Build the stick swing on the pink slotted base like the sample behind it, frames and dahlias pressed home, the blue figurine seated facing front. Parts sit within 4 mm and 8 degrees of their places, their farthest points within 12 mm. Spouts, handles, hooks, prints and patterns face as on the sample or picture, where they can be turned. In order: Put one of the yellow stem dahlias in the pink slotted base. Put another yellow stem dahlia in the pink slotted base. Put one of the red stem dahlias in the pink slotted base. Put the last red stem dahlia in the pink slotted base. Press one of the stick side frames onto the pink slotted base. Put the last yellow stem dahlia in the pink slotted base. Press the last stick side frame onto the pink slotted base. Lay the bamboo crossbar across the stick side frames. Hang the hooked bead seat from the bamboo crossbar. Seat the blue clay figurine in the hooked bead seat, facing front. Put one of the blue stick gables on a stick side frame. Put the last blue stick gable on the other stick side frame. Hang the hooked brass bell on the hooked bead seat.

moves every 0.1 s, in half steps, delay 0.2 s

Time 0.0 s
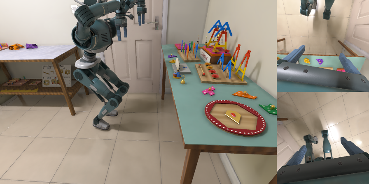C532 R469556524500600500475500403110e430513460 L503539590501600500526500597110e478498659

hold
B502499501
B508496502
B517492505
B527489508
B535485510
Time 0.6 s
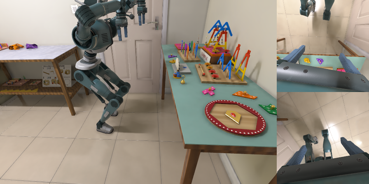C532 R470555523500600500475500403110e432513459 L505539589501600500525500597110e479498658

B541482512
B547480514
B553478515
B558475516
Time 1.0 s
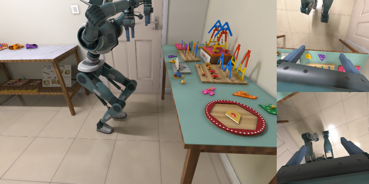C532 R486556515500600500478500402110e447513451 L518539581501600500522500598110e489498651

B561474518
B563473518
B564473518
B563473518
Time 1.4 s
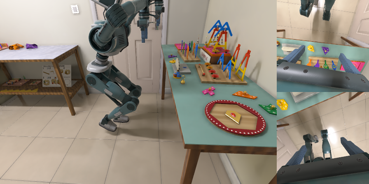C532 R511556502500600500483500401110e475513437 L540539571501600500517500599110e506498639

B561474518
B559475518
B555477516
B550479515
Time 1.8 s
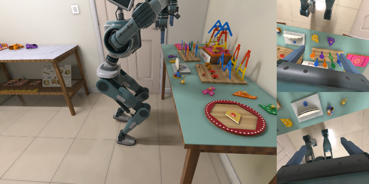C532 R539556490500600500489500401110e506513424 L564539560501600500512500599110e527498627

B544481513
B538484511
B530487508
B521490506
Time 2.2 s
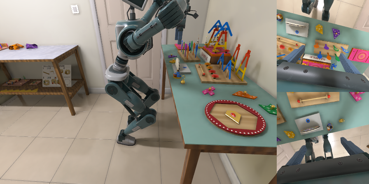C532 R561556483500600500493500400110e532513414 L583539554501600500507500600110e543498618

B513494504
hold
hold
hold
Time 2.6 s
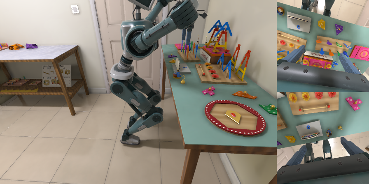C532 R569556480500600500495500400110e544513410 L590539551501600500506500600110e551498614

hold
hold
hold
L501502499
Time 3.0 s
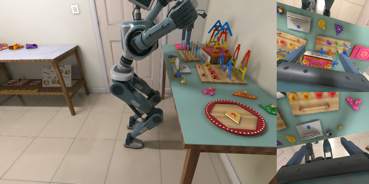C532 R569556480500600500495500400110e544513410 L590539551501600500506500600110e551498614

L507512490500496500500
L517526478500490500460
L529546462500484500460
L537562447500480500460
L545572438500476500462e542508441
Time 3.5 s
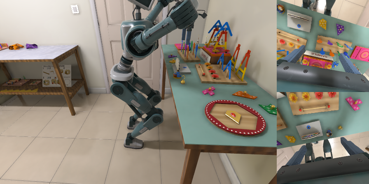C532 R569556480500600500495500400110e544513410 L592542549501600500502500600109e553498612

L547574435500474500500e543510434
L547574435500474500500e544518432
L547576435499474499500e544526430
L549578434499472499500e543532428
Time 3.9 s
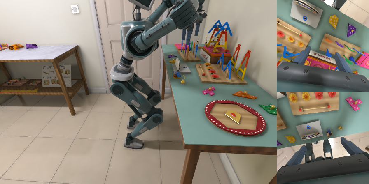C532 R569556480500600500495500400110e544513410 L601556536500600501485499599073e562500600

L549576434499472499500e540538426
L547576435500474500500e537544423
L546576437500474500500
L545576438499474499500
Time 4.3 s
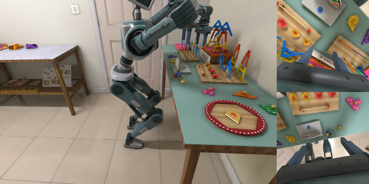C532 R569556480500600500495500400110e544513410 L611573522500600500465500594062e572507584

L541572445500476497500
L530556460500482497500
L519538476499488499500
L509520490
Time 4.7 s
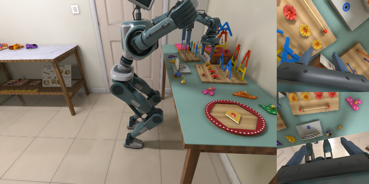C532 R569556480500600500495500400110e544513410 L621589509500600500448499586062e578519568

L504506496500498500500
hold
hold
L500514500
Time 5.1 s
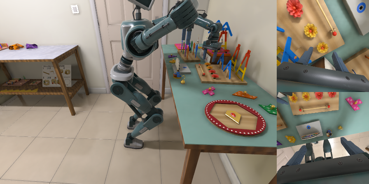C532 R569556480500600500495500400110e544513410 L623594505500600500444500583062e579523564

L499526499499498499500
L497534497
L499532499
L499532499
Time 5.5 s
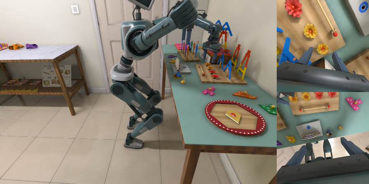C532 R569556480500600500495500400110e544513410 L623597505500600500443500582062e579524563

L500526500
L500516500
hold
hold
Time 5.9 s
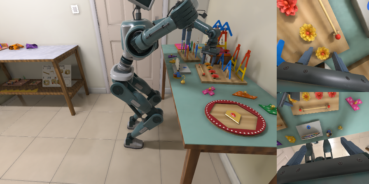C532 R569556480500600500495500400110e544513410 L623604505500600499443501582062e580528563

L500498500501500499495
hold
L500500500500500500495
hold
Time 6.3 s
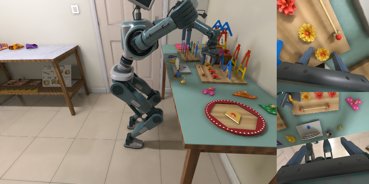C532 R569556480500600500495500400110e544513410 L623604505501600500443501582057e580528563

L500500500500500500495
hold
L500500500500500500495
hold
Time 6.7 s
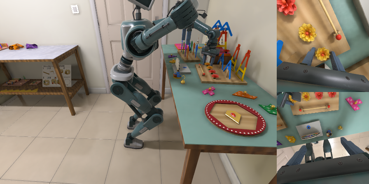C532 R569556480500600500495500400110e544513410 L623604505501600500443501582047e580528563

L500500500500500500495
hold
L500500500500500500495
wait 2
L501486501e497488495
L500470503
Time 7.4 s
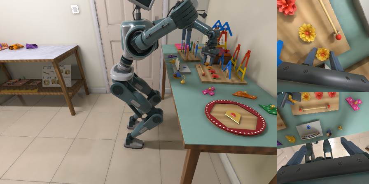C532 R569556480500600500495500400110e544513410 L623604505501600500443501582042e580528563

L499456504
L496448513500498500500
L492432533500496500500
L488418556501494501500
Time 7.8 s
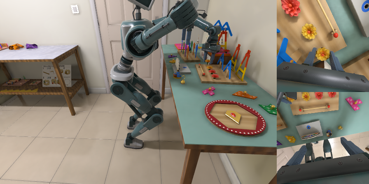C532 R569556480500600500495500400110e544513410 L623597506501600500443501582042e579524564

L483414576500492503500
L481418590500492503500e468440584
L482426602501494501500
L482434610501494501500
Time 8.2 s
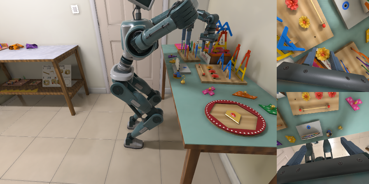C532 R569556480500600500495500400110e544513410 L620580519500600500439500579042e576513575

L485444616501492501500
L488454621501492501500e456480592
L491466624501492501500e457496590
L494476626501492501500e461516594
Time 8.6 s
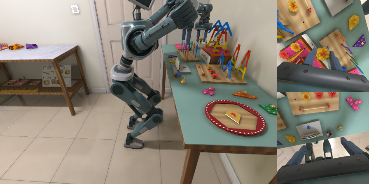C532 R569556480500600500495500400110e544513410 L616566543501600500435500576042e567504596

L497486629501492501500e463526590
L497496629501492501500e465538587
L499504630503492500500e463542580
L499510630503492500500e460538569
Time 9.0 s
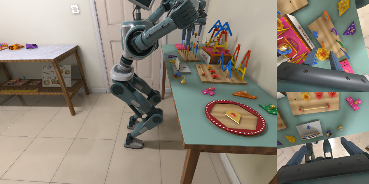C532 R569556480500600500495500400110e544513410 L615562570500600500430500572042e559506616

L499516628501492501500e459532558
L499522628501492501500e462536552
L499524628503492500500e465548552
L494528626503492500500
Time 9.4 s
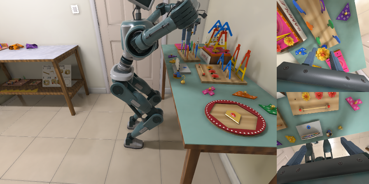C532 R569556480500600500495500400110e544513410 L615564598500600501426499568042e550515631

L493532625500492500500
L491534624500494500500
L490536622503494500500
L487538623503492500500
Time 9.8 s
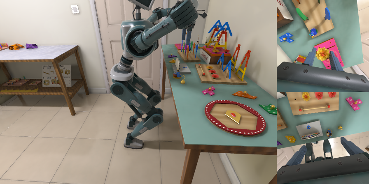C532 R569556480500600500495500400110e544513410 L614570625500600501423500563042e542525641

L483540621503492500500
L481544620503492500500
L481546617501494499500
L480548616500494500500
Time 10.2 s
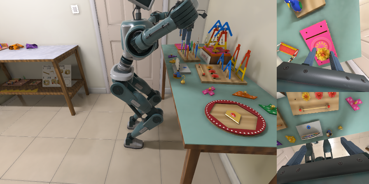C532 R569556480500600500495500400110e544513410 L611579652500600502419499559042e537532646

L480550603503494500500
L483548584503494500500
L488542556503494500500
L495532530
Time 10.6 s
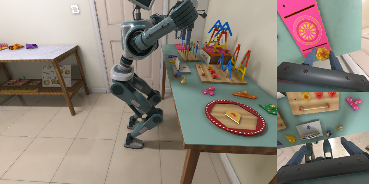C532 R569556480500600500495500400110e544513410 L607590675500600502416499555042e537537648

L499518513
hold
hold
hold
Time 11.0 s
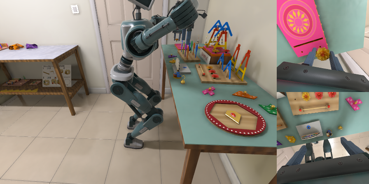C532 R569556480500600500495500400110e544513410 L606596682500600503415498553042e538539647

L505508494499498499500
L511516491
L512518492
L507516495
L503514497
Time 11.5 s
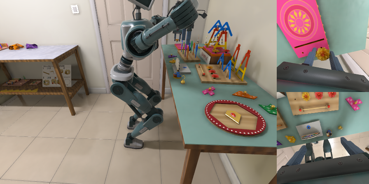C532 R569556480500600500495500400110e544513410 L607597681500600502415499553042e539540647

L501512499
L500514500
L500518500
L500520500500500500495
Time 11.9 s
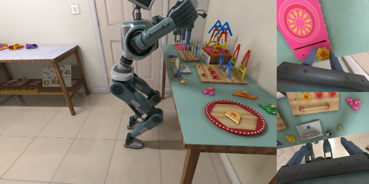C532 R569556480500600500495500400110e544513410 L608600680500600502415499552042e540541647

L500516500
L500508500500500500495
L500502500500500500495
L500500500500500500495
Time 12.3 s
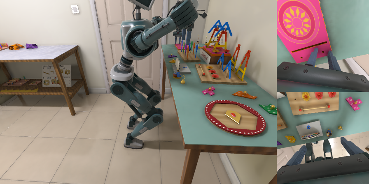C532 R569556480500600500495500400110e544513410 L608604680500600502415499552032e540542647

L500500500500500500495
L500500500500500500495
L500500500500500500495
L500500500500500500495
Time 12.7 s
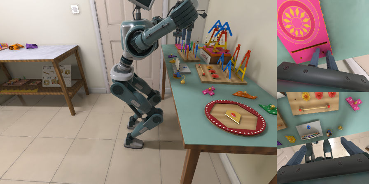C532 R569556480500600500495500400110e544513410 L608604680500600502415499552022e540542647

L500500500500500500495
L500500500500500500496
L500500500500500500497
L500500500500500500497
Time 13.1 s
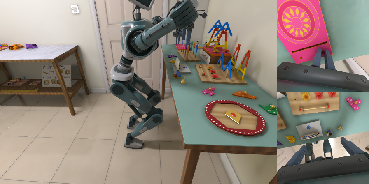C532 R569556480500600500495500400110e544513410 L608604680500600502415499552012e540542647

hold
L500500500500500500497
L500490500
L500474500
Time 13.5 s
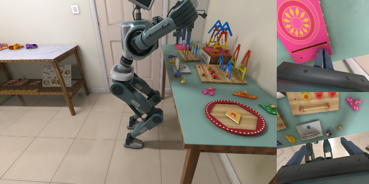C532 R569556480500600500495500400110e544513410 L608605680500600502415499552005e540542647

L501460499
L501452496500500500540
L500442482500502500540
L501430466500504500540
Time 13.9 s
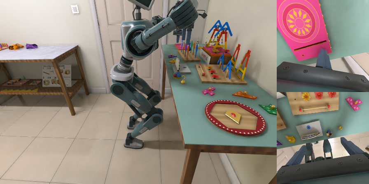C532 R569556480500600500495500400110e544513410 L608600680500600502415499552000e540541647

L500422452500506500540
L498420442499506501540
L495424434499506501535
L495430428500506500500
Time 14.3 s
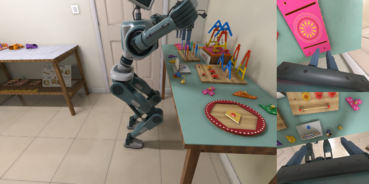C532 R569556480500600500495500400110e544513410 L608585673501600502416499555026e537537647

L491438420500508500500
L488446414499508501500
L485452412499508501500
L484454410497508500500
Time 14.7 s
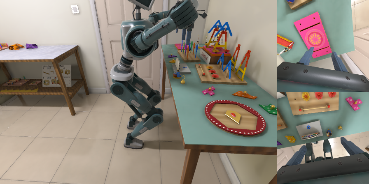C532 R569556480500600500495500400110e544513410 L606569658501600503419499559061e534534648

L485454409497506500500
L486452410499506501500
L487452416499506501500
L487454421
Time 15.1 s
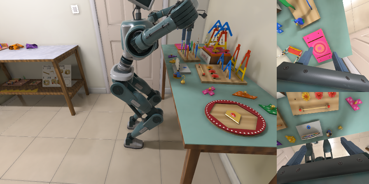C532 R569556480500600500495500400110e544513410 L603559639501600502423499563061e533531648

L489462437499502499500
L493472456500504500500
L497484476
hold
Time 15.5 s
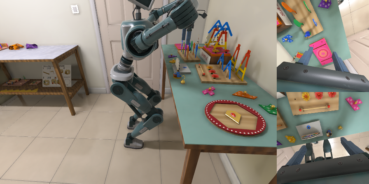C532 R569556480500600500495500400110e544513410 L600549622501600502424499566061e536527645

hold
hold
hold
L492502485500502500500
L482502466500504500500
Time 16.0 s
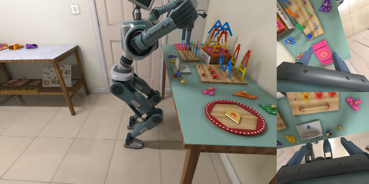C532 R569556480500600500495500400110e544513410 L599547619501600502425499567061e537525645

L470502441500508500500e494494500
L459502420497512500500e494488497
L452502406497514500500
L451504402500516500500
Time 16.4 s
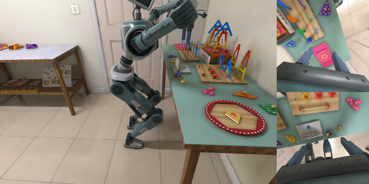C532 R569556480500600500495500400110e544513410 L595548612501600503428499569061e536525645

L449504401500516500500
L449504401499516501500e517470481
L452504404499514501500e519464476
L454502411499514501500e520464472
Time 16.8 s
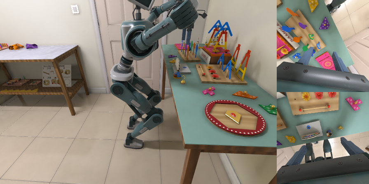C532 R569556480500600500495500400110e544513410 L585549592501600503436499577061e538522643

L463502430497510500500
L478502453497506500500
L489500477499504501500
hold
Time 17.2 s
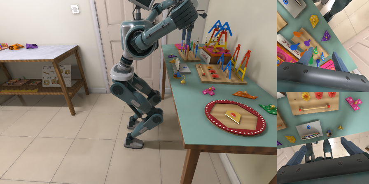C532 R569556480500600500495500400110e544513410 L575550574501600502444499583061e542515637

L500500500
hold
R499500499 L501502499
R497500489 L508508485
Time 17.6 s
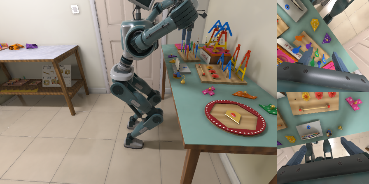C532 R569556480500600500495500400110e544513410 L574550571501600502445499584061e543513636

R493502478 L518516468
R488504460 L531528444
R483504444 L541536427499498499500
R480504439 L546542415e558480432
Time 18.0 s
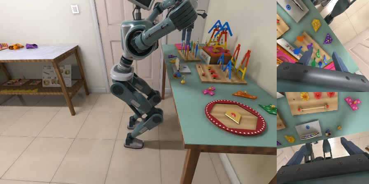C532 R568556478500600500495500400110e543514408 L575552567501600502445499584061e545512633

R481502443 L550544411499498499500e560482424
R485502454 L550544408e561492417
R490502469 L550546408e559502416
R496502486 L552546409e555508412
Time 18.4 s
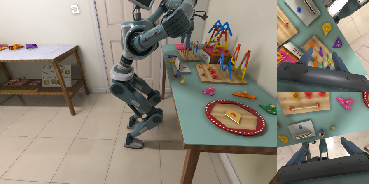C532 R564556465500600500495500400110e534520399 L585560550501600501444499583061e558509619

L553544411499498499500e550512411
R500500500 L552544409e544520408
L552544409e539524406
L552546409
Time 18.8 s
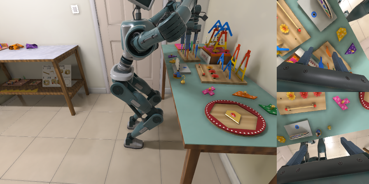C532 R563557461500600500495500400110e531522396 L596570530500600501443499582061e570510600

L552546409
L552546409
L550546411
L549548415
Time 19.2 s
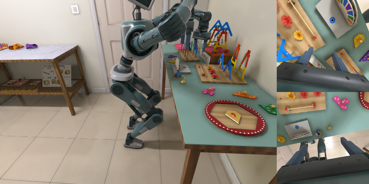C532 R563557461500600500495500400110e531522396 L607580511500600501443499582061e578517579

L545546422
L534538441
L522528463
L512514484
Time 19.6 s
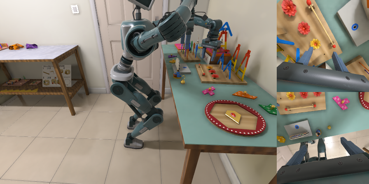C532 R563557461500600500495500400110e531522396 L617590492500600501443499582061e579529557

hold
hold
hold
L501514501
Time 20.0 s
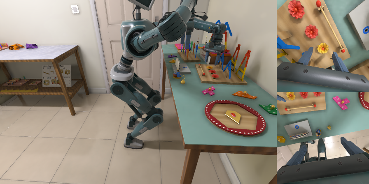C532 R563557461500600500495500400110e531522396 L620594487500600500443500582061e578534549

L501528501
L501536501497500500500
L501534501
L501532501
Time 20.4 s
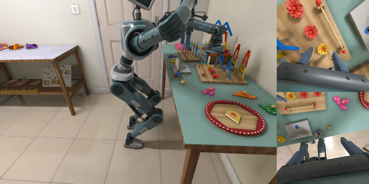C532 R563557461500600500495500400110e531522396 L620596487500600500443500582061e578535550

L499528501
L500516500
hold
hold
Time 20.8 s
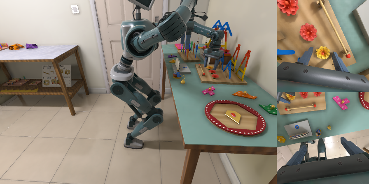C532 R563557461500600500495500400110e531522396 L620603488500600499443501582061e579538551

L499500499500500500495
hold
L500500500500500500495
hold
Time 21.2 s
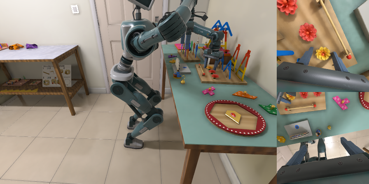C532 R563557461500600500495500400110e531522396 L620604488500600499443501582057e579539550

L500500500500500500495
hold
L500500500500500500495
hold
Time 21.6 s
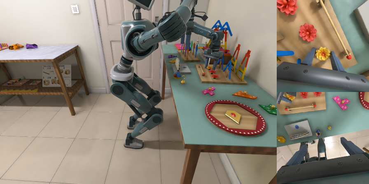C532 R563557461500600500495500400110e531522396 L620604487500600499443501582047e579539550

L500500500500500500495
hold
L500500500500500500495
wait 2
L500486500
L501470501
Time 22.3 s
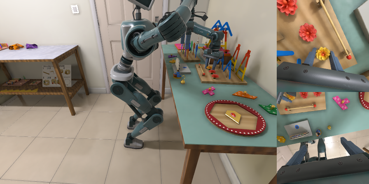C532 R563557461500600500495500400110e531522396 L620604487500600499443501582041e579539550

L500458508
L500454521
L501444547e504452549
L501434571500502500500
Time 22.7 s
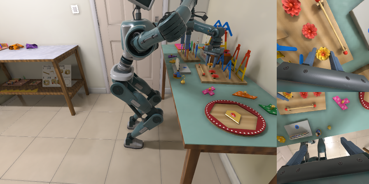C532 R563557461500600500495500400110e531522396 L620597489501600499443501582041e579536552

L500428594
L497428605
L499430612499502501500
L498438616
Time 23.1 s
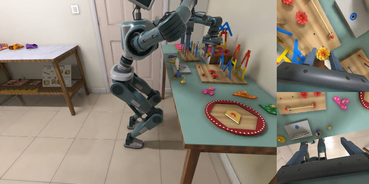C532 R563557461500600500495500400110e531522396 L620583505501600499444502583041e580525567

L494446621501504501500e473468602
L493454622e467474600
L492464627501502501500e463486601
L492476629500502500500e459498603
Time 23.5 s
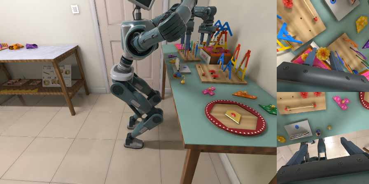C532 R563557461500600500495500400110e531522396 L619570530501600498446502584041e576517590

L489484630500504500500e455506599
L486490630e450510592
L485496631501502501500
L485500631500502500500
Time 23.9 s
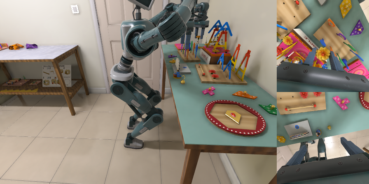C532 R563557461500600500495500400110e531522396 L617565558502600498448503585041e567515612

L483504630500502500500
L482506629500504500500
L480506630e440528559
L479508629501502501500e438526552
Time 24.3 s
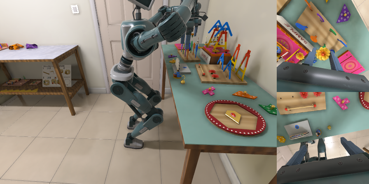C532 R563557461500600500495500400110e531522396 L614565587502600497449503586041e555521631

L477518627500502500500
L477534622500504500500
L480562606
L483584582
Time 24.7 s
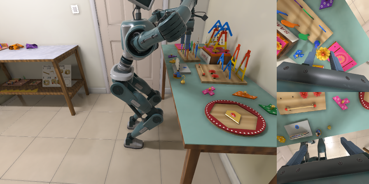C532 R563557461500600500495500400110e531522396 L609568614502600497451504587041e542528643

L489596552501502501500
L493594529
L496574513
L499548504500500497500
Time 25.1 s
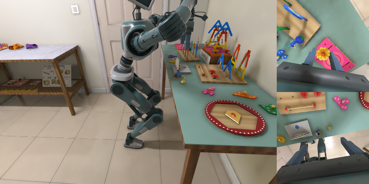C532 R563557461500600500495500400110e531522396 L606586630501600497453503588041e533538649

L500524500
hold
hold
hold
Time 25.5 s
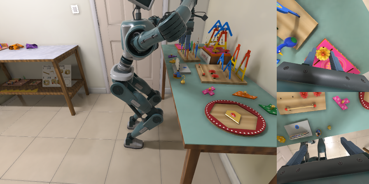C532 R563557461500600500495500400110e531522396 L606596631502600497453504588041e532541650

hold
L500508500
L500518500501502501500
L497520500
L500518500e501494499
L499516501
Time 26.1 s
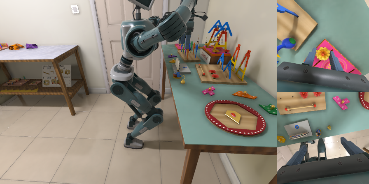C532 R563557461500600500495500400110e531522396 L606598631502600497453503588041e532542650

L500510500
hold
L500502500
hold
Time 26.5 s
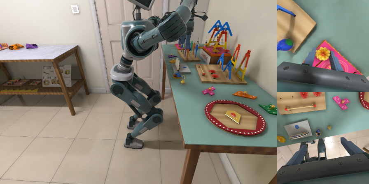C532 R563557461500600500495500400110e531522396 L606601631502600498453503588041e532541650

hold
L501508499
L501516499
L501520499
L500516500
L499512499
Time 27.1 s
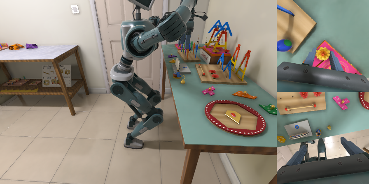C532 R563557461500600500495500400110e531522396 L606603631502600498453503588041e532542650

hold
hold
L501502501500500500500
hold
hold
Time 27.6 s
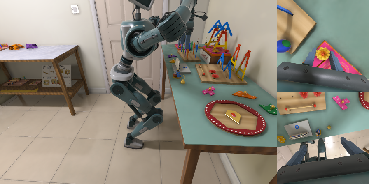C532 R563557461500600500495500400110e531522396 L606603631502600498453503588041e532542650

hold
L500500500
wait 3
L500500500500500500514
hold
hold
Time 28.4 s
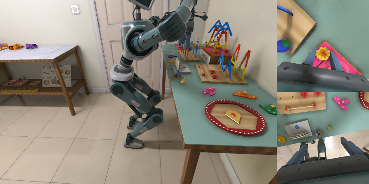C532 R563557461500600500495500400110e531522396 L606603631502600498453502588041e532542650

hold
hold
hold
L500490500497500500500
L499478499
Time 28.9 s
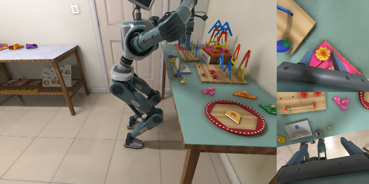C532 R563557461500600500495500400110e531522396 L606603631502600498453502588055e532542650

L493466499500504500500
L482460500500508500500
L456456495500514500500
L430458488501522501500
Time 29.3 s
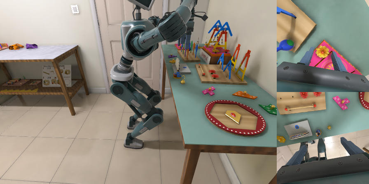C532 R563557461500600500495500400110e531522396 L605598631502600497455503589055e531541650

L421464472501526501500
L425472452501526501500
L446478425501526501500
L471482404500526503500
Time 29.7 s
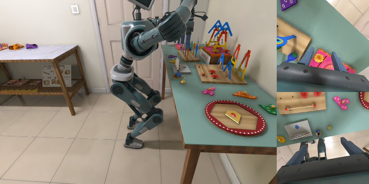C532 R563557461500600500495500400110e531522396 L590590627501600498470502595055e521546653

R501500499 L493476397500524503500
L507464399500522503500e563446481
L514450403499520501500e568436472
L518440411500520500500
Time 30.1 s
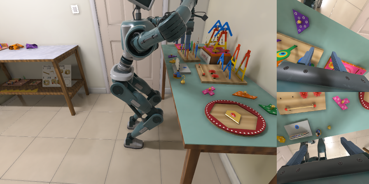C532 R563557461500600500495500400110e531522396 L585585607500600499488501599055e524543652

L515436420500518500500
L512436430500514500500
L505450446499510501500
L501468463499506501500
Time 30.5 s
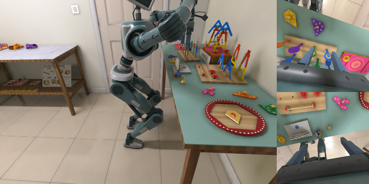C532 R563557461500600500495500400110e531522396 L588572589500600500502500600055e538530645

L498486482
hold
hold
hold
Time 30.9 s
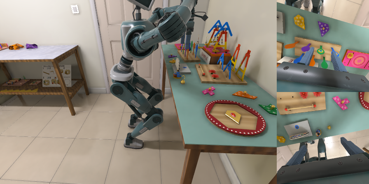C532 R563557461500600500495500400110e531522396 L588566582499600500505500600055e543524641

B502500495
B507501482
L503500500500502500500 B513501464
L503502500 B519502449
B522502440
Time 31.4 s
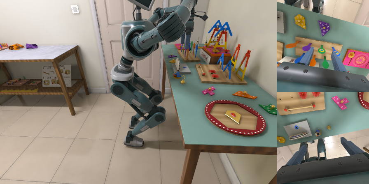C532 R563557460500600500493500400110e529522396 L590566580499600500507500600055e547524640

L500500500 B522502440
B519501447
B515501461
B508501479
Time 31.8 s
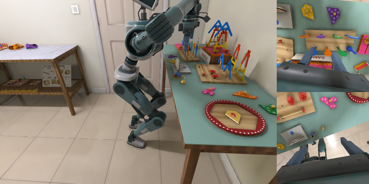C532 R561557449500600500476500403110e517522391 L608566563499600500525500597055e575524629

hold
hold
hold
hold
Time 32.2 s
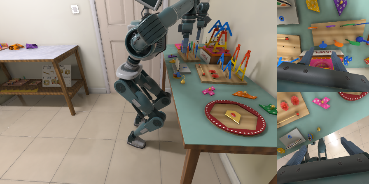C532 R559557444500600500469500405110e511522390 L615566554499600500532500595055e587524622

hold
L500500497
L501504484500496500500
L502510464500490500506
L502516438500480500500
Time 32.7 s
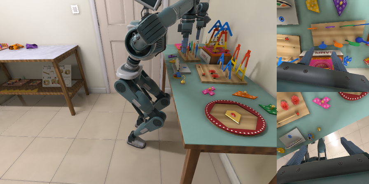C532 R559557444500600500469500405110e511522390 L615566554499600500532500595055e587524622

L501520415500474500500
L501522399500470500500e542468420
L503522395501468499500e539466409
L503528395501468499500e536476406
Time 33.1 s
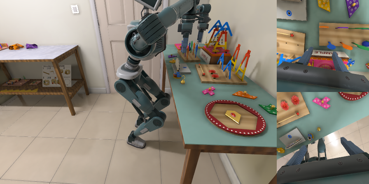C532 R559557444500600500469500405110e511522390 L615569541499600500519500598061e593521613

L504532396499468499500e533488406
L504534396499468499500e529494402
L504534396499468499500e523498400
L504536396499468499500e518506398
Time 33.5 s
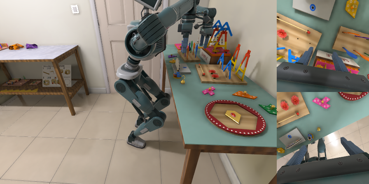C532 R559557444500600500469500405110e511522390 L615575519499600501495499600061e601515592

L504536396499468499500e511508397
L504536396499466499500
L504536399500466497500
L505536405500468497500
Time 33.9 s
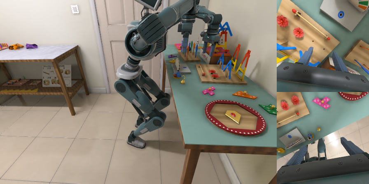C532 R559557444500600500469500405110e511522390 L616582497499600500472499596061e605516570

L504536412499470499500
L503532433499476499500
L503524460499484499500
L503512481499492499500
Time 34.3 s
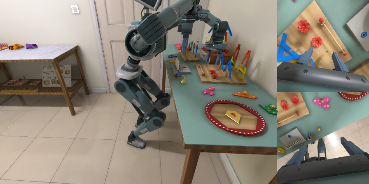C532 R559557444500600500469500405110e511522390 L616590476500600501449500586061e604522548

hold
hold
hold
L500514503
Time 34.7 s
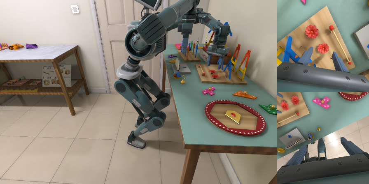C532 R559557444500600500469500405110e511522390 L617593470500600500443500582061e603524542

L500530503
L500538503
L500536503
L499532501
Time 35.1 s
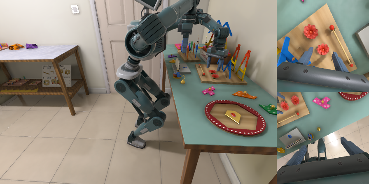C532 R559557444500600500469500405110e511522390 L617597470500600500443500582061e604526543

L499528501
L500516500
hold
hold
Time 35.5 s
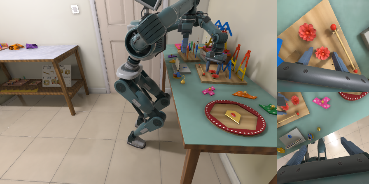C532 R559557444500600500469500405110e511522390 L617604471500600500443500582061e605529542

L500500500500500500495
hold
L500500500500500500495
hold
L500500500500500500495
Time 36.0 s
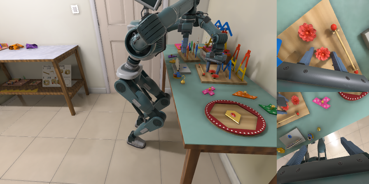C532 R559557444500600500469500405110e511522390 L617604471501600500443500582056e605529542

hold
L500500500500500500495
hold
L500500500500500500495
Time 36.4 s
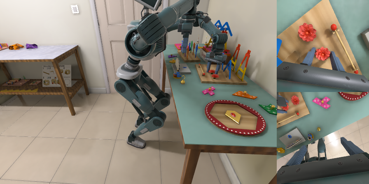C532 R559557444500600500469500405110e511522390 L617604471501600500443500582047e605529542

L500500500
L500500500500500500495
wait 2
L500486500e496486502
L500470500500498500500
L500458503500490500500
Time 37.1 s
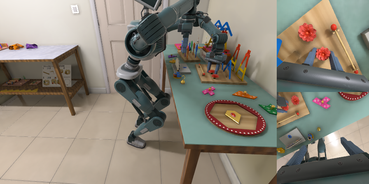C532 R559557444500600500469500405110e511522390 L617604471500600500443500582041e605529542

L500454506499480501500
L499444513500464500500
L498434523500448500500
L499428537500440500500
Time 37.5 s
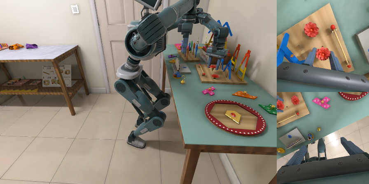C532 R559557444500600500469500405110e511522390 L617595472500600499434501576041e604524544

L497430548500436500500e486444546
L498434557501434501500e482442553
L499438564501434501500
L500442572500434500500
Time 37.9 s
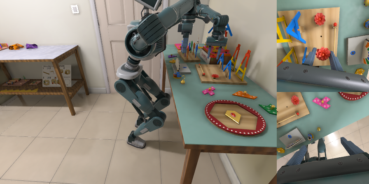C532 R559557444500600500469500405110e511522390 L616580480501600499408501539041e601514552

L499446577500434500500
L500450581501434501500
L502456585501436501500e469464574
L502460591500436500500e465468578
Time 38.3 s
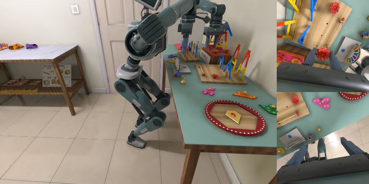C532 R559557444500600500469500405110e511522390 L616567496501600499400501490041e597503566

L504464595500434500500e462476581
L506472599501434501500e471494587
L506478602501434501500e485518594
L510486606501436501500e487534598
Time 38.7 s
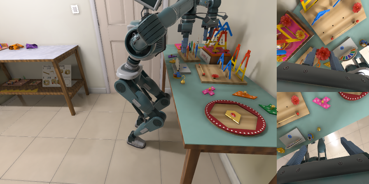C532 R559557444500600500469500405110e511522390 L617559516501600499417501444041e590497584

L512492610501436501500e486544597
L513502614501434501500e484556596
L518510618501434499500e477560592
L522524622501434499500e475572588
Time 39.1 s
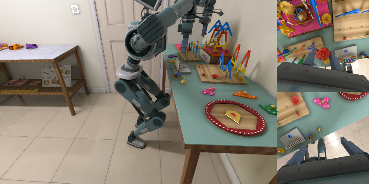C532 R559557444500600500469500405110e511522390 L619556539501600499453500412041e587503605

L525532625503436500500e471576581
L527542626501438501500e466574571
L528546624501440501500e465580563
L528550624503442500500
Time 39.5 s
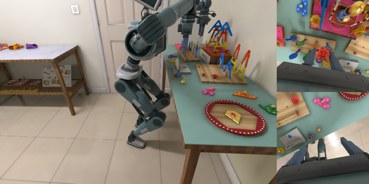C532 R559557444500600500469500405110e511522390 L624562566501600499499499400041e581518624

L528556624503442500500
L528556622501444499500
L527558623501446499500
L525558625503446500500
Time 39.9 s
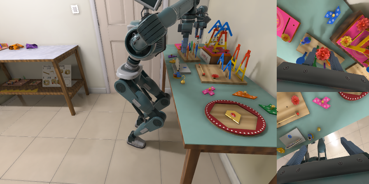C532 R559557444500600500469500405110e511522390 L630573592501600499542499409041e573535636

L523554625503444500500
L518548626501442499500
L513542630501440499500
L506532631503438500500
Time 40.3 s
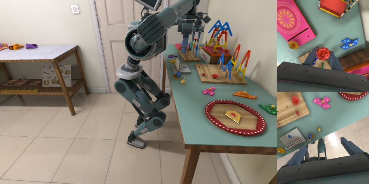C532 R559557444500600500469500405110e511522390 L635585618501600499575499434041e566547641

L500520632503436500500
L492508627501436499500
L486498621501436499500
L481492612503434500500
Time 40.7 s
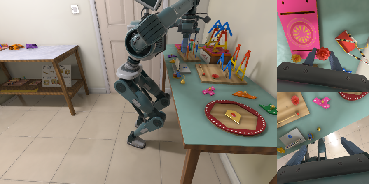C532 R559557444500600500469500405110e511522390 L635591646501600499597499475041e561552643

L479490602503434500500
L477492589503434500500
L477500576503436500500
L482512556501440499500
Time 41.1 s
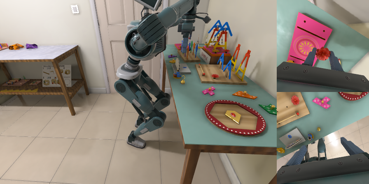C532 R559557444500600500469500405110e511522390 L631590668502600499597498524041e561552643

L487524539501448499500
L493526523500462500500
L496524510500474500500
L499514501
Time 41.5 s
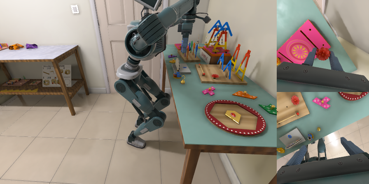C532 R559557444500600500469500405110e511522390 L627593679502600500579498562041e561551643

hold
L500500500500500500500
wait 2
L503506500501500501500
L504514498503500500500
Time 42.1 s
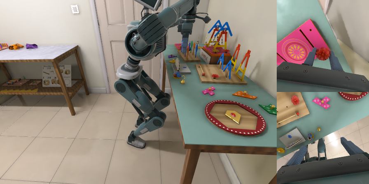C532 R559557444500600500469500405110e511522390 L627596680502600500573498568041e561552643

L503516500
L500514500
L500512500
L500512500
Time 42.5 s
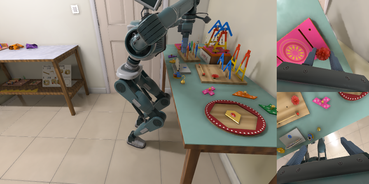C532 R559557444500600500469500405110e511522390 L627598680502600501573498568041e560552643

L500510500
L500508500
hold
hold
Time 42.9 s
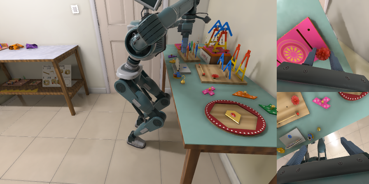C532 R559557444500600500469500405110e511522390 L627601680502600501573498568041e560552643

L500498500
L500492500
L500492500
hold
hold
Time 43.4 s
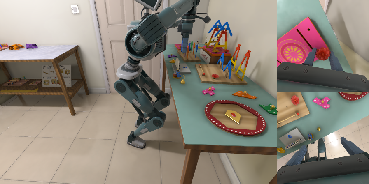C532 R559557444500600500469500405110e511522390 L627600680502600501573498568041e560552643

L500504500
L499508501500498500500
L496508502
hold
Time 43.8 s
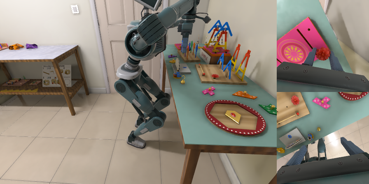C532 R559557444500600500469500405110e511522390 L627600680502600501573498568041e560552643

L499500499
L500500497
L503500497
hold
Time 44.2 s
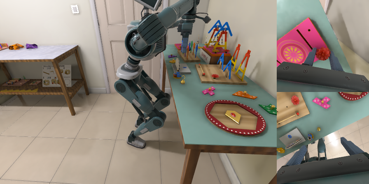C532 R559557444500600500469500405110e511522390 L627601680502600501572498569041e560553644

L504500501
L503500503
L502500504
hold
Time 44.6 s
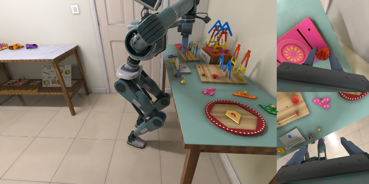C532 R559557444500600500469500405110e511522390 L627601680502600501572498569041e560552643

L499502501
L497502500
hold
L499502499
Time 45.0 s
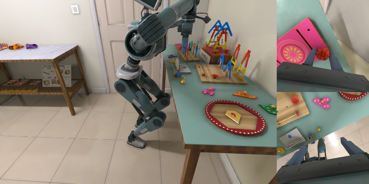C532 R559557444500600500469500405110e511522390 L627601680502600501573498569041e560552643

hold
L500502500
hold
hold
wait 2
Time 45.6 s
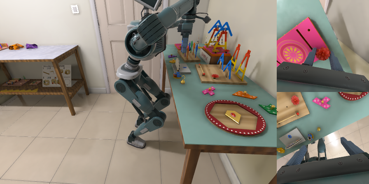C532 R559557444500600500469500405110e511522390 L627601680502600501573498569041e560553644

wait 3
L499510501
L499516501
L499520501
L499518501
L499514501
hold
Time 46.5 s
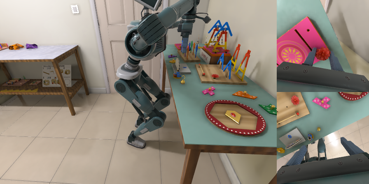C532 R559557444500600500469500405110e511522390 L627604680502600501573498569041e560553644

hold
L500508503
L500504503500500500515
L500502503
hold
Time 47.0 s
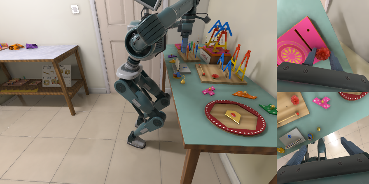C532 R559557444500600500469500405110e511522390 L627604680502600501573498569041e560553644

hold
hold
hold
L500484500
L500468497500502500500
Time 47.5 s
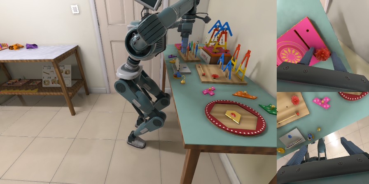C532 R559557444500600500469500405110e511522390 L627604680502600501573498569056e560553644

L500464494500508500500
L502468486500516500500
L508472461499532501500
L512474436500548503500
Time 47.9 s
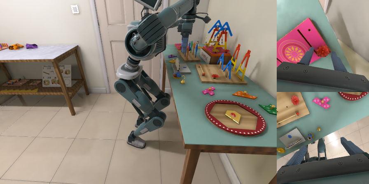C532 R559557444500600500469500405110e511522390 L627599680503600501574498567056e560552644

L516474410501558501500
L518472393500562500500
L519470383499566501500
L517470379499566501500
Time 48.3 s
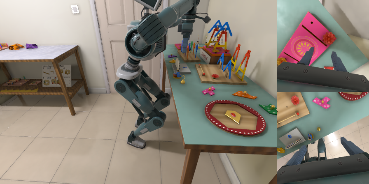C532 R559557444500600500469500405110e511522390 L629593667502600501592498540056e558553644

L516468374499566501500
L513466375499566501500
L510466375499566501500
L507464375499566501500
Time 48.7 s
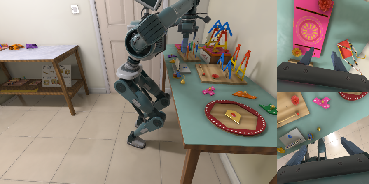C532 R559557444500600500469500405110e511522390 L632586641502600501600498492056e559552644

L503462377499566501500
Re499500499 L499460381499566501500e539460481
L494460384499566501500e538454478
L491456387497566500500e540454474
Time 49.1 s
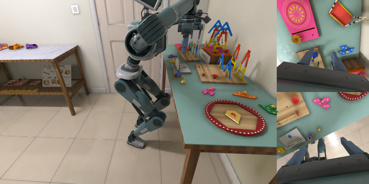C532 R559557444500600500469500405110e511522390 L634578614502600501584499445056e566547641

L487460389499566501500e541454469
L484460395499564501500
L480462399499564501500
L480466402499566501500
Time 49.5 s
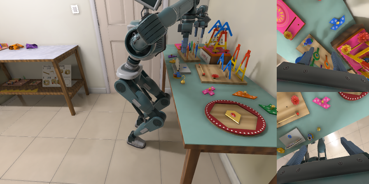C532 R559557444500600500469500405110e511522390 L631569590501600501547500412056e575537635

L479470406499566501500
L478474411499564501500e532462459
L478480416499564499500e527464457
L480486420499566499500
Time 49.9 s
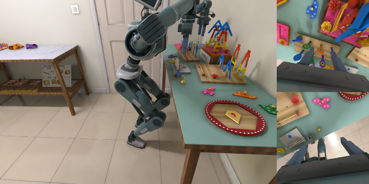C532 R559557444500600500469500405110e511522390 L627562569501600501500501400056e584528627

L480494423499566501500
L480500426499566501500
L483508432499564501500
L485514436499564501500
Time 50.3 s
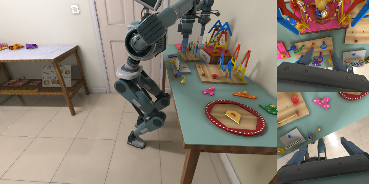C532 R559557444500600500469500405110e511522390 L622559551501600501452501412056e590521617

L487522437499566501500e525494460
L490528440500566500500
L491534444500564500500
L493536445499564501500
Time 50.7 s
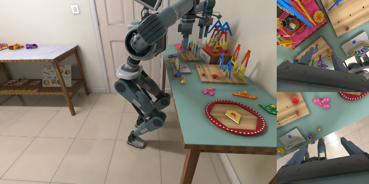C532 R559557444500600500469500405110e511522390 L618562537500600500416501445056e596520607

L493538448497566500500
L493542448497566500500
L494544449500566500500e522514458
L496544451500566500500e520514456
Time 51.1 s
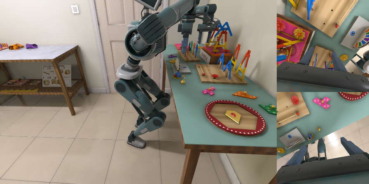C532 R559557444500600500469500405110e511522390 L616569525500600500400500491056e602522598

L497542452499566501500e519520458
L497542455499566501500
L499538453499566499500
L497534452499564499500
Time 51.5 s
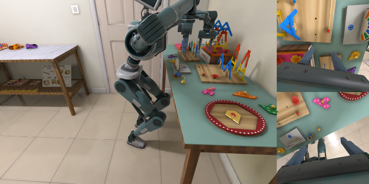C532 R559557444500600500469500405110e511522390 L615579514500600500408500540056e607526588

L497526455499560501500
L498518460499552501500
L498510472500538500500
L499504480499526499500
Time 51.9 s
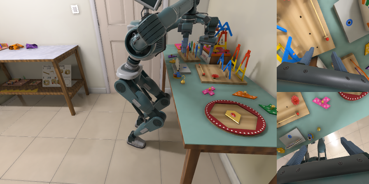C532 R559557444500600500469500405110e511522390 L615586504500600500437500578056e610531579

L500500492499514499500
L500500497500504500500
hold
hold
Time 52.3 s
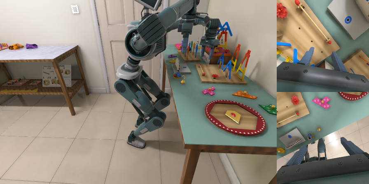C532 R559557444500600500469500405110e511522390 L615587499500600500455500589056e611532575

L500498500
R500492500e500492500 L500492500e499486501
R500480500e500480500 L500480500e499474501
R500466500e500466500 L500466500e499464501
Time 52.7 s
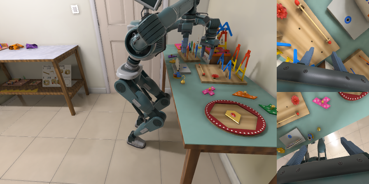C532 R559557444500600500469500405110e511522390 L615587499500600500455500589056e611532574

R500456500e500458500 L499456501e500458500
R500446500e501452501 L500446500e499452501
R500450500e501454501 L500450500e500454500
R500454500e500456500 L500454500e500456500
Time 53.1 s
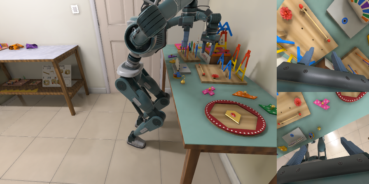C532 R559548444500600500469500405110e511516390 L615579499500600500455500589056e610525574

R500460500e500458500 L500458500e500458500
R500460500e500460500 L500460500e500458500
R500462500e500460500 L500462500e500460500
R500460500e500460500 L500460500e500460500
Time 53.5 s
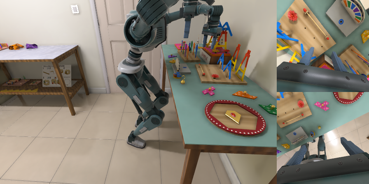C532 R559538444500600500469500405110e511506390 L615569499500600500455500589056e610515574

R500460500e500460500 L500458500e500460500
R500460500e500460500 L500460500e500460500
R500464500e500460500 L500464500e500462500
R500472500e499464499 L500472500e501466501
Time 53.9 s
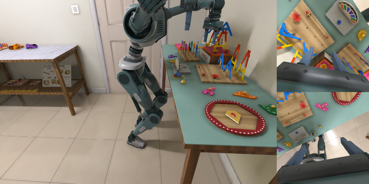C532 R559529444500600500469500405110e511497390 L615560499500600500455500589056e610506574

R500484500e499476499 L500486500e501478501
hold
R500500500
hold
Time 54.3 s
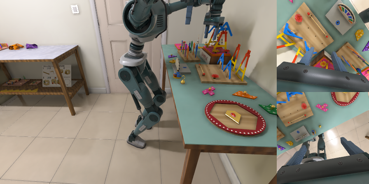C532 R559524444500600500469500405110e511490390 L615555499500600500455500589056e611499574

hold
L500498500 B500499501
B501496504
B502490510
B503484516
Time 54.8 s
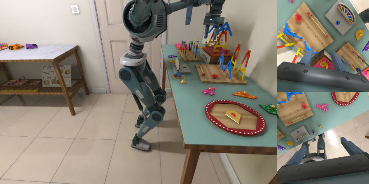C532 R559524444500600500469500405110e511490390 L615555499500600500455500589056e610499574

B505478522
B506472527
B507468532
B508467534
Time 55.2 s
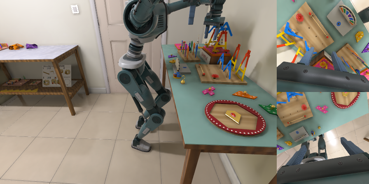C532 R562524440500600500473500404110e516490384 L615555498500600500451500587056e607499573

B509466534
B508467533
B507468532
B507471529
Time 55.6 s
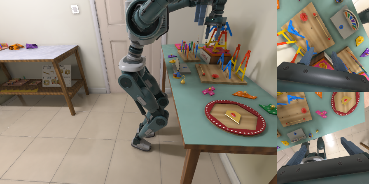C532 R568524431500600500483500401110e529490371 L615555494500600500443500582056e601499568

B506476525
B504482519
B502488513
B501494506
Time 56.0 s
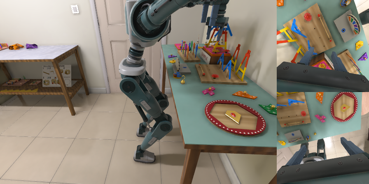C532 R575525424500600500492500400110e541490360 L616555491500600500436500576056e595499563

hold
hold
hold
hold
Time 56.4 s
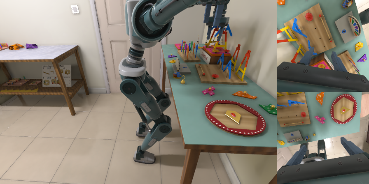C532 R577524422500600500494500400110e544490358 L616555490500600500434500575056e593499562

hold
L499512489500504500500
L497526473500508500506
L496546453500512500500
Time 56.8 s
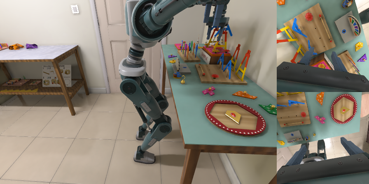C532 R577524423500600500494500400110e544490358 L616555490500600500434500575056e593499562

L495562437500518500500
L493572427500522500500
L493572421499522499500
L493574421499522499500
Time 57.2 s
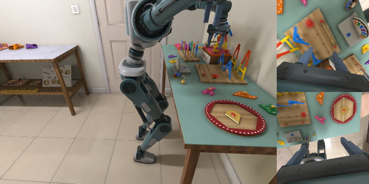C532 R577524423500600500494500400110e544490358 L616566479500600500443499582062e597504553

L494576422499522499500
L495574428499520499500
L494570435499520499500
L496556453499516499500
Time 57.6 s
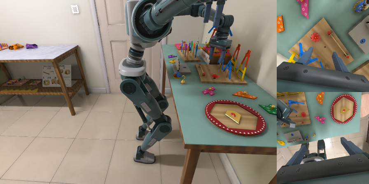C532 R577524423500600500494500400110e544490358 L614582462500600500457500590062e599514537

L498540472500510500500
L501520487500504500500
hold
hold
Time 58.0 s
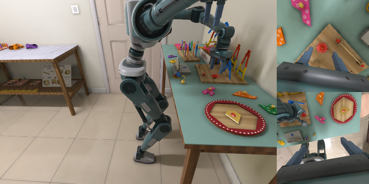C532 R577524423500600500494500400110e544490358 L613593453500600500466500594062e598521525

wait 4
L501498501
hold
hold
hold
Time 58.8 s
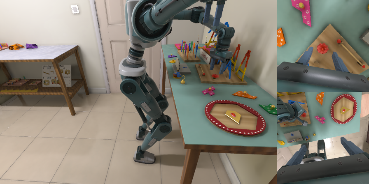C532 R577524423500600500494500400110e544490358 L614593453500600500466500594062e598522525

L501516499
L503530500
L501538501
L500536500
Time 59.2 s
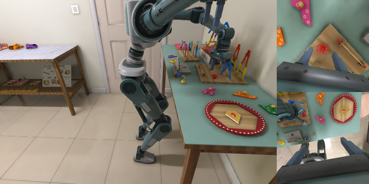C532 R577524423500600500494500400110e544490358 L614595453500600500466500594062e598522525

L499534499
L500528500
L501516501
hold
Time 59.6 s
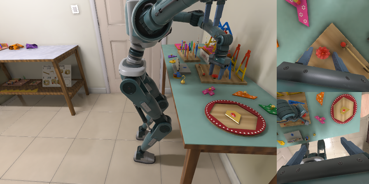C532 R577524423500600500494500400110e544490358 L614603453500600500466500594062e597527523

hold
L500500500500500500495
hold
L500500500500500500495
L500500500500500500495
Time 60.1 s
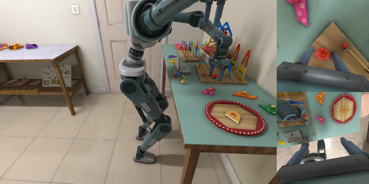C532 R577524423500600500494500400110e544490358 L614604453500600500466500594061e597528523

hold
L500500500500500500495
hold
L500500500500500500495
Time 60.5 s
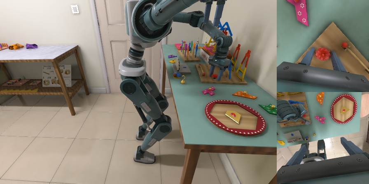C532 R577524423500600500494500400110e544490358 L614604453500600500466500594052e597528523

hold
L500500500500500500495
hold
L500500500500500500495
hold
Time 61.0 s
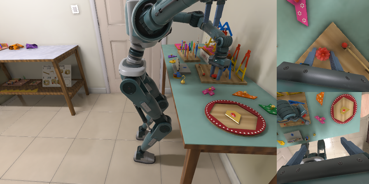C532 R577524423500600500494500400110e544490358 L614604453500600500466500594042e597528523

hold
L500486500
L500470503
L502456510
L503448524500498500500
L504444552500496500500
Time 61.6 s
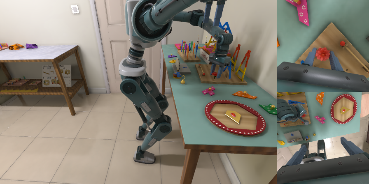C532 R577524423500600500494500400110e544490358 L614600454500600500466500594042e597526524

L508442585500494500500e511454587
L510442608501494501500e502452603
L508446620501494501500
L508452626501494501500
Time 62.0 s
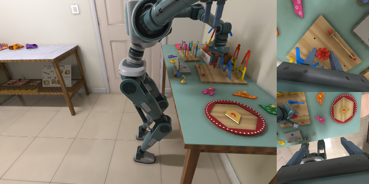C532 R577524423500600500494500400110e544490358 L616588467501600499463501593042e599518536

L510456627501494501500
L509462628501494501500
L510464630501494501500
L509468631501494501500e444484605
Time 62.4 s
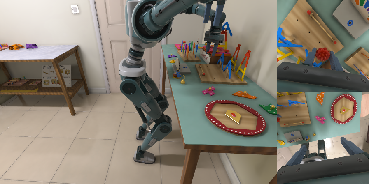C532 R577524423500600500494500400110e544490358 L618578494501600500459500591042e595511562

L509472631500494500500e436488598
L509476631500494500500e431492589
L509478631501494501500
L507480630501494501500
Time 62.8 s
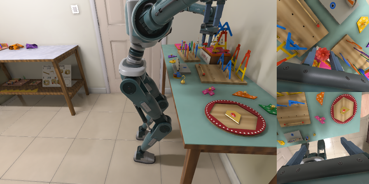C532 R577524423500600500494500400110e544490358 L620571522501600500455501589042e583508585

L507482633501494501500
L507484633503492500500
L507486633501492499500
L507490633500492500500
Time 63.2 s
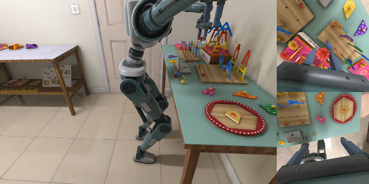C532 R577524423500600500494500400110e544490358 L621567551500600500451500587042e568509600

L507492633501492501500e449506527
L507498633503492500500e459500519
L507502633503492500500
L506508634501490499500
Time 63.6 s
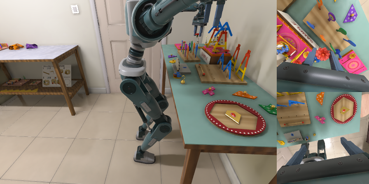C532 R577524423500600500494500400110e544490358 L623564580500600500446500584042e555511609

L506518631501490499500
L504534624503490500500
L504548613503490500500
L504564595503490500500
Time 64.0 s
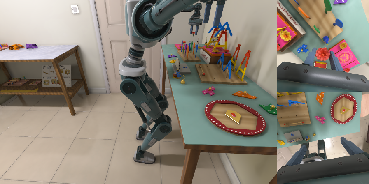C532 R577524423500600500494500400110e544490358 L624567608501600500440501580042e549513611

L504578573501490499500
L504588549501492499500
L503590530501494499500
L504574514501496499500
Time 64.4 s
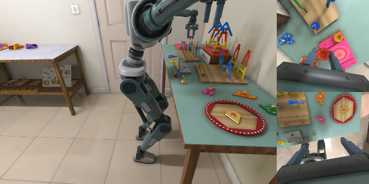C532 R577524423500600500494500400110e544490358 L625582627501600500434500575042e552516610

L500550506
L501524501500498500500
hold
hold
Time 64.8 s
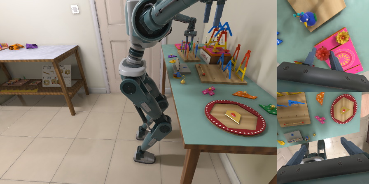C532 R577524423500600500494500400110e544490358 L625596630501600501432500573042e556520608

L500500497
hold
hold
L501508499
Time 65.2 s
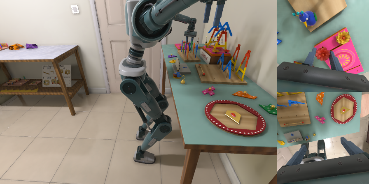C532 R577524423500600500494500400110e544490358 L626596630501600501431500573042e556521608

L501516496
L500518497
L501514499
L500512500
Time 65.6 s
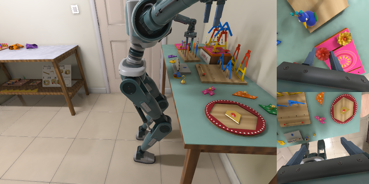C532 R577524423500600500494500400110e544490358 L626598630501600501431500573042e557521608

L500510500
L499510501
L500508500
hold
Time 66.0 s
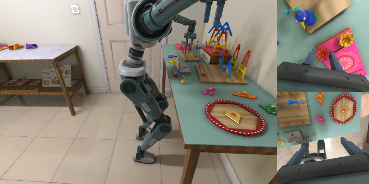C532 R577524423500600500494500400110e544490358 L626601630501600501431500573042e557522607

hold
L501502499
hold
L501504499
L501510499e505496497
L501516499
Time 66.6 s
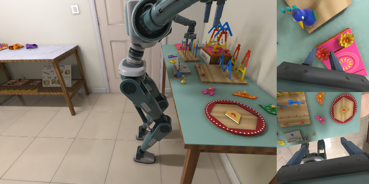C532 R577524423500600500494500400110e544490358 L626602630501600501431500573042e558523607

L501516499
L501516499
hold
L500514497
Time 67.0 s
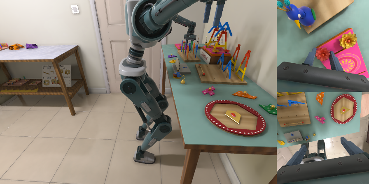C532 R577524423500600500494500400110e544490358 L626604630501600501431500573042e559523606

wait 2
L500508497
L500504497500500500514
L500502497
hold
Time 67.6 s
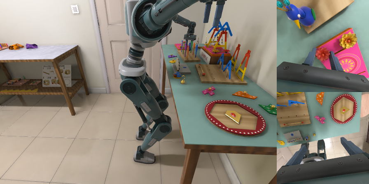C532 R577525423500600500494500400110e544490358 L626604630501600501431500573042e559523606

hold
hold
hold
L500484500
L500468500
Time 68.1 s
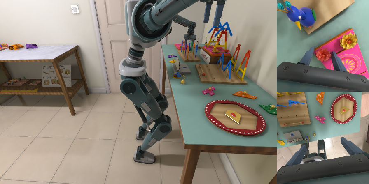C532 R577524423500600500494500400110e544490358 L626604630501600501431500573056e559523607

L503452497500504500500
L504440490500508500495
L507424468499514501500
L510414444499518501495
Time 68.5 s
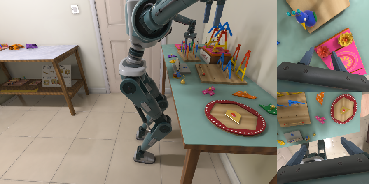C532 R577524423500600500494500400110e544490358 L626598629501600501432500574056e557521608

L514412421500520500500
L515418406500520500495
L513426396499518501500
L508432389499518501500
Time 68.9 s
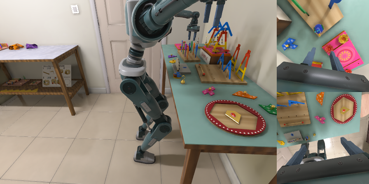C532 R577524423500600500494500400110e544490358 L628580618501600501442500581046e553516610

L505436386499516501500e514474491
L501438385499514501500
L495442383499514501500
L492448383497514500500
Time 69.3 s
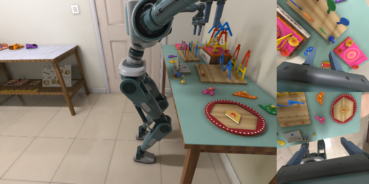C532 R577524423500600500494500400110e544490358 L629565595501600501453499588041e555511609

L492450380497514500500
L495454377499514501500
L499458375499516501500e550464459
L503464377499516501500
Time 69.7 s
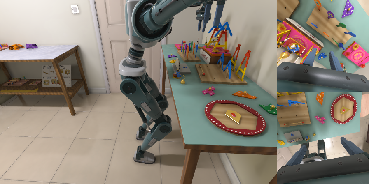C532 R577524423500600500494500400110e544490358 L627553570501600501463500593041e561506605

L510472375500516500500
L521480374500516500500
L536490376497518500500
L546498380497520500500
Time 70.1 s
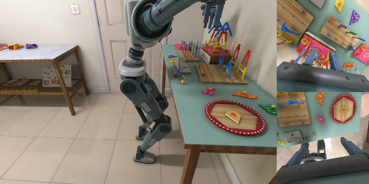C532 R577524423500600500494500400110e544490358 L628545543501600501474499597041e573500594

L557510385500520500500e562490395
L566516390500522500500
L574526397499524499500
L577534405499524499500
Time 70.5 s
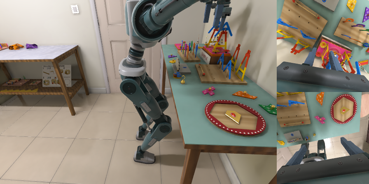C532 R577524423500600500494500400110e544490358 L637544517500600501488499599041e588497573

L572540419500524497500
L561544434500524497500
L544540459500520497500
L526534480499516499500
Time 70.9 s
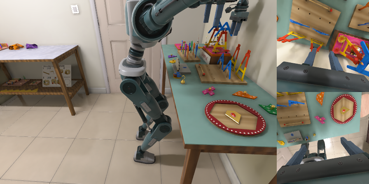C532 R577524423500600500494500400110e544490358 L652551496499600500506500600041e597501546

L512520495
L504508501501504499500
hold
L501498501500500500500
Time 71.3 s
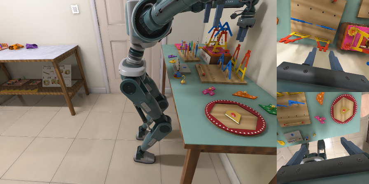C532 R577524423500600500494500400110e544490358 L658558489500600500517500598041e598507534

hold
hold
L503514500500500503500
L507526498
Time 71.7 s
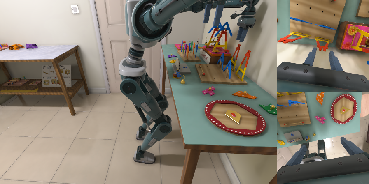C532 R577524423500600500494500400110e544490358 L659557489500600500518500598041e598507534

L507532498500500503500
L506532500500500503500
L501530499
L500526500
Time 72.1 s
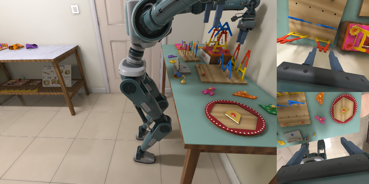C532 R577524423500600500494500400110e544490358 L660562489498600500518500598041e599509531

L499516501
hold
L500500500
L500498500500500500460
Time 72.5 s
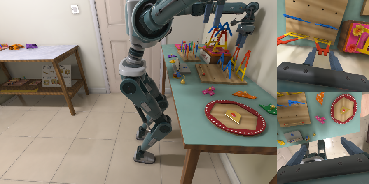C532 R577524423500600500494500400110e544490358 L660567489497600500518500598041e599512531

hold
L500500500
hold
hold
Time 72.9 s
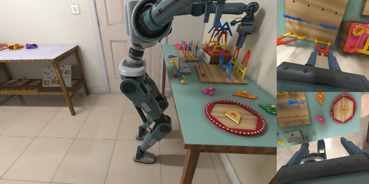C532 R577524423500600500494500400110e544490358 L660567489497600500518500598027e599512531

hold
L501486499
L500470500
L497456503500498500500
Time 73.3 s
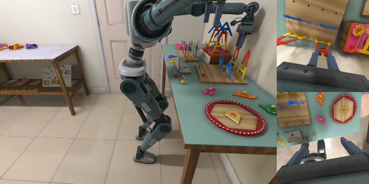C532 R577524423500600500494500400110e544490358 L660567489497600500518500598025e599512531

L495448509500494500500
L485434516500490500500
L476418527500486500500
L465412536500484500500
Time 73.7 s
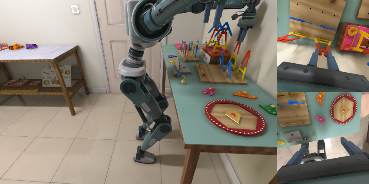C532 R577524423500600500494500400110e544490358 L659557490497600500515500599025e598508532

L457414539500484500500
L450420544501484499500
L442430547500484500500
L431448553500484500500e467462588
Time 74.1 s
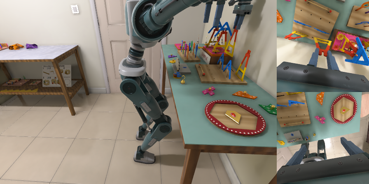C532 R577524423500600500494500400110e544490358 L651539498499600500503500600025e596498545

L424466561500486500500
L420484565500488500500
L420498568499490501500
L423504571500492503500
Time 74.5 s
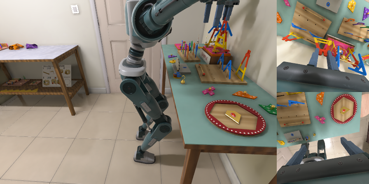C532 R577524423500600500494500400110e544490358 L636528510500600500492500600025e590490564

L426506576500494503500
L431502580501494501500
L435500582500492500500
L441496578499492501500
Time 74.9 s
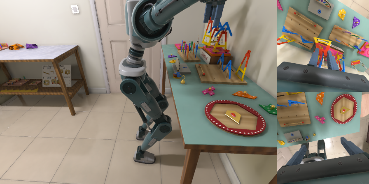C532 R577524423500600500494500400110e544490358 L619529526500600500486500599025e579492584

L447494574500494503500e439516556
L459494558501496501500e450510541
L472494537
L487496518
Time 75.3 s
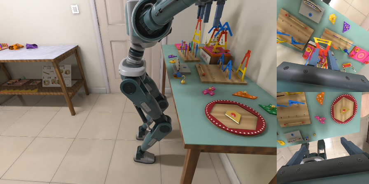C532 R577524423500600500494500400110e544490358 L607528543500600500481500598025e565496599

hold
hold
hold
B499501499
B492502493
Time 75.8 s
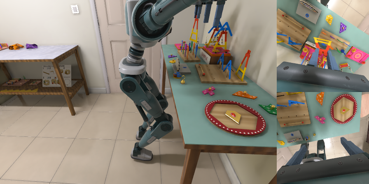C532 R577524423500600500494500400110e544490358 L605527546500600500481500598025e561497602

B479504483
B465507471
B453510461
B445512455
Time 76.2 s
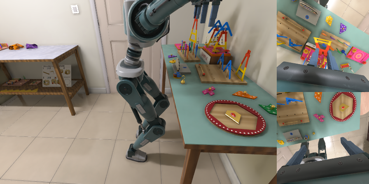C532 R570525422499600500491500400110e538490358 L602528544500600500484500599025e560497602

B442513452
B444513453
B450512458
B460509467
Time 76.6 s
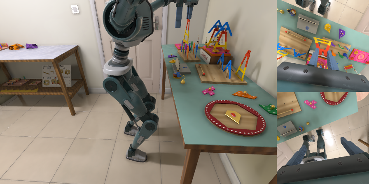C532 R537524421500600500477500403110e499490362 L585527538500600500498500600025e553497601

B473506477
B488502489
B493500493
B484499487
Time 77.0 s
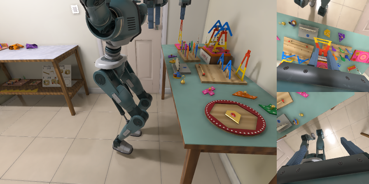C532 R516524423500600500468500405110e469490369 L574527535501600500507500600025e547497601

B468498475
B454497465
B444497458
B440498454
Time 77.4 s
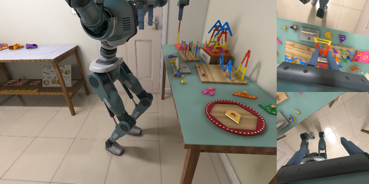C532 R504524423500600500464500407110e457490371 L568528532500600500512500599025e545497599

B441499454
B446499457
B454498464
B467498474
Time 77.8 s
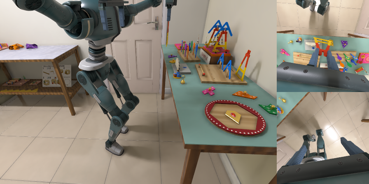C532 R468524426500600500451500413110e416490380 L547527525500600500525500597025e534497595

B482499485
B492499493
B489496490
B476491479
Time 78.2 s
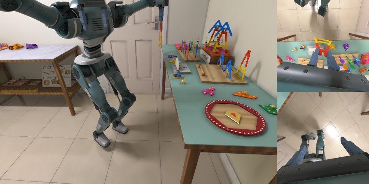C532 R451524429500600500445500416110e391490389 L536527523501600500532500595025e527497593

B461487467
B450484459
B445483454
B444483452
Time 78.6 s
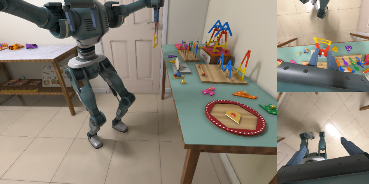C532 R433524430500600500439500420110e375490394 L525528517500600500539500592025e522497589

B447484454
B453485460
B464488470
B478493481
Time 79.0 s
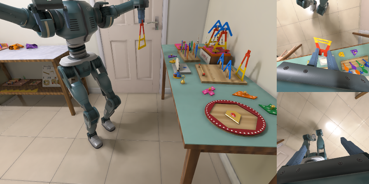C532 R397524437500600500429500430110e334490409 L500527510500600500551500586025e507497582

B492498493
hold
hold
hold
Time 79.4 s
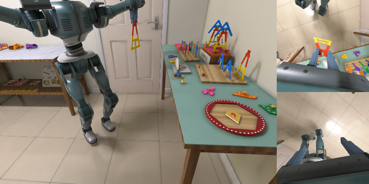C532 R385524441500600500426500433110e316490417 L491527509501600500555500583025e500497579

hold
hold
hold
L497516495500496506500
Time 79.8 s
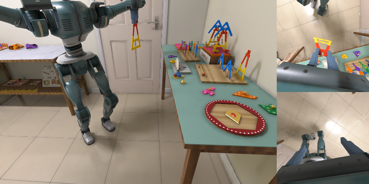C532 R386524440500600500426500433110e317490417 L492527509500600500555500583025e501497580

L495536488501492511500
L493560481502488518500
L489576477503484524500
L486584477504480528500
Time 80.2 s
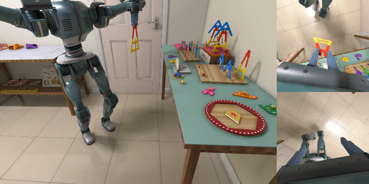C532 R386524440500600500426500433110e317490417 L491533507495600500552502586025e501498579

L485586478503476530500
L483584480504474528500e507528490
L482580481504472525500e505524488
L482576484506472524500
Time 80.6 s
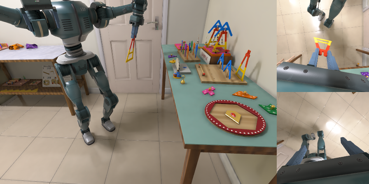C532 R386524440500600500426500433110e317490417 L488551502473596501536509593025e503505576

L484574485506472524500
L484574488507472522500
L484572488507470522500
L485568489508468521500
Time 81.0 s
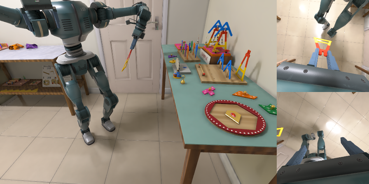C532 R386524440500600500426500433110e317490417 L485568498456590498514509599025e504511574

L488566492510468519500
L490566493508468518500e501524493
L488566495509468516500
L491566498511468515500
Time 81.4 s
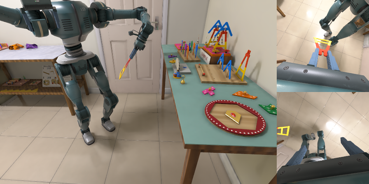C532 R386524440500600500426500433110e317490417 L482582496443582492490503599025e504518573

L493566499511468515500
L494564500511468515500
L494564500512466513500
L496564502513466512500
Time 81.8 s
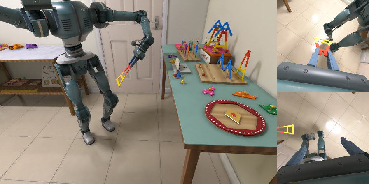C532 R386524440500600500426500433110e317490417 L480597495437576484467492594025e504524572

L497564503513468512500
L499564504513468512500
L500564506515466511500
L502564507513466509500e494524497
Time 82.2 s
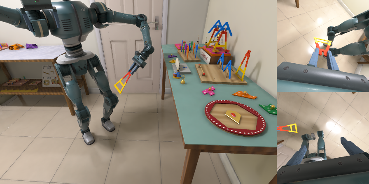C532 R386524440500600500426500433110e317490417 L479611495434571475446479582025e503531572

L502564507513468509500
L502564510516468509500
L502564513516466509500
L505564515516466506500
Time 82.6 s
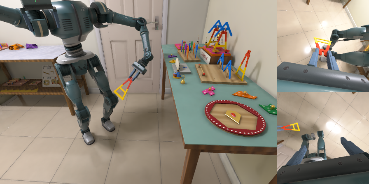C532 R386524440500600500426500433110e317490417 L479625496436569466430466563025e502537571

L507564517516466506500
L505562518516466506500
L505562521516466506500
L508562524516468506500
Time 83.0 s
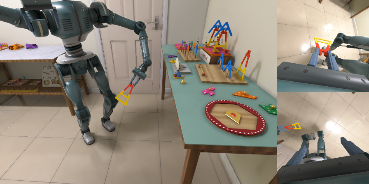C532 R386524440500600500426500433110e317490417 L481639500441570459419455539025e500544571

L509564526517468505500
L510562528517466505500
L509560529516466503500
L512558532517466502500e487522502
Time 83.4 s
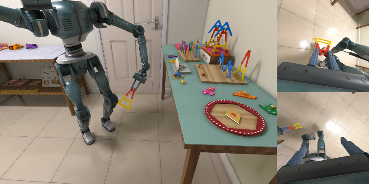C532 R386524440500600500426500433110e317490417 L482653505449573454415448512025e497551572

L513558533517466502500e487522499
L516556533516466501500
L518552534515466498500
L520548537515464498500
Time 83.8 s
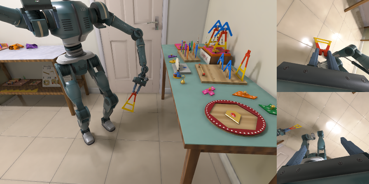C532 R386524440500600500426500433110e317490417 L485665511459577451417446483025e493557572

L523546537514464499500
L523544537514466499500
L525540538514466496500
L526538540514464496500
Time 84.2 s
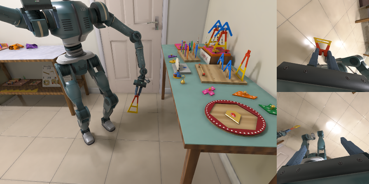C532 R386524440500600500426500433110e317490417 L490676519473583451425450456025e490562574

L525536544513464498500
L525534544513464498500
L525532544513464498500
L525530547511464497500
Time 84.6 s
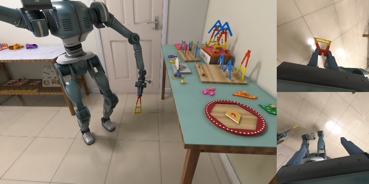C532 R386524440500600500426500433110e317490417 L495684528487588455440456433025e486566576

L525528550512464495500
L524526551512466495500
L525524550511466497500
L526522552511464494500
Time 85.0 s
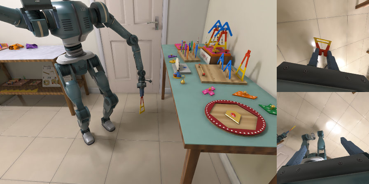C532 R386524440500600500426500433110e317490417 L501691538500592461460464416025e483570578

L527520554512464492500
L527518554511464491500
L527516554511466491500
L527512554512466489500
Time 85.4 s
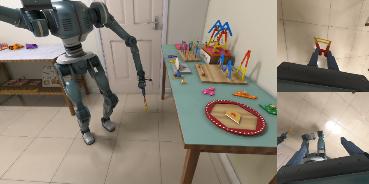C532 R386524440500600500426500433110e317490417 L507696549513595471482473405025e479572579

L530510551512466487500
L531508549513468482500
L532502548513472479500
L531498546514472478500
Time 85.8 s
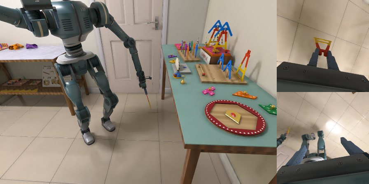C532 R386524440500600500426500433110e317490417 L513699561527595484506482402025e476575580

L532494545516474476500
L531490544516476476500
L529486545514476475500
L527482545516476474500
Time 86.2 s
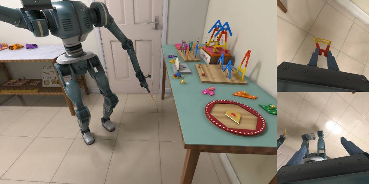C532 R386524440500600500426500433110e317490417 L520698571544590502524490403025e471579582

L525476544517478472500
L522472541517480472500
L519470539517482472500
L515466535520482472500
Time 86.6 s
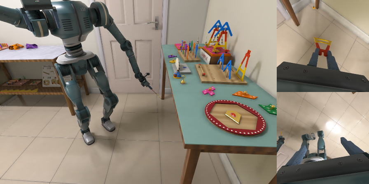C532 R386524440500600500426500433110e317490417 L526694581559578521539495408025e467581581

L510460533520482472500
L507458528520486472500
L503462521517488475500
L501476511511494485500
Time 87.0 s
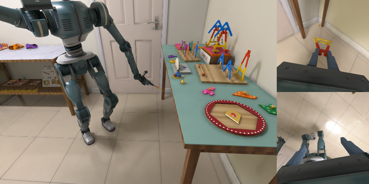C532 R386524440500600500426500433110e317490417 L528686589569561539551498414025e465583579

L502490504505498494500
hold
hold
hold
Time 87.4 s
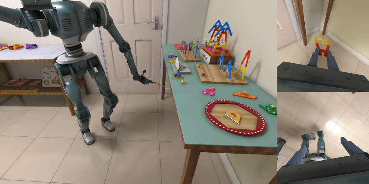C532 R386524440500600500426500433110e317490417 L529682591573551546554499416025e464584578

hold
L500502500
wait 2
L500500500
hold
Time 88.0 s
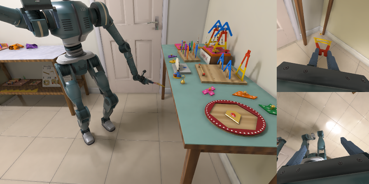C532 R386524440500600500426500433110e317490417 L529682591572551546554500416025e464584577

hold
L500492503504498496500
L499484504507496493500
hold
L500496503503498497500
hold
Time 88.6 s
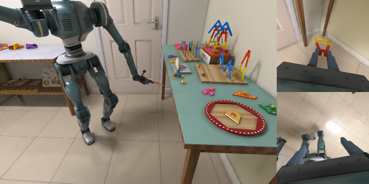C532 R386524440500600500426500433110e317490417 L529681591573548548555500417025e464584577

hold
hold
hold
R500502500 L500502500
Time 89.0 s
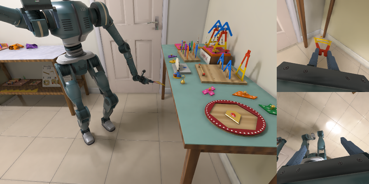C532 R386524440500600500426500433110e317490417 L529680591573547550556500417025e463585576

R500506500e500506500 L500506500e496506507
R500514500e500514500 L499512499e499514510
R500520500e500522500 L500520500e500520506
R500526500e500526500 L503528500e500526500
R500534500e500534500 L500534500e501534501
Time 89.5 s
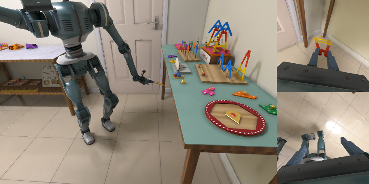C532 R386526440500600500426500433110e317491417 L528682591573547550556500417025e463586577

R500540500e500540500 L500540500e500538503
R500546500e500546500 L500546500e497544497
R500550500e499548499 L500552500e493550483
R500556500e499550499 L501556499e487556464
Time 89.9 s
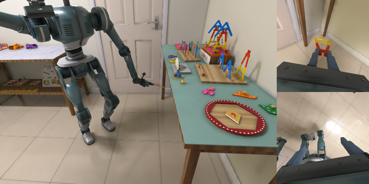C532 R386533440500600500426500433110e317499417 L529689591573547550556500417025e463593577

R500550500e499546499 L500550500e493550483
R500544500e500544500 L499546499e499544499
R500544500e500546500 L501546501e498544496
R500546500e500546500 L500546500e499544499
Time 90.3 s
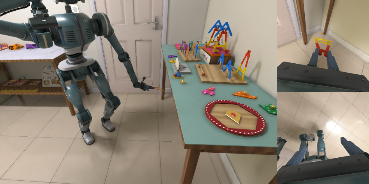C532 R386545440500600500426500433110e317509417 L528700591573547550556500417025e461605572

R500544500e500544500 L500544500e502542504
R500544500e500544500 L500544500e502542504
R500544500e500544500 L500544500e500544500
R500546500e500544500 L500544500e498544496
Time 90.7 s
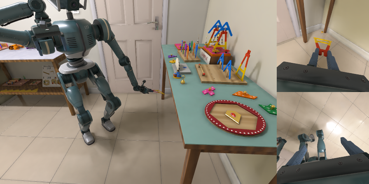C532 R386554440500600500426500433110e317519417 L528710591573547550556500417025e461615572

R500542500e500544500 L500544500e500542503
R500544500e500544500 L500544500e500542503
R500546500e500544500 L500546500e497546495
R500544500e500544500 L500544500e500542503
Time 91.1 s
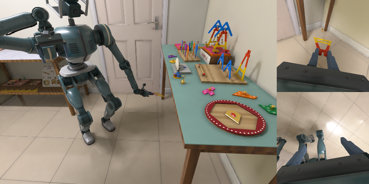C532 R386564440500600500426500433110e317528417 L528720591573547550556500417025e461624572

R500542500e500544500 L500544500e502542504
R500544500e500546500 L501546501e499544499
R500546500e500546500 L501546499e497546495
R500544500e500544500 L500542500e502542507
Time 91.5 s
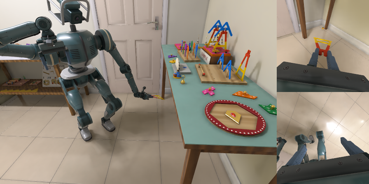C532 R386574440500600500426500433110e317538417 L528730591573547550556500417025e461634572

R500542500e500544500 L500542500e502540507
R500544500e500544500 L500544500e500542500
R500544500e500544500 L500544500e499544499
R500544500e500544500 L500544500e500542500
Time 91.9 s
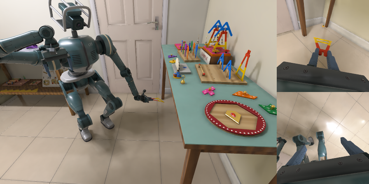C532 R386583440500600500426500433110e317548417 L529739591573547550556500417025e461644572

R500542500e500544500 L500544500e502542507
R500544500e500544500 L500544500e502542504
R500544500e500544500 L499544501e500544500
R500544500e500544500 L500544500e499544499
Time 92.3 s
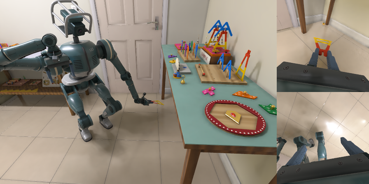C532 R386593440500600500426500433110e317557417 L529749591573547550556500417025e461653572

R500544500e500544500 L501546499e499544499
R500546500e500546500 L500546500e498546496
R500544500e500544500 L500542500e502542504
R500542500e500542500 L500542500e502540507
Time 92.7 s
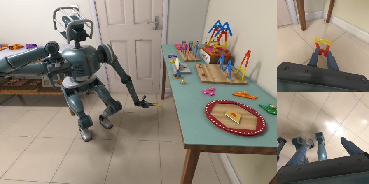C532 R386603440500600500426500433110e317567417 L528758591573547550556500417025e461663572

R500538500e500542500 L500540500e505538515
R500534500e501540501 L500536500e510532528
R500528500e501532501 L500526503e510526525
R500520500e500522500 L500520500e503518511
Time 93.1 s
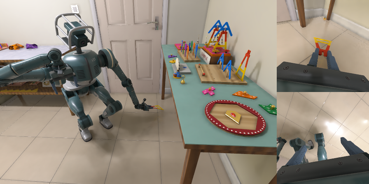C532 R386612440500600500426500433110e317577417 L528768591573547549556500417025e462672574

R500514500e500514500 L500514500e499512499
Le497506497
hold
hold
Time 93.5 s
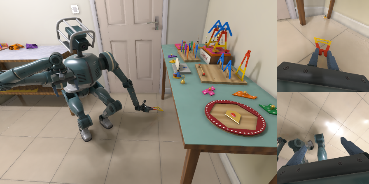C532 R386616440500600500426500433110e317582417 L529772591573547550556500417025e463677577

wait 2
B500501500
B500504500
B500507500
B500509500
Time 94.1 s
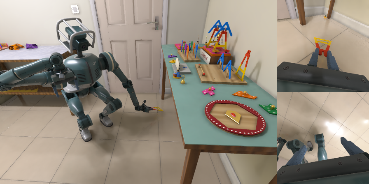C532 R386617440500600500426500433110e317582417 L529772591573547550556500417025e463677577

B499512500
B498515500
B498518500
B499521500
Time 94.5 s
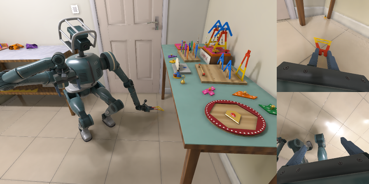C532 R388617443500600500426500433110e320582420 L531772594573547550556500417025e466677580

B498523500
B498525500
B498527500
B498530501
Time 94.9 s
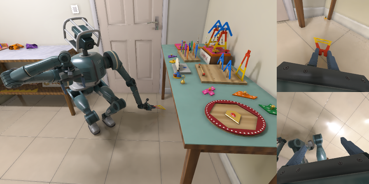C532 R395617449500600500426500433110e326582426 L537772601573547550556500417025e472677586

B497532501
B497533500
B497534500
B497536500
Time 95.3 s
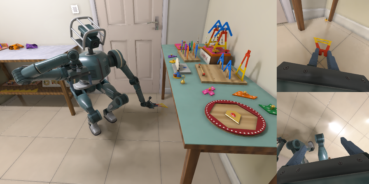C532 R403617459500600500426500433110e335582435 L546772610573547550556500417025e480677595

B497537500
B497538500
B497539500
B497540500
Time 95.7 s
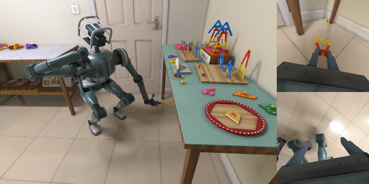C532 R414617470500600500426500433110e345582447 L557772621573547550556500417025e491677607

B497540500
B496540500
B496540500
B497539500
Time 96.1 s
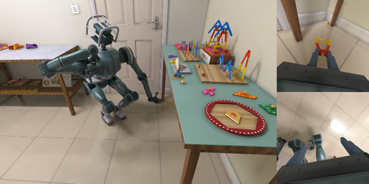C532 R426617482500600500426500433110e357582459 L569772634573547550556500417025e503677619

B497539501
B497538501
B497537500
B497536500
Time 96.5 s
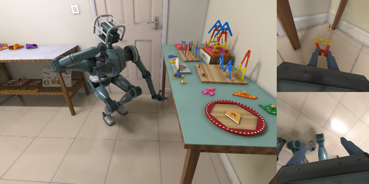C532 R438617495500600500426500433110e369582472 L580772646573547550556500417025e515677632

B497535500
B497533500
B497531500
B498529500
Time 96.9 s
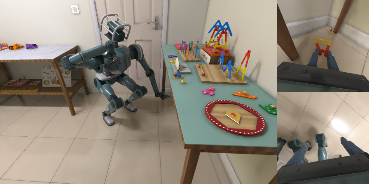C532 R449617507500600500426500433110e380582483 L591772658573547550556500417025e525677643

B498528500
B498526500
B498523500
B498520500
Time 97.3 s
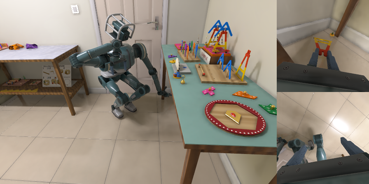C532 R458617516500600500426500433110e389582493 L600772667573547550556500417025e534677653

B499517500
B499515500
B499512500
B499509500
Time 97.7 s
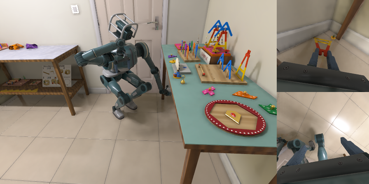C532 R464617523500600500426500433110e395582499 L606772674573547550556500417025e541677659

B499506500
B500504500
hold
hold
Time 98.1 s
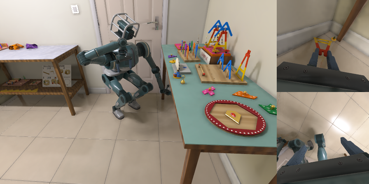C532 R467617526500600500426500433110e398582502 L609772677573547550556500417025e543677663

hold
B501502500
B506508500
B514516501
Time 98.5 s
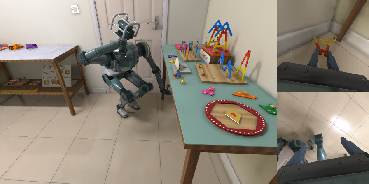C532 R467617526500600500426500433110e399582503 L609772677573547550556500417025e544677663

B520523501
B524528501
B525530501
B524528501
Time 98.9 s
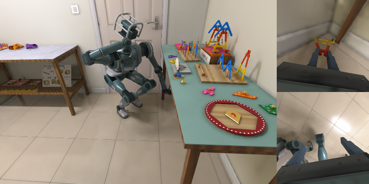C532 R477617526500600500426500433110e407582503 L619772678573547550556500417025e551677663

B519523501
B513515501
B506507500
hold
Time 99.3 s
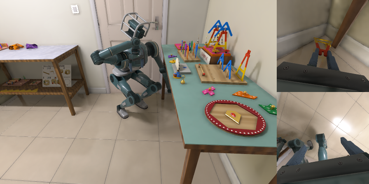C532 R492617527500600500426500432110e423582503 L634773679573547550557500418025e567677664

hold
hold
hold
hold
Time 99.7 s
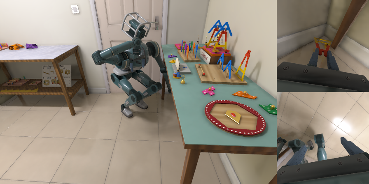C532 R493617527500600500426500432110e425582503 L635772679573547550557500418025e569677664

hold
L504500501499500501500
L507502504497500503500
L510500507497500503500
L510500507497500503500
L510502507495500503500
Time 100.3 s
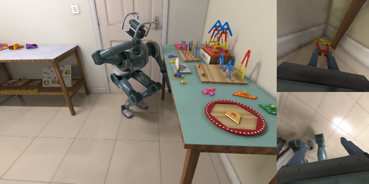C532 R493617527500600500426500432110e425582503 L635773679572548550557500418025e570677664

L510504504495500503500
L509502505496500504500
L510500504
L510500504497500503500
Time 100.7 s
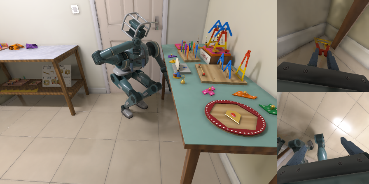C532 R493617527500600500426500432110e425582503 L638773681571551548556499417025e571676665

L509502502496500504500
L510502507496500504500
L509502505497500506500
L510502504497500506500
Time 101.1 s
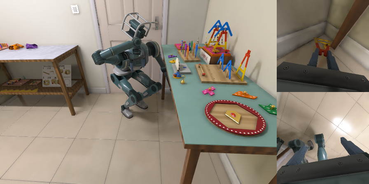C532 R493617527500600500426500432110e425582503 L640773681570554547556498417025e572675666

L510502504496500504500
L510502504496500504500
L512500505497500506500
L510500504497500506500
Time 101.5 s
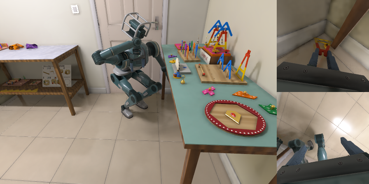C532 R493617527500600500426500432110e425582503 L642774682568558545556498417025e573674667

L510502504496500504500
L510502504496500504500
L510502504497500506500
L510500504497500506500
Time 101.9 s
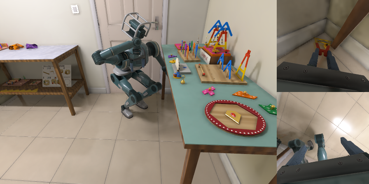C532 R493617527500600500426500432110e425582503 L644774683565562544556499417025e575673667

L509500502495500506500
L509500502495500506500
L509500505496500507500
L509502505495500509500
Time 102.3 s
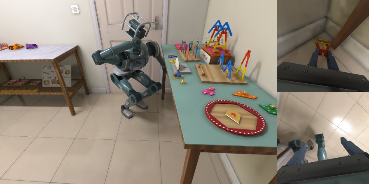C532 R493617527500600500426500432110e425582503 L646774684563566542556499417025e576672667

L509502505493500507500
L506500503496500504500
L504500501
hold
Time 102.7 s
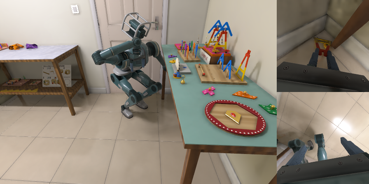C532 R493617527500600500426500432110e425582503 L648774685559571539556498417025e578671668

hold
hold
hold
hold
L497498500
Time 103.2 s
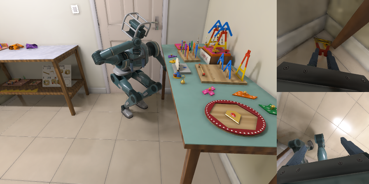C532 R493617527500600500426500432110e425582503 L649774685558571539556499417025e578671668

hold
hold
hold
L497500500
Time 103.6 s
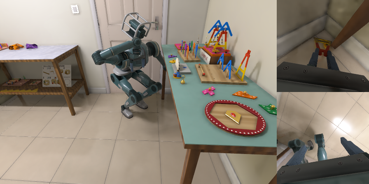C532 R493617527500600500426500432110e425582503 L649774685558571538556499417025e578670669

L494502497
L491504498501500499500
L490504496503500497500
L490504496503500497500
L491504498501500496500
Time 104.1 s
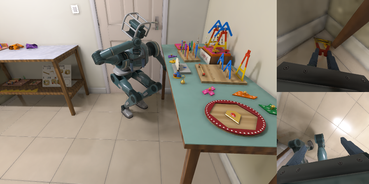C532 R493617527500600500426500432110e425582503 L647775685559571539556499417025e578671669

L490504499501500496500
L490504499503500497500
L490504496
L490504496501500499500
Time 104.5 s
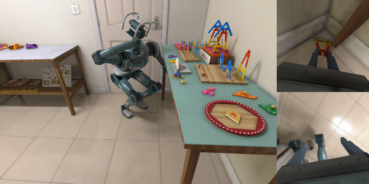C532 R493617527500600500426500432110e425582503 L645775684561569540556498417025e576672669

L490504496501500499500
L490504493501500499500
L491502495501500499500
L491502495503500497500
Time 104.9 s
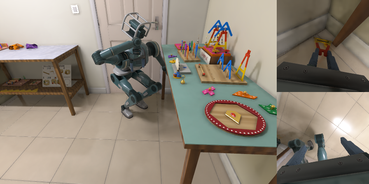C532 R493617527500600500426500432110e425582503 L643776683562567541556498417025e575673668

L491504495
L493504493501500499500
L493502493501500499500
L491502492
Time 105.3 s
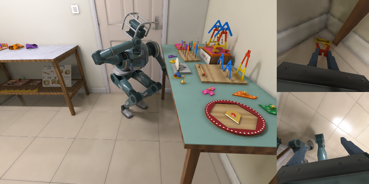C532 R493617527500600500426500432110e425582503 L641777682563566542556499417025e574673668

L490502493500500497500
L493502493
L492502491501500499500
L494502489
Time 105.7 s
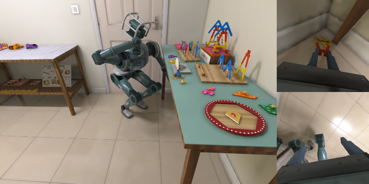C532 R493617527500600500426500432110e425582503 L639777681563565542556498417025e573674667

L495502490501500499500
L495502490
L492502491501500499500
L492502491
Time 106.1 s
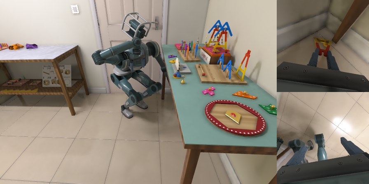C532 R493617527500600500426500432110e425582503 L638778679564564543556499417025e572675666

L492502491501500499500
L494502492
L494502492
L494500492501500499500
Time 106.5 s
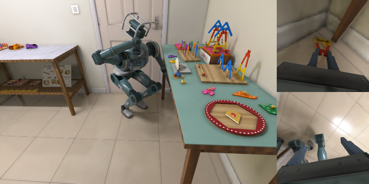C532 R493617527500600500426500432110e425582503 L636778677565563543556499417025e572675665

L492500491
L492502491
L494502492501500499500
L494502492
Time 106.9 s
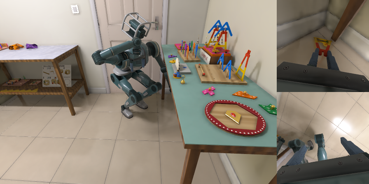C532 R493617527500600500426500432110e425582503 L635778675565562544556499417025e571676665

L495502490
L495500490
L498500490
L504498493
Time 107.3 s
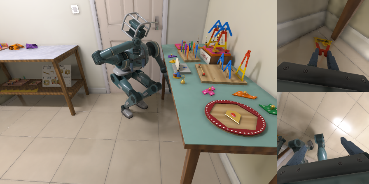C532 R493617527500600500426500432110e425582503 L634779673566561544556499417025e570677664

L508498491
L508498491499500501500
L508498491
L509498492
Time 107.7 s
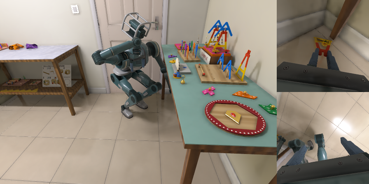C532 R493617527500600500426500432110e425582503 L634779671566561544556499417025e571677663

L508498494499500501500
L504498496
L501500499
hold
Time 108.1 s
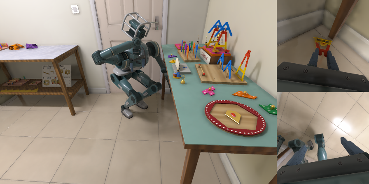C532 R493617527500600500426500432110e425582503 L636778669565563543556499417025e571676662

hold
hold
B500499500
B500496501
B500493501
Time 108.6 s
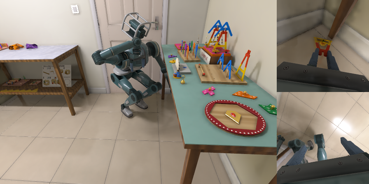C532 R493617527500600500426500432110e425582503 L636778669565563543556499417025e572676662

B501490501
B501487502
B501484503
B502482503
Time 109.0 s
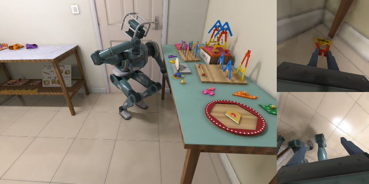C532 R492617525500600500426500432110e423582501 L634778667565563543557499418025e570676660

B502479503
B502476504
B502474504
B502472504
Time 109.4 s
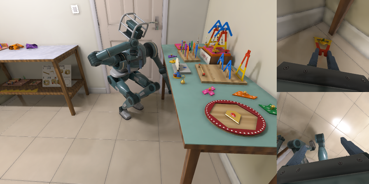C532 R487617519500600500427500432110e419582495 L628778663564563544557499418025e564676655

B503470505
B503468506
B503466506
B503465505
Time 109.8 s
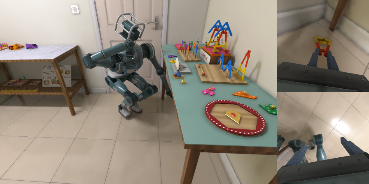C532 R480617510500600500428500431110e412582485 L619778656564563545558499419025e555676648

B503463505
B503462506
B503461507
B504461507
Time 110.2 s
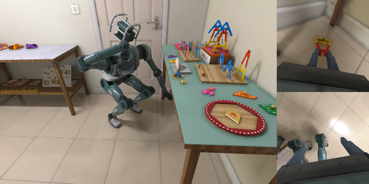C532 R472617499500600500429500429110e404582473 L609778647563563546560499420025e544676637

B504461506
B503461506
B503460506
B503460506
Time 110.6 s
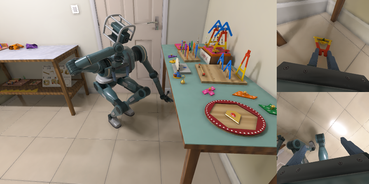C532 R463617486500600500431500428110e396582459 L596778637562563547561499421025e533676626

B504461506
B504462506
B503463506
B503464506
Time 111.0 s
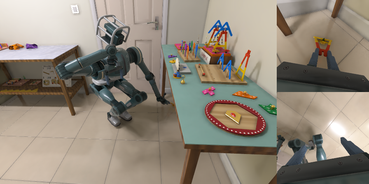C532 R453617473500600500432500427110e387582444 L584778626561563548563499422025e521676614

B503466506
B503468505
B502470505
B502471505
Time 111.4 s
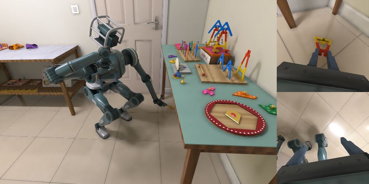C532 R445617461500600500433500426110e380582431 L574778617560563549564499423025e510676603

B502473504
B502476504
B502478504
B502481503
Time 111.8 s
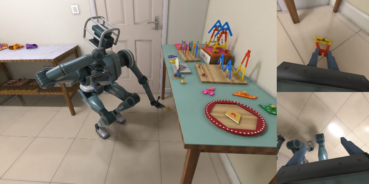C532 R439617451500600500434500425110e374582420 L565778609560563550565499424025e502676595

B502484502
L500500500 B501487502
B501489502
B501492501
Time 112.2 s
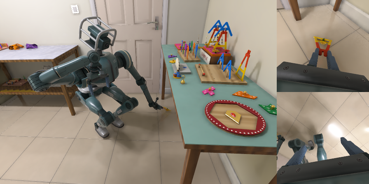C532 R435617445500600500435500424110e370582413 L559778603559563551566499425025e496676588

B500495501
hold
B500498500
B500496500
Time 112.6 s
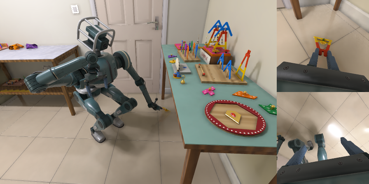C532 R433617442500600500435500424110e368582410 L557778601559563551566499425025e494676586

B500492501
B500489502
B500486502
B499484503
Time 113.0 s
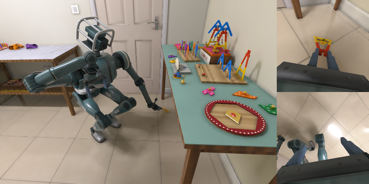C532 R432617441500600500435500424110e367582409 L556778600559563551566499425025e493676585

B499481503
B499478504
B499475504
B499473504
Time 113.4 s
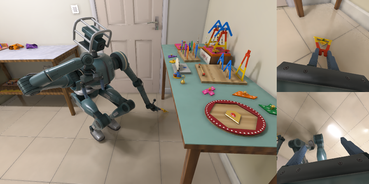C532 R428617436500600500436500423110e364582403 L550778596558563552567499426025e488676581

B499471504
B499469505
B499467506
B499466506
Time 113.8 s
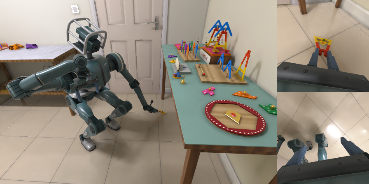C532 R421617427500600500437500422110e357582394 L542778589558563552568499427025e479676573

B498464506
B498463506
B499462506
B499461506
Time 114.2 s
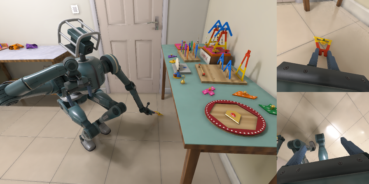C532 R413617417500600500438500421110e350582382 L531778580557563553569499428025e468676563

B498460506
B498460506
B499461506
B499461506
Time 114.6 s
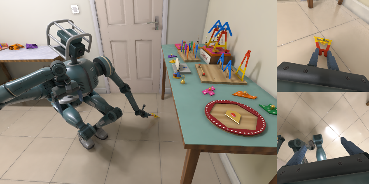C532 R404617404500600500440500420110e341582369 L518778570556563554571499429025e456676552

B499461507
B498461507
B498462506
B499464505
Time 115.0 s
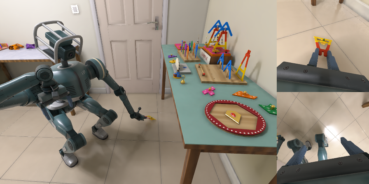C532 R395617391500600500441500419110e333582355 L506778559555563555572499431025e444676540

B499465505
B499466506
B499468506
B499470505
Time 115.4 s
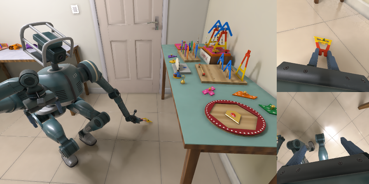C532 R387617379500600500443500418110e325582341 L495778549554563556573499432025e434676529

B499472504
B499475504
B499477504
B499480503
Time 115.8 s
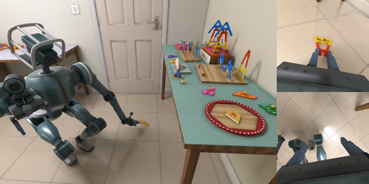C532 R380617369500600500444500417110e319582330 L486778541553563557574499433025e425676519

B499482503
B499485502
B499488502
B500491501
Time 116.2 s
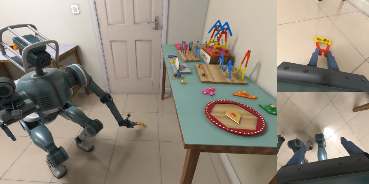C532 R375617362500600500445500417110e315582323 L479778535552563558575499434025e419676513

B500494501
B500497501
hold
hold
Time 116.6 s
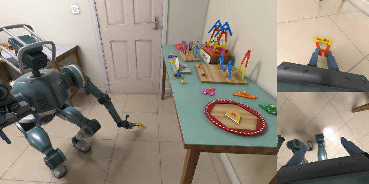C532 R373617359500600500445500416110e313582319 L477778532552563558575499434025e416676510

hold
L500486500
L500470500
L500458500
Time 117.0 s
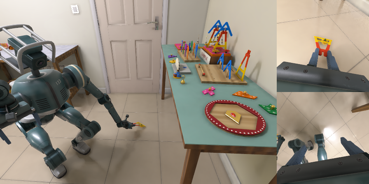C532 R373617359500600500445500416110e313582319 L476778532552563558575499434025e416676510

L500456500
L503454500
L508456494497502500500
L530468478493508499500
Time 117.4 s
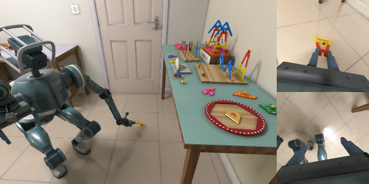C532 R373617359500600500445500416110e313582319 L476769532552563558575499434025e416670522

R499502499500500500460 L554480460487514496500
R497514492500502500460 L580484437480522495500
R492530482500502500460 L596482422476530494500
R485552468500504500460 L599476414473534494500
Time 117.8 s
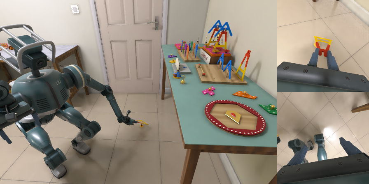C532 R373617359500600500445500416099e313582319 L485762526557566549570492429025e419665527

R479568457500506500460 L593470411473536494500
R476578452500508500463 L584464412476536497500
R475582450500508500500 L572460414477538498500
R476582452500508500500 L555458420479540500500
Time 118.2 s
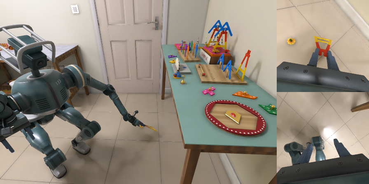C532 R370629351500600500442500418063e306590317 L505756507569570520549475417025e425662525

R475584453500508500500 L541458427482540502500
R476586457499508499500 L527458430486542504500
R477588460499506499500 L517456432489542503500
R478588464499506501500 L509456433489542503500
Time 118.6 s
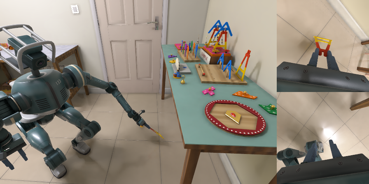C532 R364647341500600501437500422040e295601318 L516747490570571489523463410025e431657525

R478590467499508501500 L503454436489544503500
R480592471500508500500 L498450434490544502500
R479594476499506499500 L493444430490544499500
R480594480499506499500 L486444429491542498500
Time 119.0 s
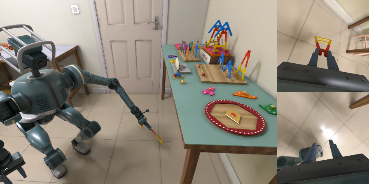C532 R360667334499600500433500425040e287608321 L518737476560570462494456410025e438647526

R481594483500506500500 L482444430491542498500
R482596487500506500500 L479442430493544496500
R483596492499506499500 L475442432494544495500
R483596498 L470444438495544493500
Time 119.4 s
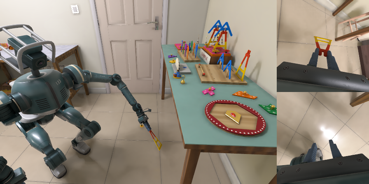C532 R355688330499600500430500428040e284611323 L514724460546566440466451420025e444638526

R483596501500504500500 L464446444497544492500
R486596504500506500500 L462448447498542490500
R486596506 L459448447497542489500
R486596509499504499500 L456448453497544489500
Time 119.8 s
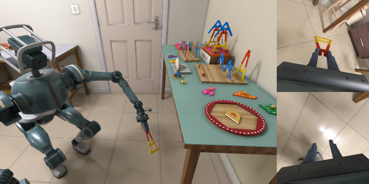C532 R352709329500600500427500431040e288614321 L507712447527562427439452437025e447631525

R488596511500504500500 L454450462499544489500
R488596511500504500500 L454452464501542487500
R488596511499504499500e553544494 L453452466499542486500
R486596509499504499500e552548498 L452452470499542486500
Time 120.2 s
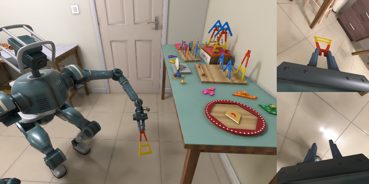C532 R349730331500600500425500434040e297620318 L497701438508560421418459460025e449626525

R486594509500504500500 L453454474499542486500
R488596511500504500500 L453454477501540484500
R488596511500504500500 L452454481499540483500
R488596511500504500500 L454454486499540483500
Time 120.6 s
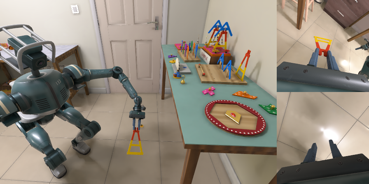C532 R346751334500600500423500436040e308631318 L487691432490560421406469488025e449621525

R488594511499504499500 L457454488499540483500e504474498
R489592509499504499500 L457452491499542483500e503474500
R488586508500504500500e535566539 L457452494499542483500
R492566506500504500500e529552537 L459454498499540483500
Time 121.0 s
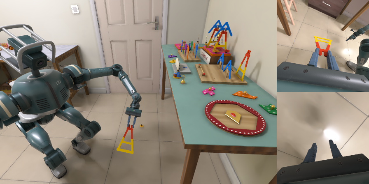C532 R343772336500600500421500438040e317646323 L477681429476563426403483517025e450616526

R496544504e520534529 L462452498499540480500
R497524503 L463454502499540480500
L465454506499540480500
L467456510499538480500
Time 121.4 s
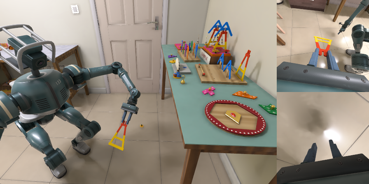C532 R342785338500600500420500440040e323657330 L468671429464567435411497546025e450612526

L468458512500538479500
L471460514500538479500
L474460517500538479500
L477462520502538480500
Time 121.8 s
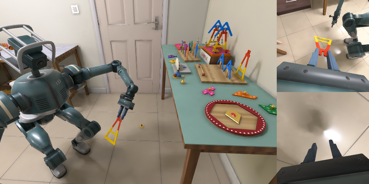C532 R341786338500600500420500440040e323658331 L461662432458574447429510570025e450608527

L480462520502538477500
L480462522502538477500
L481462524502538477500
L483464525503538479500
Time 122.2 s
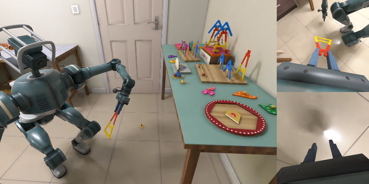C532 R341786338500600500420500440040e323658331 L456654436458581459454519587025e449605527

L486464525504536477500
L487462526503536476500
L489462528503536476500
L490464529504536477500
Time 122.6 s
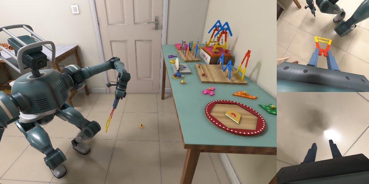C532 R342786338500600500420500440040e323658331 L452646442464589473483523596025e448602528

L492464530507538477500
L493462532507538477500
L492460530507536477500e493478505
L493460532507536477500
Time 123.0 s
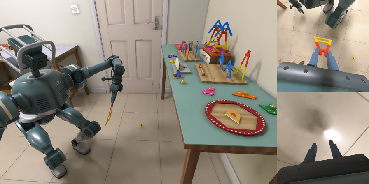C532 R341786338500600500420500440040e323658331 L450638449475596485514519597025e447599529

L493460532509536475500
L495464530509532478500
L496468526509528481500
L498474520506522487500
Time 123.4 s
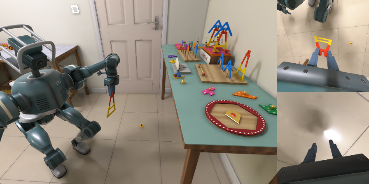C532 R341786338500600500420500440040e323658331 L449629455491599495542509590025e446595530

L496484513504514490500
L499492507
L500498503501502499500
L500500500
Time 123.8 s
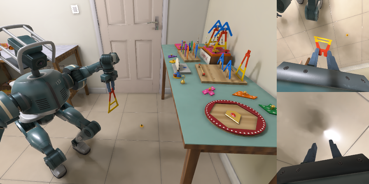C532 R341786338500600500420500440040e323658331 L448624459500600500555500584025e445593531

hold
hold
B500503504
B500508511
B500514520
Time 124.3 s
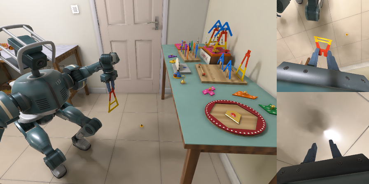C532 R341786338500600500420500440040e323658331 L448624459500600500555500583025e445593531

B499520527
B499525534
B499529539
B499532544
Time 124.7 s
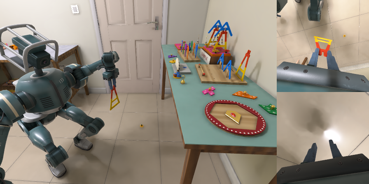C532 R350786343500600500423500436040e332658335 L450624470500600500551500586025e443593541

B499535547
B498536549
B498536549
B498535548
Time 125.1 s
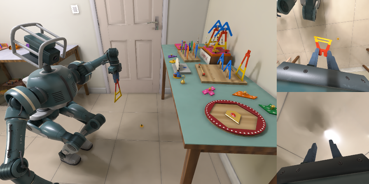C532 R370786357500600500432500427040e353658346 L453624495500600500539500592025e437593565

B499533545
B499530542
B499527537
B499523531
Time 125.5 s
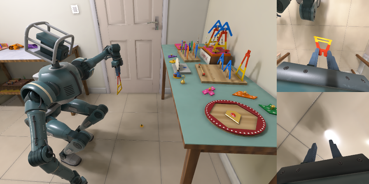C532 R390786375500600500443500418040e375658362 L452624525500600500525500597025e426593591

B499517524
B500511517
B500506508
B501504504
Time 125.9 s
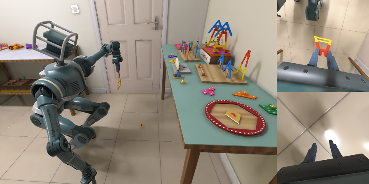C532 R402786389500600500452500413040e388658375 L449624544500600500516500599025e417593607

B503506509
B506512518
B508519527
B510525535
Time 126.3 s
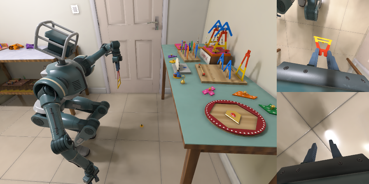C532 R405786392500600500454500411040e392658378 L449624548500600500513500599025e415593611

B512529542
B514532547
B514535550
B514536552
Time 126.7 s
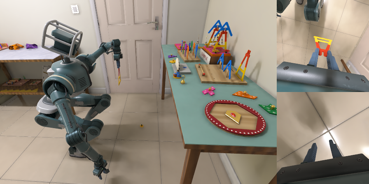C532 R420786407500600500463500407040e408658391 L448624566500600500503500600025e407593626

B514536552
B514535550
B514533547
B512529542
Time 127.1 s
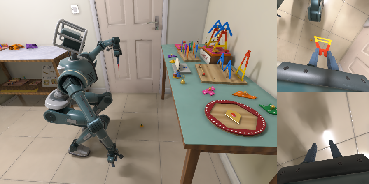C532 R440786432500600500478500403040e430658415 L442624594500600500488500599025e394593646

B510524536
B508519528
B506513519
B503507510
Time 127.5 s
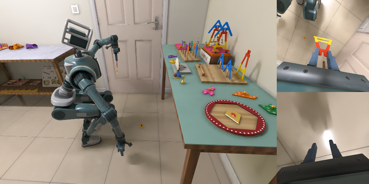C532 R453786456500600500490500400040e446658437 L435624616500600500475500597025e380593662

B503503507
B508506514
B517514529
B525523544
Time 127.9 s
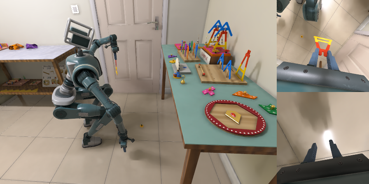C532 R457786463500600500495500400040e451658445 L432624623500600500471500596025e375593666

B531529556
B535533565
B538535569
B538535569
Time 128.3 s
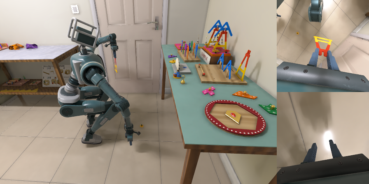C532 R471786485500600500507500400040e467658465 L427624641500600500460500592025e366593677

B535533565
B531529558
B525524547
B518517533
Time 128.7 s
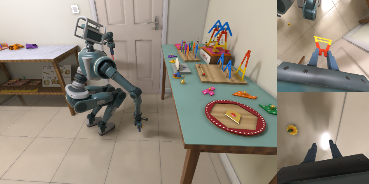C532 R489786525500600500527500404040e489658505 L414624669500600500442500582025e347593691

B510509518
hold
hold
hold
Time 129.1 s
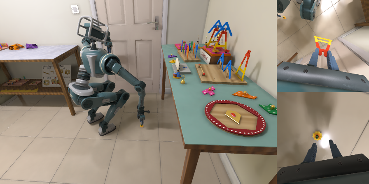C532 R495786548500600500537500407040e497658528 L405624683500600500434500575025e335593698

hold
hold
R499510507
R499520516
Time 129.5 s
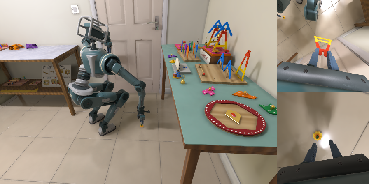C532 R495786547500600500537500407040e497658528 L405624682500600500434500575025e335593697

R498528523
R498530523e476530527
R498530520e471532517
R499528513e471530512
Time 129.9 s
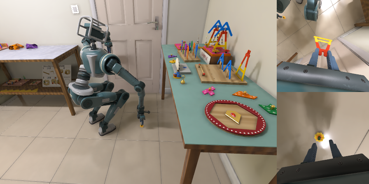C532 R495789550500600500537500407040e495661532 L405624682500600500434500575025e335593697

R500526508
R500522503
R501520501
R501520501
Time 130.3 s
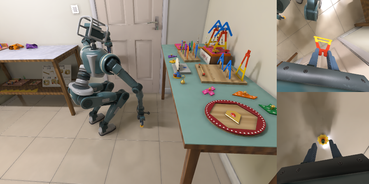C532 R494796553500600500537500407040e489667536 L405624682500600500434500575025e335593697

R499520501
R500516500
R500510500
hold
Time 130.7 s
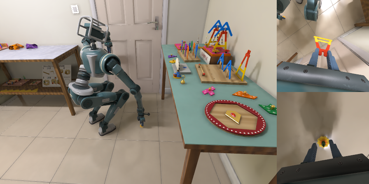C532 R494800553500600500537500407040e483672538 L405624682500600500434500575025e335593697

hold
R500500500500500500497
hold
R500500500500500500497
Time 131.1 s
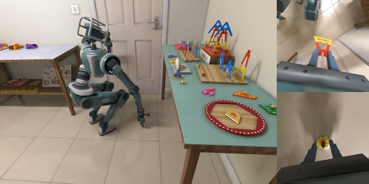C532 R494801553500600500537500407040e481674538 L405624682500600500434500575025e335593697

hold
R500500500500500500497
hold
R500500500500500500497
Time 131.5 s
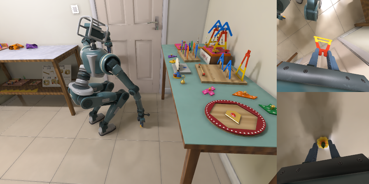C532 R494801553500600500537500407034e481674538 L405624682500600500434500575025e335593697

hold
R500500500500500500497
hold
R500500500500500500497
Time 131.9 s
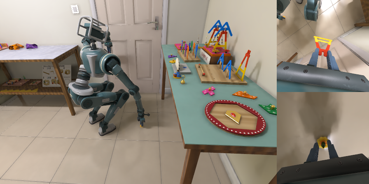C532 R494801553500600500537500407028e481674538 L405624682500600500434500575025e335593697

hold
R500500500500500500497
hold
R500500500500500500497
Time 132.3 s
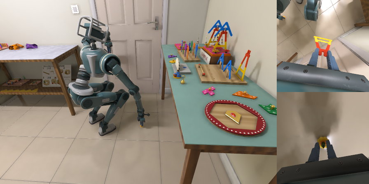C532 R494801553500600500537500407022e481674538 L405624682500600500434500575025e335593697

hold
R500500500500500500497
hold
R500500500500500500497
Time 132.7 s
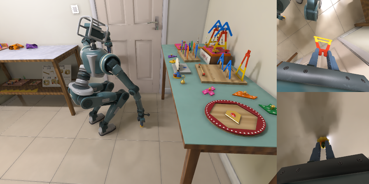C532 R494801553500600500537500407016e481674538 L405624682500600500434500575025e335593697

hold
R500500500500500500497
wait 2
R501488501
R501476501
R501466499e544464481
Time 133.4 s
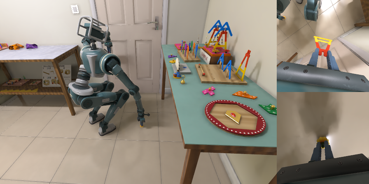C532 R494801553500600500537500407012e481674538 L405624682500600500434500575025e335593697

R497462497
R499458499
R500458500
R500464500
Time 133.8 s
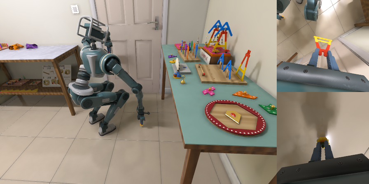C532 R494795553500600500537500407012e490667535 L405624682500600500434500575025e335593697

R500472500
R500484500
hold
hold
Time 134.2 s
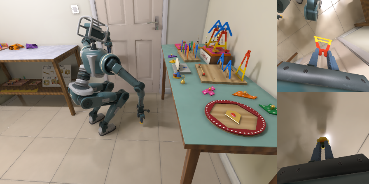C532 R494787553500600500537500407012e495660529 L405624682500600500434500575025e335593697

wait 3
R499502499
hold
R499500499
hold
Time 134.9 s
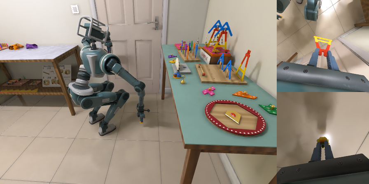C532 R494786553500600500537500407012e495660529 L405624682500600500434500575025e335593697

hold
R504482501
R506462503500498500500
R512436505500496500500
R513414506500496500500
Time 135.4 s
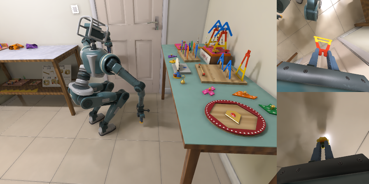C532 R494785553500600500537500407012e496659528 L405624682500600500434500575025e335593697

R516400509500494500500
R516394509500494500500
R517392508499494501500
R517392508499494501500
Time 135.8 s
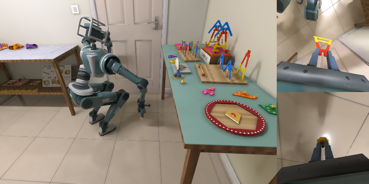C532 R497767555500600500540500408012e503646519 L405624682500600500434500575025e335593697

R515394508499494501500
R515394508500494500500
R516392509501494501500
R516392509e489444458
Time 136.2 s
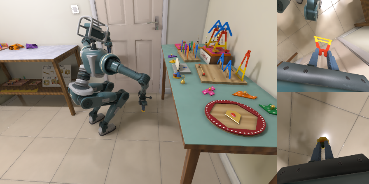C532 R501744557500600500544500410012e505631509 L405624682500600500434500575025e335593697

R515392511499494501500
R512392511499494501500
R511392512499494501500
R509392514499494501500
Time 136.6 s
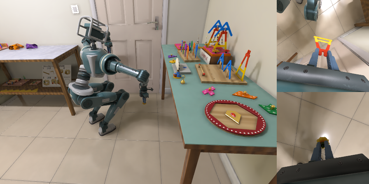C532 R505721559500600500548500412012e503619499 L405624682500600500434500575025e335593697

R506390514500492500500
R502390515500492500500
R501390517499492501500
R498392517500492503500
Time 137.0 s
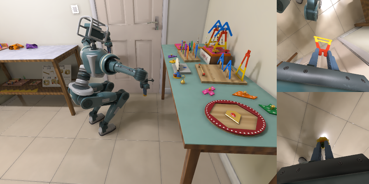C532 R507697561501600500552500415012e498613492 L405624682500600500434500575025e335593697

R495392520500494503500
R493390520499492501500
R491390522500492500500
R488392522500492500500
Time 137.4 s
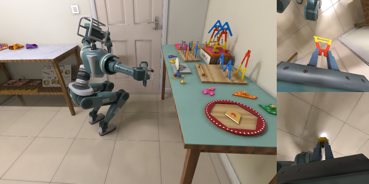C532 R506673565500600500557500418012e497610491 L405624682500600500434500575025e335593697

R487392523499492501500e520470529
R487392523500492503500
R487396521501492501500
R488406519500492500500
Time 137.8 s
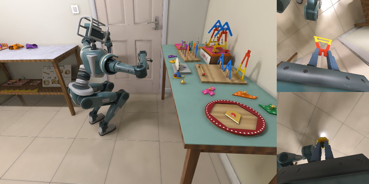C532 R504650569500600500561500421012e500606495 L405624682500600500434500575025e335593697

R491426516499494501500
R492452512499496501500
R496476504
hold
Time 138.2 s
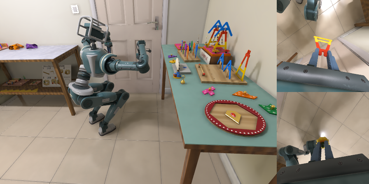C532 R502630573500600500566500425012e504600502 L405624682500600500434500575025e335593697

R500500500
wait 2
R500496500 L500496500
R500490500e499484499 L500488500e500490500
R500482500e497474497 L500480500e500480500
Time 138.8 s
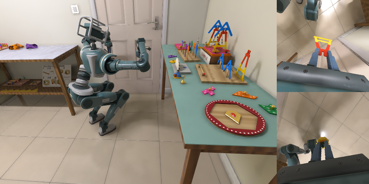C532 R501627574500600500566500425012e505599504 L405624682500600500434500575025e335593697

R500474500e499470499 L500474500e500472500
R500466500e500468500 L500468500e500466500
R500460500e501462501 L500460500e500460500
R500454500e501456501 L500454500e501456501
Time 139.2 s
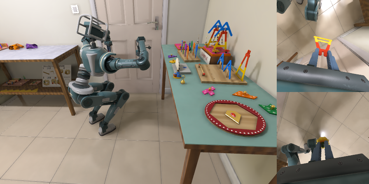C532 R501623574500600500566500425012e505594503 L405620682500600500434500575025e335589697

R500448500e500452503 L500446500e503452500
R500450500e500454503 L500450500e503454500
R500454500e501456501 L500454500e500456500
R500458500e500456500 L500458500e500456500
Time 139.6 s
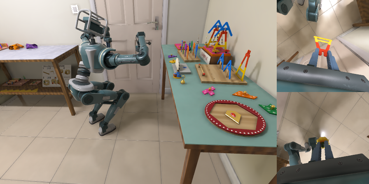C532 R501613574500600500566500425012e505585504 L405610682500600500434500575025e336580697

R500454500e500456500 L500454500e500456500
R500458500e500458500 L500458500e500458500
R500458500e500458500 L500458500e500458500
R500458500e500456500 L500458500e500458500
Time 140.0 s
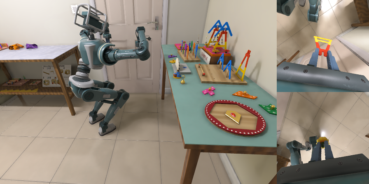C532 R501603574500600500566500425012e505575504 L405600682500600500434500575025e336570697

R500458500e500456500 L500458500e500458500
R500458500e500458500 L500458500e500456500
R500456500e500456500 L500456500e500456500
R500458500e500456500 L500458500e500456500
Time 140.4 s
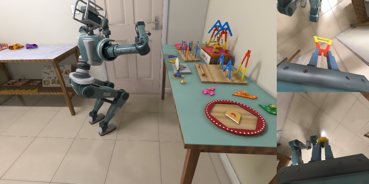C532 R501594574500600500566500425012e505566504 L405591682500600500434500575025e336561697

R501456501e500456500 L500458500e500456500
R500454500e500456500 L500456500e500456500
R500454500e500456500 L500452500e500454500
R500458500e499456499 L500456500e500456500
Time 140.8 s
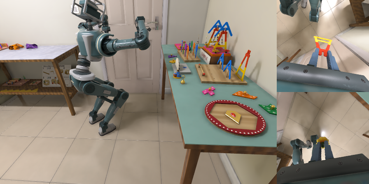C532 R501584574500600500566500425012e505557504 L405582682500600500434500575025e336551697

R500458500e500458500 L500458500e500458500
R500456500e500458500 L500458500e500458500
R500460500e500458500 L500460500e500458500
R500458500e500458500 L500458500e500458500
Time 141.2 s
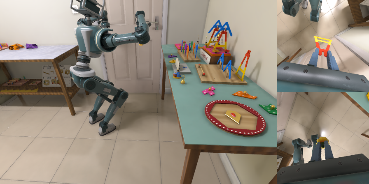C532 R501575574500600500566500425012e505547504 L405572682500600500434500575025e336542697

R500458500e500458500 L500456500e500458500
R500460500e500458500 L500458500e500458500
R500460500e500458500 L500460500e500458500
R500456500e500458500 L500458500e500458500
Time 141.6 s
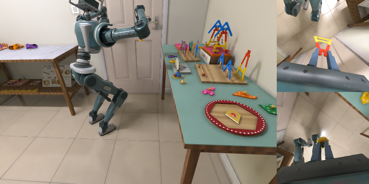C532 R501566574500600500566500425012e505538504 L405563682500600500434500575025e336533697

R500458500e500458500 L500460500e500458500
R500458500e500456500 L500456500e500456500
R500458500e499456499 L500458500e500456500
R500462500e499460499 L500462500e500460500
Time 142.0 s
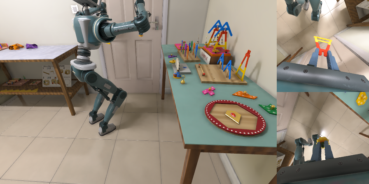C532 R501556574500600500566500425012e505529504 L405554682500600500434500575025e336524697

R500470500e500464497 L500470500e500464500
R500478500e500470497 L500476500e497470500
R500484500e499482499 L500484500e500478500
hold
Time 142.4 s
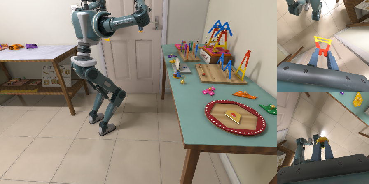C532 R501548574500600500566500425012e505520504 L405546682500600500434500575025e336515697

hold
hold
hold
B501499498
B508494489
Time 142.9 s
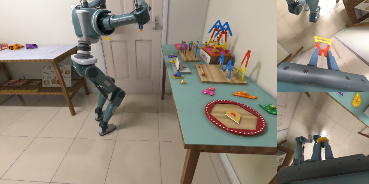C532 R501547574500600500566500425012e505518503 L405544682500600500434500575025e335512697

B519487475
B531479462
B540472451
B545467442
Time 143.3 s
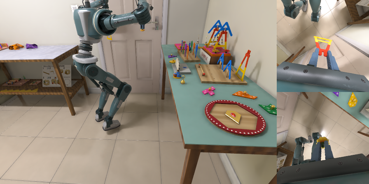C532 R507546569500600500562500422012e506518500 L416544682500600500438500578025e344512700

B548464438
B549464437
B547466440
B541470446
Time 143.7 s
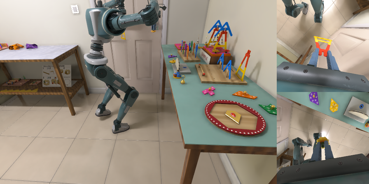C532 R529547550500600500548500412012e516518483 L459544677500600500452500588025e388512707

B534476456
B525483468
B514490482
B506496491
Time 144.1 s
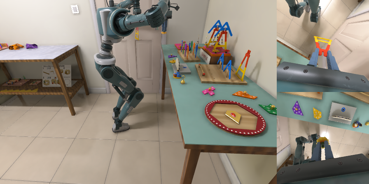C532 R545547531500600500534500406012e521518466 L495544667500600500466499594025e432512707

B510498488
B523496475
B538492460
B549489448
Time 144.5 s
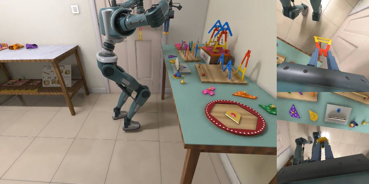C532 R547546526500600500530500405012e522518461 L504543664501600500470500595025e444512706

B556486440
B560485436
B560485435
B556486439
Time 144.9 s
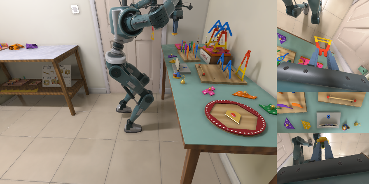C532 R561546512500600500514500401012e525518452 L540544655500600500486500599025e484512707

B549488446
B539491457
B527494470
B514497485
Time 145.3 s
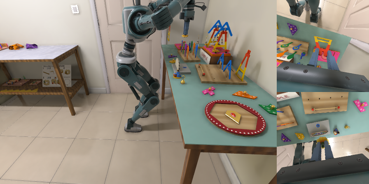C532 R573547493500600500497500400012e527518441 L578544638500600500503500600025e533512698

hold
hold
hold
hold
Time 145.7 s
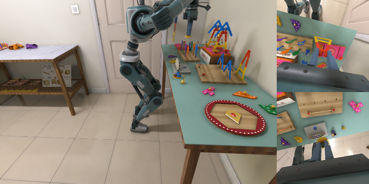C532 R575547489500600500493500400012e527518437 L585544633500600500507500600025e548512694

hold
hold
hold
L504502501501492499500
L511506502500484497500
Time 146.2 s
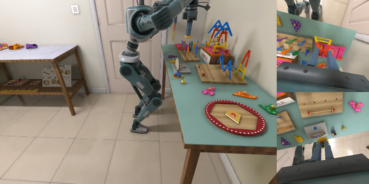C532 R575546489500600500493500400012e527518437 L585544634500600500507500600025e547512694

L519510503501470496500
L524512506500458494500
L532512507500450492500
L536514508499444489500
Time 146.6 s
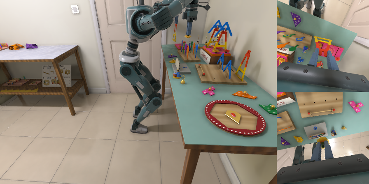C532 R575546489500600500493500400012e527518437 L588545634502600501491499600025e547513694

L536516508499440489500
L537518506498440490500
L537518506495440490500e501496499
L537518506494440489500
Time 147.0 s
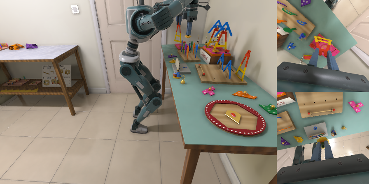C532 R575546489500600500493500400012e527518437 L596548636509600502450503587025e548514694

L537516509495440488500
L537518509494440489500
L537520509492440488500
L536520508491442489500
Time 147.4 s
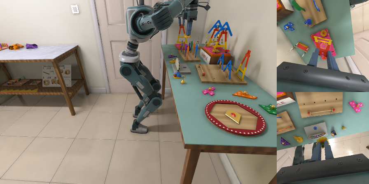C532 R575546489500600500493500400012e527518437 L604552637516599503418511556025e549513693

L532520507491448489500
L524520503491454489500
L514516502494466492500
L506510503496478496500
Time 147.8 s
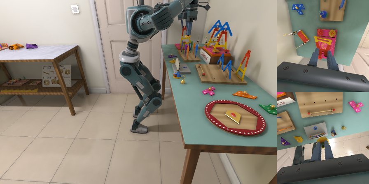C532 R575546489500600500493500400012e527518437 L611556639522597504404521518025e551515693

L503506500
hold
L500500500500500500500
hold
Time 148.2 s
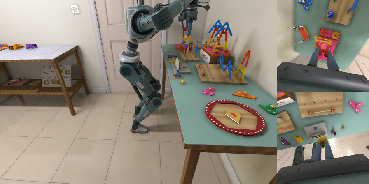C532 R575546489500600500493500400012e527518437 L613559639524597504403524504025e551516693

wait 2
L499502499
L497504497
L496508496
L497508495503498500500
L497508495
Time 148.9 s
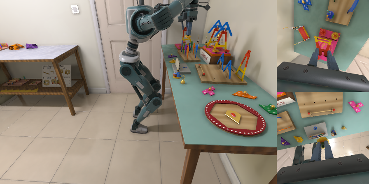C532 R575546489500600500493500400012e527518437 L612559638524597504403524503025e551516693

L497508497
L499508499
L500508500
L500508500
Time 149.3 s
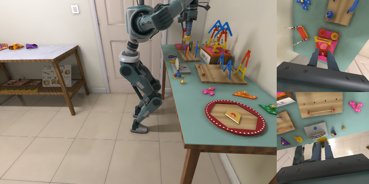C532 R575547489500600500493500400012e527518437 L612561638524597506403524503025e551516693

L500508500e496494502
L500500500e499500501
hold
hold
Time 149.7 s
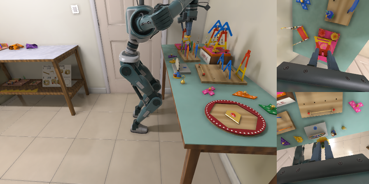C532 R575547489500600500493500400012e527518437 L612562638525597506403524503025e551516693

hold
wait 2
L496500502
L494502500499502501500
L491502498
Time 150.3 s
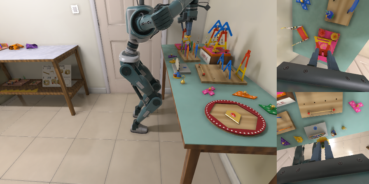C532 R575547489500600500493500400012e527518437 L612562638524597506403524503025e551517693

L490502496
L487502496
L487502496
L486500498
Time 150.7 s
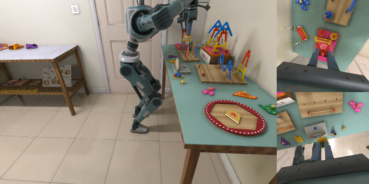C532 R575547489500600500493500400012e527518437 L610562637524597505403524504025e550517693

L486502498
L487500499
L487500499
L489500501
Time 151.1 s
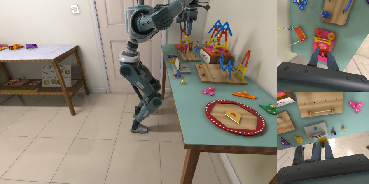C532 R575547489500600500493500400012e527518437 L607562637524597505403524504025e549517694

L493502502
L503504503499500507500
L516508503500500518500
L524512503500500524500
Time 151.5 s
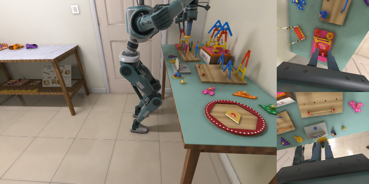C532 R575546489500600500493500400012e527518437 L605562637524597505403524504025e548518695

L527516503501500525500
L527516503501500525500
L527518503501500523500
L520520502501500517500
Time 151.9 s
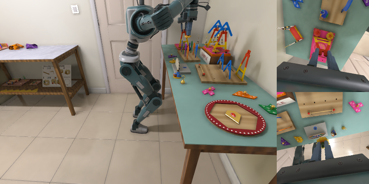C532 R575547489500600500493500400012e527518437 L610564638511599504401511503025e554517691

L513518501
L506512503
hold
hold
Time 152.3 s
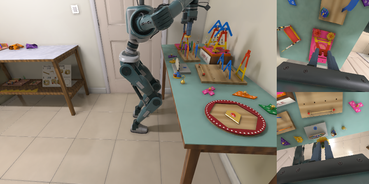C532 R575546489500600500493500400012e527518437 L615567638500600504400500504025e560517687

hold
L504506501
L504502501501500501515
hold
hold
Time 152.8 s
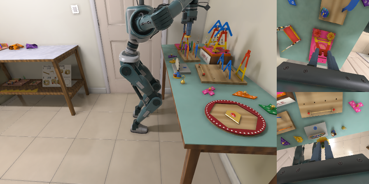C532 R575547489500600500493500400012e527518437 L615567638500600504400500504026e560517687

hold
hold
hold
R500502508506502503500 L501484499
R502502518512506505500 L500468494497498500522
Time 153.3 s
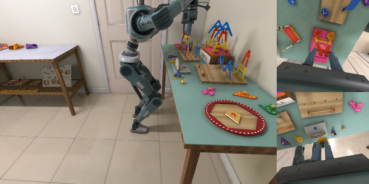C532 R575546489500600500493500400012e527518437 L615567638499600505400499504040e561517687

R505504531520510507500 L495462485492496503500
R505506542528512511500 L489466474486494506500
R506506551533516514500 L483472456478488513500e501488496
R509506556538518515500 L477478442470484516500
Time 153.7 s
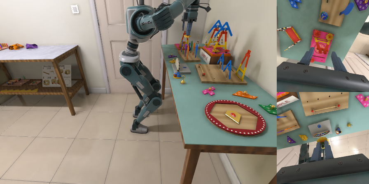C532 R576547494496599511487511401012e528518437 L615561636498600501400498502060e561515686

R509506559539518513500 L474482433466482518500
R509504559540518515500 L473484431464482519500
R507504558539518516500 L472486429463482520500
R510504557539520516500 L472486429461482519500
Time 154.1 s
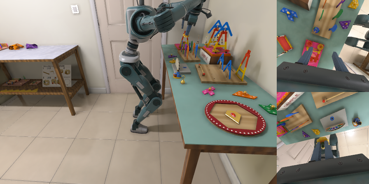C532 R577548506488591539472535410012e530520438 L610556623487597478401485492062e561514686

R510502557540520515500 L473488431461482519500
R510502557539518513500e494510497 L475490432463482520500
R510502557538518515500 L476492431463482520500
R512500556539518516500 L476494431461482519500
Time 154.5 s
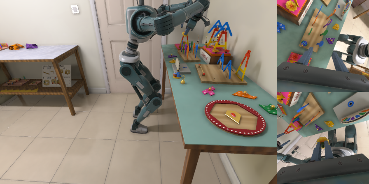C532 R579549519486574566455554429012e529524437 L604553608479584450406468486062e561518686

R512500556540518515500 L475494432463482518500
R513500555539520513500 L476494433463482518500e489518509
R511500553539520513500e501520499 L476494433463480520500e493524507
R513500552539518516500 L478494435463480520500e495530506
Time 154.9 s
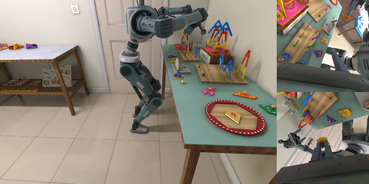C532 R582549531489550586440565454012e529527437 L598552593476563426414450486062e560523688

R513500552540518515500e507510501 L478494435463482518500e497530503
R513500552539518513500e513530506 L479496436463482518500
R512498546535516512500e516540509 L479494436461482519500
R512500540531514514500 L479492436463482520500
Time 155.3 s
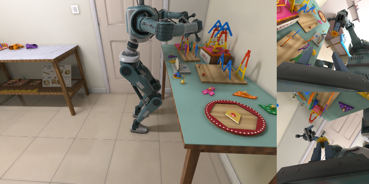C532 R584549542498522597428567483012e531531438 L593551578480537409425435490062e559529689

R509498529523512510500 L481492443467482516500
R505500518516508506500 L483496450471484514500
R503500508 L488496465478490510500
R501500501503502500500 L493498478486494506500
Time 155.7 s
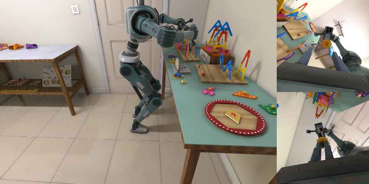C532 R587549550506502600422562503012e534539439 L589549566489510401435424500062e561539687

L497500489493496505500
hold
R500500500
hold
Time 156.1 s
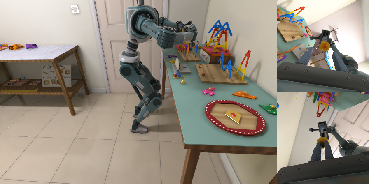C532 R587549551507500600421562506012e534541440 L587549561493500400439421504062e561546685

hold
hold
R501500501
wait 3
L499496489
L499492477
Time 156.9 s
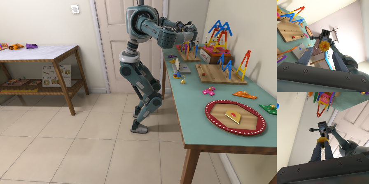C532 R587549551507500600421562506012e534541440 L587549561493500400439421504062e561546685

L498492472
L498494472
L499496475
L500498476
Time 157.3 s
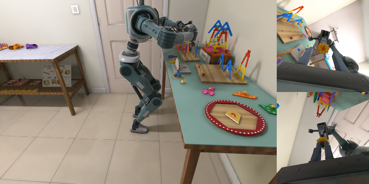C532 R587549551507500600421562506012e534541440 L587547557493500400439421505062e564546683

L500500479
L499500480
L499500480
L499500483
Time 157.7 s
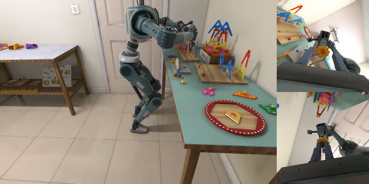C532 R587549551507500600421562506012e534541440 L587547552493500400439421504062e568546679

L498500490
hold
L500500500
hold
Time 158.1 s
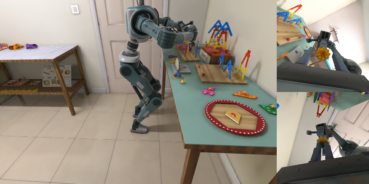C532 R587549551507500600421562506012e534541440 L587547549493500400439421504062e571547676

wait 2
L500500500500500500495
hold
L500500500500500500495
hold
L500500500500500500495
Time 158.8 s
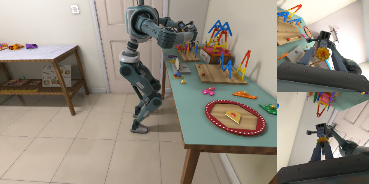C532 R587549551507500600421562506012e534541440 L587547549493500400439421504057e571547676

hold
L500500500500500500495
hold
L500500500500500500495
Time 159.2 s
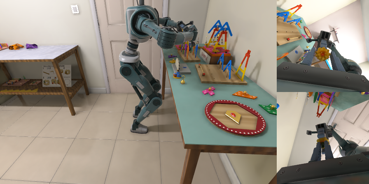C532 R587549551507500600421562506012e534541440 L587547549493500400439421504048e571547676

hold
hold
hold
L500500500500500500495
hold
hold
R500500500500500500528
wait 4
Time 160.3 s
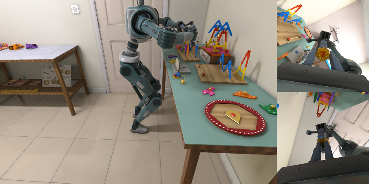C532 R587549551507500600421562506012e534541440 L587547549493500400439421504042e571547676

hold
hold
hold
hold
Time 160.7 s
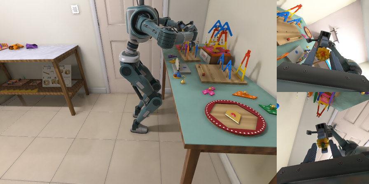C532 R587549551507500600421562506040e534541440 L587547549493500400439421504042e571547676

hold
R500494500 L500494500
R500480500e500482500 L500482500e500478500
R501464499e500462500 L500466500e500462500
R500456500e500454500 L500456500e500454500
R500458500e500456500 L499456499e500456500
R500464500e500462500 L500462500e500462500
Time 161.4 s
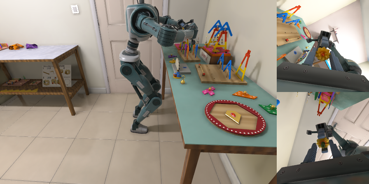C532 R587544551507500600422562506040e534537440 L587543549493500400439421504042e571542676

R500480500e500476500 L500478500e500478500
R500494500 Le500494500
L500500500
hold
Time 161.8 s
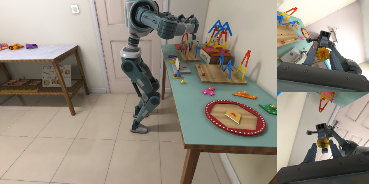C532 R587537551507500600421562506040e534529440 L587535549493500400439421504042e571534676

hold
R500500497 L500500503
R499500483 L501500517
R498500469 L500500533
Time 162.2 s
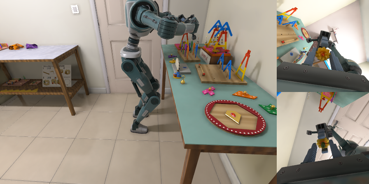C532 R587537551507500600421562506040e534529440 L587535549493500400439421504042e571535676

R496498453 L501500547503500497500
R494498444497498500500 L506504559510500495500
R494500441491496498500 L507516582519502490500
R493498445484492494500 L509528602529502486500
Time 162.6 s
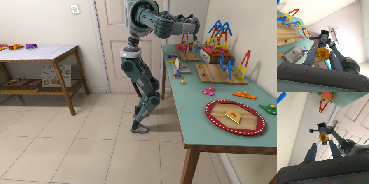C532 R587537543507500600421562506040e529527438 L587535557493502400438422503042e566534681

R489496452474488490500 L508542617536504484500
R486496455467484486500 L507552624542506484500
R488498457464482486500 L509558628543506482500
R486498458462482485500 L509560628544506481500
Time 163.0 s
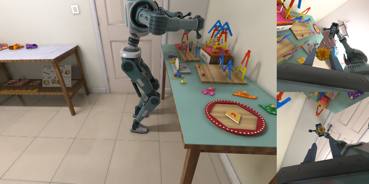C532 R585537531501515599425566491040e522523435 L589543579493525403430430487042e553523693

R486496458462482485500 L507562630546508482500
R488496457462482485500 L507562630544510483500
R490496457462482485500 L510562630544512483500
R490496457462482485500 L513562630546514485500
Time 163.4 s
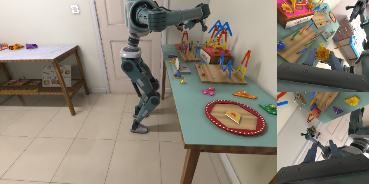C532 R582536522491542590436567463040e521519435 L591555607495555416420447471042e537519700

R489494455462480485500 L517564631547514486500
R489494455462480485500e510480504 L520564631547514486500
R489494455462482485500 L526566630547516486500
R490494454462482485500 L531568627548518489500
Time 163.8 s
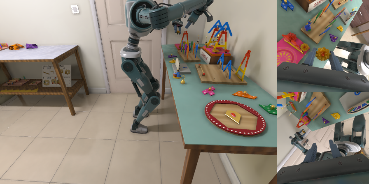C532 R579535512486567573450559436040e523517436 L594569634496579439412468464042e530518702

R490494454462482485500 L534568624548518489500
R492494452462482485500 L537568621549518490500e525500496
R492492452461482487500 L536566610546518493500e532500494
R492492452461482487500 L535560593541518493500e532502494
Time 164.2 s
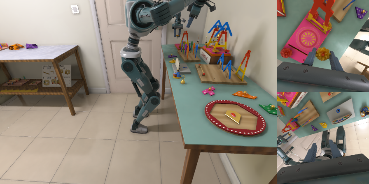C532 R577534502487586549466543416040e525513436 L601583661498595469406488467042e530519701

R492492452462482485500 L526548567532514494500
R492490452462482485500 L516532539524510497500
R493490456467484486500 L507518517
R496490462472486489500 L504506504504502498500
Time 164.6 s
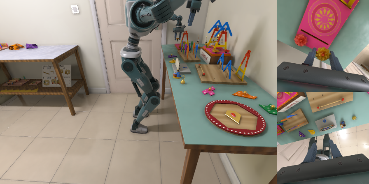C532 R576532491493597521482520404040e527510437 L607594679500600496403499476042e536519700

R496492472478490491500
R498496482484494494500
R500498492491496498500 L500500500
R500500497
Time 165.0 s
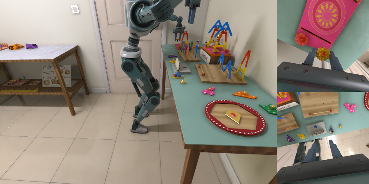C532 R575530484500600502492502400040e526508437 L608595680501600499403501477042e537520700

hold
hold
L501510501501500501500
L501518501
L503520500
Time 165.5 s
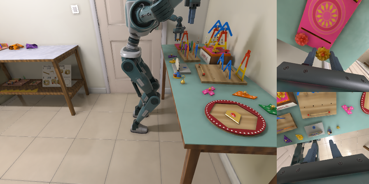C532 R575530483500600499493499400040e527508437 L608595680501600499403501477042e537520700

L503518500
L500514500
L500512500
L500510500
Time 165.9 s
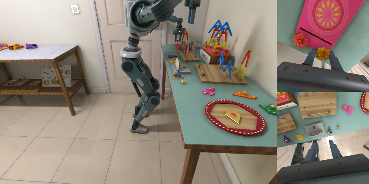C532 R575530483500600499493499400040e527508437 L608599680500600500403500477042e539521699

L500510500
hold
hold
hold
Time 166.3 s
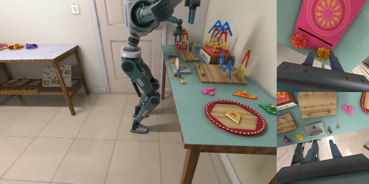C532 R575530483500600499493499400040e527508437 L608602680500600500403500477042e540521699

L500506500
L500512500
L500516500
L500516500
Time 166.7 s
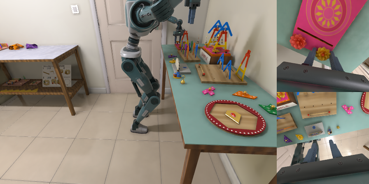C532 R575530483500600499493499400040e527508437 L608603680500600500403500477042e540521699

hold
L500512500
hold
hold
L500508500
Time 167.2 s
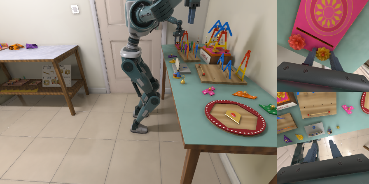C532 R574530483500600500493500400040e527508437 L608604680501600500403501477042e540522699

L500504500500500503514
hold
hold
hold
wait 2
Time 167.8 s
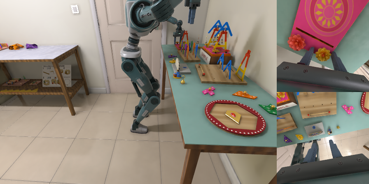C532 R575530483500600499493499400040e527508437 L608604680500600500403500477056e541522699

L500484500
L501468499500502500500
L501454496500508500500
L499444489500518500500
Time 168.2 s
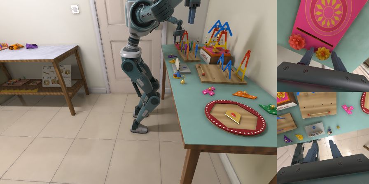C532 R575530483500600499493499400040e527508437 L608602680499600500403499477056e540522699

L495430469499532499500
L491418447499546499500
L489410431499556501500
L486404423499560501500
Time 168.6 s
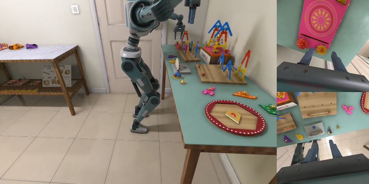C532 R575530483500600499493499400040e527508437 L607589675500600500400500495056e538519700

L485404417499562501500
Re500502500 L487408413500560500500e532476488
L493418405499560501500e550474480
L500428401499560501500e564474471
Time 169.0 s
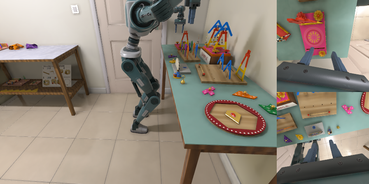C532 R575530483500600499493499400040e527508437 L604568659500600500408500539056e539517699

L507446402499554501500e570476463
L511460410500546500500e567478461
L509470433500534500500e551484467
L505480459499522501500e529486480
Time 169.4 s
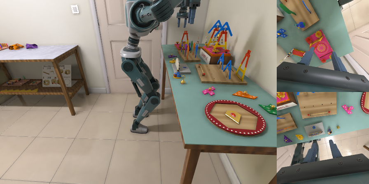C532 R575530483500600499493499400040e527508437 L604554638500600501432499574056e551511694

L502490483497510500500
hold
L500502500500500500500
hold
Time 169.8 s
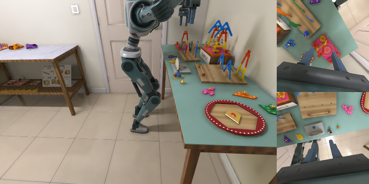C532 R575530483500600499493499400040e527508437 L605550630500600500444500583056e559508689

B500500499
L500500500 B501496493
B502489481
B503482466
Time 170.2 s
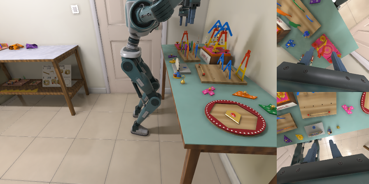C532 R574530483500600499493499400040e527508437 L605550630500600500444500583056e559508688

B503476454
B504471445
B504467440
B505466438
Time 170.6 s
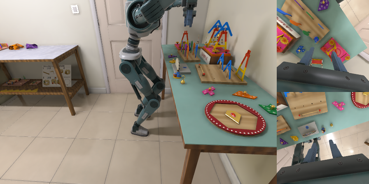C532 R565530467500600499482499402040e515508428 L611550609500600500453500588056e570508676

B504467439
B504470444
B503475453
B503481464
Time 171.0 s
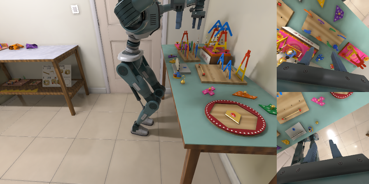C532 R545530441500600500464500407040e489508413 L617550573500600501470499596056e589508646

B502488477
B501495489
B502496490
B507490478
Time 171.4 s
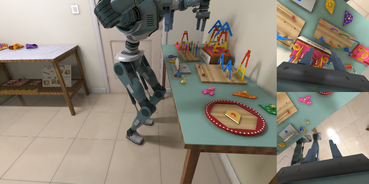C532 R533530430500600500455500411040e472508406 L617550554500600501480499598056e597508626

B511481461
B515474446
B517469437
B518467432
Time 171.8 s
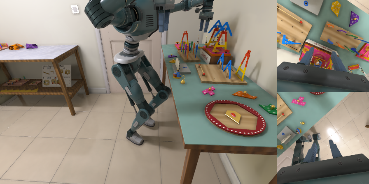C532 R525530421500600499448499415040e463508403 L619550538500600500488500599056e603508615

B518467432
B517469436
B515473445
B512480457
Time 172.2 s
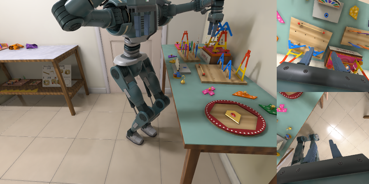C532 R500530401500600500432500427040e437508396 L616550497500600500508500600056e616508576

B508488472
B503495488
hold
hold
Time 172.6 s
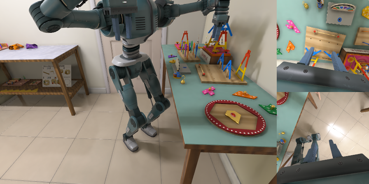C532 R485530393500600500424500435040e419508395 L611550474500600501520499598056e620508549

hold
hold
hold
hold
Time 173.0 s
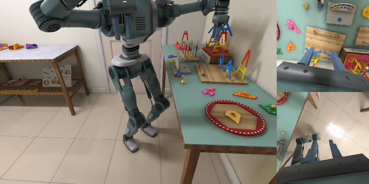C532 R485530393500600500424500435040e418508395 L611550475500600500519500598056e620508548

L514502494
L529504486500500500495
L550506477500498500500
L568508466500498500495
L581510460500498500495
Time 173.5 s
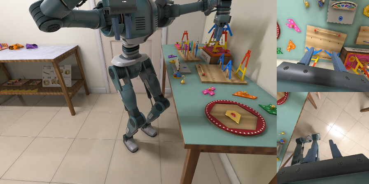C532 R485530393500600500424499435040e418508395 L614551473500600500519500598053e620508547

L588510458499500499495
L588510458499500499495
L588510458499500499497
L584512460
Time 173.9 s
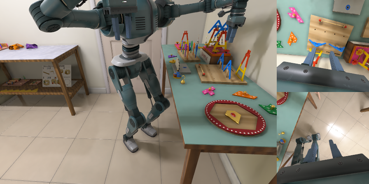C532 R485530393500600500424499435040e418508395 L630552465500600500518500598043e621509539

L576514463500500497500
L555516474
L533516484
L517510493
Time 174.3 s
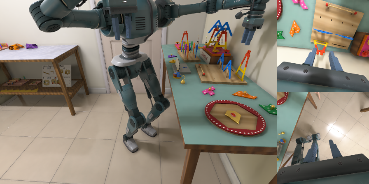C532 R485530393500600500424499435040e418508395 L648555457500600500518500598040e621510526

L505504497
hold
hold
L503512500500500503500
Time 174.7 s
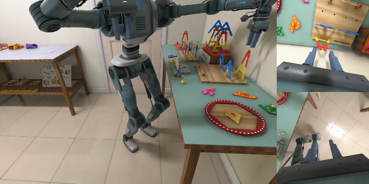C532 R485530393500600500424499435040e418508395 L653557455500600500518500598040e620511522

L506526500500498506500
L506534500499498504500
L503534500
L501530501499500501500
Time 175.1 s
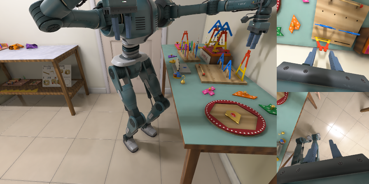C532 R485530393500600500424499435040e418508395 L653560454498600500517500598040e620512521

L499526501
L500514500e500496500
Le500494500
hold
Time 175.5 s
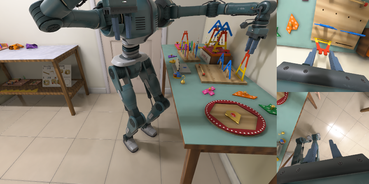C532 R485530393500600500424499435040e418508395 L653566454497600499517501598040e620515522

L500500500500500500460
hold
L500500500
hold
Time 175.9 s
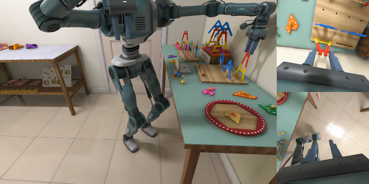C532 R485530393500600500424499435040e418508395 L653567454497600499517501598036e620514522

hold
hold
L500486500
L501468499
L500450500
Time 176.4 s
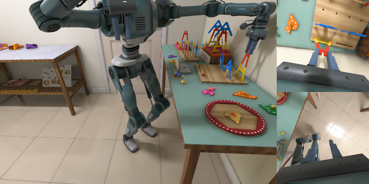C532 R485530393500600500424499435040e418508395 L653567454497600499517501598025e620514522

L497440500
L484420499500498500500
L470406500
L455402503501498501500
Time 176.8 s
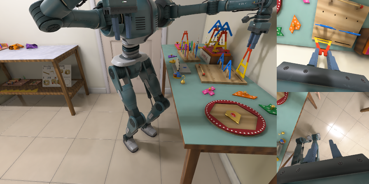C532 R485530393500600500424499435040e418508395 L653557454497600499517501598025e620510521

L441406503501496501500
L425420506500494500500
L411438509500494500500e496464529
L400462513501494501500e495466533
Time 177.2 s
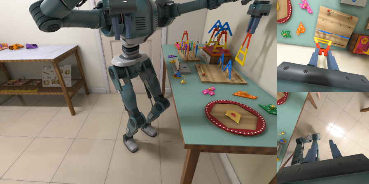C532 R485530393500600500424499435040e418508395 L644537455497600499515501599025e619502523

L392480513500494503500e497478530
L393488512500494503500e498488523
L401488511
L424486507500496503500
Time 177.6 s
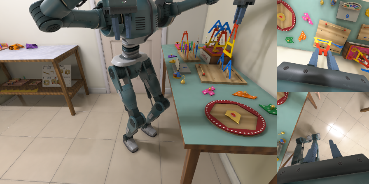C532 R485530393500600500424500435040e418508395 L623528458498600499511501599025e618496530

L448486504
L475492501
L493498499500500500500
hold
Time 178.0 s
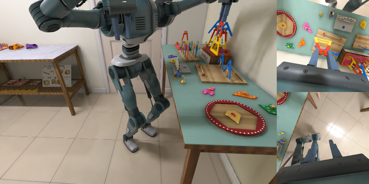C532 R485530393500600500424499435040e418508395 L606525460497600499508501600025e618494531

hold
B500500501
B499502508
B496506520
B493510534
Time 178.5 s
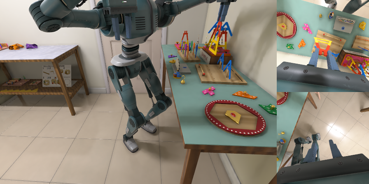C532 R485530393500600500424499435040e418508395 L606524460497600499508501600025e618493531

L502500504 B491513548
B489515559
B488518567
B487519571
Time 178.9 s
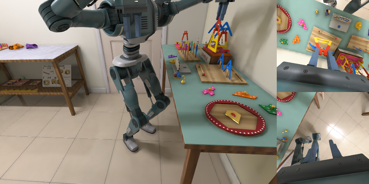C532 R497530397500600500431500428040e430508392 L611524475497600499498501600025e616493547

B486519574
B486519573
B487518569
B489516562
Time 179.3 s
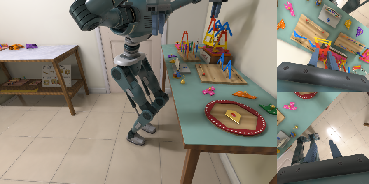C532 R523530410499600500447499415040e458508391 L617525510497600498477501597025e607493582

B491514552
B493511540
B495507527
B498503512
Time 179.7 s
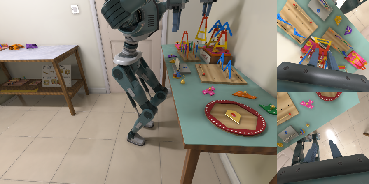C532 R542530426500600499464499407040e483508396 L616524542498600498459501591025e593493611

hold
hold
hold
hold
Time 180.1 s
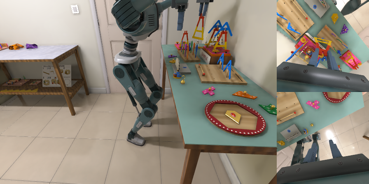C532 R547530431500600499469499405040e489508398 L615524551498600498455501589025e589493618

hold
hold
L501504517501494499500
L502508537500486497500
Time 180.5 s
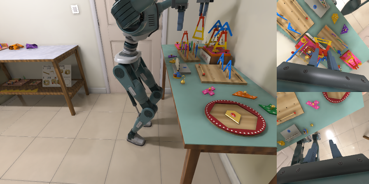C532 R547530431500600500469499405040e489508397 L615524550498600498455501589025e589493618

L508510566500474494500
L512512591500462492500
L520512612499452489500
L527512623498446487500
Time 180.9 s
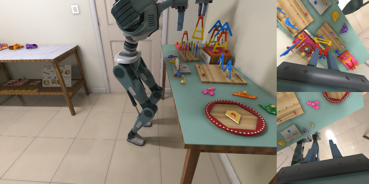C532 R547530431500600500469500405040e489508397 L616526558500600498446502584025e586495624

L534510627497442489500
L540510627495442488500
L545510624495444488500e447526547
L549510622495446488500e454520537
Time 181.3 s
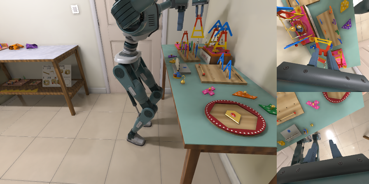C532 R547530431500600500469500405040e489508397 L622528584510599497418510557025e574503640

L556514617494452489500
L559518614494460489500
L552520613495474493500
L533516613498486496500
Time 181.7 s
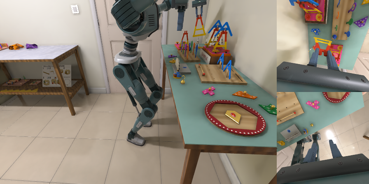C532 R547530431500600500469500405040e489508397 L632531610519598497404520520025e564508649

L498506611501498499500
L462498608503508500500
L435494606503512503500
L421494601503512503500
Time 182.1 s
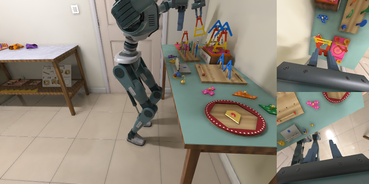C532 R547530431500600500469500405040e489508397 L639534634523597498403523507025e560511652

L415506595503510503500
L414522590e430542518
L431546578499498501500e434544514
L454568561499494499500e441538509
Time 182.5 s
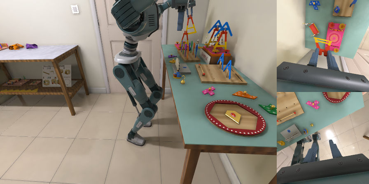C532 R547530431500600500469500405040e489508397 L623534656522598498404522515025e546518658

L477582541499488499500e451532504
L494584522497484497500
L505568510497486497500
L506546503497492497500
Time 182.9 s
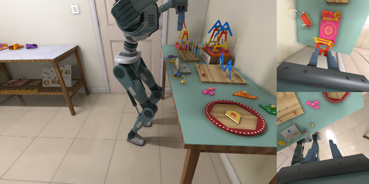C532 R547530431500600500469500405040e489508397 L612547670522597498403522511025e533526660

L506522500500496497500
hold
hold
hold
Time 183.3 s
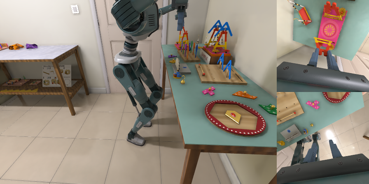C532 R547530431500600500469499405040e489508397 L613558671524597498403524503025e529528660

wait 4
L501500501
L502504504
L502508504500498500500
L500508506
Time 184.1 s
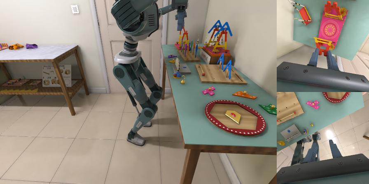C532 R547530431500600500469499405040e489508397 L614558672524597498403524503025e530528660

L500508506
L500508503
L499508501
L500506500
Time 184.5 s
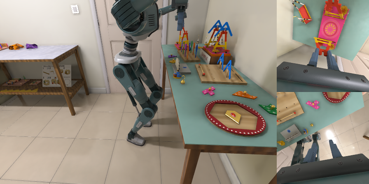C532 R547530431500600500469499405040e489508397 L614560673524597498403524502025e529528660

L500506500499500499500
L500506500
L500506500
L500508500
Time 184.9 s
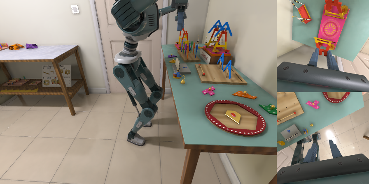C532 R547530431500600500469499405040e489508397 L614562673525597498403525502025e529528660

L500500500
hold
hold
hold
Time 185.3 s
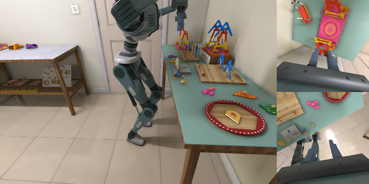C532 R547530431500600500469499405040e489508397 L614562673525597498403525502025e529528660

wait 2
L499502501
L496502502
L492502503501500501500
L488502505
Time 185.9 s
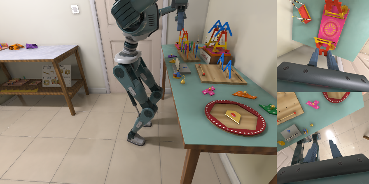C532 R547530431500600500469500405040e489508397 L614562673525597498403525502025e529528660

L486502506
L488502505
L486502504
L487500502
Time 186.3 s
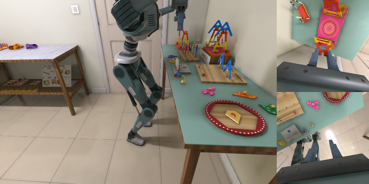C532 R547530431500600500469499405040e489508397 L611562674525597498403525502025e527529660

L487502502
L487502499
L489500498
L491502498
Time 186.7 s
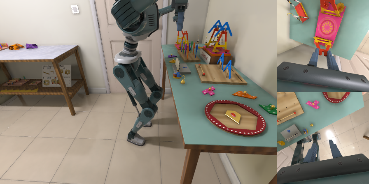C532 R547530431500600500469499405040e489508397 L608562674524597498403524502025e524529660

L504506496500500508500
L515508495499500516500
L527510494500500521500
L528512496500500524500
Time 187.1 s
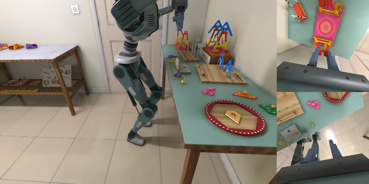C532 R547530431500600500469499405040e489508397 L608563673521598499402521503025e524529660

L530514497501500525500
L527516497501500523500
L520518499501500514500
L513516501502500507500
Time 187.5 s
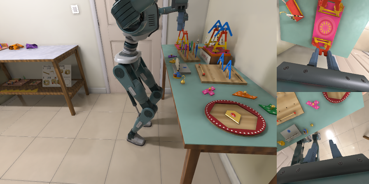C532 R547530431500600500469499405040e489508397 L615565673505600500400505503025e537523660

L507510501500500503500
hold
hold
hold
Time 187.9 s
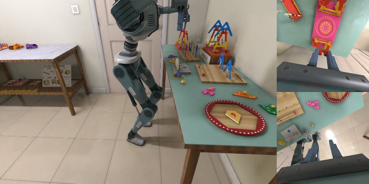C532 R547530431500600500469500405040e489508397 L617567673501600500400501503025e543520658

L504504498
L506502500500500500515
hold
hold
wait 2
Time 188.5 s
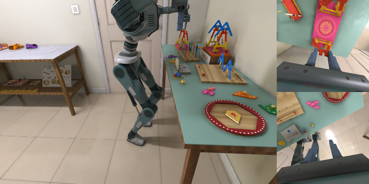C532 R547530431500600500469499405040e489508397 L618567672501600500400501503036e544520658

hold
hold
L500484500
L500468497
L500458492
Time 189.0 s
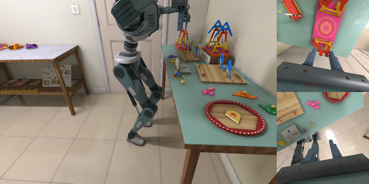C532 R547530431500600500469499405040e489508397 L618567672501600500400501503040e544520658

L499456480500500500484
L497466452
L497478419500502500500
L492488391
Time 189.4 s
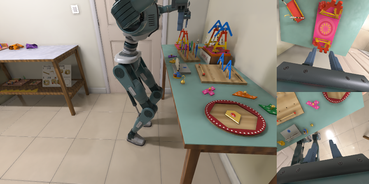C532 R547530431500600500469499405040e489508397 L617559670501600500400501503040e544519658

L492494374499502501500e501504499
L491500369499502501500e511502494
L493502367
L491504366499502501500
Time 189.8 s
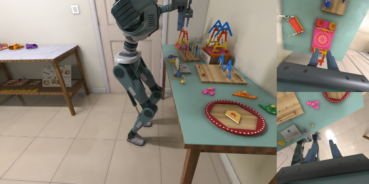C532 R547530431500600499469499405040e489509397 L616556649501600500400501504024e543520658

L491508366499502501500
L491508366497502500500
L491508366497502500500
L491508366497504500500
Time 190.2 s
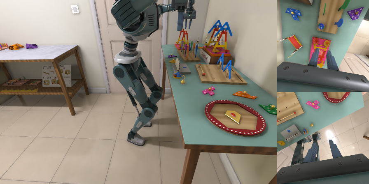C532 R547530431500600499469499405040e489508397 L614557621500600501400500505024e550517656

L491510366e574466456
L493514367500506500500e579462447
L493516370500508500500e583464434
L491528369497508500500
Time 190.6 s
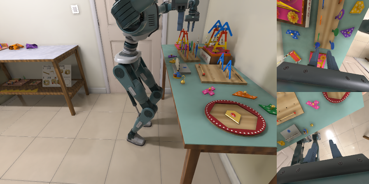C532 R547530431500600499469499405040e489508397 L611559592500600500400500508024e564511650

L491536372
L493538373497504500500
L494536371
L494536371499502499500e564494386
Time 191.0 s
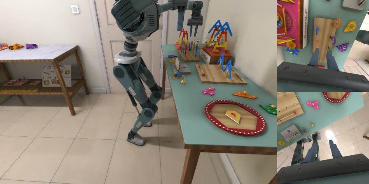C532 R547530431500600499469499405040e489508397 L609564564500600500401500512024e581506634

L494538371499502499500e555498378
L494538371
L494538371499502499500
L494536371499502499500
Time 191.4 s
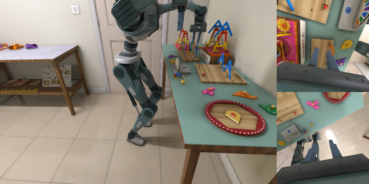C532 R547530431500600499469499405040e489508397 L607572537500600500401500515024e595505610

L494536371499502499500
L494538371499502499500
L496538373499502499500
L495538383499502499500
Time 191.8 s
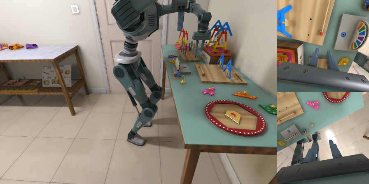C532 R547530431500600499469499405040e489508397 L605580509499600500401499516024e601510583

L496534400
L499528426499502499500
L502522453
L503512479
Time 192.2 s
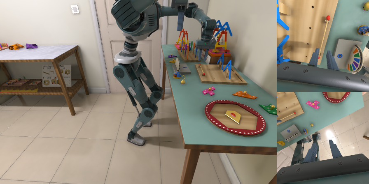C532 R547530431500600499469499405040e489508397 L603588485499600500401499517024e597517558

hold
hold
hold
hold
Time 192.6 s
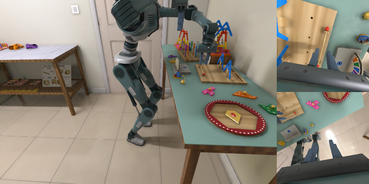C532 R547530431500600499469499405040e489508397 L603591478499600500402499518024e594520551

L503516503
L502532504500500497500
L502540504
L500538503
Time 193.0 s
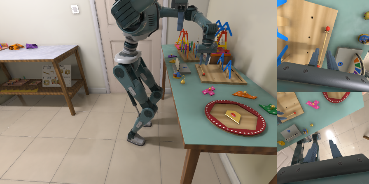C532 R547530431500600500469499405040e489508397 L603593479500600499402500518024e594520551

L501534501
L500530500
L500518500
hold
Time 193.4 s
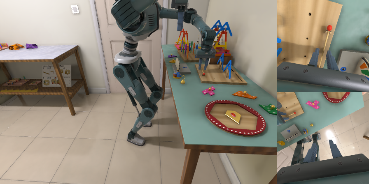C532 R547530431500600500469499405040e489508397 L604601479501600500402501518024e594525551

hold
L500498500500500500476
hold
hold
hold
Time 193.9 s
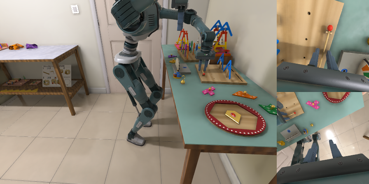C532 R547530431500600500469499405040e489508397 L604602479501600499402501518019e593526551

hold
hold
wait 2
L500486500
L500470500
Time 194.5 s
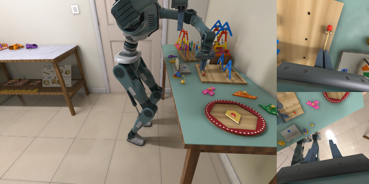C532 R547530431500600500469499405040e489508397 L604602479501600500402501518003e593526551

L500456503
L502450513e509462516
L504440538
L505432566500498500500
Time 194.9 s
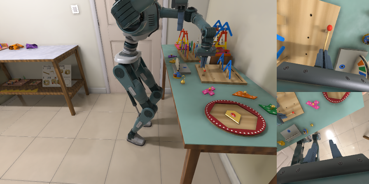C532 R547530431500600500469500405040e489508397 L604595480501600499402501518003e594523552

L507430592500496503500
L509432607500496503500
L509438616
L508444620501496501500
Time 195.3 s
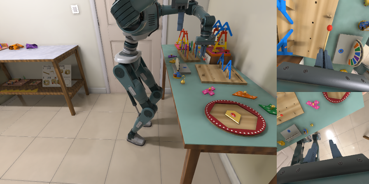C532 R547530431500600500469500405040e488508397 L605581495501600499401501516003e599512566

L508448623
L510452624501498501500
L510458627501498501500
L509464628501496501500e457484620
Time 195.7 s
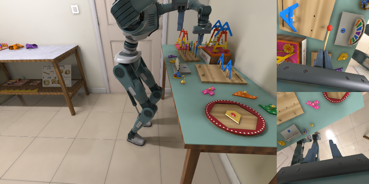C532 R547530431500600500469500405040e488508397 L607569521501600499401501514003e600505593

L510470630501496501500
L509474631
L510476633501498501500
L510480633501496501500
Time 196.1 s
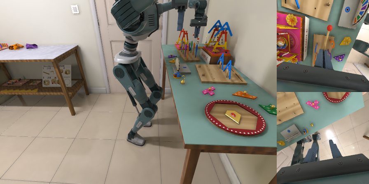C532 R547530431500600500469500405040e489508397 L609561548501600499401501512003e591502619

L510484633
L510486633503498500500
L510486633503498500500
L509488634501496501500
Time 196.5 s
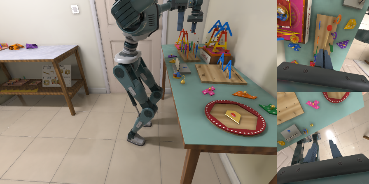C532 R547530431500600500469500405040e489508397 L611557577501600499400501510003e575507640

L510488635
L510490635501498501500
L510490635503498500500
L509492634503496500500
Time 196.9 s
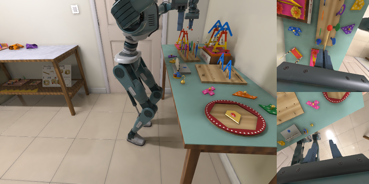C532 R547530431500600500469500405040e489508397 L613554605500600499400500508003e559513652

L509496634
L510502633501498501500e469516507
L508514620501498501500e478514504
L509524602e485510502
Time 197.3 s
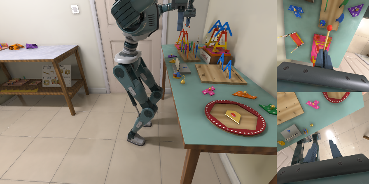C532 R547530431500600500469500405040e489508397 L615553634500600499400500506003e547518657

L507530568501498499500e490508502
L503532535
L501520514
hold
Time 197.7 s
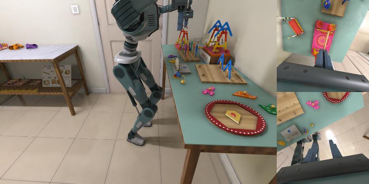C532 R547530431500600500469499405040e489508397 L617558652500600499400500504003e544520658

hold
hold
L497508500500498500500
L496518499
L497520500
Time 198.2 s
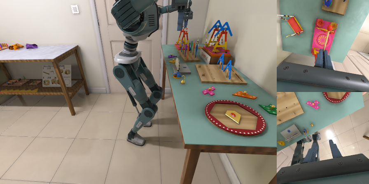C532 R547530431500600500469499405040e489508397 L617560653501600499400501504003e543521658

L499518501
L499516501
L500516500
L500516500
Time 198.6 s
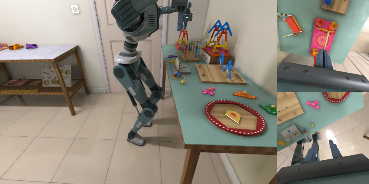C532 R547530431500600500469499405040e489508397 L616564653500600499400500503003e542521659

L500518500
L500518500
L500516500
L501508499501500499500
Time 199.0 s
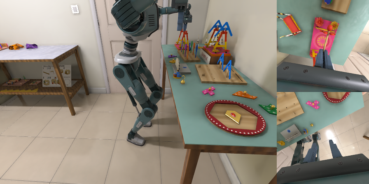C532 R547530431500600500469499405040e489508397 L616567653500600499400500503003e541521659

hold
L500500500
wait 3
L500500500500500500522
hold
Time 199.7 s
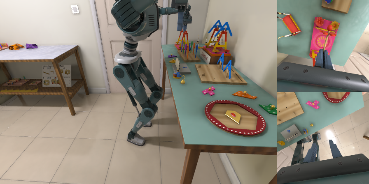C532 R547530431500600500469499405040e489508397 L616569653501600500400501503003e541521659

hold
hold
hold
hold
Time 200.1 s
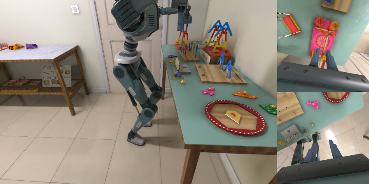C532 R547530431500600500469499405040e489508397 L616569653501600500400501503025e541521659

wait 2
L500486500
L500472500
L504468498500508500500
L513470498500518500500
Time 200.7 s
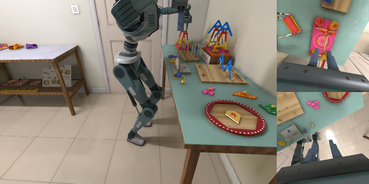C532 R547530431500600500469499405040e489508397 L616567653501600500400501503025e541521659

L532476497500530500500
L555482495500542503505
L576498493500550503500
L587514492501552501500
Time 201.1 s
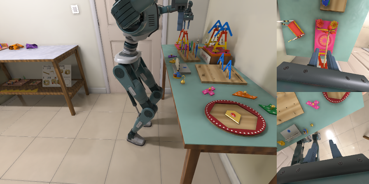C532 R547530431500600500469499405040e489508397 L621561652501600500402501520026e545519658

L593526492500554500500e588468453
L594532490500556500500
L583530494501550499500
L563534495501542499500
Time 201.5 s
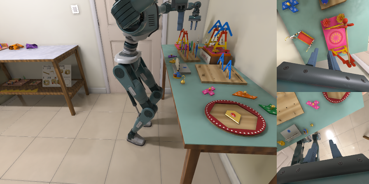C532 R547530431500600499469499405040e489508397 L640564650499600500417500556030e563513650

L540528498500532500500
L520520499500520500500
L508510500501510499500
hold
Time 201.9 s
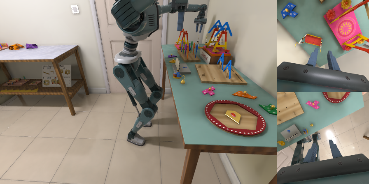C532 R547530431500600499469499405040e489508397 L652570649499600500437499577030e577512639

hold
hold
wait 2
L501514499499500499500
L500528497497500497500
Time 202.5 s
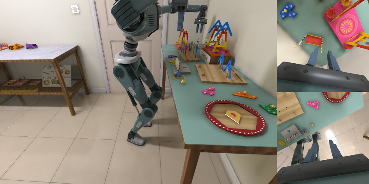C532 R547530431500600500469499405040e489508397 L652571649500600501439499579030e578513638

L500534497
L500532497
L500530497
L500526500
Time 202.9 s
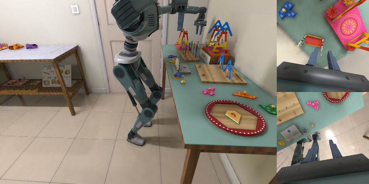C532 R547530431500600500469499405040e489508397 L652576649501600499439501579030e578514639

L500516500
L500506500500502500500
hold
L500500500500500500470
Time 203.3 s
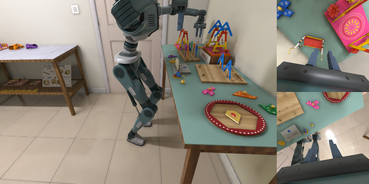C532 R547530431500600500469499405040e489508397 L652581648501600499439501579030e578516638

hold
hold
hold
hold
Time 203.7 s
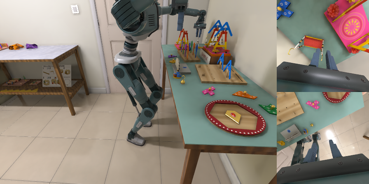C532 R547530431500600500469499405040e489508397 L652581648501600499439501579015e578516638

hold
hold
hold
L500486500
L500470497500498500500
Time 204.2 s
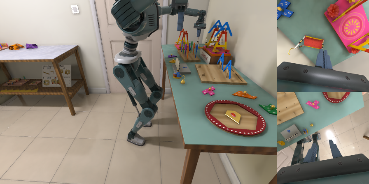C532 R547530431500600500469499405040e489508397 L652581648501600499439501579001e578516638

L498462485500486500500
L497458468500470500500
L494448438499454501500
L489440410497444500500
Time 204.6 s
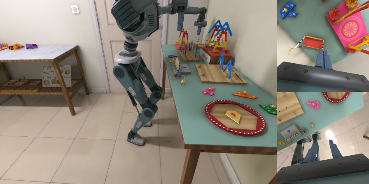C532 R547530431500600500469499405040e489508397 L652575646501600499434501575001e577514639

L487438394500440500500
L487438389500438500500e501474496
L489440383500436500500e511470485
L489442383499436501500e519470476
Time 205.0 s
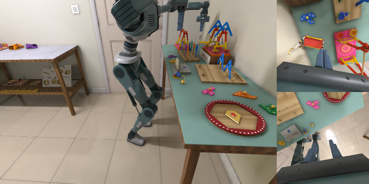C532 R547530431500600500469499405040e489508397 L650562627501600499409501542001e575510641

L488442385499436501500
L489440386499438501500
L490444397500442500500
L491452411500448500500
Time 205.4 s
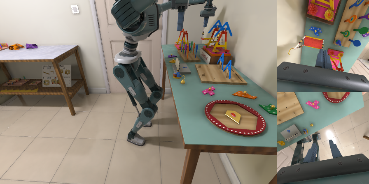C532 R547530431500600499469499405040e489508397 L647549602501600499400501497001e579504636

L494464435497462500500
L496476459497476500500
L499488480500488500500
L501496493500496500500
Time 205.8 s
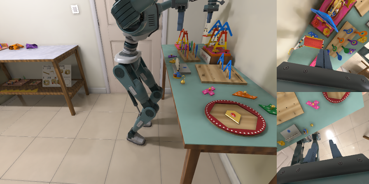C532 R547530431500600500469499405040e489508397 L645540585501600499407500464001e584499629

L500500500
hold
B500500501
B501497510
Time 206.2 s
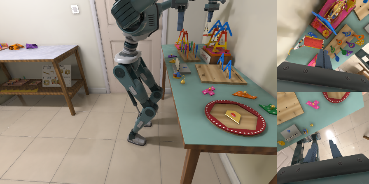C532 R547530431500600500469499405040e489508397 L645539583501600499408500461001e584498627

B504491527
B506485545
B508481557
B508480561
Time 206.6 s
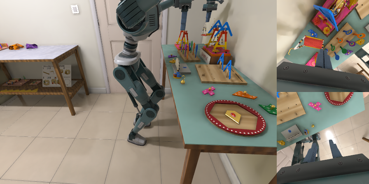C532 R552530431500600499474499403040e494508396 L642539589501600499410500456001e581498629

B507481556
B506485544
B504491527
hold
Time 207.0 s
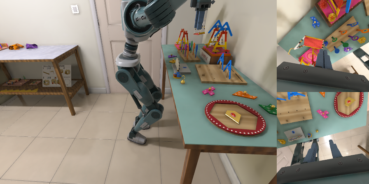C532 R570530434500600499491499400040e518508389 L631539604501600499419500442001e564498634

hold
hold
hold
hold
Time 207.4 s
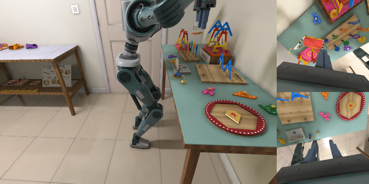C532 R573530435500600499494499400040e525508388 L629539607501600499421500439001e559498635

L504508514500494500500
L510518531500488500500
L523528555500480500500
L534532573500474500500
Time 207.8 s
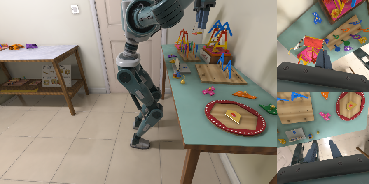C532 R573530435500600500494500400040e525508388 L629540609501600499422500437001e559498635

L539534586501470501500
L539534591503468500500
L530540586501464499500
L518548575501464499500
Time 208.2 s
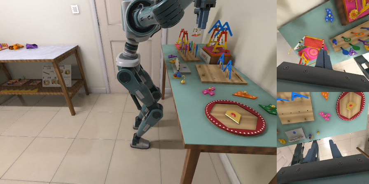C532 R573530435500600499494499400040e525508388 L637547625500600499437499423001e562501634

L502552558501464499500
L487550539501462501500
L475544526500462500500
L468540517501464499500
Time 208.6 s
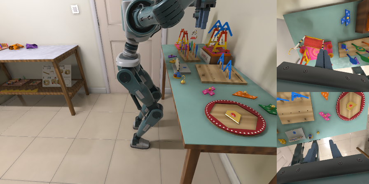C532 R573530435500600499494499400040e525508388 L640557639501600499460499409001e565506632

L464536511501466499500
L465532506500468500500
L472524504500474500500
L480514501500484500500
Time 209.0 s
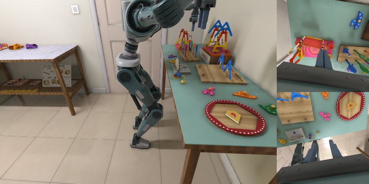C532 R573530435500600500494500400040e525508388 L633566643501600500486500401001e558509638

L489506501500492500500
hold
hold
hold
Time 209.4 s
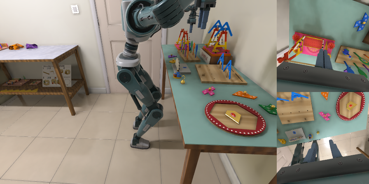C532 R573530435500600500494499400040e525508388 L629569643502600500497500400001e553511642

L490500499e493492505
L477500498
L472500499501500501500
L470500500
L473500500
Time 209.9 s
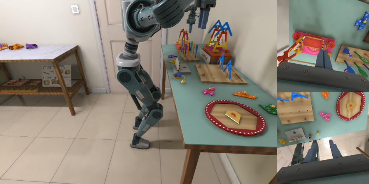C532 R573530435500600499494499400040e525508388 L627569643502600500496500400001e551510643

L476500500
L483504501
L490510502499500501500
L494512500
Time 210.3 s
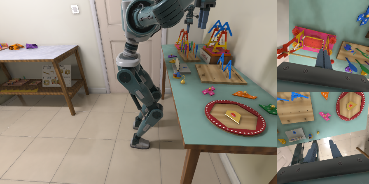C532 R573530435500600499494499400040e525508388 L621569643501600500496500400001e546510646

L497510500
L500506500
hold
hold
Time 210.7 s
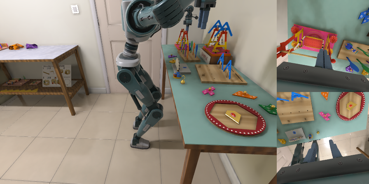C532 R573530435500600499494499400040e525508388 L620571643500600500496500400001e544511647

L500502500500500500510
L500500500500500500509
hold
L500500500
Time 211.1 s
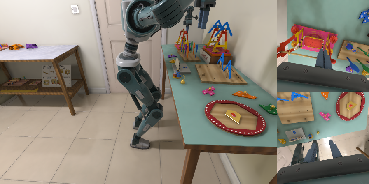C532 R573530435500600499494499400040e525508388 L620571643500600500496500400003e545511646

hold
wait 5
L499484501
L500466500
L500454500
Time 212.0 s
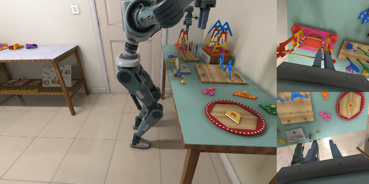C532 R573530435500600499494499400040e525508388 L620571643500600500496500400009e545511646

L500450497500502500500
L496456486497510500500
L490464467493520502540
L478470435490530502540
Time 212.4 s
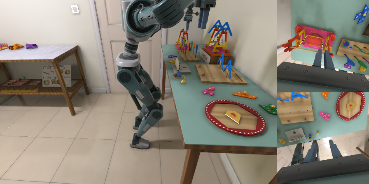C532 R573530435500600499494499400040e525508388 L619561643500600500495500400009e544509647

L468474401487536502540
L459478380486540504534
L457480373485540502500e497490500
L457484368486538501500
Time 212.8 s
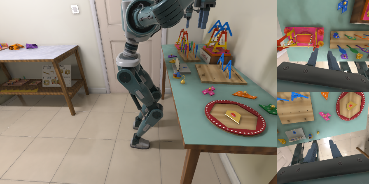C532 R573530435500600499494499400040e525508388 L614555627498600493472492404034e542509647

L456484367484536499500
L456484367484536499500
L457484368484536499500
L457486365484536497500e536480478
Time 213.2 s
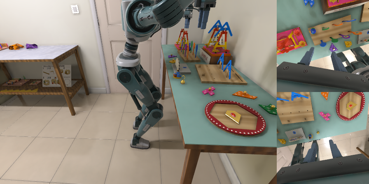C532 R573530435500600499494499400040e525508388 L604551599495599484446484417055e543507647

L457486365484536497500
L457488365484536497500
L457494365483536495500
L457500365481536494500e558484453
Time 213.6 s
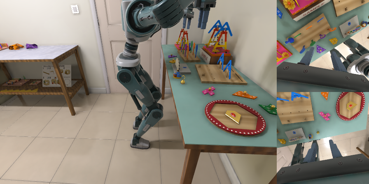C532 R573530435500600499494499400040e525508388 L595548571492597476426478437055e550503643

L457506365481536494500e562486446
L456512367483536492500e566490435
L457520368481536491500e567498428
L457530371480536490500e565506421
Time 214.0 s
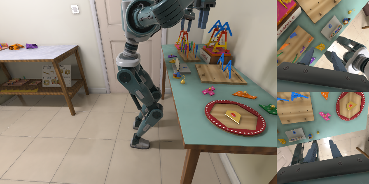C532 R573530435500600499494499400040e525508388 L585549542488594468411476462055e563500632

L459538375480534490500e561512417
L461546379482532490500
L464554384482532490500
L463562392481530488500
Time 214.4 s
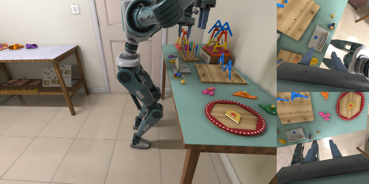C532 R573530435500600499494499400040e525508388 L576556516485590459403480490055e577500615

L465568399481528488500
L468574404484526488500
L471580410484526488500
L473582419484524488500
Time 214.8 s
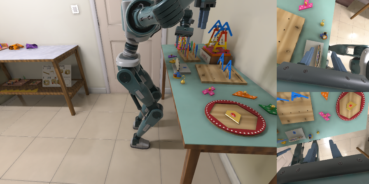C532 R573530435500600499494499400040e525508388 L568569493482586452402488514055e586508596

L475578432485520489500e505552435
L482562449488514492500
L490542467494508495500
L495520485497504497500
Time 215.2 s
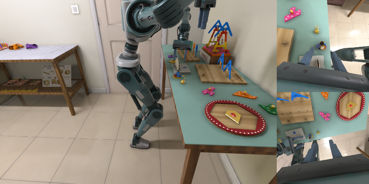C532 R573530435500600499494499400040e525509388 L562585477480583447405497531055e589520579

L498508496
hold
hold
L501512490
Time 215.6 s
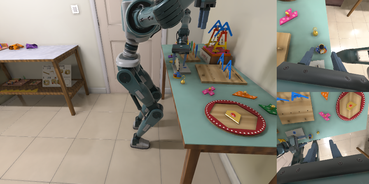C532 R573530435500600499494499400040e525509388 L561589474480582446406499534055e589524575

L500524479500498497500
L497530476
L496530478
L495528482
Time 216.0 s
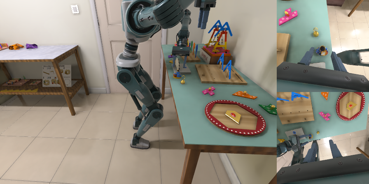C532 R573530435500600499494499400040e525509388 L561593471482582446406501533055e589526572

L495524485
L497514492
L498504496
hold
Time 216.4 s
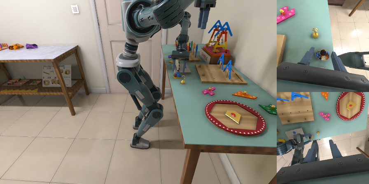C532 R573530435500600499494499400040e525509388 L560598468482582446405500533055e588530567

L500500500500500500496
hold
L500500500500500500496
hold
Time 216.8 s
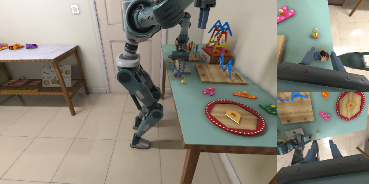C532 R573530435500600499494499400040e525509388 L560598467482582446405501533051e588531567

L500500500500500500496
hold
L500500500500500500496
hold
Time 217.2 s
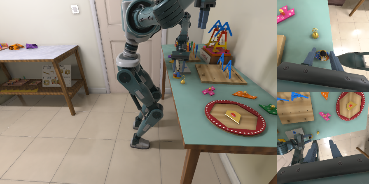C532 R573530435500600499494499400040e525509388 L560598467482582446405501533043e588531567

L500500500500500500496
hold
L500500500500500500496
hold
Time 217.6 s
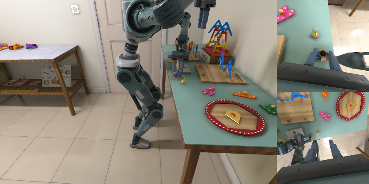C532 R573530435500600499494499400040e525509388 L560598467482582446405501533035e588531567

L500500500500500500496
hold
L500500500500500500496
hold
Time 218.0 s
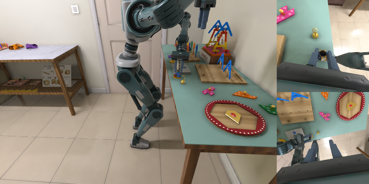C532 R573530435500600499494499400040e525509388 L560598467482582446405501533027e588531567

L500500500500500500496
hold
L500500500500500500496
hold
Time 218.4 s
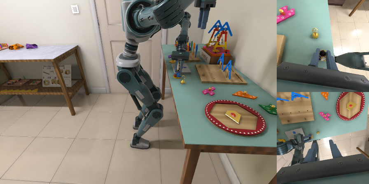C532 R573530435500600499494499400040e525509388 L560598467482582446405500533021e588531567

L500500500500500500496
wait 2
L500486500
L500468500
L501446501
L504428504
L509412511e507442522
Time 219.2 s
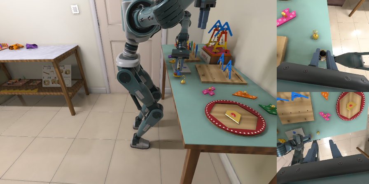C532 R573530435500600499494499400040e525509388 L560594468482582446405501533021e588529567

L514404518
L520406529501498501500
L528416538
L537428555
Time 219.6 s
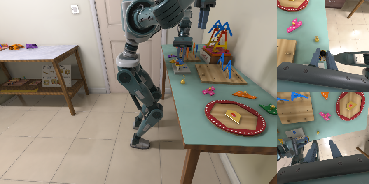C532 R573530435500600500494500400040e525509388 L562575471482582446405501532021e589518572

L546440571501498501500
L553456588501496501500
L557472599501496501500
L557490610503494500500e469500607
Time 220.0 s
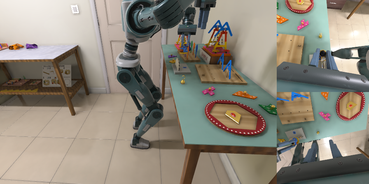C532 R573530435500600500494500400040e525509388 L571560484483582446405500531021e588511586

L556502617504492501500
L551508623504492501500
L543514627506492503500
L534512630507488501500
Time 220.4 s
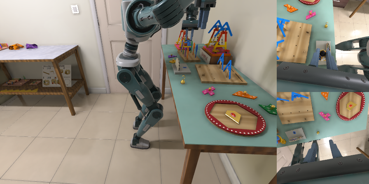C532 R573530435500600500494500400040e525508388 L583558508485583447403499526021e582511609

L524510632507486501500e422500594
L512506634507484501500
L502502633509480502500
L492500635510476501500
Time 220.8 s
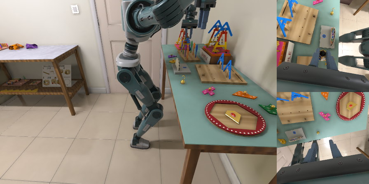C532 R573530435500600500494500400040e525508388 L590560536489585448401498517021e567513631

L485498634510472501500
L482500634511468502500
L482502634511464502500
L484508635513458501500
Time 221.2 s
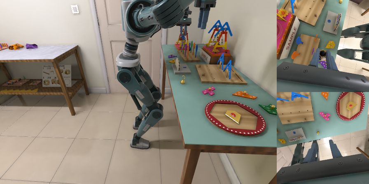C532 R573530435500600500494500400040e525509388 L588559565498588452400496498021e544515647

L486514635511452499500
L493520636510446498500
Re500498500 L501528637508442497500e399514499
L510536633507438495500e419514492
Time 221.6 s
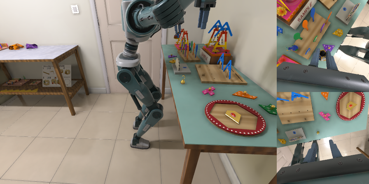C532 R573530435500600500494500400040e525509388 L585561594512591461406498465021e517517654

L517540628505436494500
L523544625502436491500
L528548619499436489500
L533548616498436485500e478504494
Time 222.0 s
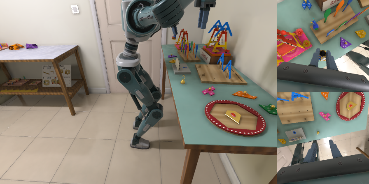C532 R573530435500600500494500400040e525508388 L587569622531591474432502427021e498519653

L537550608495438485500e491510498
L539546594493444483500e504504501
L538540577493450483500e516500503
L531530552494464486500
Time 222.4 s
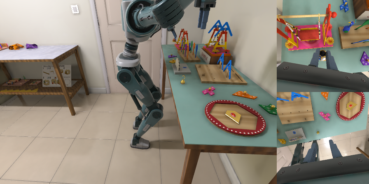C532 R573530435500600499494499400040e525508388 L595580646549586488472503404021e493520652

L526520528495476490500
L516510512497488495500
hold
hold
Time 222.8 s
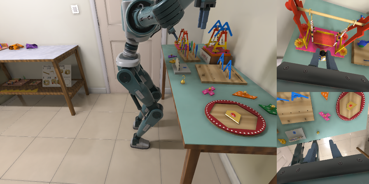C532 R573530435500600499494499400040e525508388 L601585656558581498496500400021e496520652

hold
hold
hold
L503498497
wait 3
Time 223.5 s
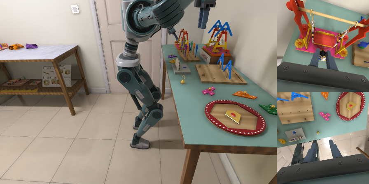C532 R573530435500600499494499400040e525508388 L601585656558581498496500400021e497520653

L511500502
L524498503
L533498502
L536500502
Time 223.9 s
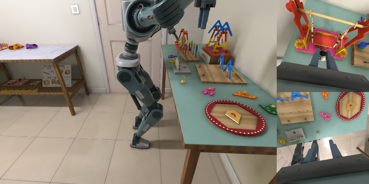C532 R573530435500600499494499400040e525508388 L602585656558581497496500400021e498520653

L535500499
L535500499
L535498499
L534500498
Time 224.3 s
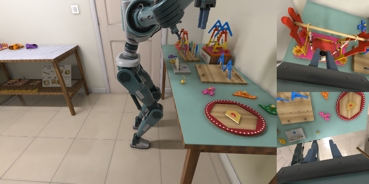C532 R573530435500600499494499400040e525508388 L610585656558581497496499400021e505519654

L528504498
L521506500
L513508501
L506510500
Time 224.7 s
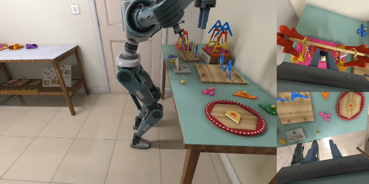C532 R573530435500600499494499400040e525508388 L617585656558581497496499400021e513519654

hold
hold
hold
hold
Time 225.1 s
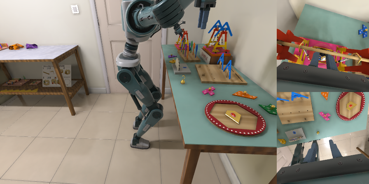C532 R573530435500600499494499400040e525508388 L619587656558581497496499400021e515519654

hold
L499502501
hold
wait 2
L499502501501500501510
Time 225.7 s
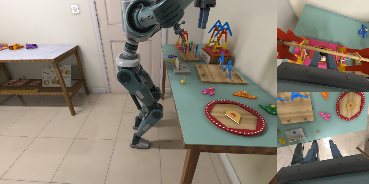C532 R573530435500600500494500400040e525508388 L619587656558581497496499400021e515519654

L499502501501500501507
L500500500500500500500
hold
hold
hold
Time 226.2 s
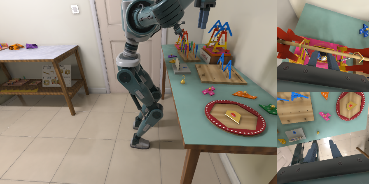C532 R573530435500600499494499400040e525508388 L618587656558582498496500400028e515519654

hold
L492488500
L483474501
L474462499501504501500
L469454496504508504500
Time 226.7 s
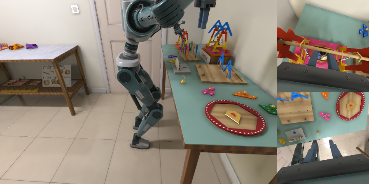C532 R573530435500600499494499400040e525508388 L618586656558581498496500400028e514519654

L461440484509514508500
L457428470515522511500e461510495
L466426451516524512500
L476430433513524512500
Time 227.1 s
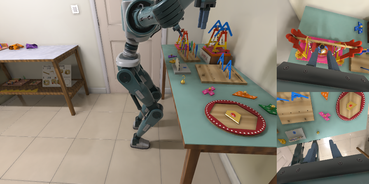C532 R573530435500600499494499400040e525508388 L611576655556583498490503401028e506519654

L487436421513524512500
L498440415512524511500
L508444413511524512500
L512444414511524512500
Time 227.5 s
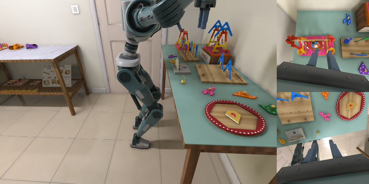C532 R573530435500600499494499400040e525508388 L605561642548588498472514405028e504520654

L517444416511524512500
L518444414509524511500
L519446415509524511500
L519446415509526511500
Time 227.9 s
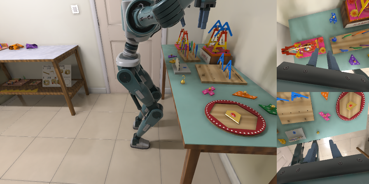C532 R573530435500600499494499400040e525508388 L606548624540591499455519413028e517516654

L519446415509526511500
L517446416509524511500e587460465
L513448420508524509500e577458462
L509450427505522510500e563458462
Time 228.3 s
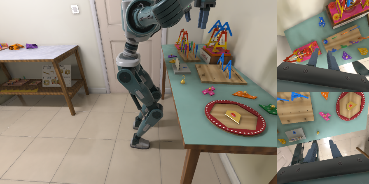C532 R573530435500600499494499400040e525508388 L610537605533595499438520424028e537511650

L503462446503518508500e548468468
L501474466503512505500
L501488484
L500496494
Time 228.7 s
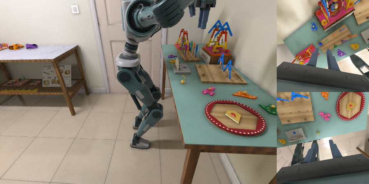C532 R573530435500600499494499400040e525508388 L612526590526597499425519436028e551502642

hold
hold
B500500499
B503497490
B508492473
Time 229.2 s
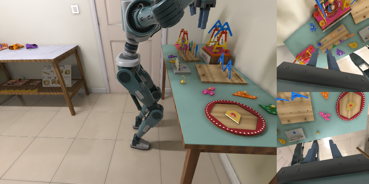C532 R573530435500600499494499400040e525508388 L612525588525597499424519438028e553501640

B513486456
B516483444
B517481439
B516483443
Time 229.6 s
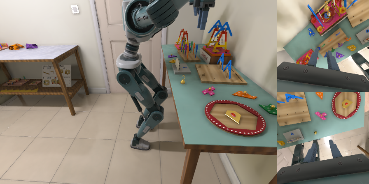C532 R569530426500600499487499401040e518508383 L619525576525597497419519444028e564501633

B513486454
B509491470
B504496487
hold
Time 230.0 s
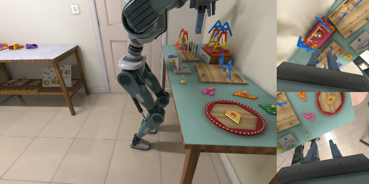C532 R559530407500600500470500405040e501508373 L633525546524597493411519458028e588501612

hold
hold
hold
hold
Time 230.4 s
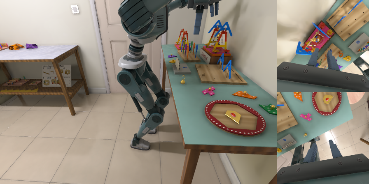C532 R557530405500600500468500405040e498508372 L634525543523597493410519460028e591501609

hold
L497508489501504501500
L493520472503508503507
L486532450504514504500
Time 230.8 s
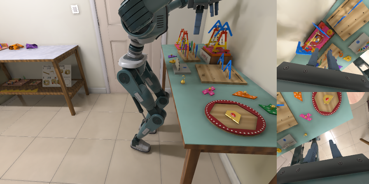C532 R557530405500600500468499405040e498508372 L634525543523597493410519460028e591501609

L479542433506518505500
L480550423506520508500
L488558420506522508500
L504562420506524508500
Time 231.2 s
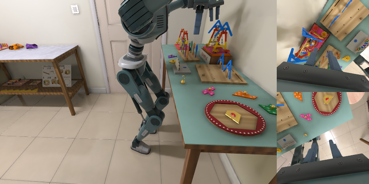C532 R557530405500600499468499405040e498508372 L631532531519598494406517471035e595502603

L514566424506524508500
L521570428505524510500e533514433
L526572432503524508500e530520430
L528572436503524508500e526528432
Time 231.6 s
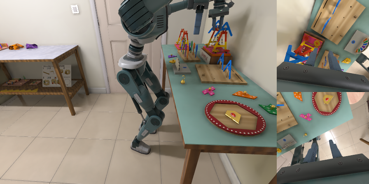C532 R557530405500600499468499405040e498508372 L632546514512599497401511489035e604504589

L526576438503522508500
L524574443503522508500
L520570451503520505500
L514556467502516504500
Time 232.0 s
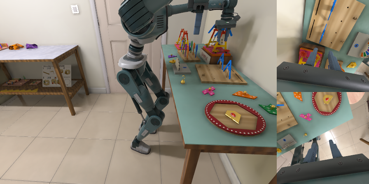C532 R557530405500600499468499405040e498508372 L638562500504600498400504507035e610510574

L506538481500512503500
L503518494
hold
L500500500
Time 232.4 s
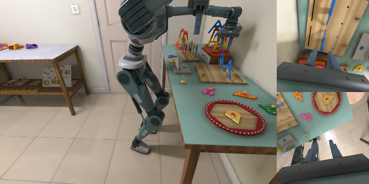C532 R557530405500600499468499405040e499508372 L640573493500600500402500518035e612516564

hold
L500502500
L500514500
L501528499
L501536499
L500536500
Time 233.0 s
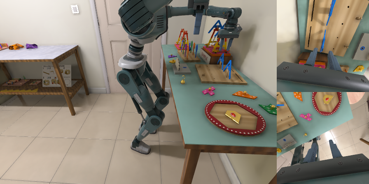C532 R557530405500600500468499405040e499508372 L640574493501600499402501518035e612517564

L500532500
L500526500
L500516500
hold
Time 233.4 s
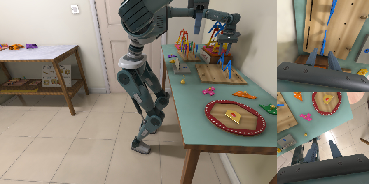C532 R557530405500600500468499405040e498508372 L640582493501600499402501518035e612520563

hold
L500500500500500500465
hold
hold
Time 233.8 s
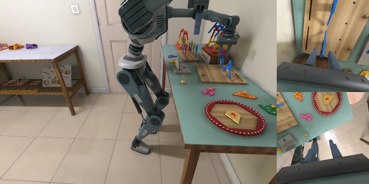C532 R557530405500600500468499405040e498508372 L640584493501600499402501518035e612521563

hold
hold
hold
hold
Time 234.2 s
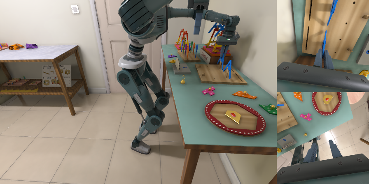C532 R557530405500600500468499405040e498508372 L640584493501600499402501518004e612521563

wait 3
L500484500
L500470500
L500458500500492500500
L499452501500480500500
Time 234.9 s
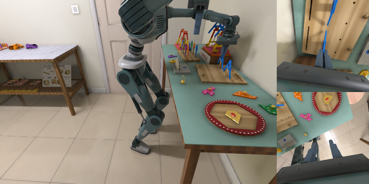C532 R557530405500600500468499405040e498508372 L640583493501600499402501518003e612521563

L496440504500466500500
L489428509500452500500
L481424515500442500500
L474428523500438500500
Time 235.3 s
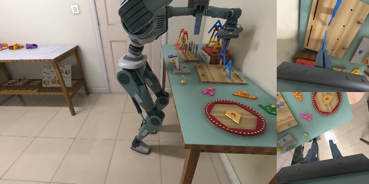C532 R557530405500600500468499405040e498508372 L640572494501600499400501503003e612516564

L466438532500436500500e491462537
L458446541500436503500
L452458551500436503500
L448468558501436501500
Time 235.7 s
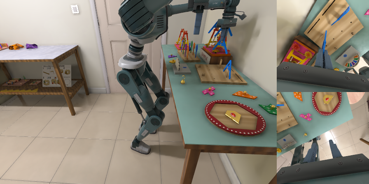C532 R557530405500600500468500405040e498508372 L634557498502600499409501460003e611508570

L446478567500436500500
L445488574500436500500
L451496582500434503500
L457502587500434503500
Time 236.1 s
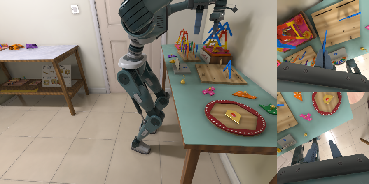C532 R557530405500600500468500405040e499508372 L623549511501600499437500422003e606504584

L467508591501436501500
L478510593501436501500
L495512595500436503500
L510510594501436501500
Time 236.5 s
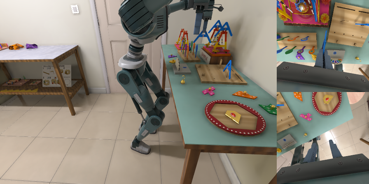C532 R557530405500600500468500405040e499508372 L614550530501600499481499402003e597506603

L524510594501438501500
L533508592500438500500
L541506593500436500500
L546502595503436500500
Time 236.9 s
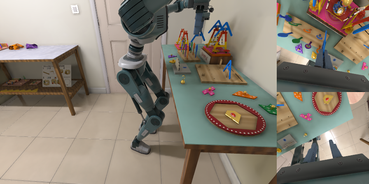C532 R557530405500600500468500405040e498508372 L616552550501600499528499404003e584510617

L549502595503436500500
L551500593501436499500
L548498594500438500500
L544494595500438500500
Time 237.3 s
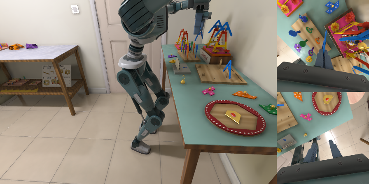C532 R557530405500600500468500405040e498508372 L625553570500600499570499428003e574514624

L538492596503436500500
L532492599503436500500
L524490599501438499500
L516486600501438499500
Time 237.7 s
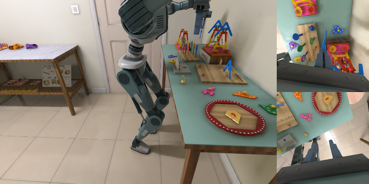C532 R557530405500600500468500405040e499508372 L635551591500600499595499469003e570515626

L506484602501436501500
L496482604501436501500
L485482604501438499500
L476482605501438499500
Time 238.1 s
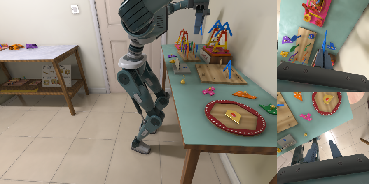C532 R557530405500600500468500405040e499508372 L638549612500600499599500516003e568515628

L470482605501436501500
L468482605501436501500
L461484604501438501500
L456488603503438500500
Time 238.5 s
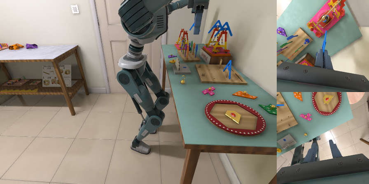C532 R557530405500600500468500405040e499508372 L634545635501600499580500560003e563516630

L452494599503436500500
L450502595500438500500
L455516583500444500500
L464528564503450500500
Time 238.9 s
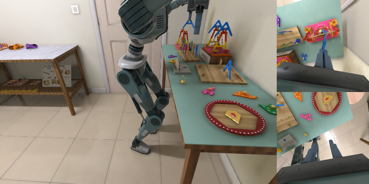C532 R557530405500600500468500405040e499508372 L625542658501600499544500590003e560516631

Re501500499 L477534541503464500500e489512503
L488534519501478501500
L496520507500490500500
hold
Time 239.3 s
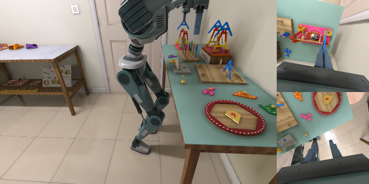C532 R557530405500600500468499405040e499508372 L617548672501600499508501600003e558517631

L501500499500500500500
L501500499
L501502499
L500510500
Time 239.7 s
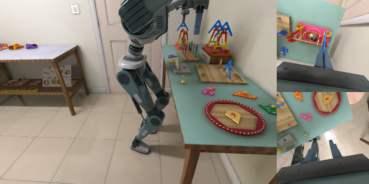C532 R557530405500600500468499405040e499508372 L616550673501600499503501600003e557518632

L501518501501500499500
L501518501
L500512500
L500510500
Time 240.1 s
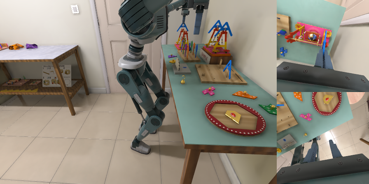C532 R557530405500600500468499405040e499508372 L617552673501600500503500600003e557518632

L500510500
L500510500
L500512500
L500516500
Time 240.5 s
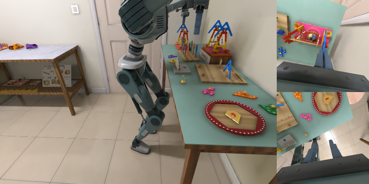C532 R557530405500600500468499405040e499508372 L617555673501600500504500600003e556518632

L501518501
L500508500
hold
hold
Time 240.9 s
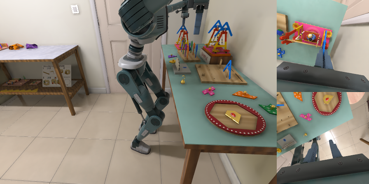C532 R557530405500600500468499405040e499508372 L617558673501600500503500600003e555519632

hold
L500502500500500500522
hold
hold
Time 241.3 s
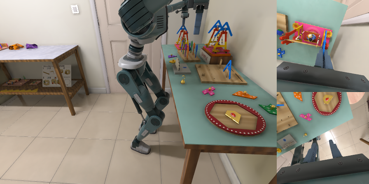C532 R557530405500600500468500405040e499508372 L617558673501600500503500600003e555519632

hold
hold
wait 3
L500484500
L501466499
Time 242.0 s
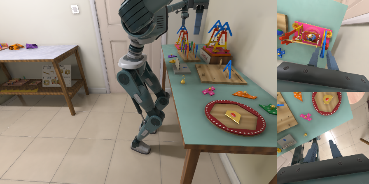C532 R557530405500600500468499405040e499508372 L617558673501600500503500600025e554519632

L503456497500506500500
L501456493500514500510
L500460476500530500500
L502466456500546500500
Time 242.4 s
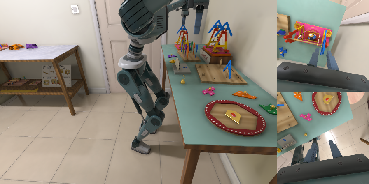C532 R557530405500600500468499405040e499508372 L617552672502600500505500600025e556518632

Re501500499 L503476433500556500500e482512505
L504486418499562501500e479516505
L507494405499564501500
L504500399499564501500
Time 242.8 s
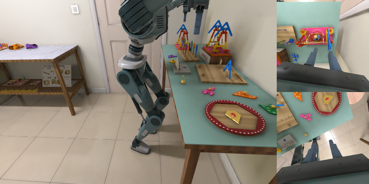C532 R557530405500600500468499405040e499508372 L617545664502600500535499594035e554519633

L505502392500564500500
L504506391499564501500
L505508389499564501500
L506510388497564500500
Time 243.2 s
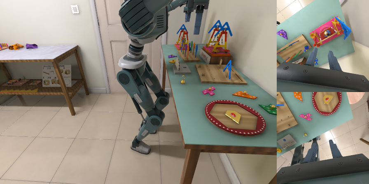C532 R557530405500600499468499405040e499509372 L618544642502600501574498567035e550521633

L506512388497566500500
L505512389499566501500
L505512389499564501500
L504512391497564500500
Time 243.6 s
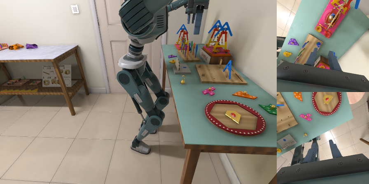C532 R557530405500600499468499405040e499509372 L619545619501600501597498524035e551520633

L505514392497564500500
L505514392499564501500
L504512394500564500500
L504512396499562499500
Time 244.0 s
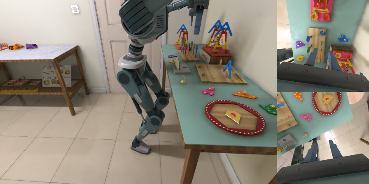C532 R557530405500600499468499405040e499509372 L620548595501600500597499476035e558517631

L506514398497562500500e559480470
L506514398499564501500e566476462
L506512398500564500500e567478458
L504514399500564500500e567480452
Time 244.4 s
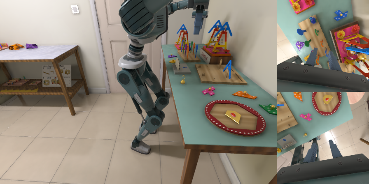C532 R557530405500600499468499405040e499508372 L621551572501600500575499434035e570514626

L507514399500564500500e568480445
L507516399499562499500e566484438
L507516399497562500500e564488431
L509516400499564501500e562490424
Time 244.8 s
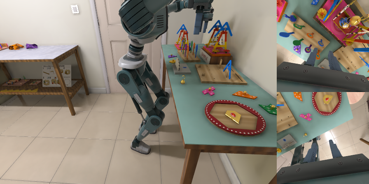C532 R557530405500600499468499405040e499509372 L622554550501600501535500406035e585509615

L510516399500564500500
L511518397499562499500
L511518397499562499500
L513518399500564500500
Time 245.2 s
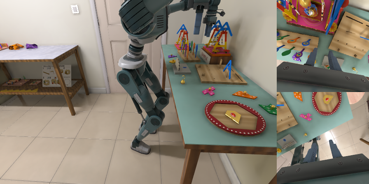C532 R557530405500600499468499405040e499509372 L623557528501600501488501401035e599507599

L516518399500564500500
L516518399497564500500
L516518399497564500500
L517518400499564499500
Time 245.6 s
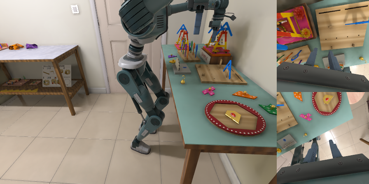C532 R557530405500600499468499405040e499509372 L626561506501600501444501417035e609508579

L517520400499564499500
L517522400500564500500
L517522403500564500500
L519522407499562499500
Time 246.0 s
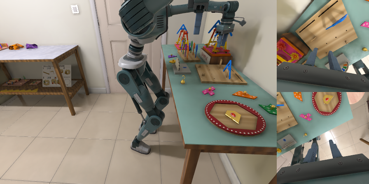C532 R557530405500600499468499405040e499509372 L629565484500600500412500453035e612511557

L518522420499558499500
L516522434499552499500
L512518457499538499500
L507514477500524497500
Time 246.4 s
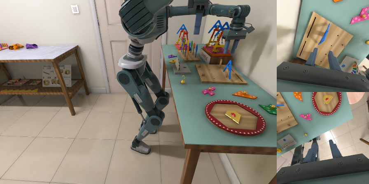C532 R557530405500600499468499405040e499509372 L633570464500600500400500497035e609514535

L504506493500512497500
L501502499
hold
hold
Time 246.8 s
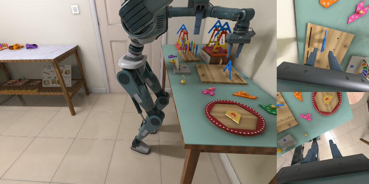C532 R557530405500600499468499405040e499509372 L634573457501600500402501518035e606516528

L499514501
L497530503499498501500
L497538503
L499534501
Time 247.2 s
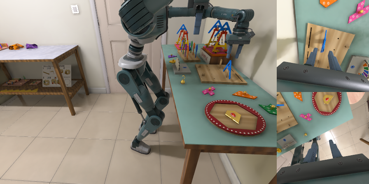C532 R557530405500600500468499405040e499509372 L634575458501600500402501518035e606517528

L499530499
L499528499
L500516500
L500506500
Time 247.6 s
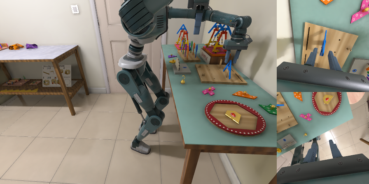C532 R557530405500600500468499405040e499509372 L634582458500600499401500517035e606521528

hold
L500500500500500500465
hold
hold
hold
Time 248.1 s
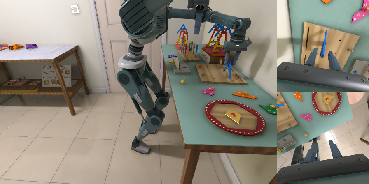C532 R557530405500600500468499405040e499509372 L634584458500600499401501517033e606522528

hold
hold
hold
hold
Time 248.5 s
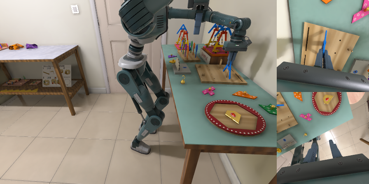C532 R557530405500600500468499405040e499509372 L634584458500600499401500517004e606522528

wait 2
L500486500
L500468500
L501452501500498500500
L500442506500492500500
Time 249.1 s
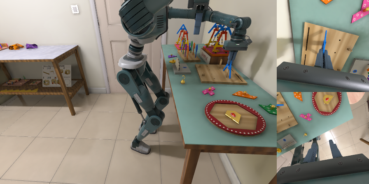C532 R557530405500600500468499405040e499509372 L634582458500600499401501517003e606521528

L498428514500486500500
L496418526500482500500
L492422542500480500500
L492432557500478503500e513456560
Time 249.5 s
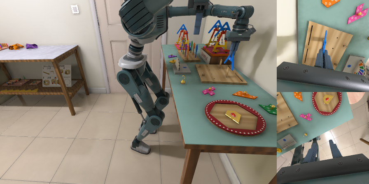C532 R557530405500600500468500405040e499509372 L634568460501600499400501510003e607515531

L490444574500474503500
L487454590501472501500
L483466609501470501500
L481476623501468501500
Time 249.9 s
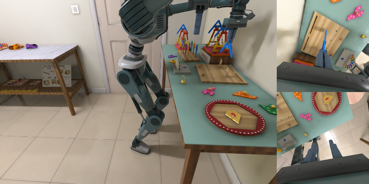C532 R557530405500600500468500405040e499509372 L631554474501600499400500492003e610506544

L479488631501468501500
L479496634500470500500
L482504634500472500500
L482508634500472503500
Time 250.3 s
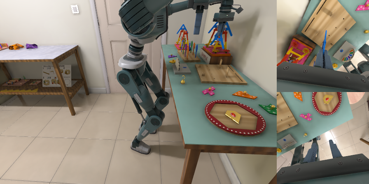C532 R557530405500600500468500405040e499509372 L627550500501600499405501469003e610503570

L482512634500472503500
L482512634501472501500
L484510635501472501500
L485506637501470501500
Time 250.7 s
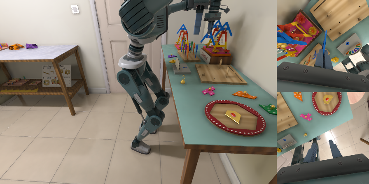C532 R557530405500600500468500405040e499509372 L623551529501600498413500450003e600507597

L486500635501468501500
L491492634501468501500
L492488635503468500500
L492488635503468500500
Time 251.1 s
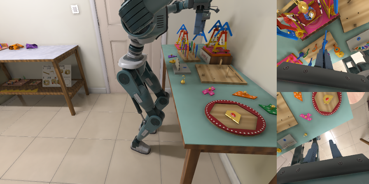C532 R557530405500600500468500405040e499509372 L620552558501600499427500431003e582512619

L492490635500466500500
L492492635500466500500
L492494635501466501500e432522522
Re497496500 L491496634503464500500e441524515
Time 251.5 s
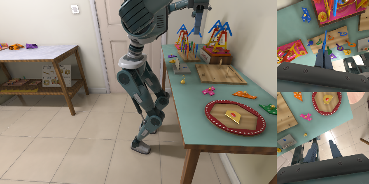C532 R557530405500600500468500405040e499509372 L619550587501600499447499415003e562516630

L491498634503464500500
L489500632500464500500
L489504624500464500500
L492506608503466500500e475488504
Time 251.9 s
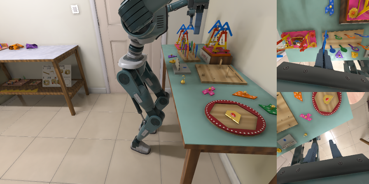C532 R557530405500600500468500405040e498508372 L617549616501600499471499404003e549520634

L496506577503472500500e486482504
L500508545503478500500
L501506520
hold
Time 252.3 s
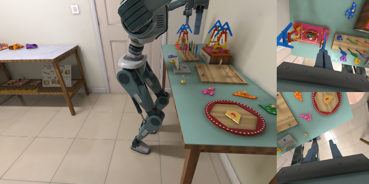C532 R557530405500600500468499405040e498508372 L615551637501600499494499400003e543519635

L501502499500500500500
hold
hold
L504508498
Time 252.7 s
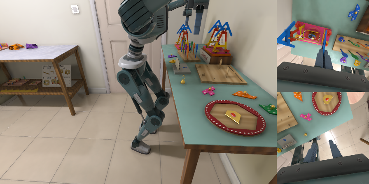C532 R557530405500600500468499405040e498508372 L615551638501600499497499400003e543519635

L506518500
L504518498
L503514500
L500512500
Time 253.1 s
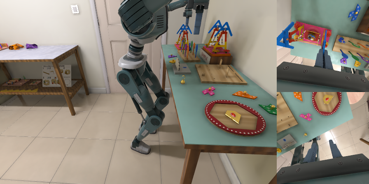C532 R557530405500600500468499405040e498508372 L616554638501600499497499400003e543519635

L500514500
L500516500
L500520500
L500522500499500501500
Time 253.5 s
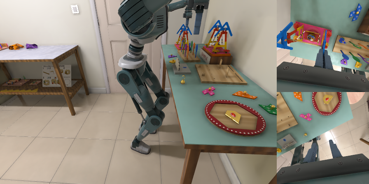C532 R557530405500600500468500405040e498508372 L616555638501600500497500400003e542518635

hold
hold
hold
L500500500
hold
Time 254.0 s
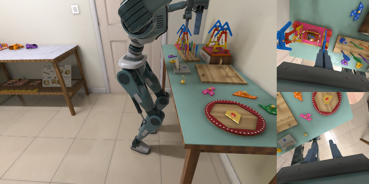C532 R557530405500600500468499405040e498508372 L616558638500600500497500400003e542518635

hold
hold
L501500501500500500522
hold
L500502500
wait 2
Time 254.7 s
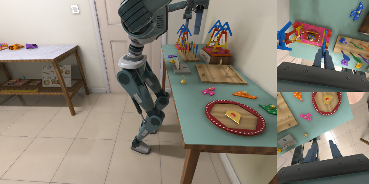C532 R557530405500600500468499405040e498508372 L616558638500600499497499400014e542518635

hold
R512500495 L500484500
R529500491 L501468499
R549502485 L501456496
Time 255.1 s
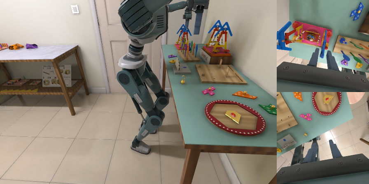C532 R557530405500600500468499405040e498508372 L616558638500600499497499400025e542518635

R558500480 L502454489500502500505
R551500482e530482505 L502458462500504500500
R536500487e517480505 L502466429500506500500
R519498493e504490501 L501478399500506500500
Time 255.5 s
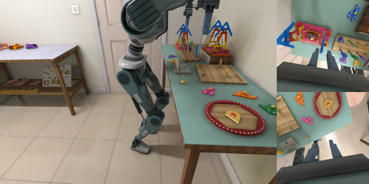C532 R566530402500600500468500405040e505507372 L616550637501600499496499400027e544518635

L502488378500506500500
L500498371499508501500
L498506370499508501500
L496510370499506501500
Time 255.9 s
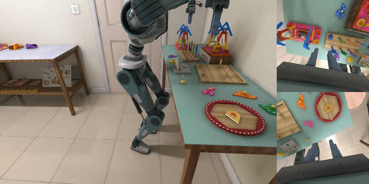C532 R571530400500600500468500405040e508505373 L616544617501600500492500400030e548517634

L494512369499506501500
L493516370497506500500
L491518369499508499500
L487520370500508500500
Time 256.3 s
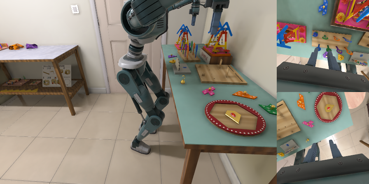C532 R571530400500600500468499405040e508504373 L615546589500600500486500401030e558516631

L486520372499506501500
L483522372499506501500e586494446
L480524372497508500500e586492437
L476526374499508499500e586494424
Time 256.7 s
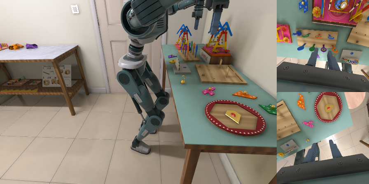C532 R571530400500600500468499405040e508504373 L612550561500600500481500402030e575515624

L473530377500508500500e584502415
L469532379499508501500e578504404
L465532380497506500500e569508396
L461532382499506499500e562510386
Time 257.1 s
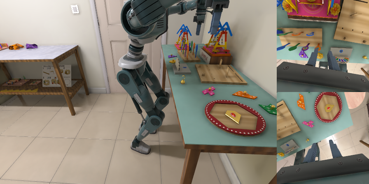C532 R571530400500600499468499405040e508505373 L607556534500600500475501403030e594514607

L458534382500508500500e553508378
L455536382500508500500
L454536384499506499500
L451538387497506500500
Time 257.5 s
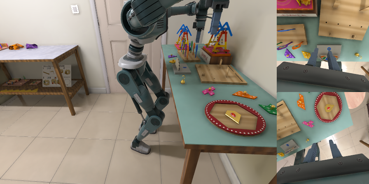C532 R571530400500600499468499405040e508505373 L598563508500600500470500405030e608516582

L450538388499508501500
L447540388500508500500
L446542390499506499500
L446544393497506500500
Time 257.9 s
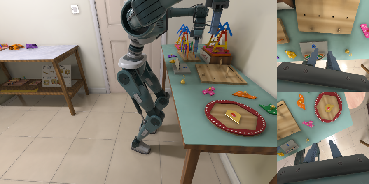C532 R571530400500600499468499405040e508505373 L588571484500600500465500406030e612520555

L447546394497506500500
L451546405499506499500
L457544419499506499500
L471538445499506499500e467530449
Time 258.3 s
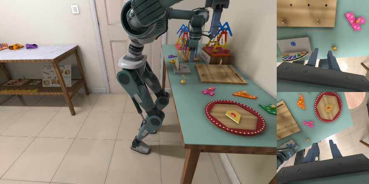C532 R571530400500600499468499405040e508505373 L576580460500600500461500408030e606525529

R500500500 L487530470
L497518489499502501500
R500500500 L500506497
hold
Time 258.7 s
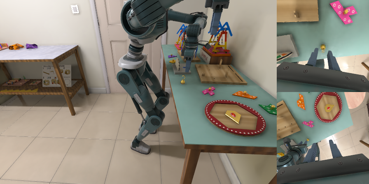C532 R571530400500600500468499405040e508505373 L568588447500600500458500409030e599531516

hold
L500510500
L500522500500498500500
L499530499
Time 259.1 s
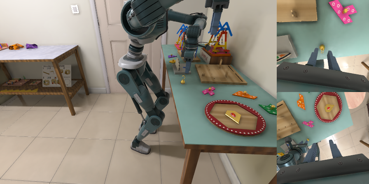C532 R571530400500600500468500405040e508505373 L568589447500600500457500410030e599531516

L499532499
L499532501
L499528501
L500524500
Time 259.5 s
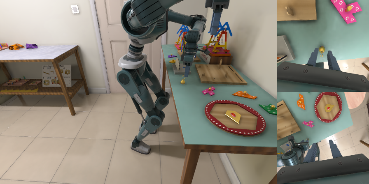C532 R571530400500600500468500405040e508505373 L568596447500600500458500409030e598534516

L500522500
L500514500
hold
hold
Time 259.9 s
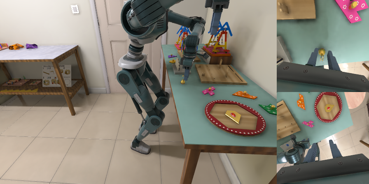C532 R571530400500600500468500405040e508505373 L568601447500600500458500409030e597537516

L500500500499500499470
hold
hold
hold
hold
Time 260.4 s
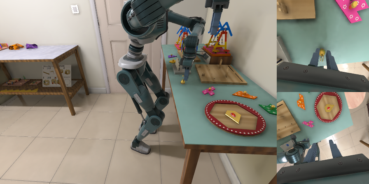C532 R571530400500600500468500405040e508505373 L568601447500600499458499409017e597537516

hold
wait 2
L500484500
L501468501
L506450514501496501500
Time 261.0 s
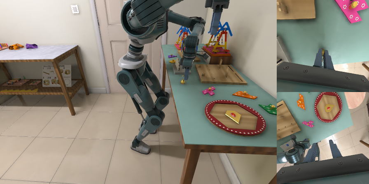C532 R571530400500600500468500405040e508505373 L568601447500600499458499409007e597537516

L515438532501494501500
L527428559500494500500
L537426584501494499500
L544430601503492500500
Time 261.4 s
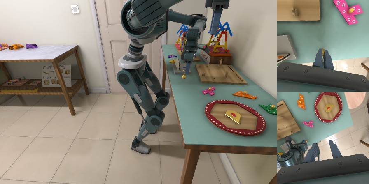C532 R571530400500600500468500405040e508505373 L570591450500600499460499408007e600532519

L549436608501492501500
L552444613501494501500
L553450615501494501500
L553458617501492501500
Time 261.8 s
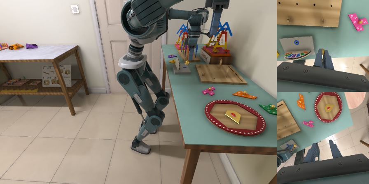C532 R571530400500600500468500405040e508505373 L579576470501600499465499406007e610524539

L555462619501492501500
L555468619503494500500
L556472620501494499500
L558478621500494500500
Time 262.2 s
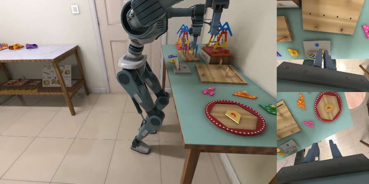C532 R571530400500600500468500405040e508505373 L590566495500600499470499405007e611519568

L558482621501494501500
L556488623501494501500
L556490623501492499500
L555490622501492499500
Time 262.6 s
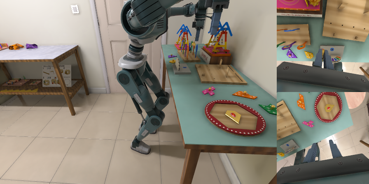C532 R571530400500600500468500405040e508505373 L602561521500600499474499403007e602518596

L554490623503494500500
L552490625501494501500
L549490625500494500500
L545488626501494499500
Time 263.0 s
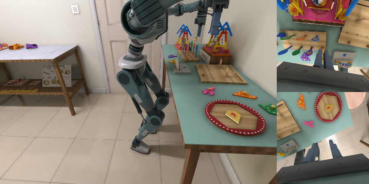C532 R571530400500600500468500405040e508505373 L614559548501600500479500402007e585518616

L543486627501494499500
L540482627501494499500
L537480627501494499500
L533478628501494499500
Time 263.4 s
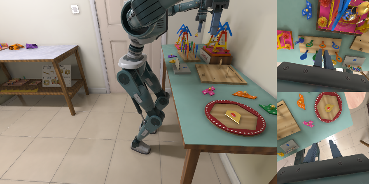C532 R571530400500600500468500405040e508505373 L624556575501600499484499401007e571517626

L530476629501494501500
L524474629501494501500
L521476629501494499500
L516480632501494499500
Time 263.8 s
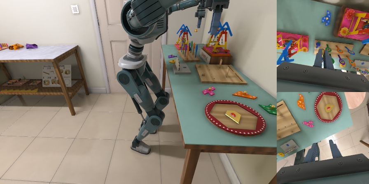C532 R571530400500600500468500405040e508505373 L632551603501600499489499401007e564516629

L510488630503494500500
L502504620503494500500
L498520608503496500500
L491538588
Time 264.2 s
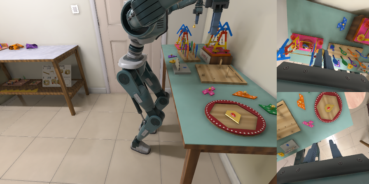C532 R571530400500600500468500405040e508505373 L635547631501600499493499400007e563516630

L485554567501498499500
L480570546
L476578530501498499500
L480566514
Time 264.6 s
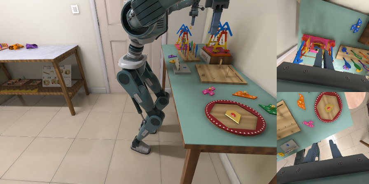C532 R571530400500600500468500405040e508505373 L633555651501600499496499400007e562516630

Re501500499 L488546505e485506505
L494522500
hold
hold
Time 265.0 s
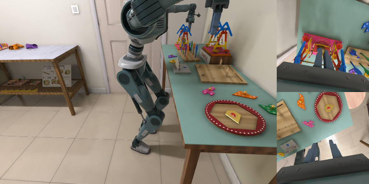C532 R571530400500600500468500405040e508505373 L629569655501600500497500400007e557516632

L500500500
L499502499
L489502498499500501500
L474502499
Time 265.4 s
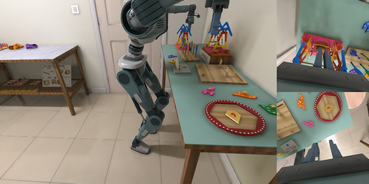C532 R571530400500600500468500405040e508505373 L629570655501600500497500400007e556516632

L469500499
L472500499
L479504500
L485508502
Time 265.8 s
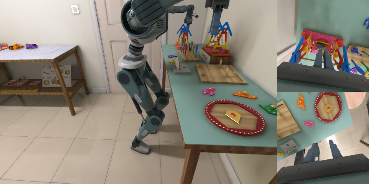C532 R571530400500600500468500405040e508505373 L624570655501600499497499400007e552516633

L492510500
L497512500
L500508500
hold
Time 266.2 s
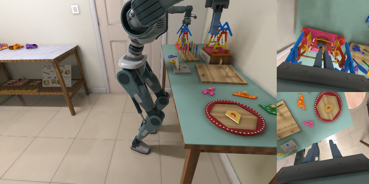C532 R571530400500600500468500405040e508505373 L621572655501600499497499400007e548515634

hold
L500502500500500500510
L500502500500500500508
hold
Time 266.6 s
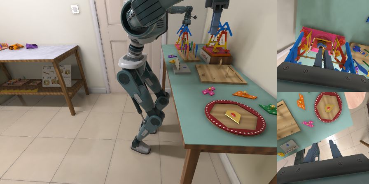C532 R571530400500600500468500405040e508505373 L621572655501600499497499400007e548515634

hold
L500500500
hold
hold
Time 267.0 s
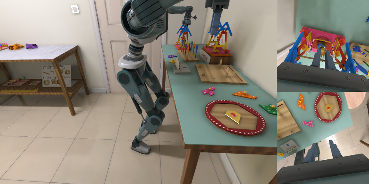C532 R571530400500600500468500405040e508505373 L621572655501600499497499400015e548515634

hold
L500484500
L500466500
L496454499
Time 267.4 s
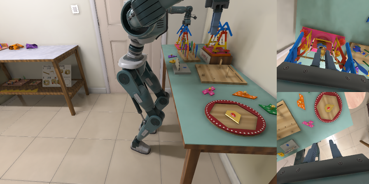C532 R571530400500600500468500405040e508505373 L621572655501600499497499400015e548515634

L487448499500500500525
L463442494
L438442485e442500507
L427450467e428506505
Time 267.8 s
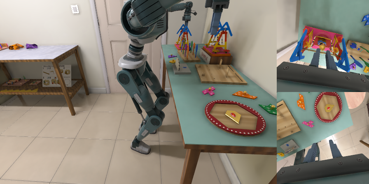C532 R571530400500600500468500405040e508505373 L619562655501600499497499400024e547515634

L433464448e432494501
L458488433e450482499
L483510426
L495516437
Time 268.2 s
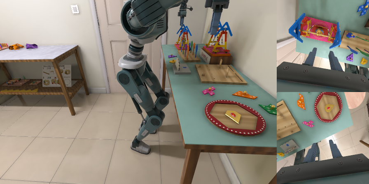C532 R571530400500600500468499405040e508505373 L604552647501600500497500400040e533514635

L495510455
L497504476
hold
hold
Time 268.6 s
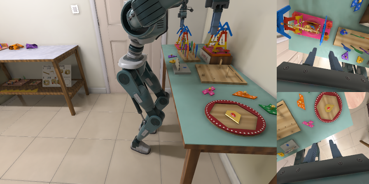C532 R571530400500600500468500405040e508505373 L603555635501600500497500400040e528513635

L500500500
hold
hold
hold
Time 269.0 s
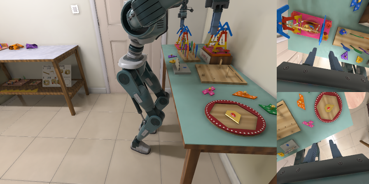C532 R571530400500600500468500405040e508505373 L603555634501600500497500400040e528513635

hold
hold
hold
hold
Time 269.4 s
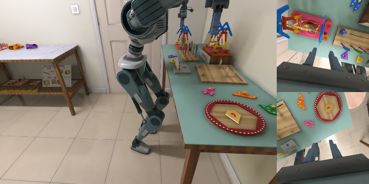C532 R571530400500600500468500405040e508505373 L603555634501600500497500400040e528513635

done
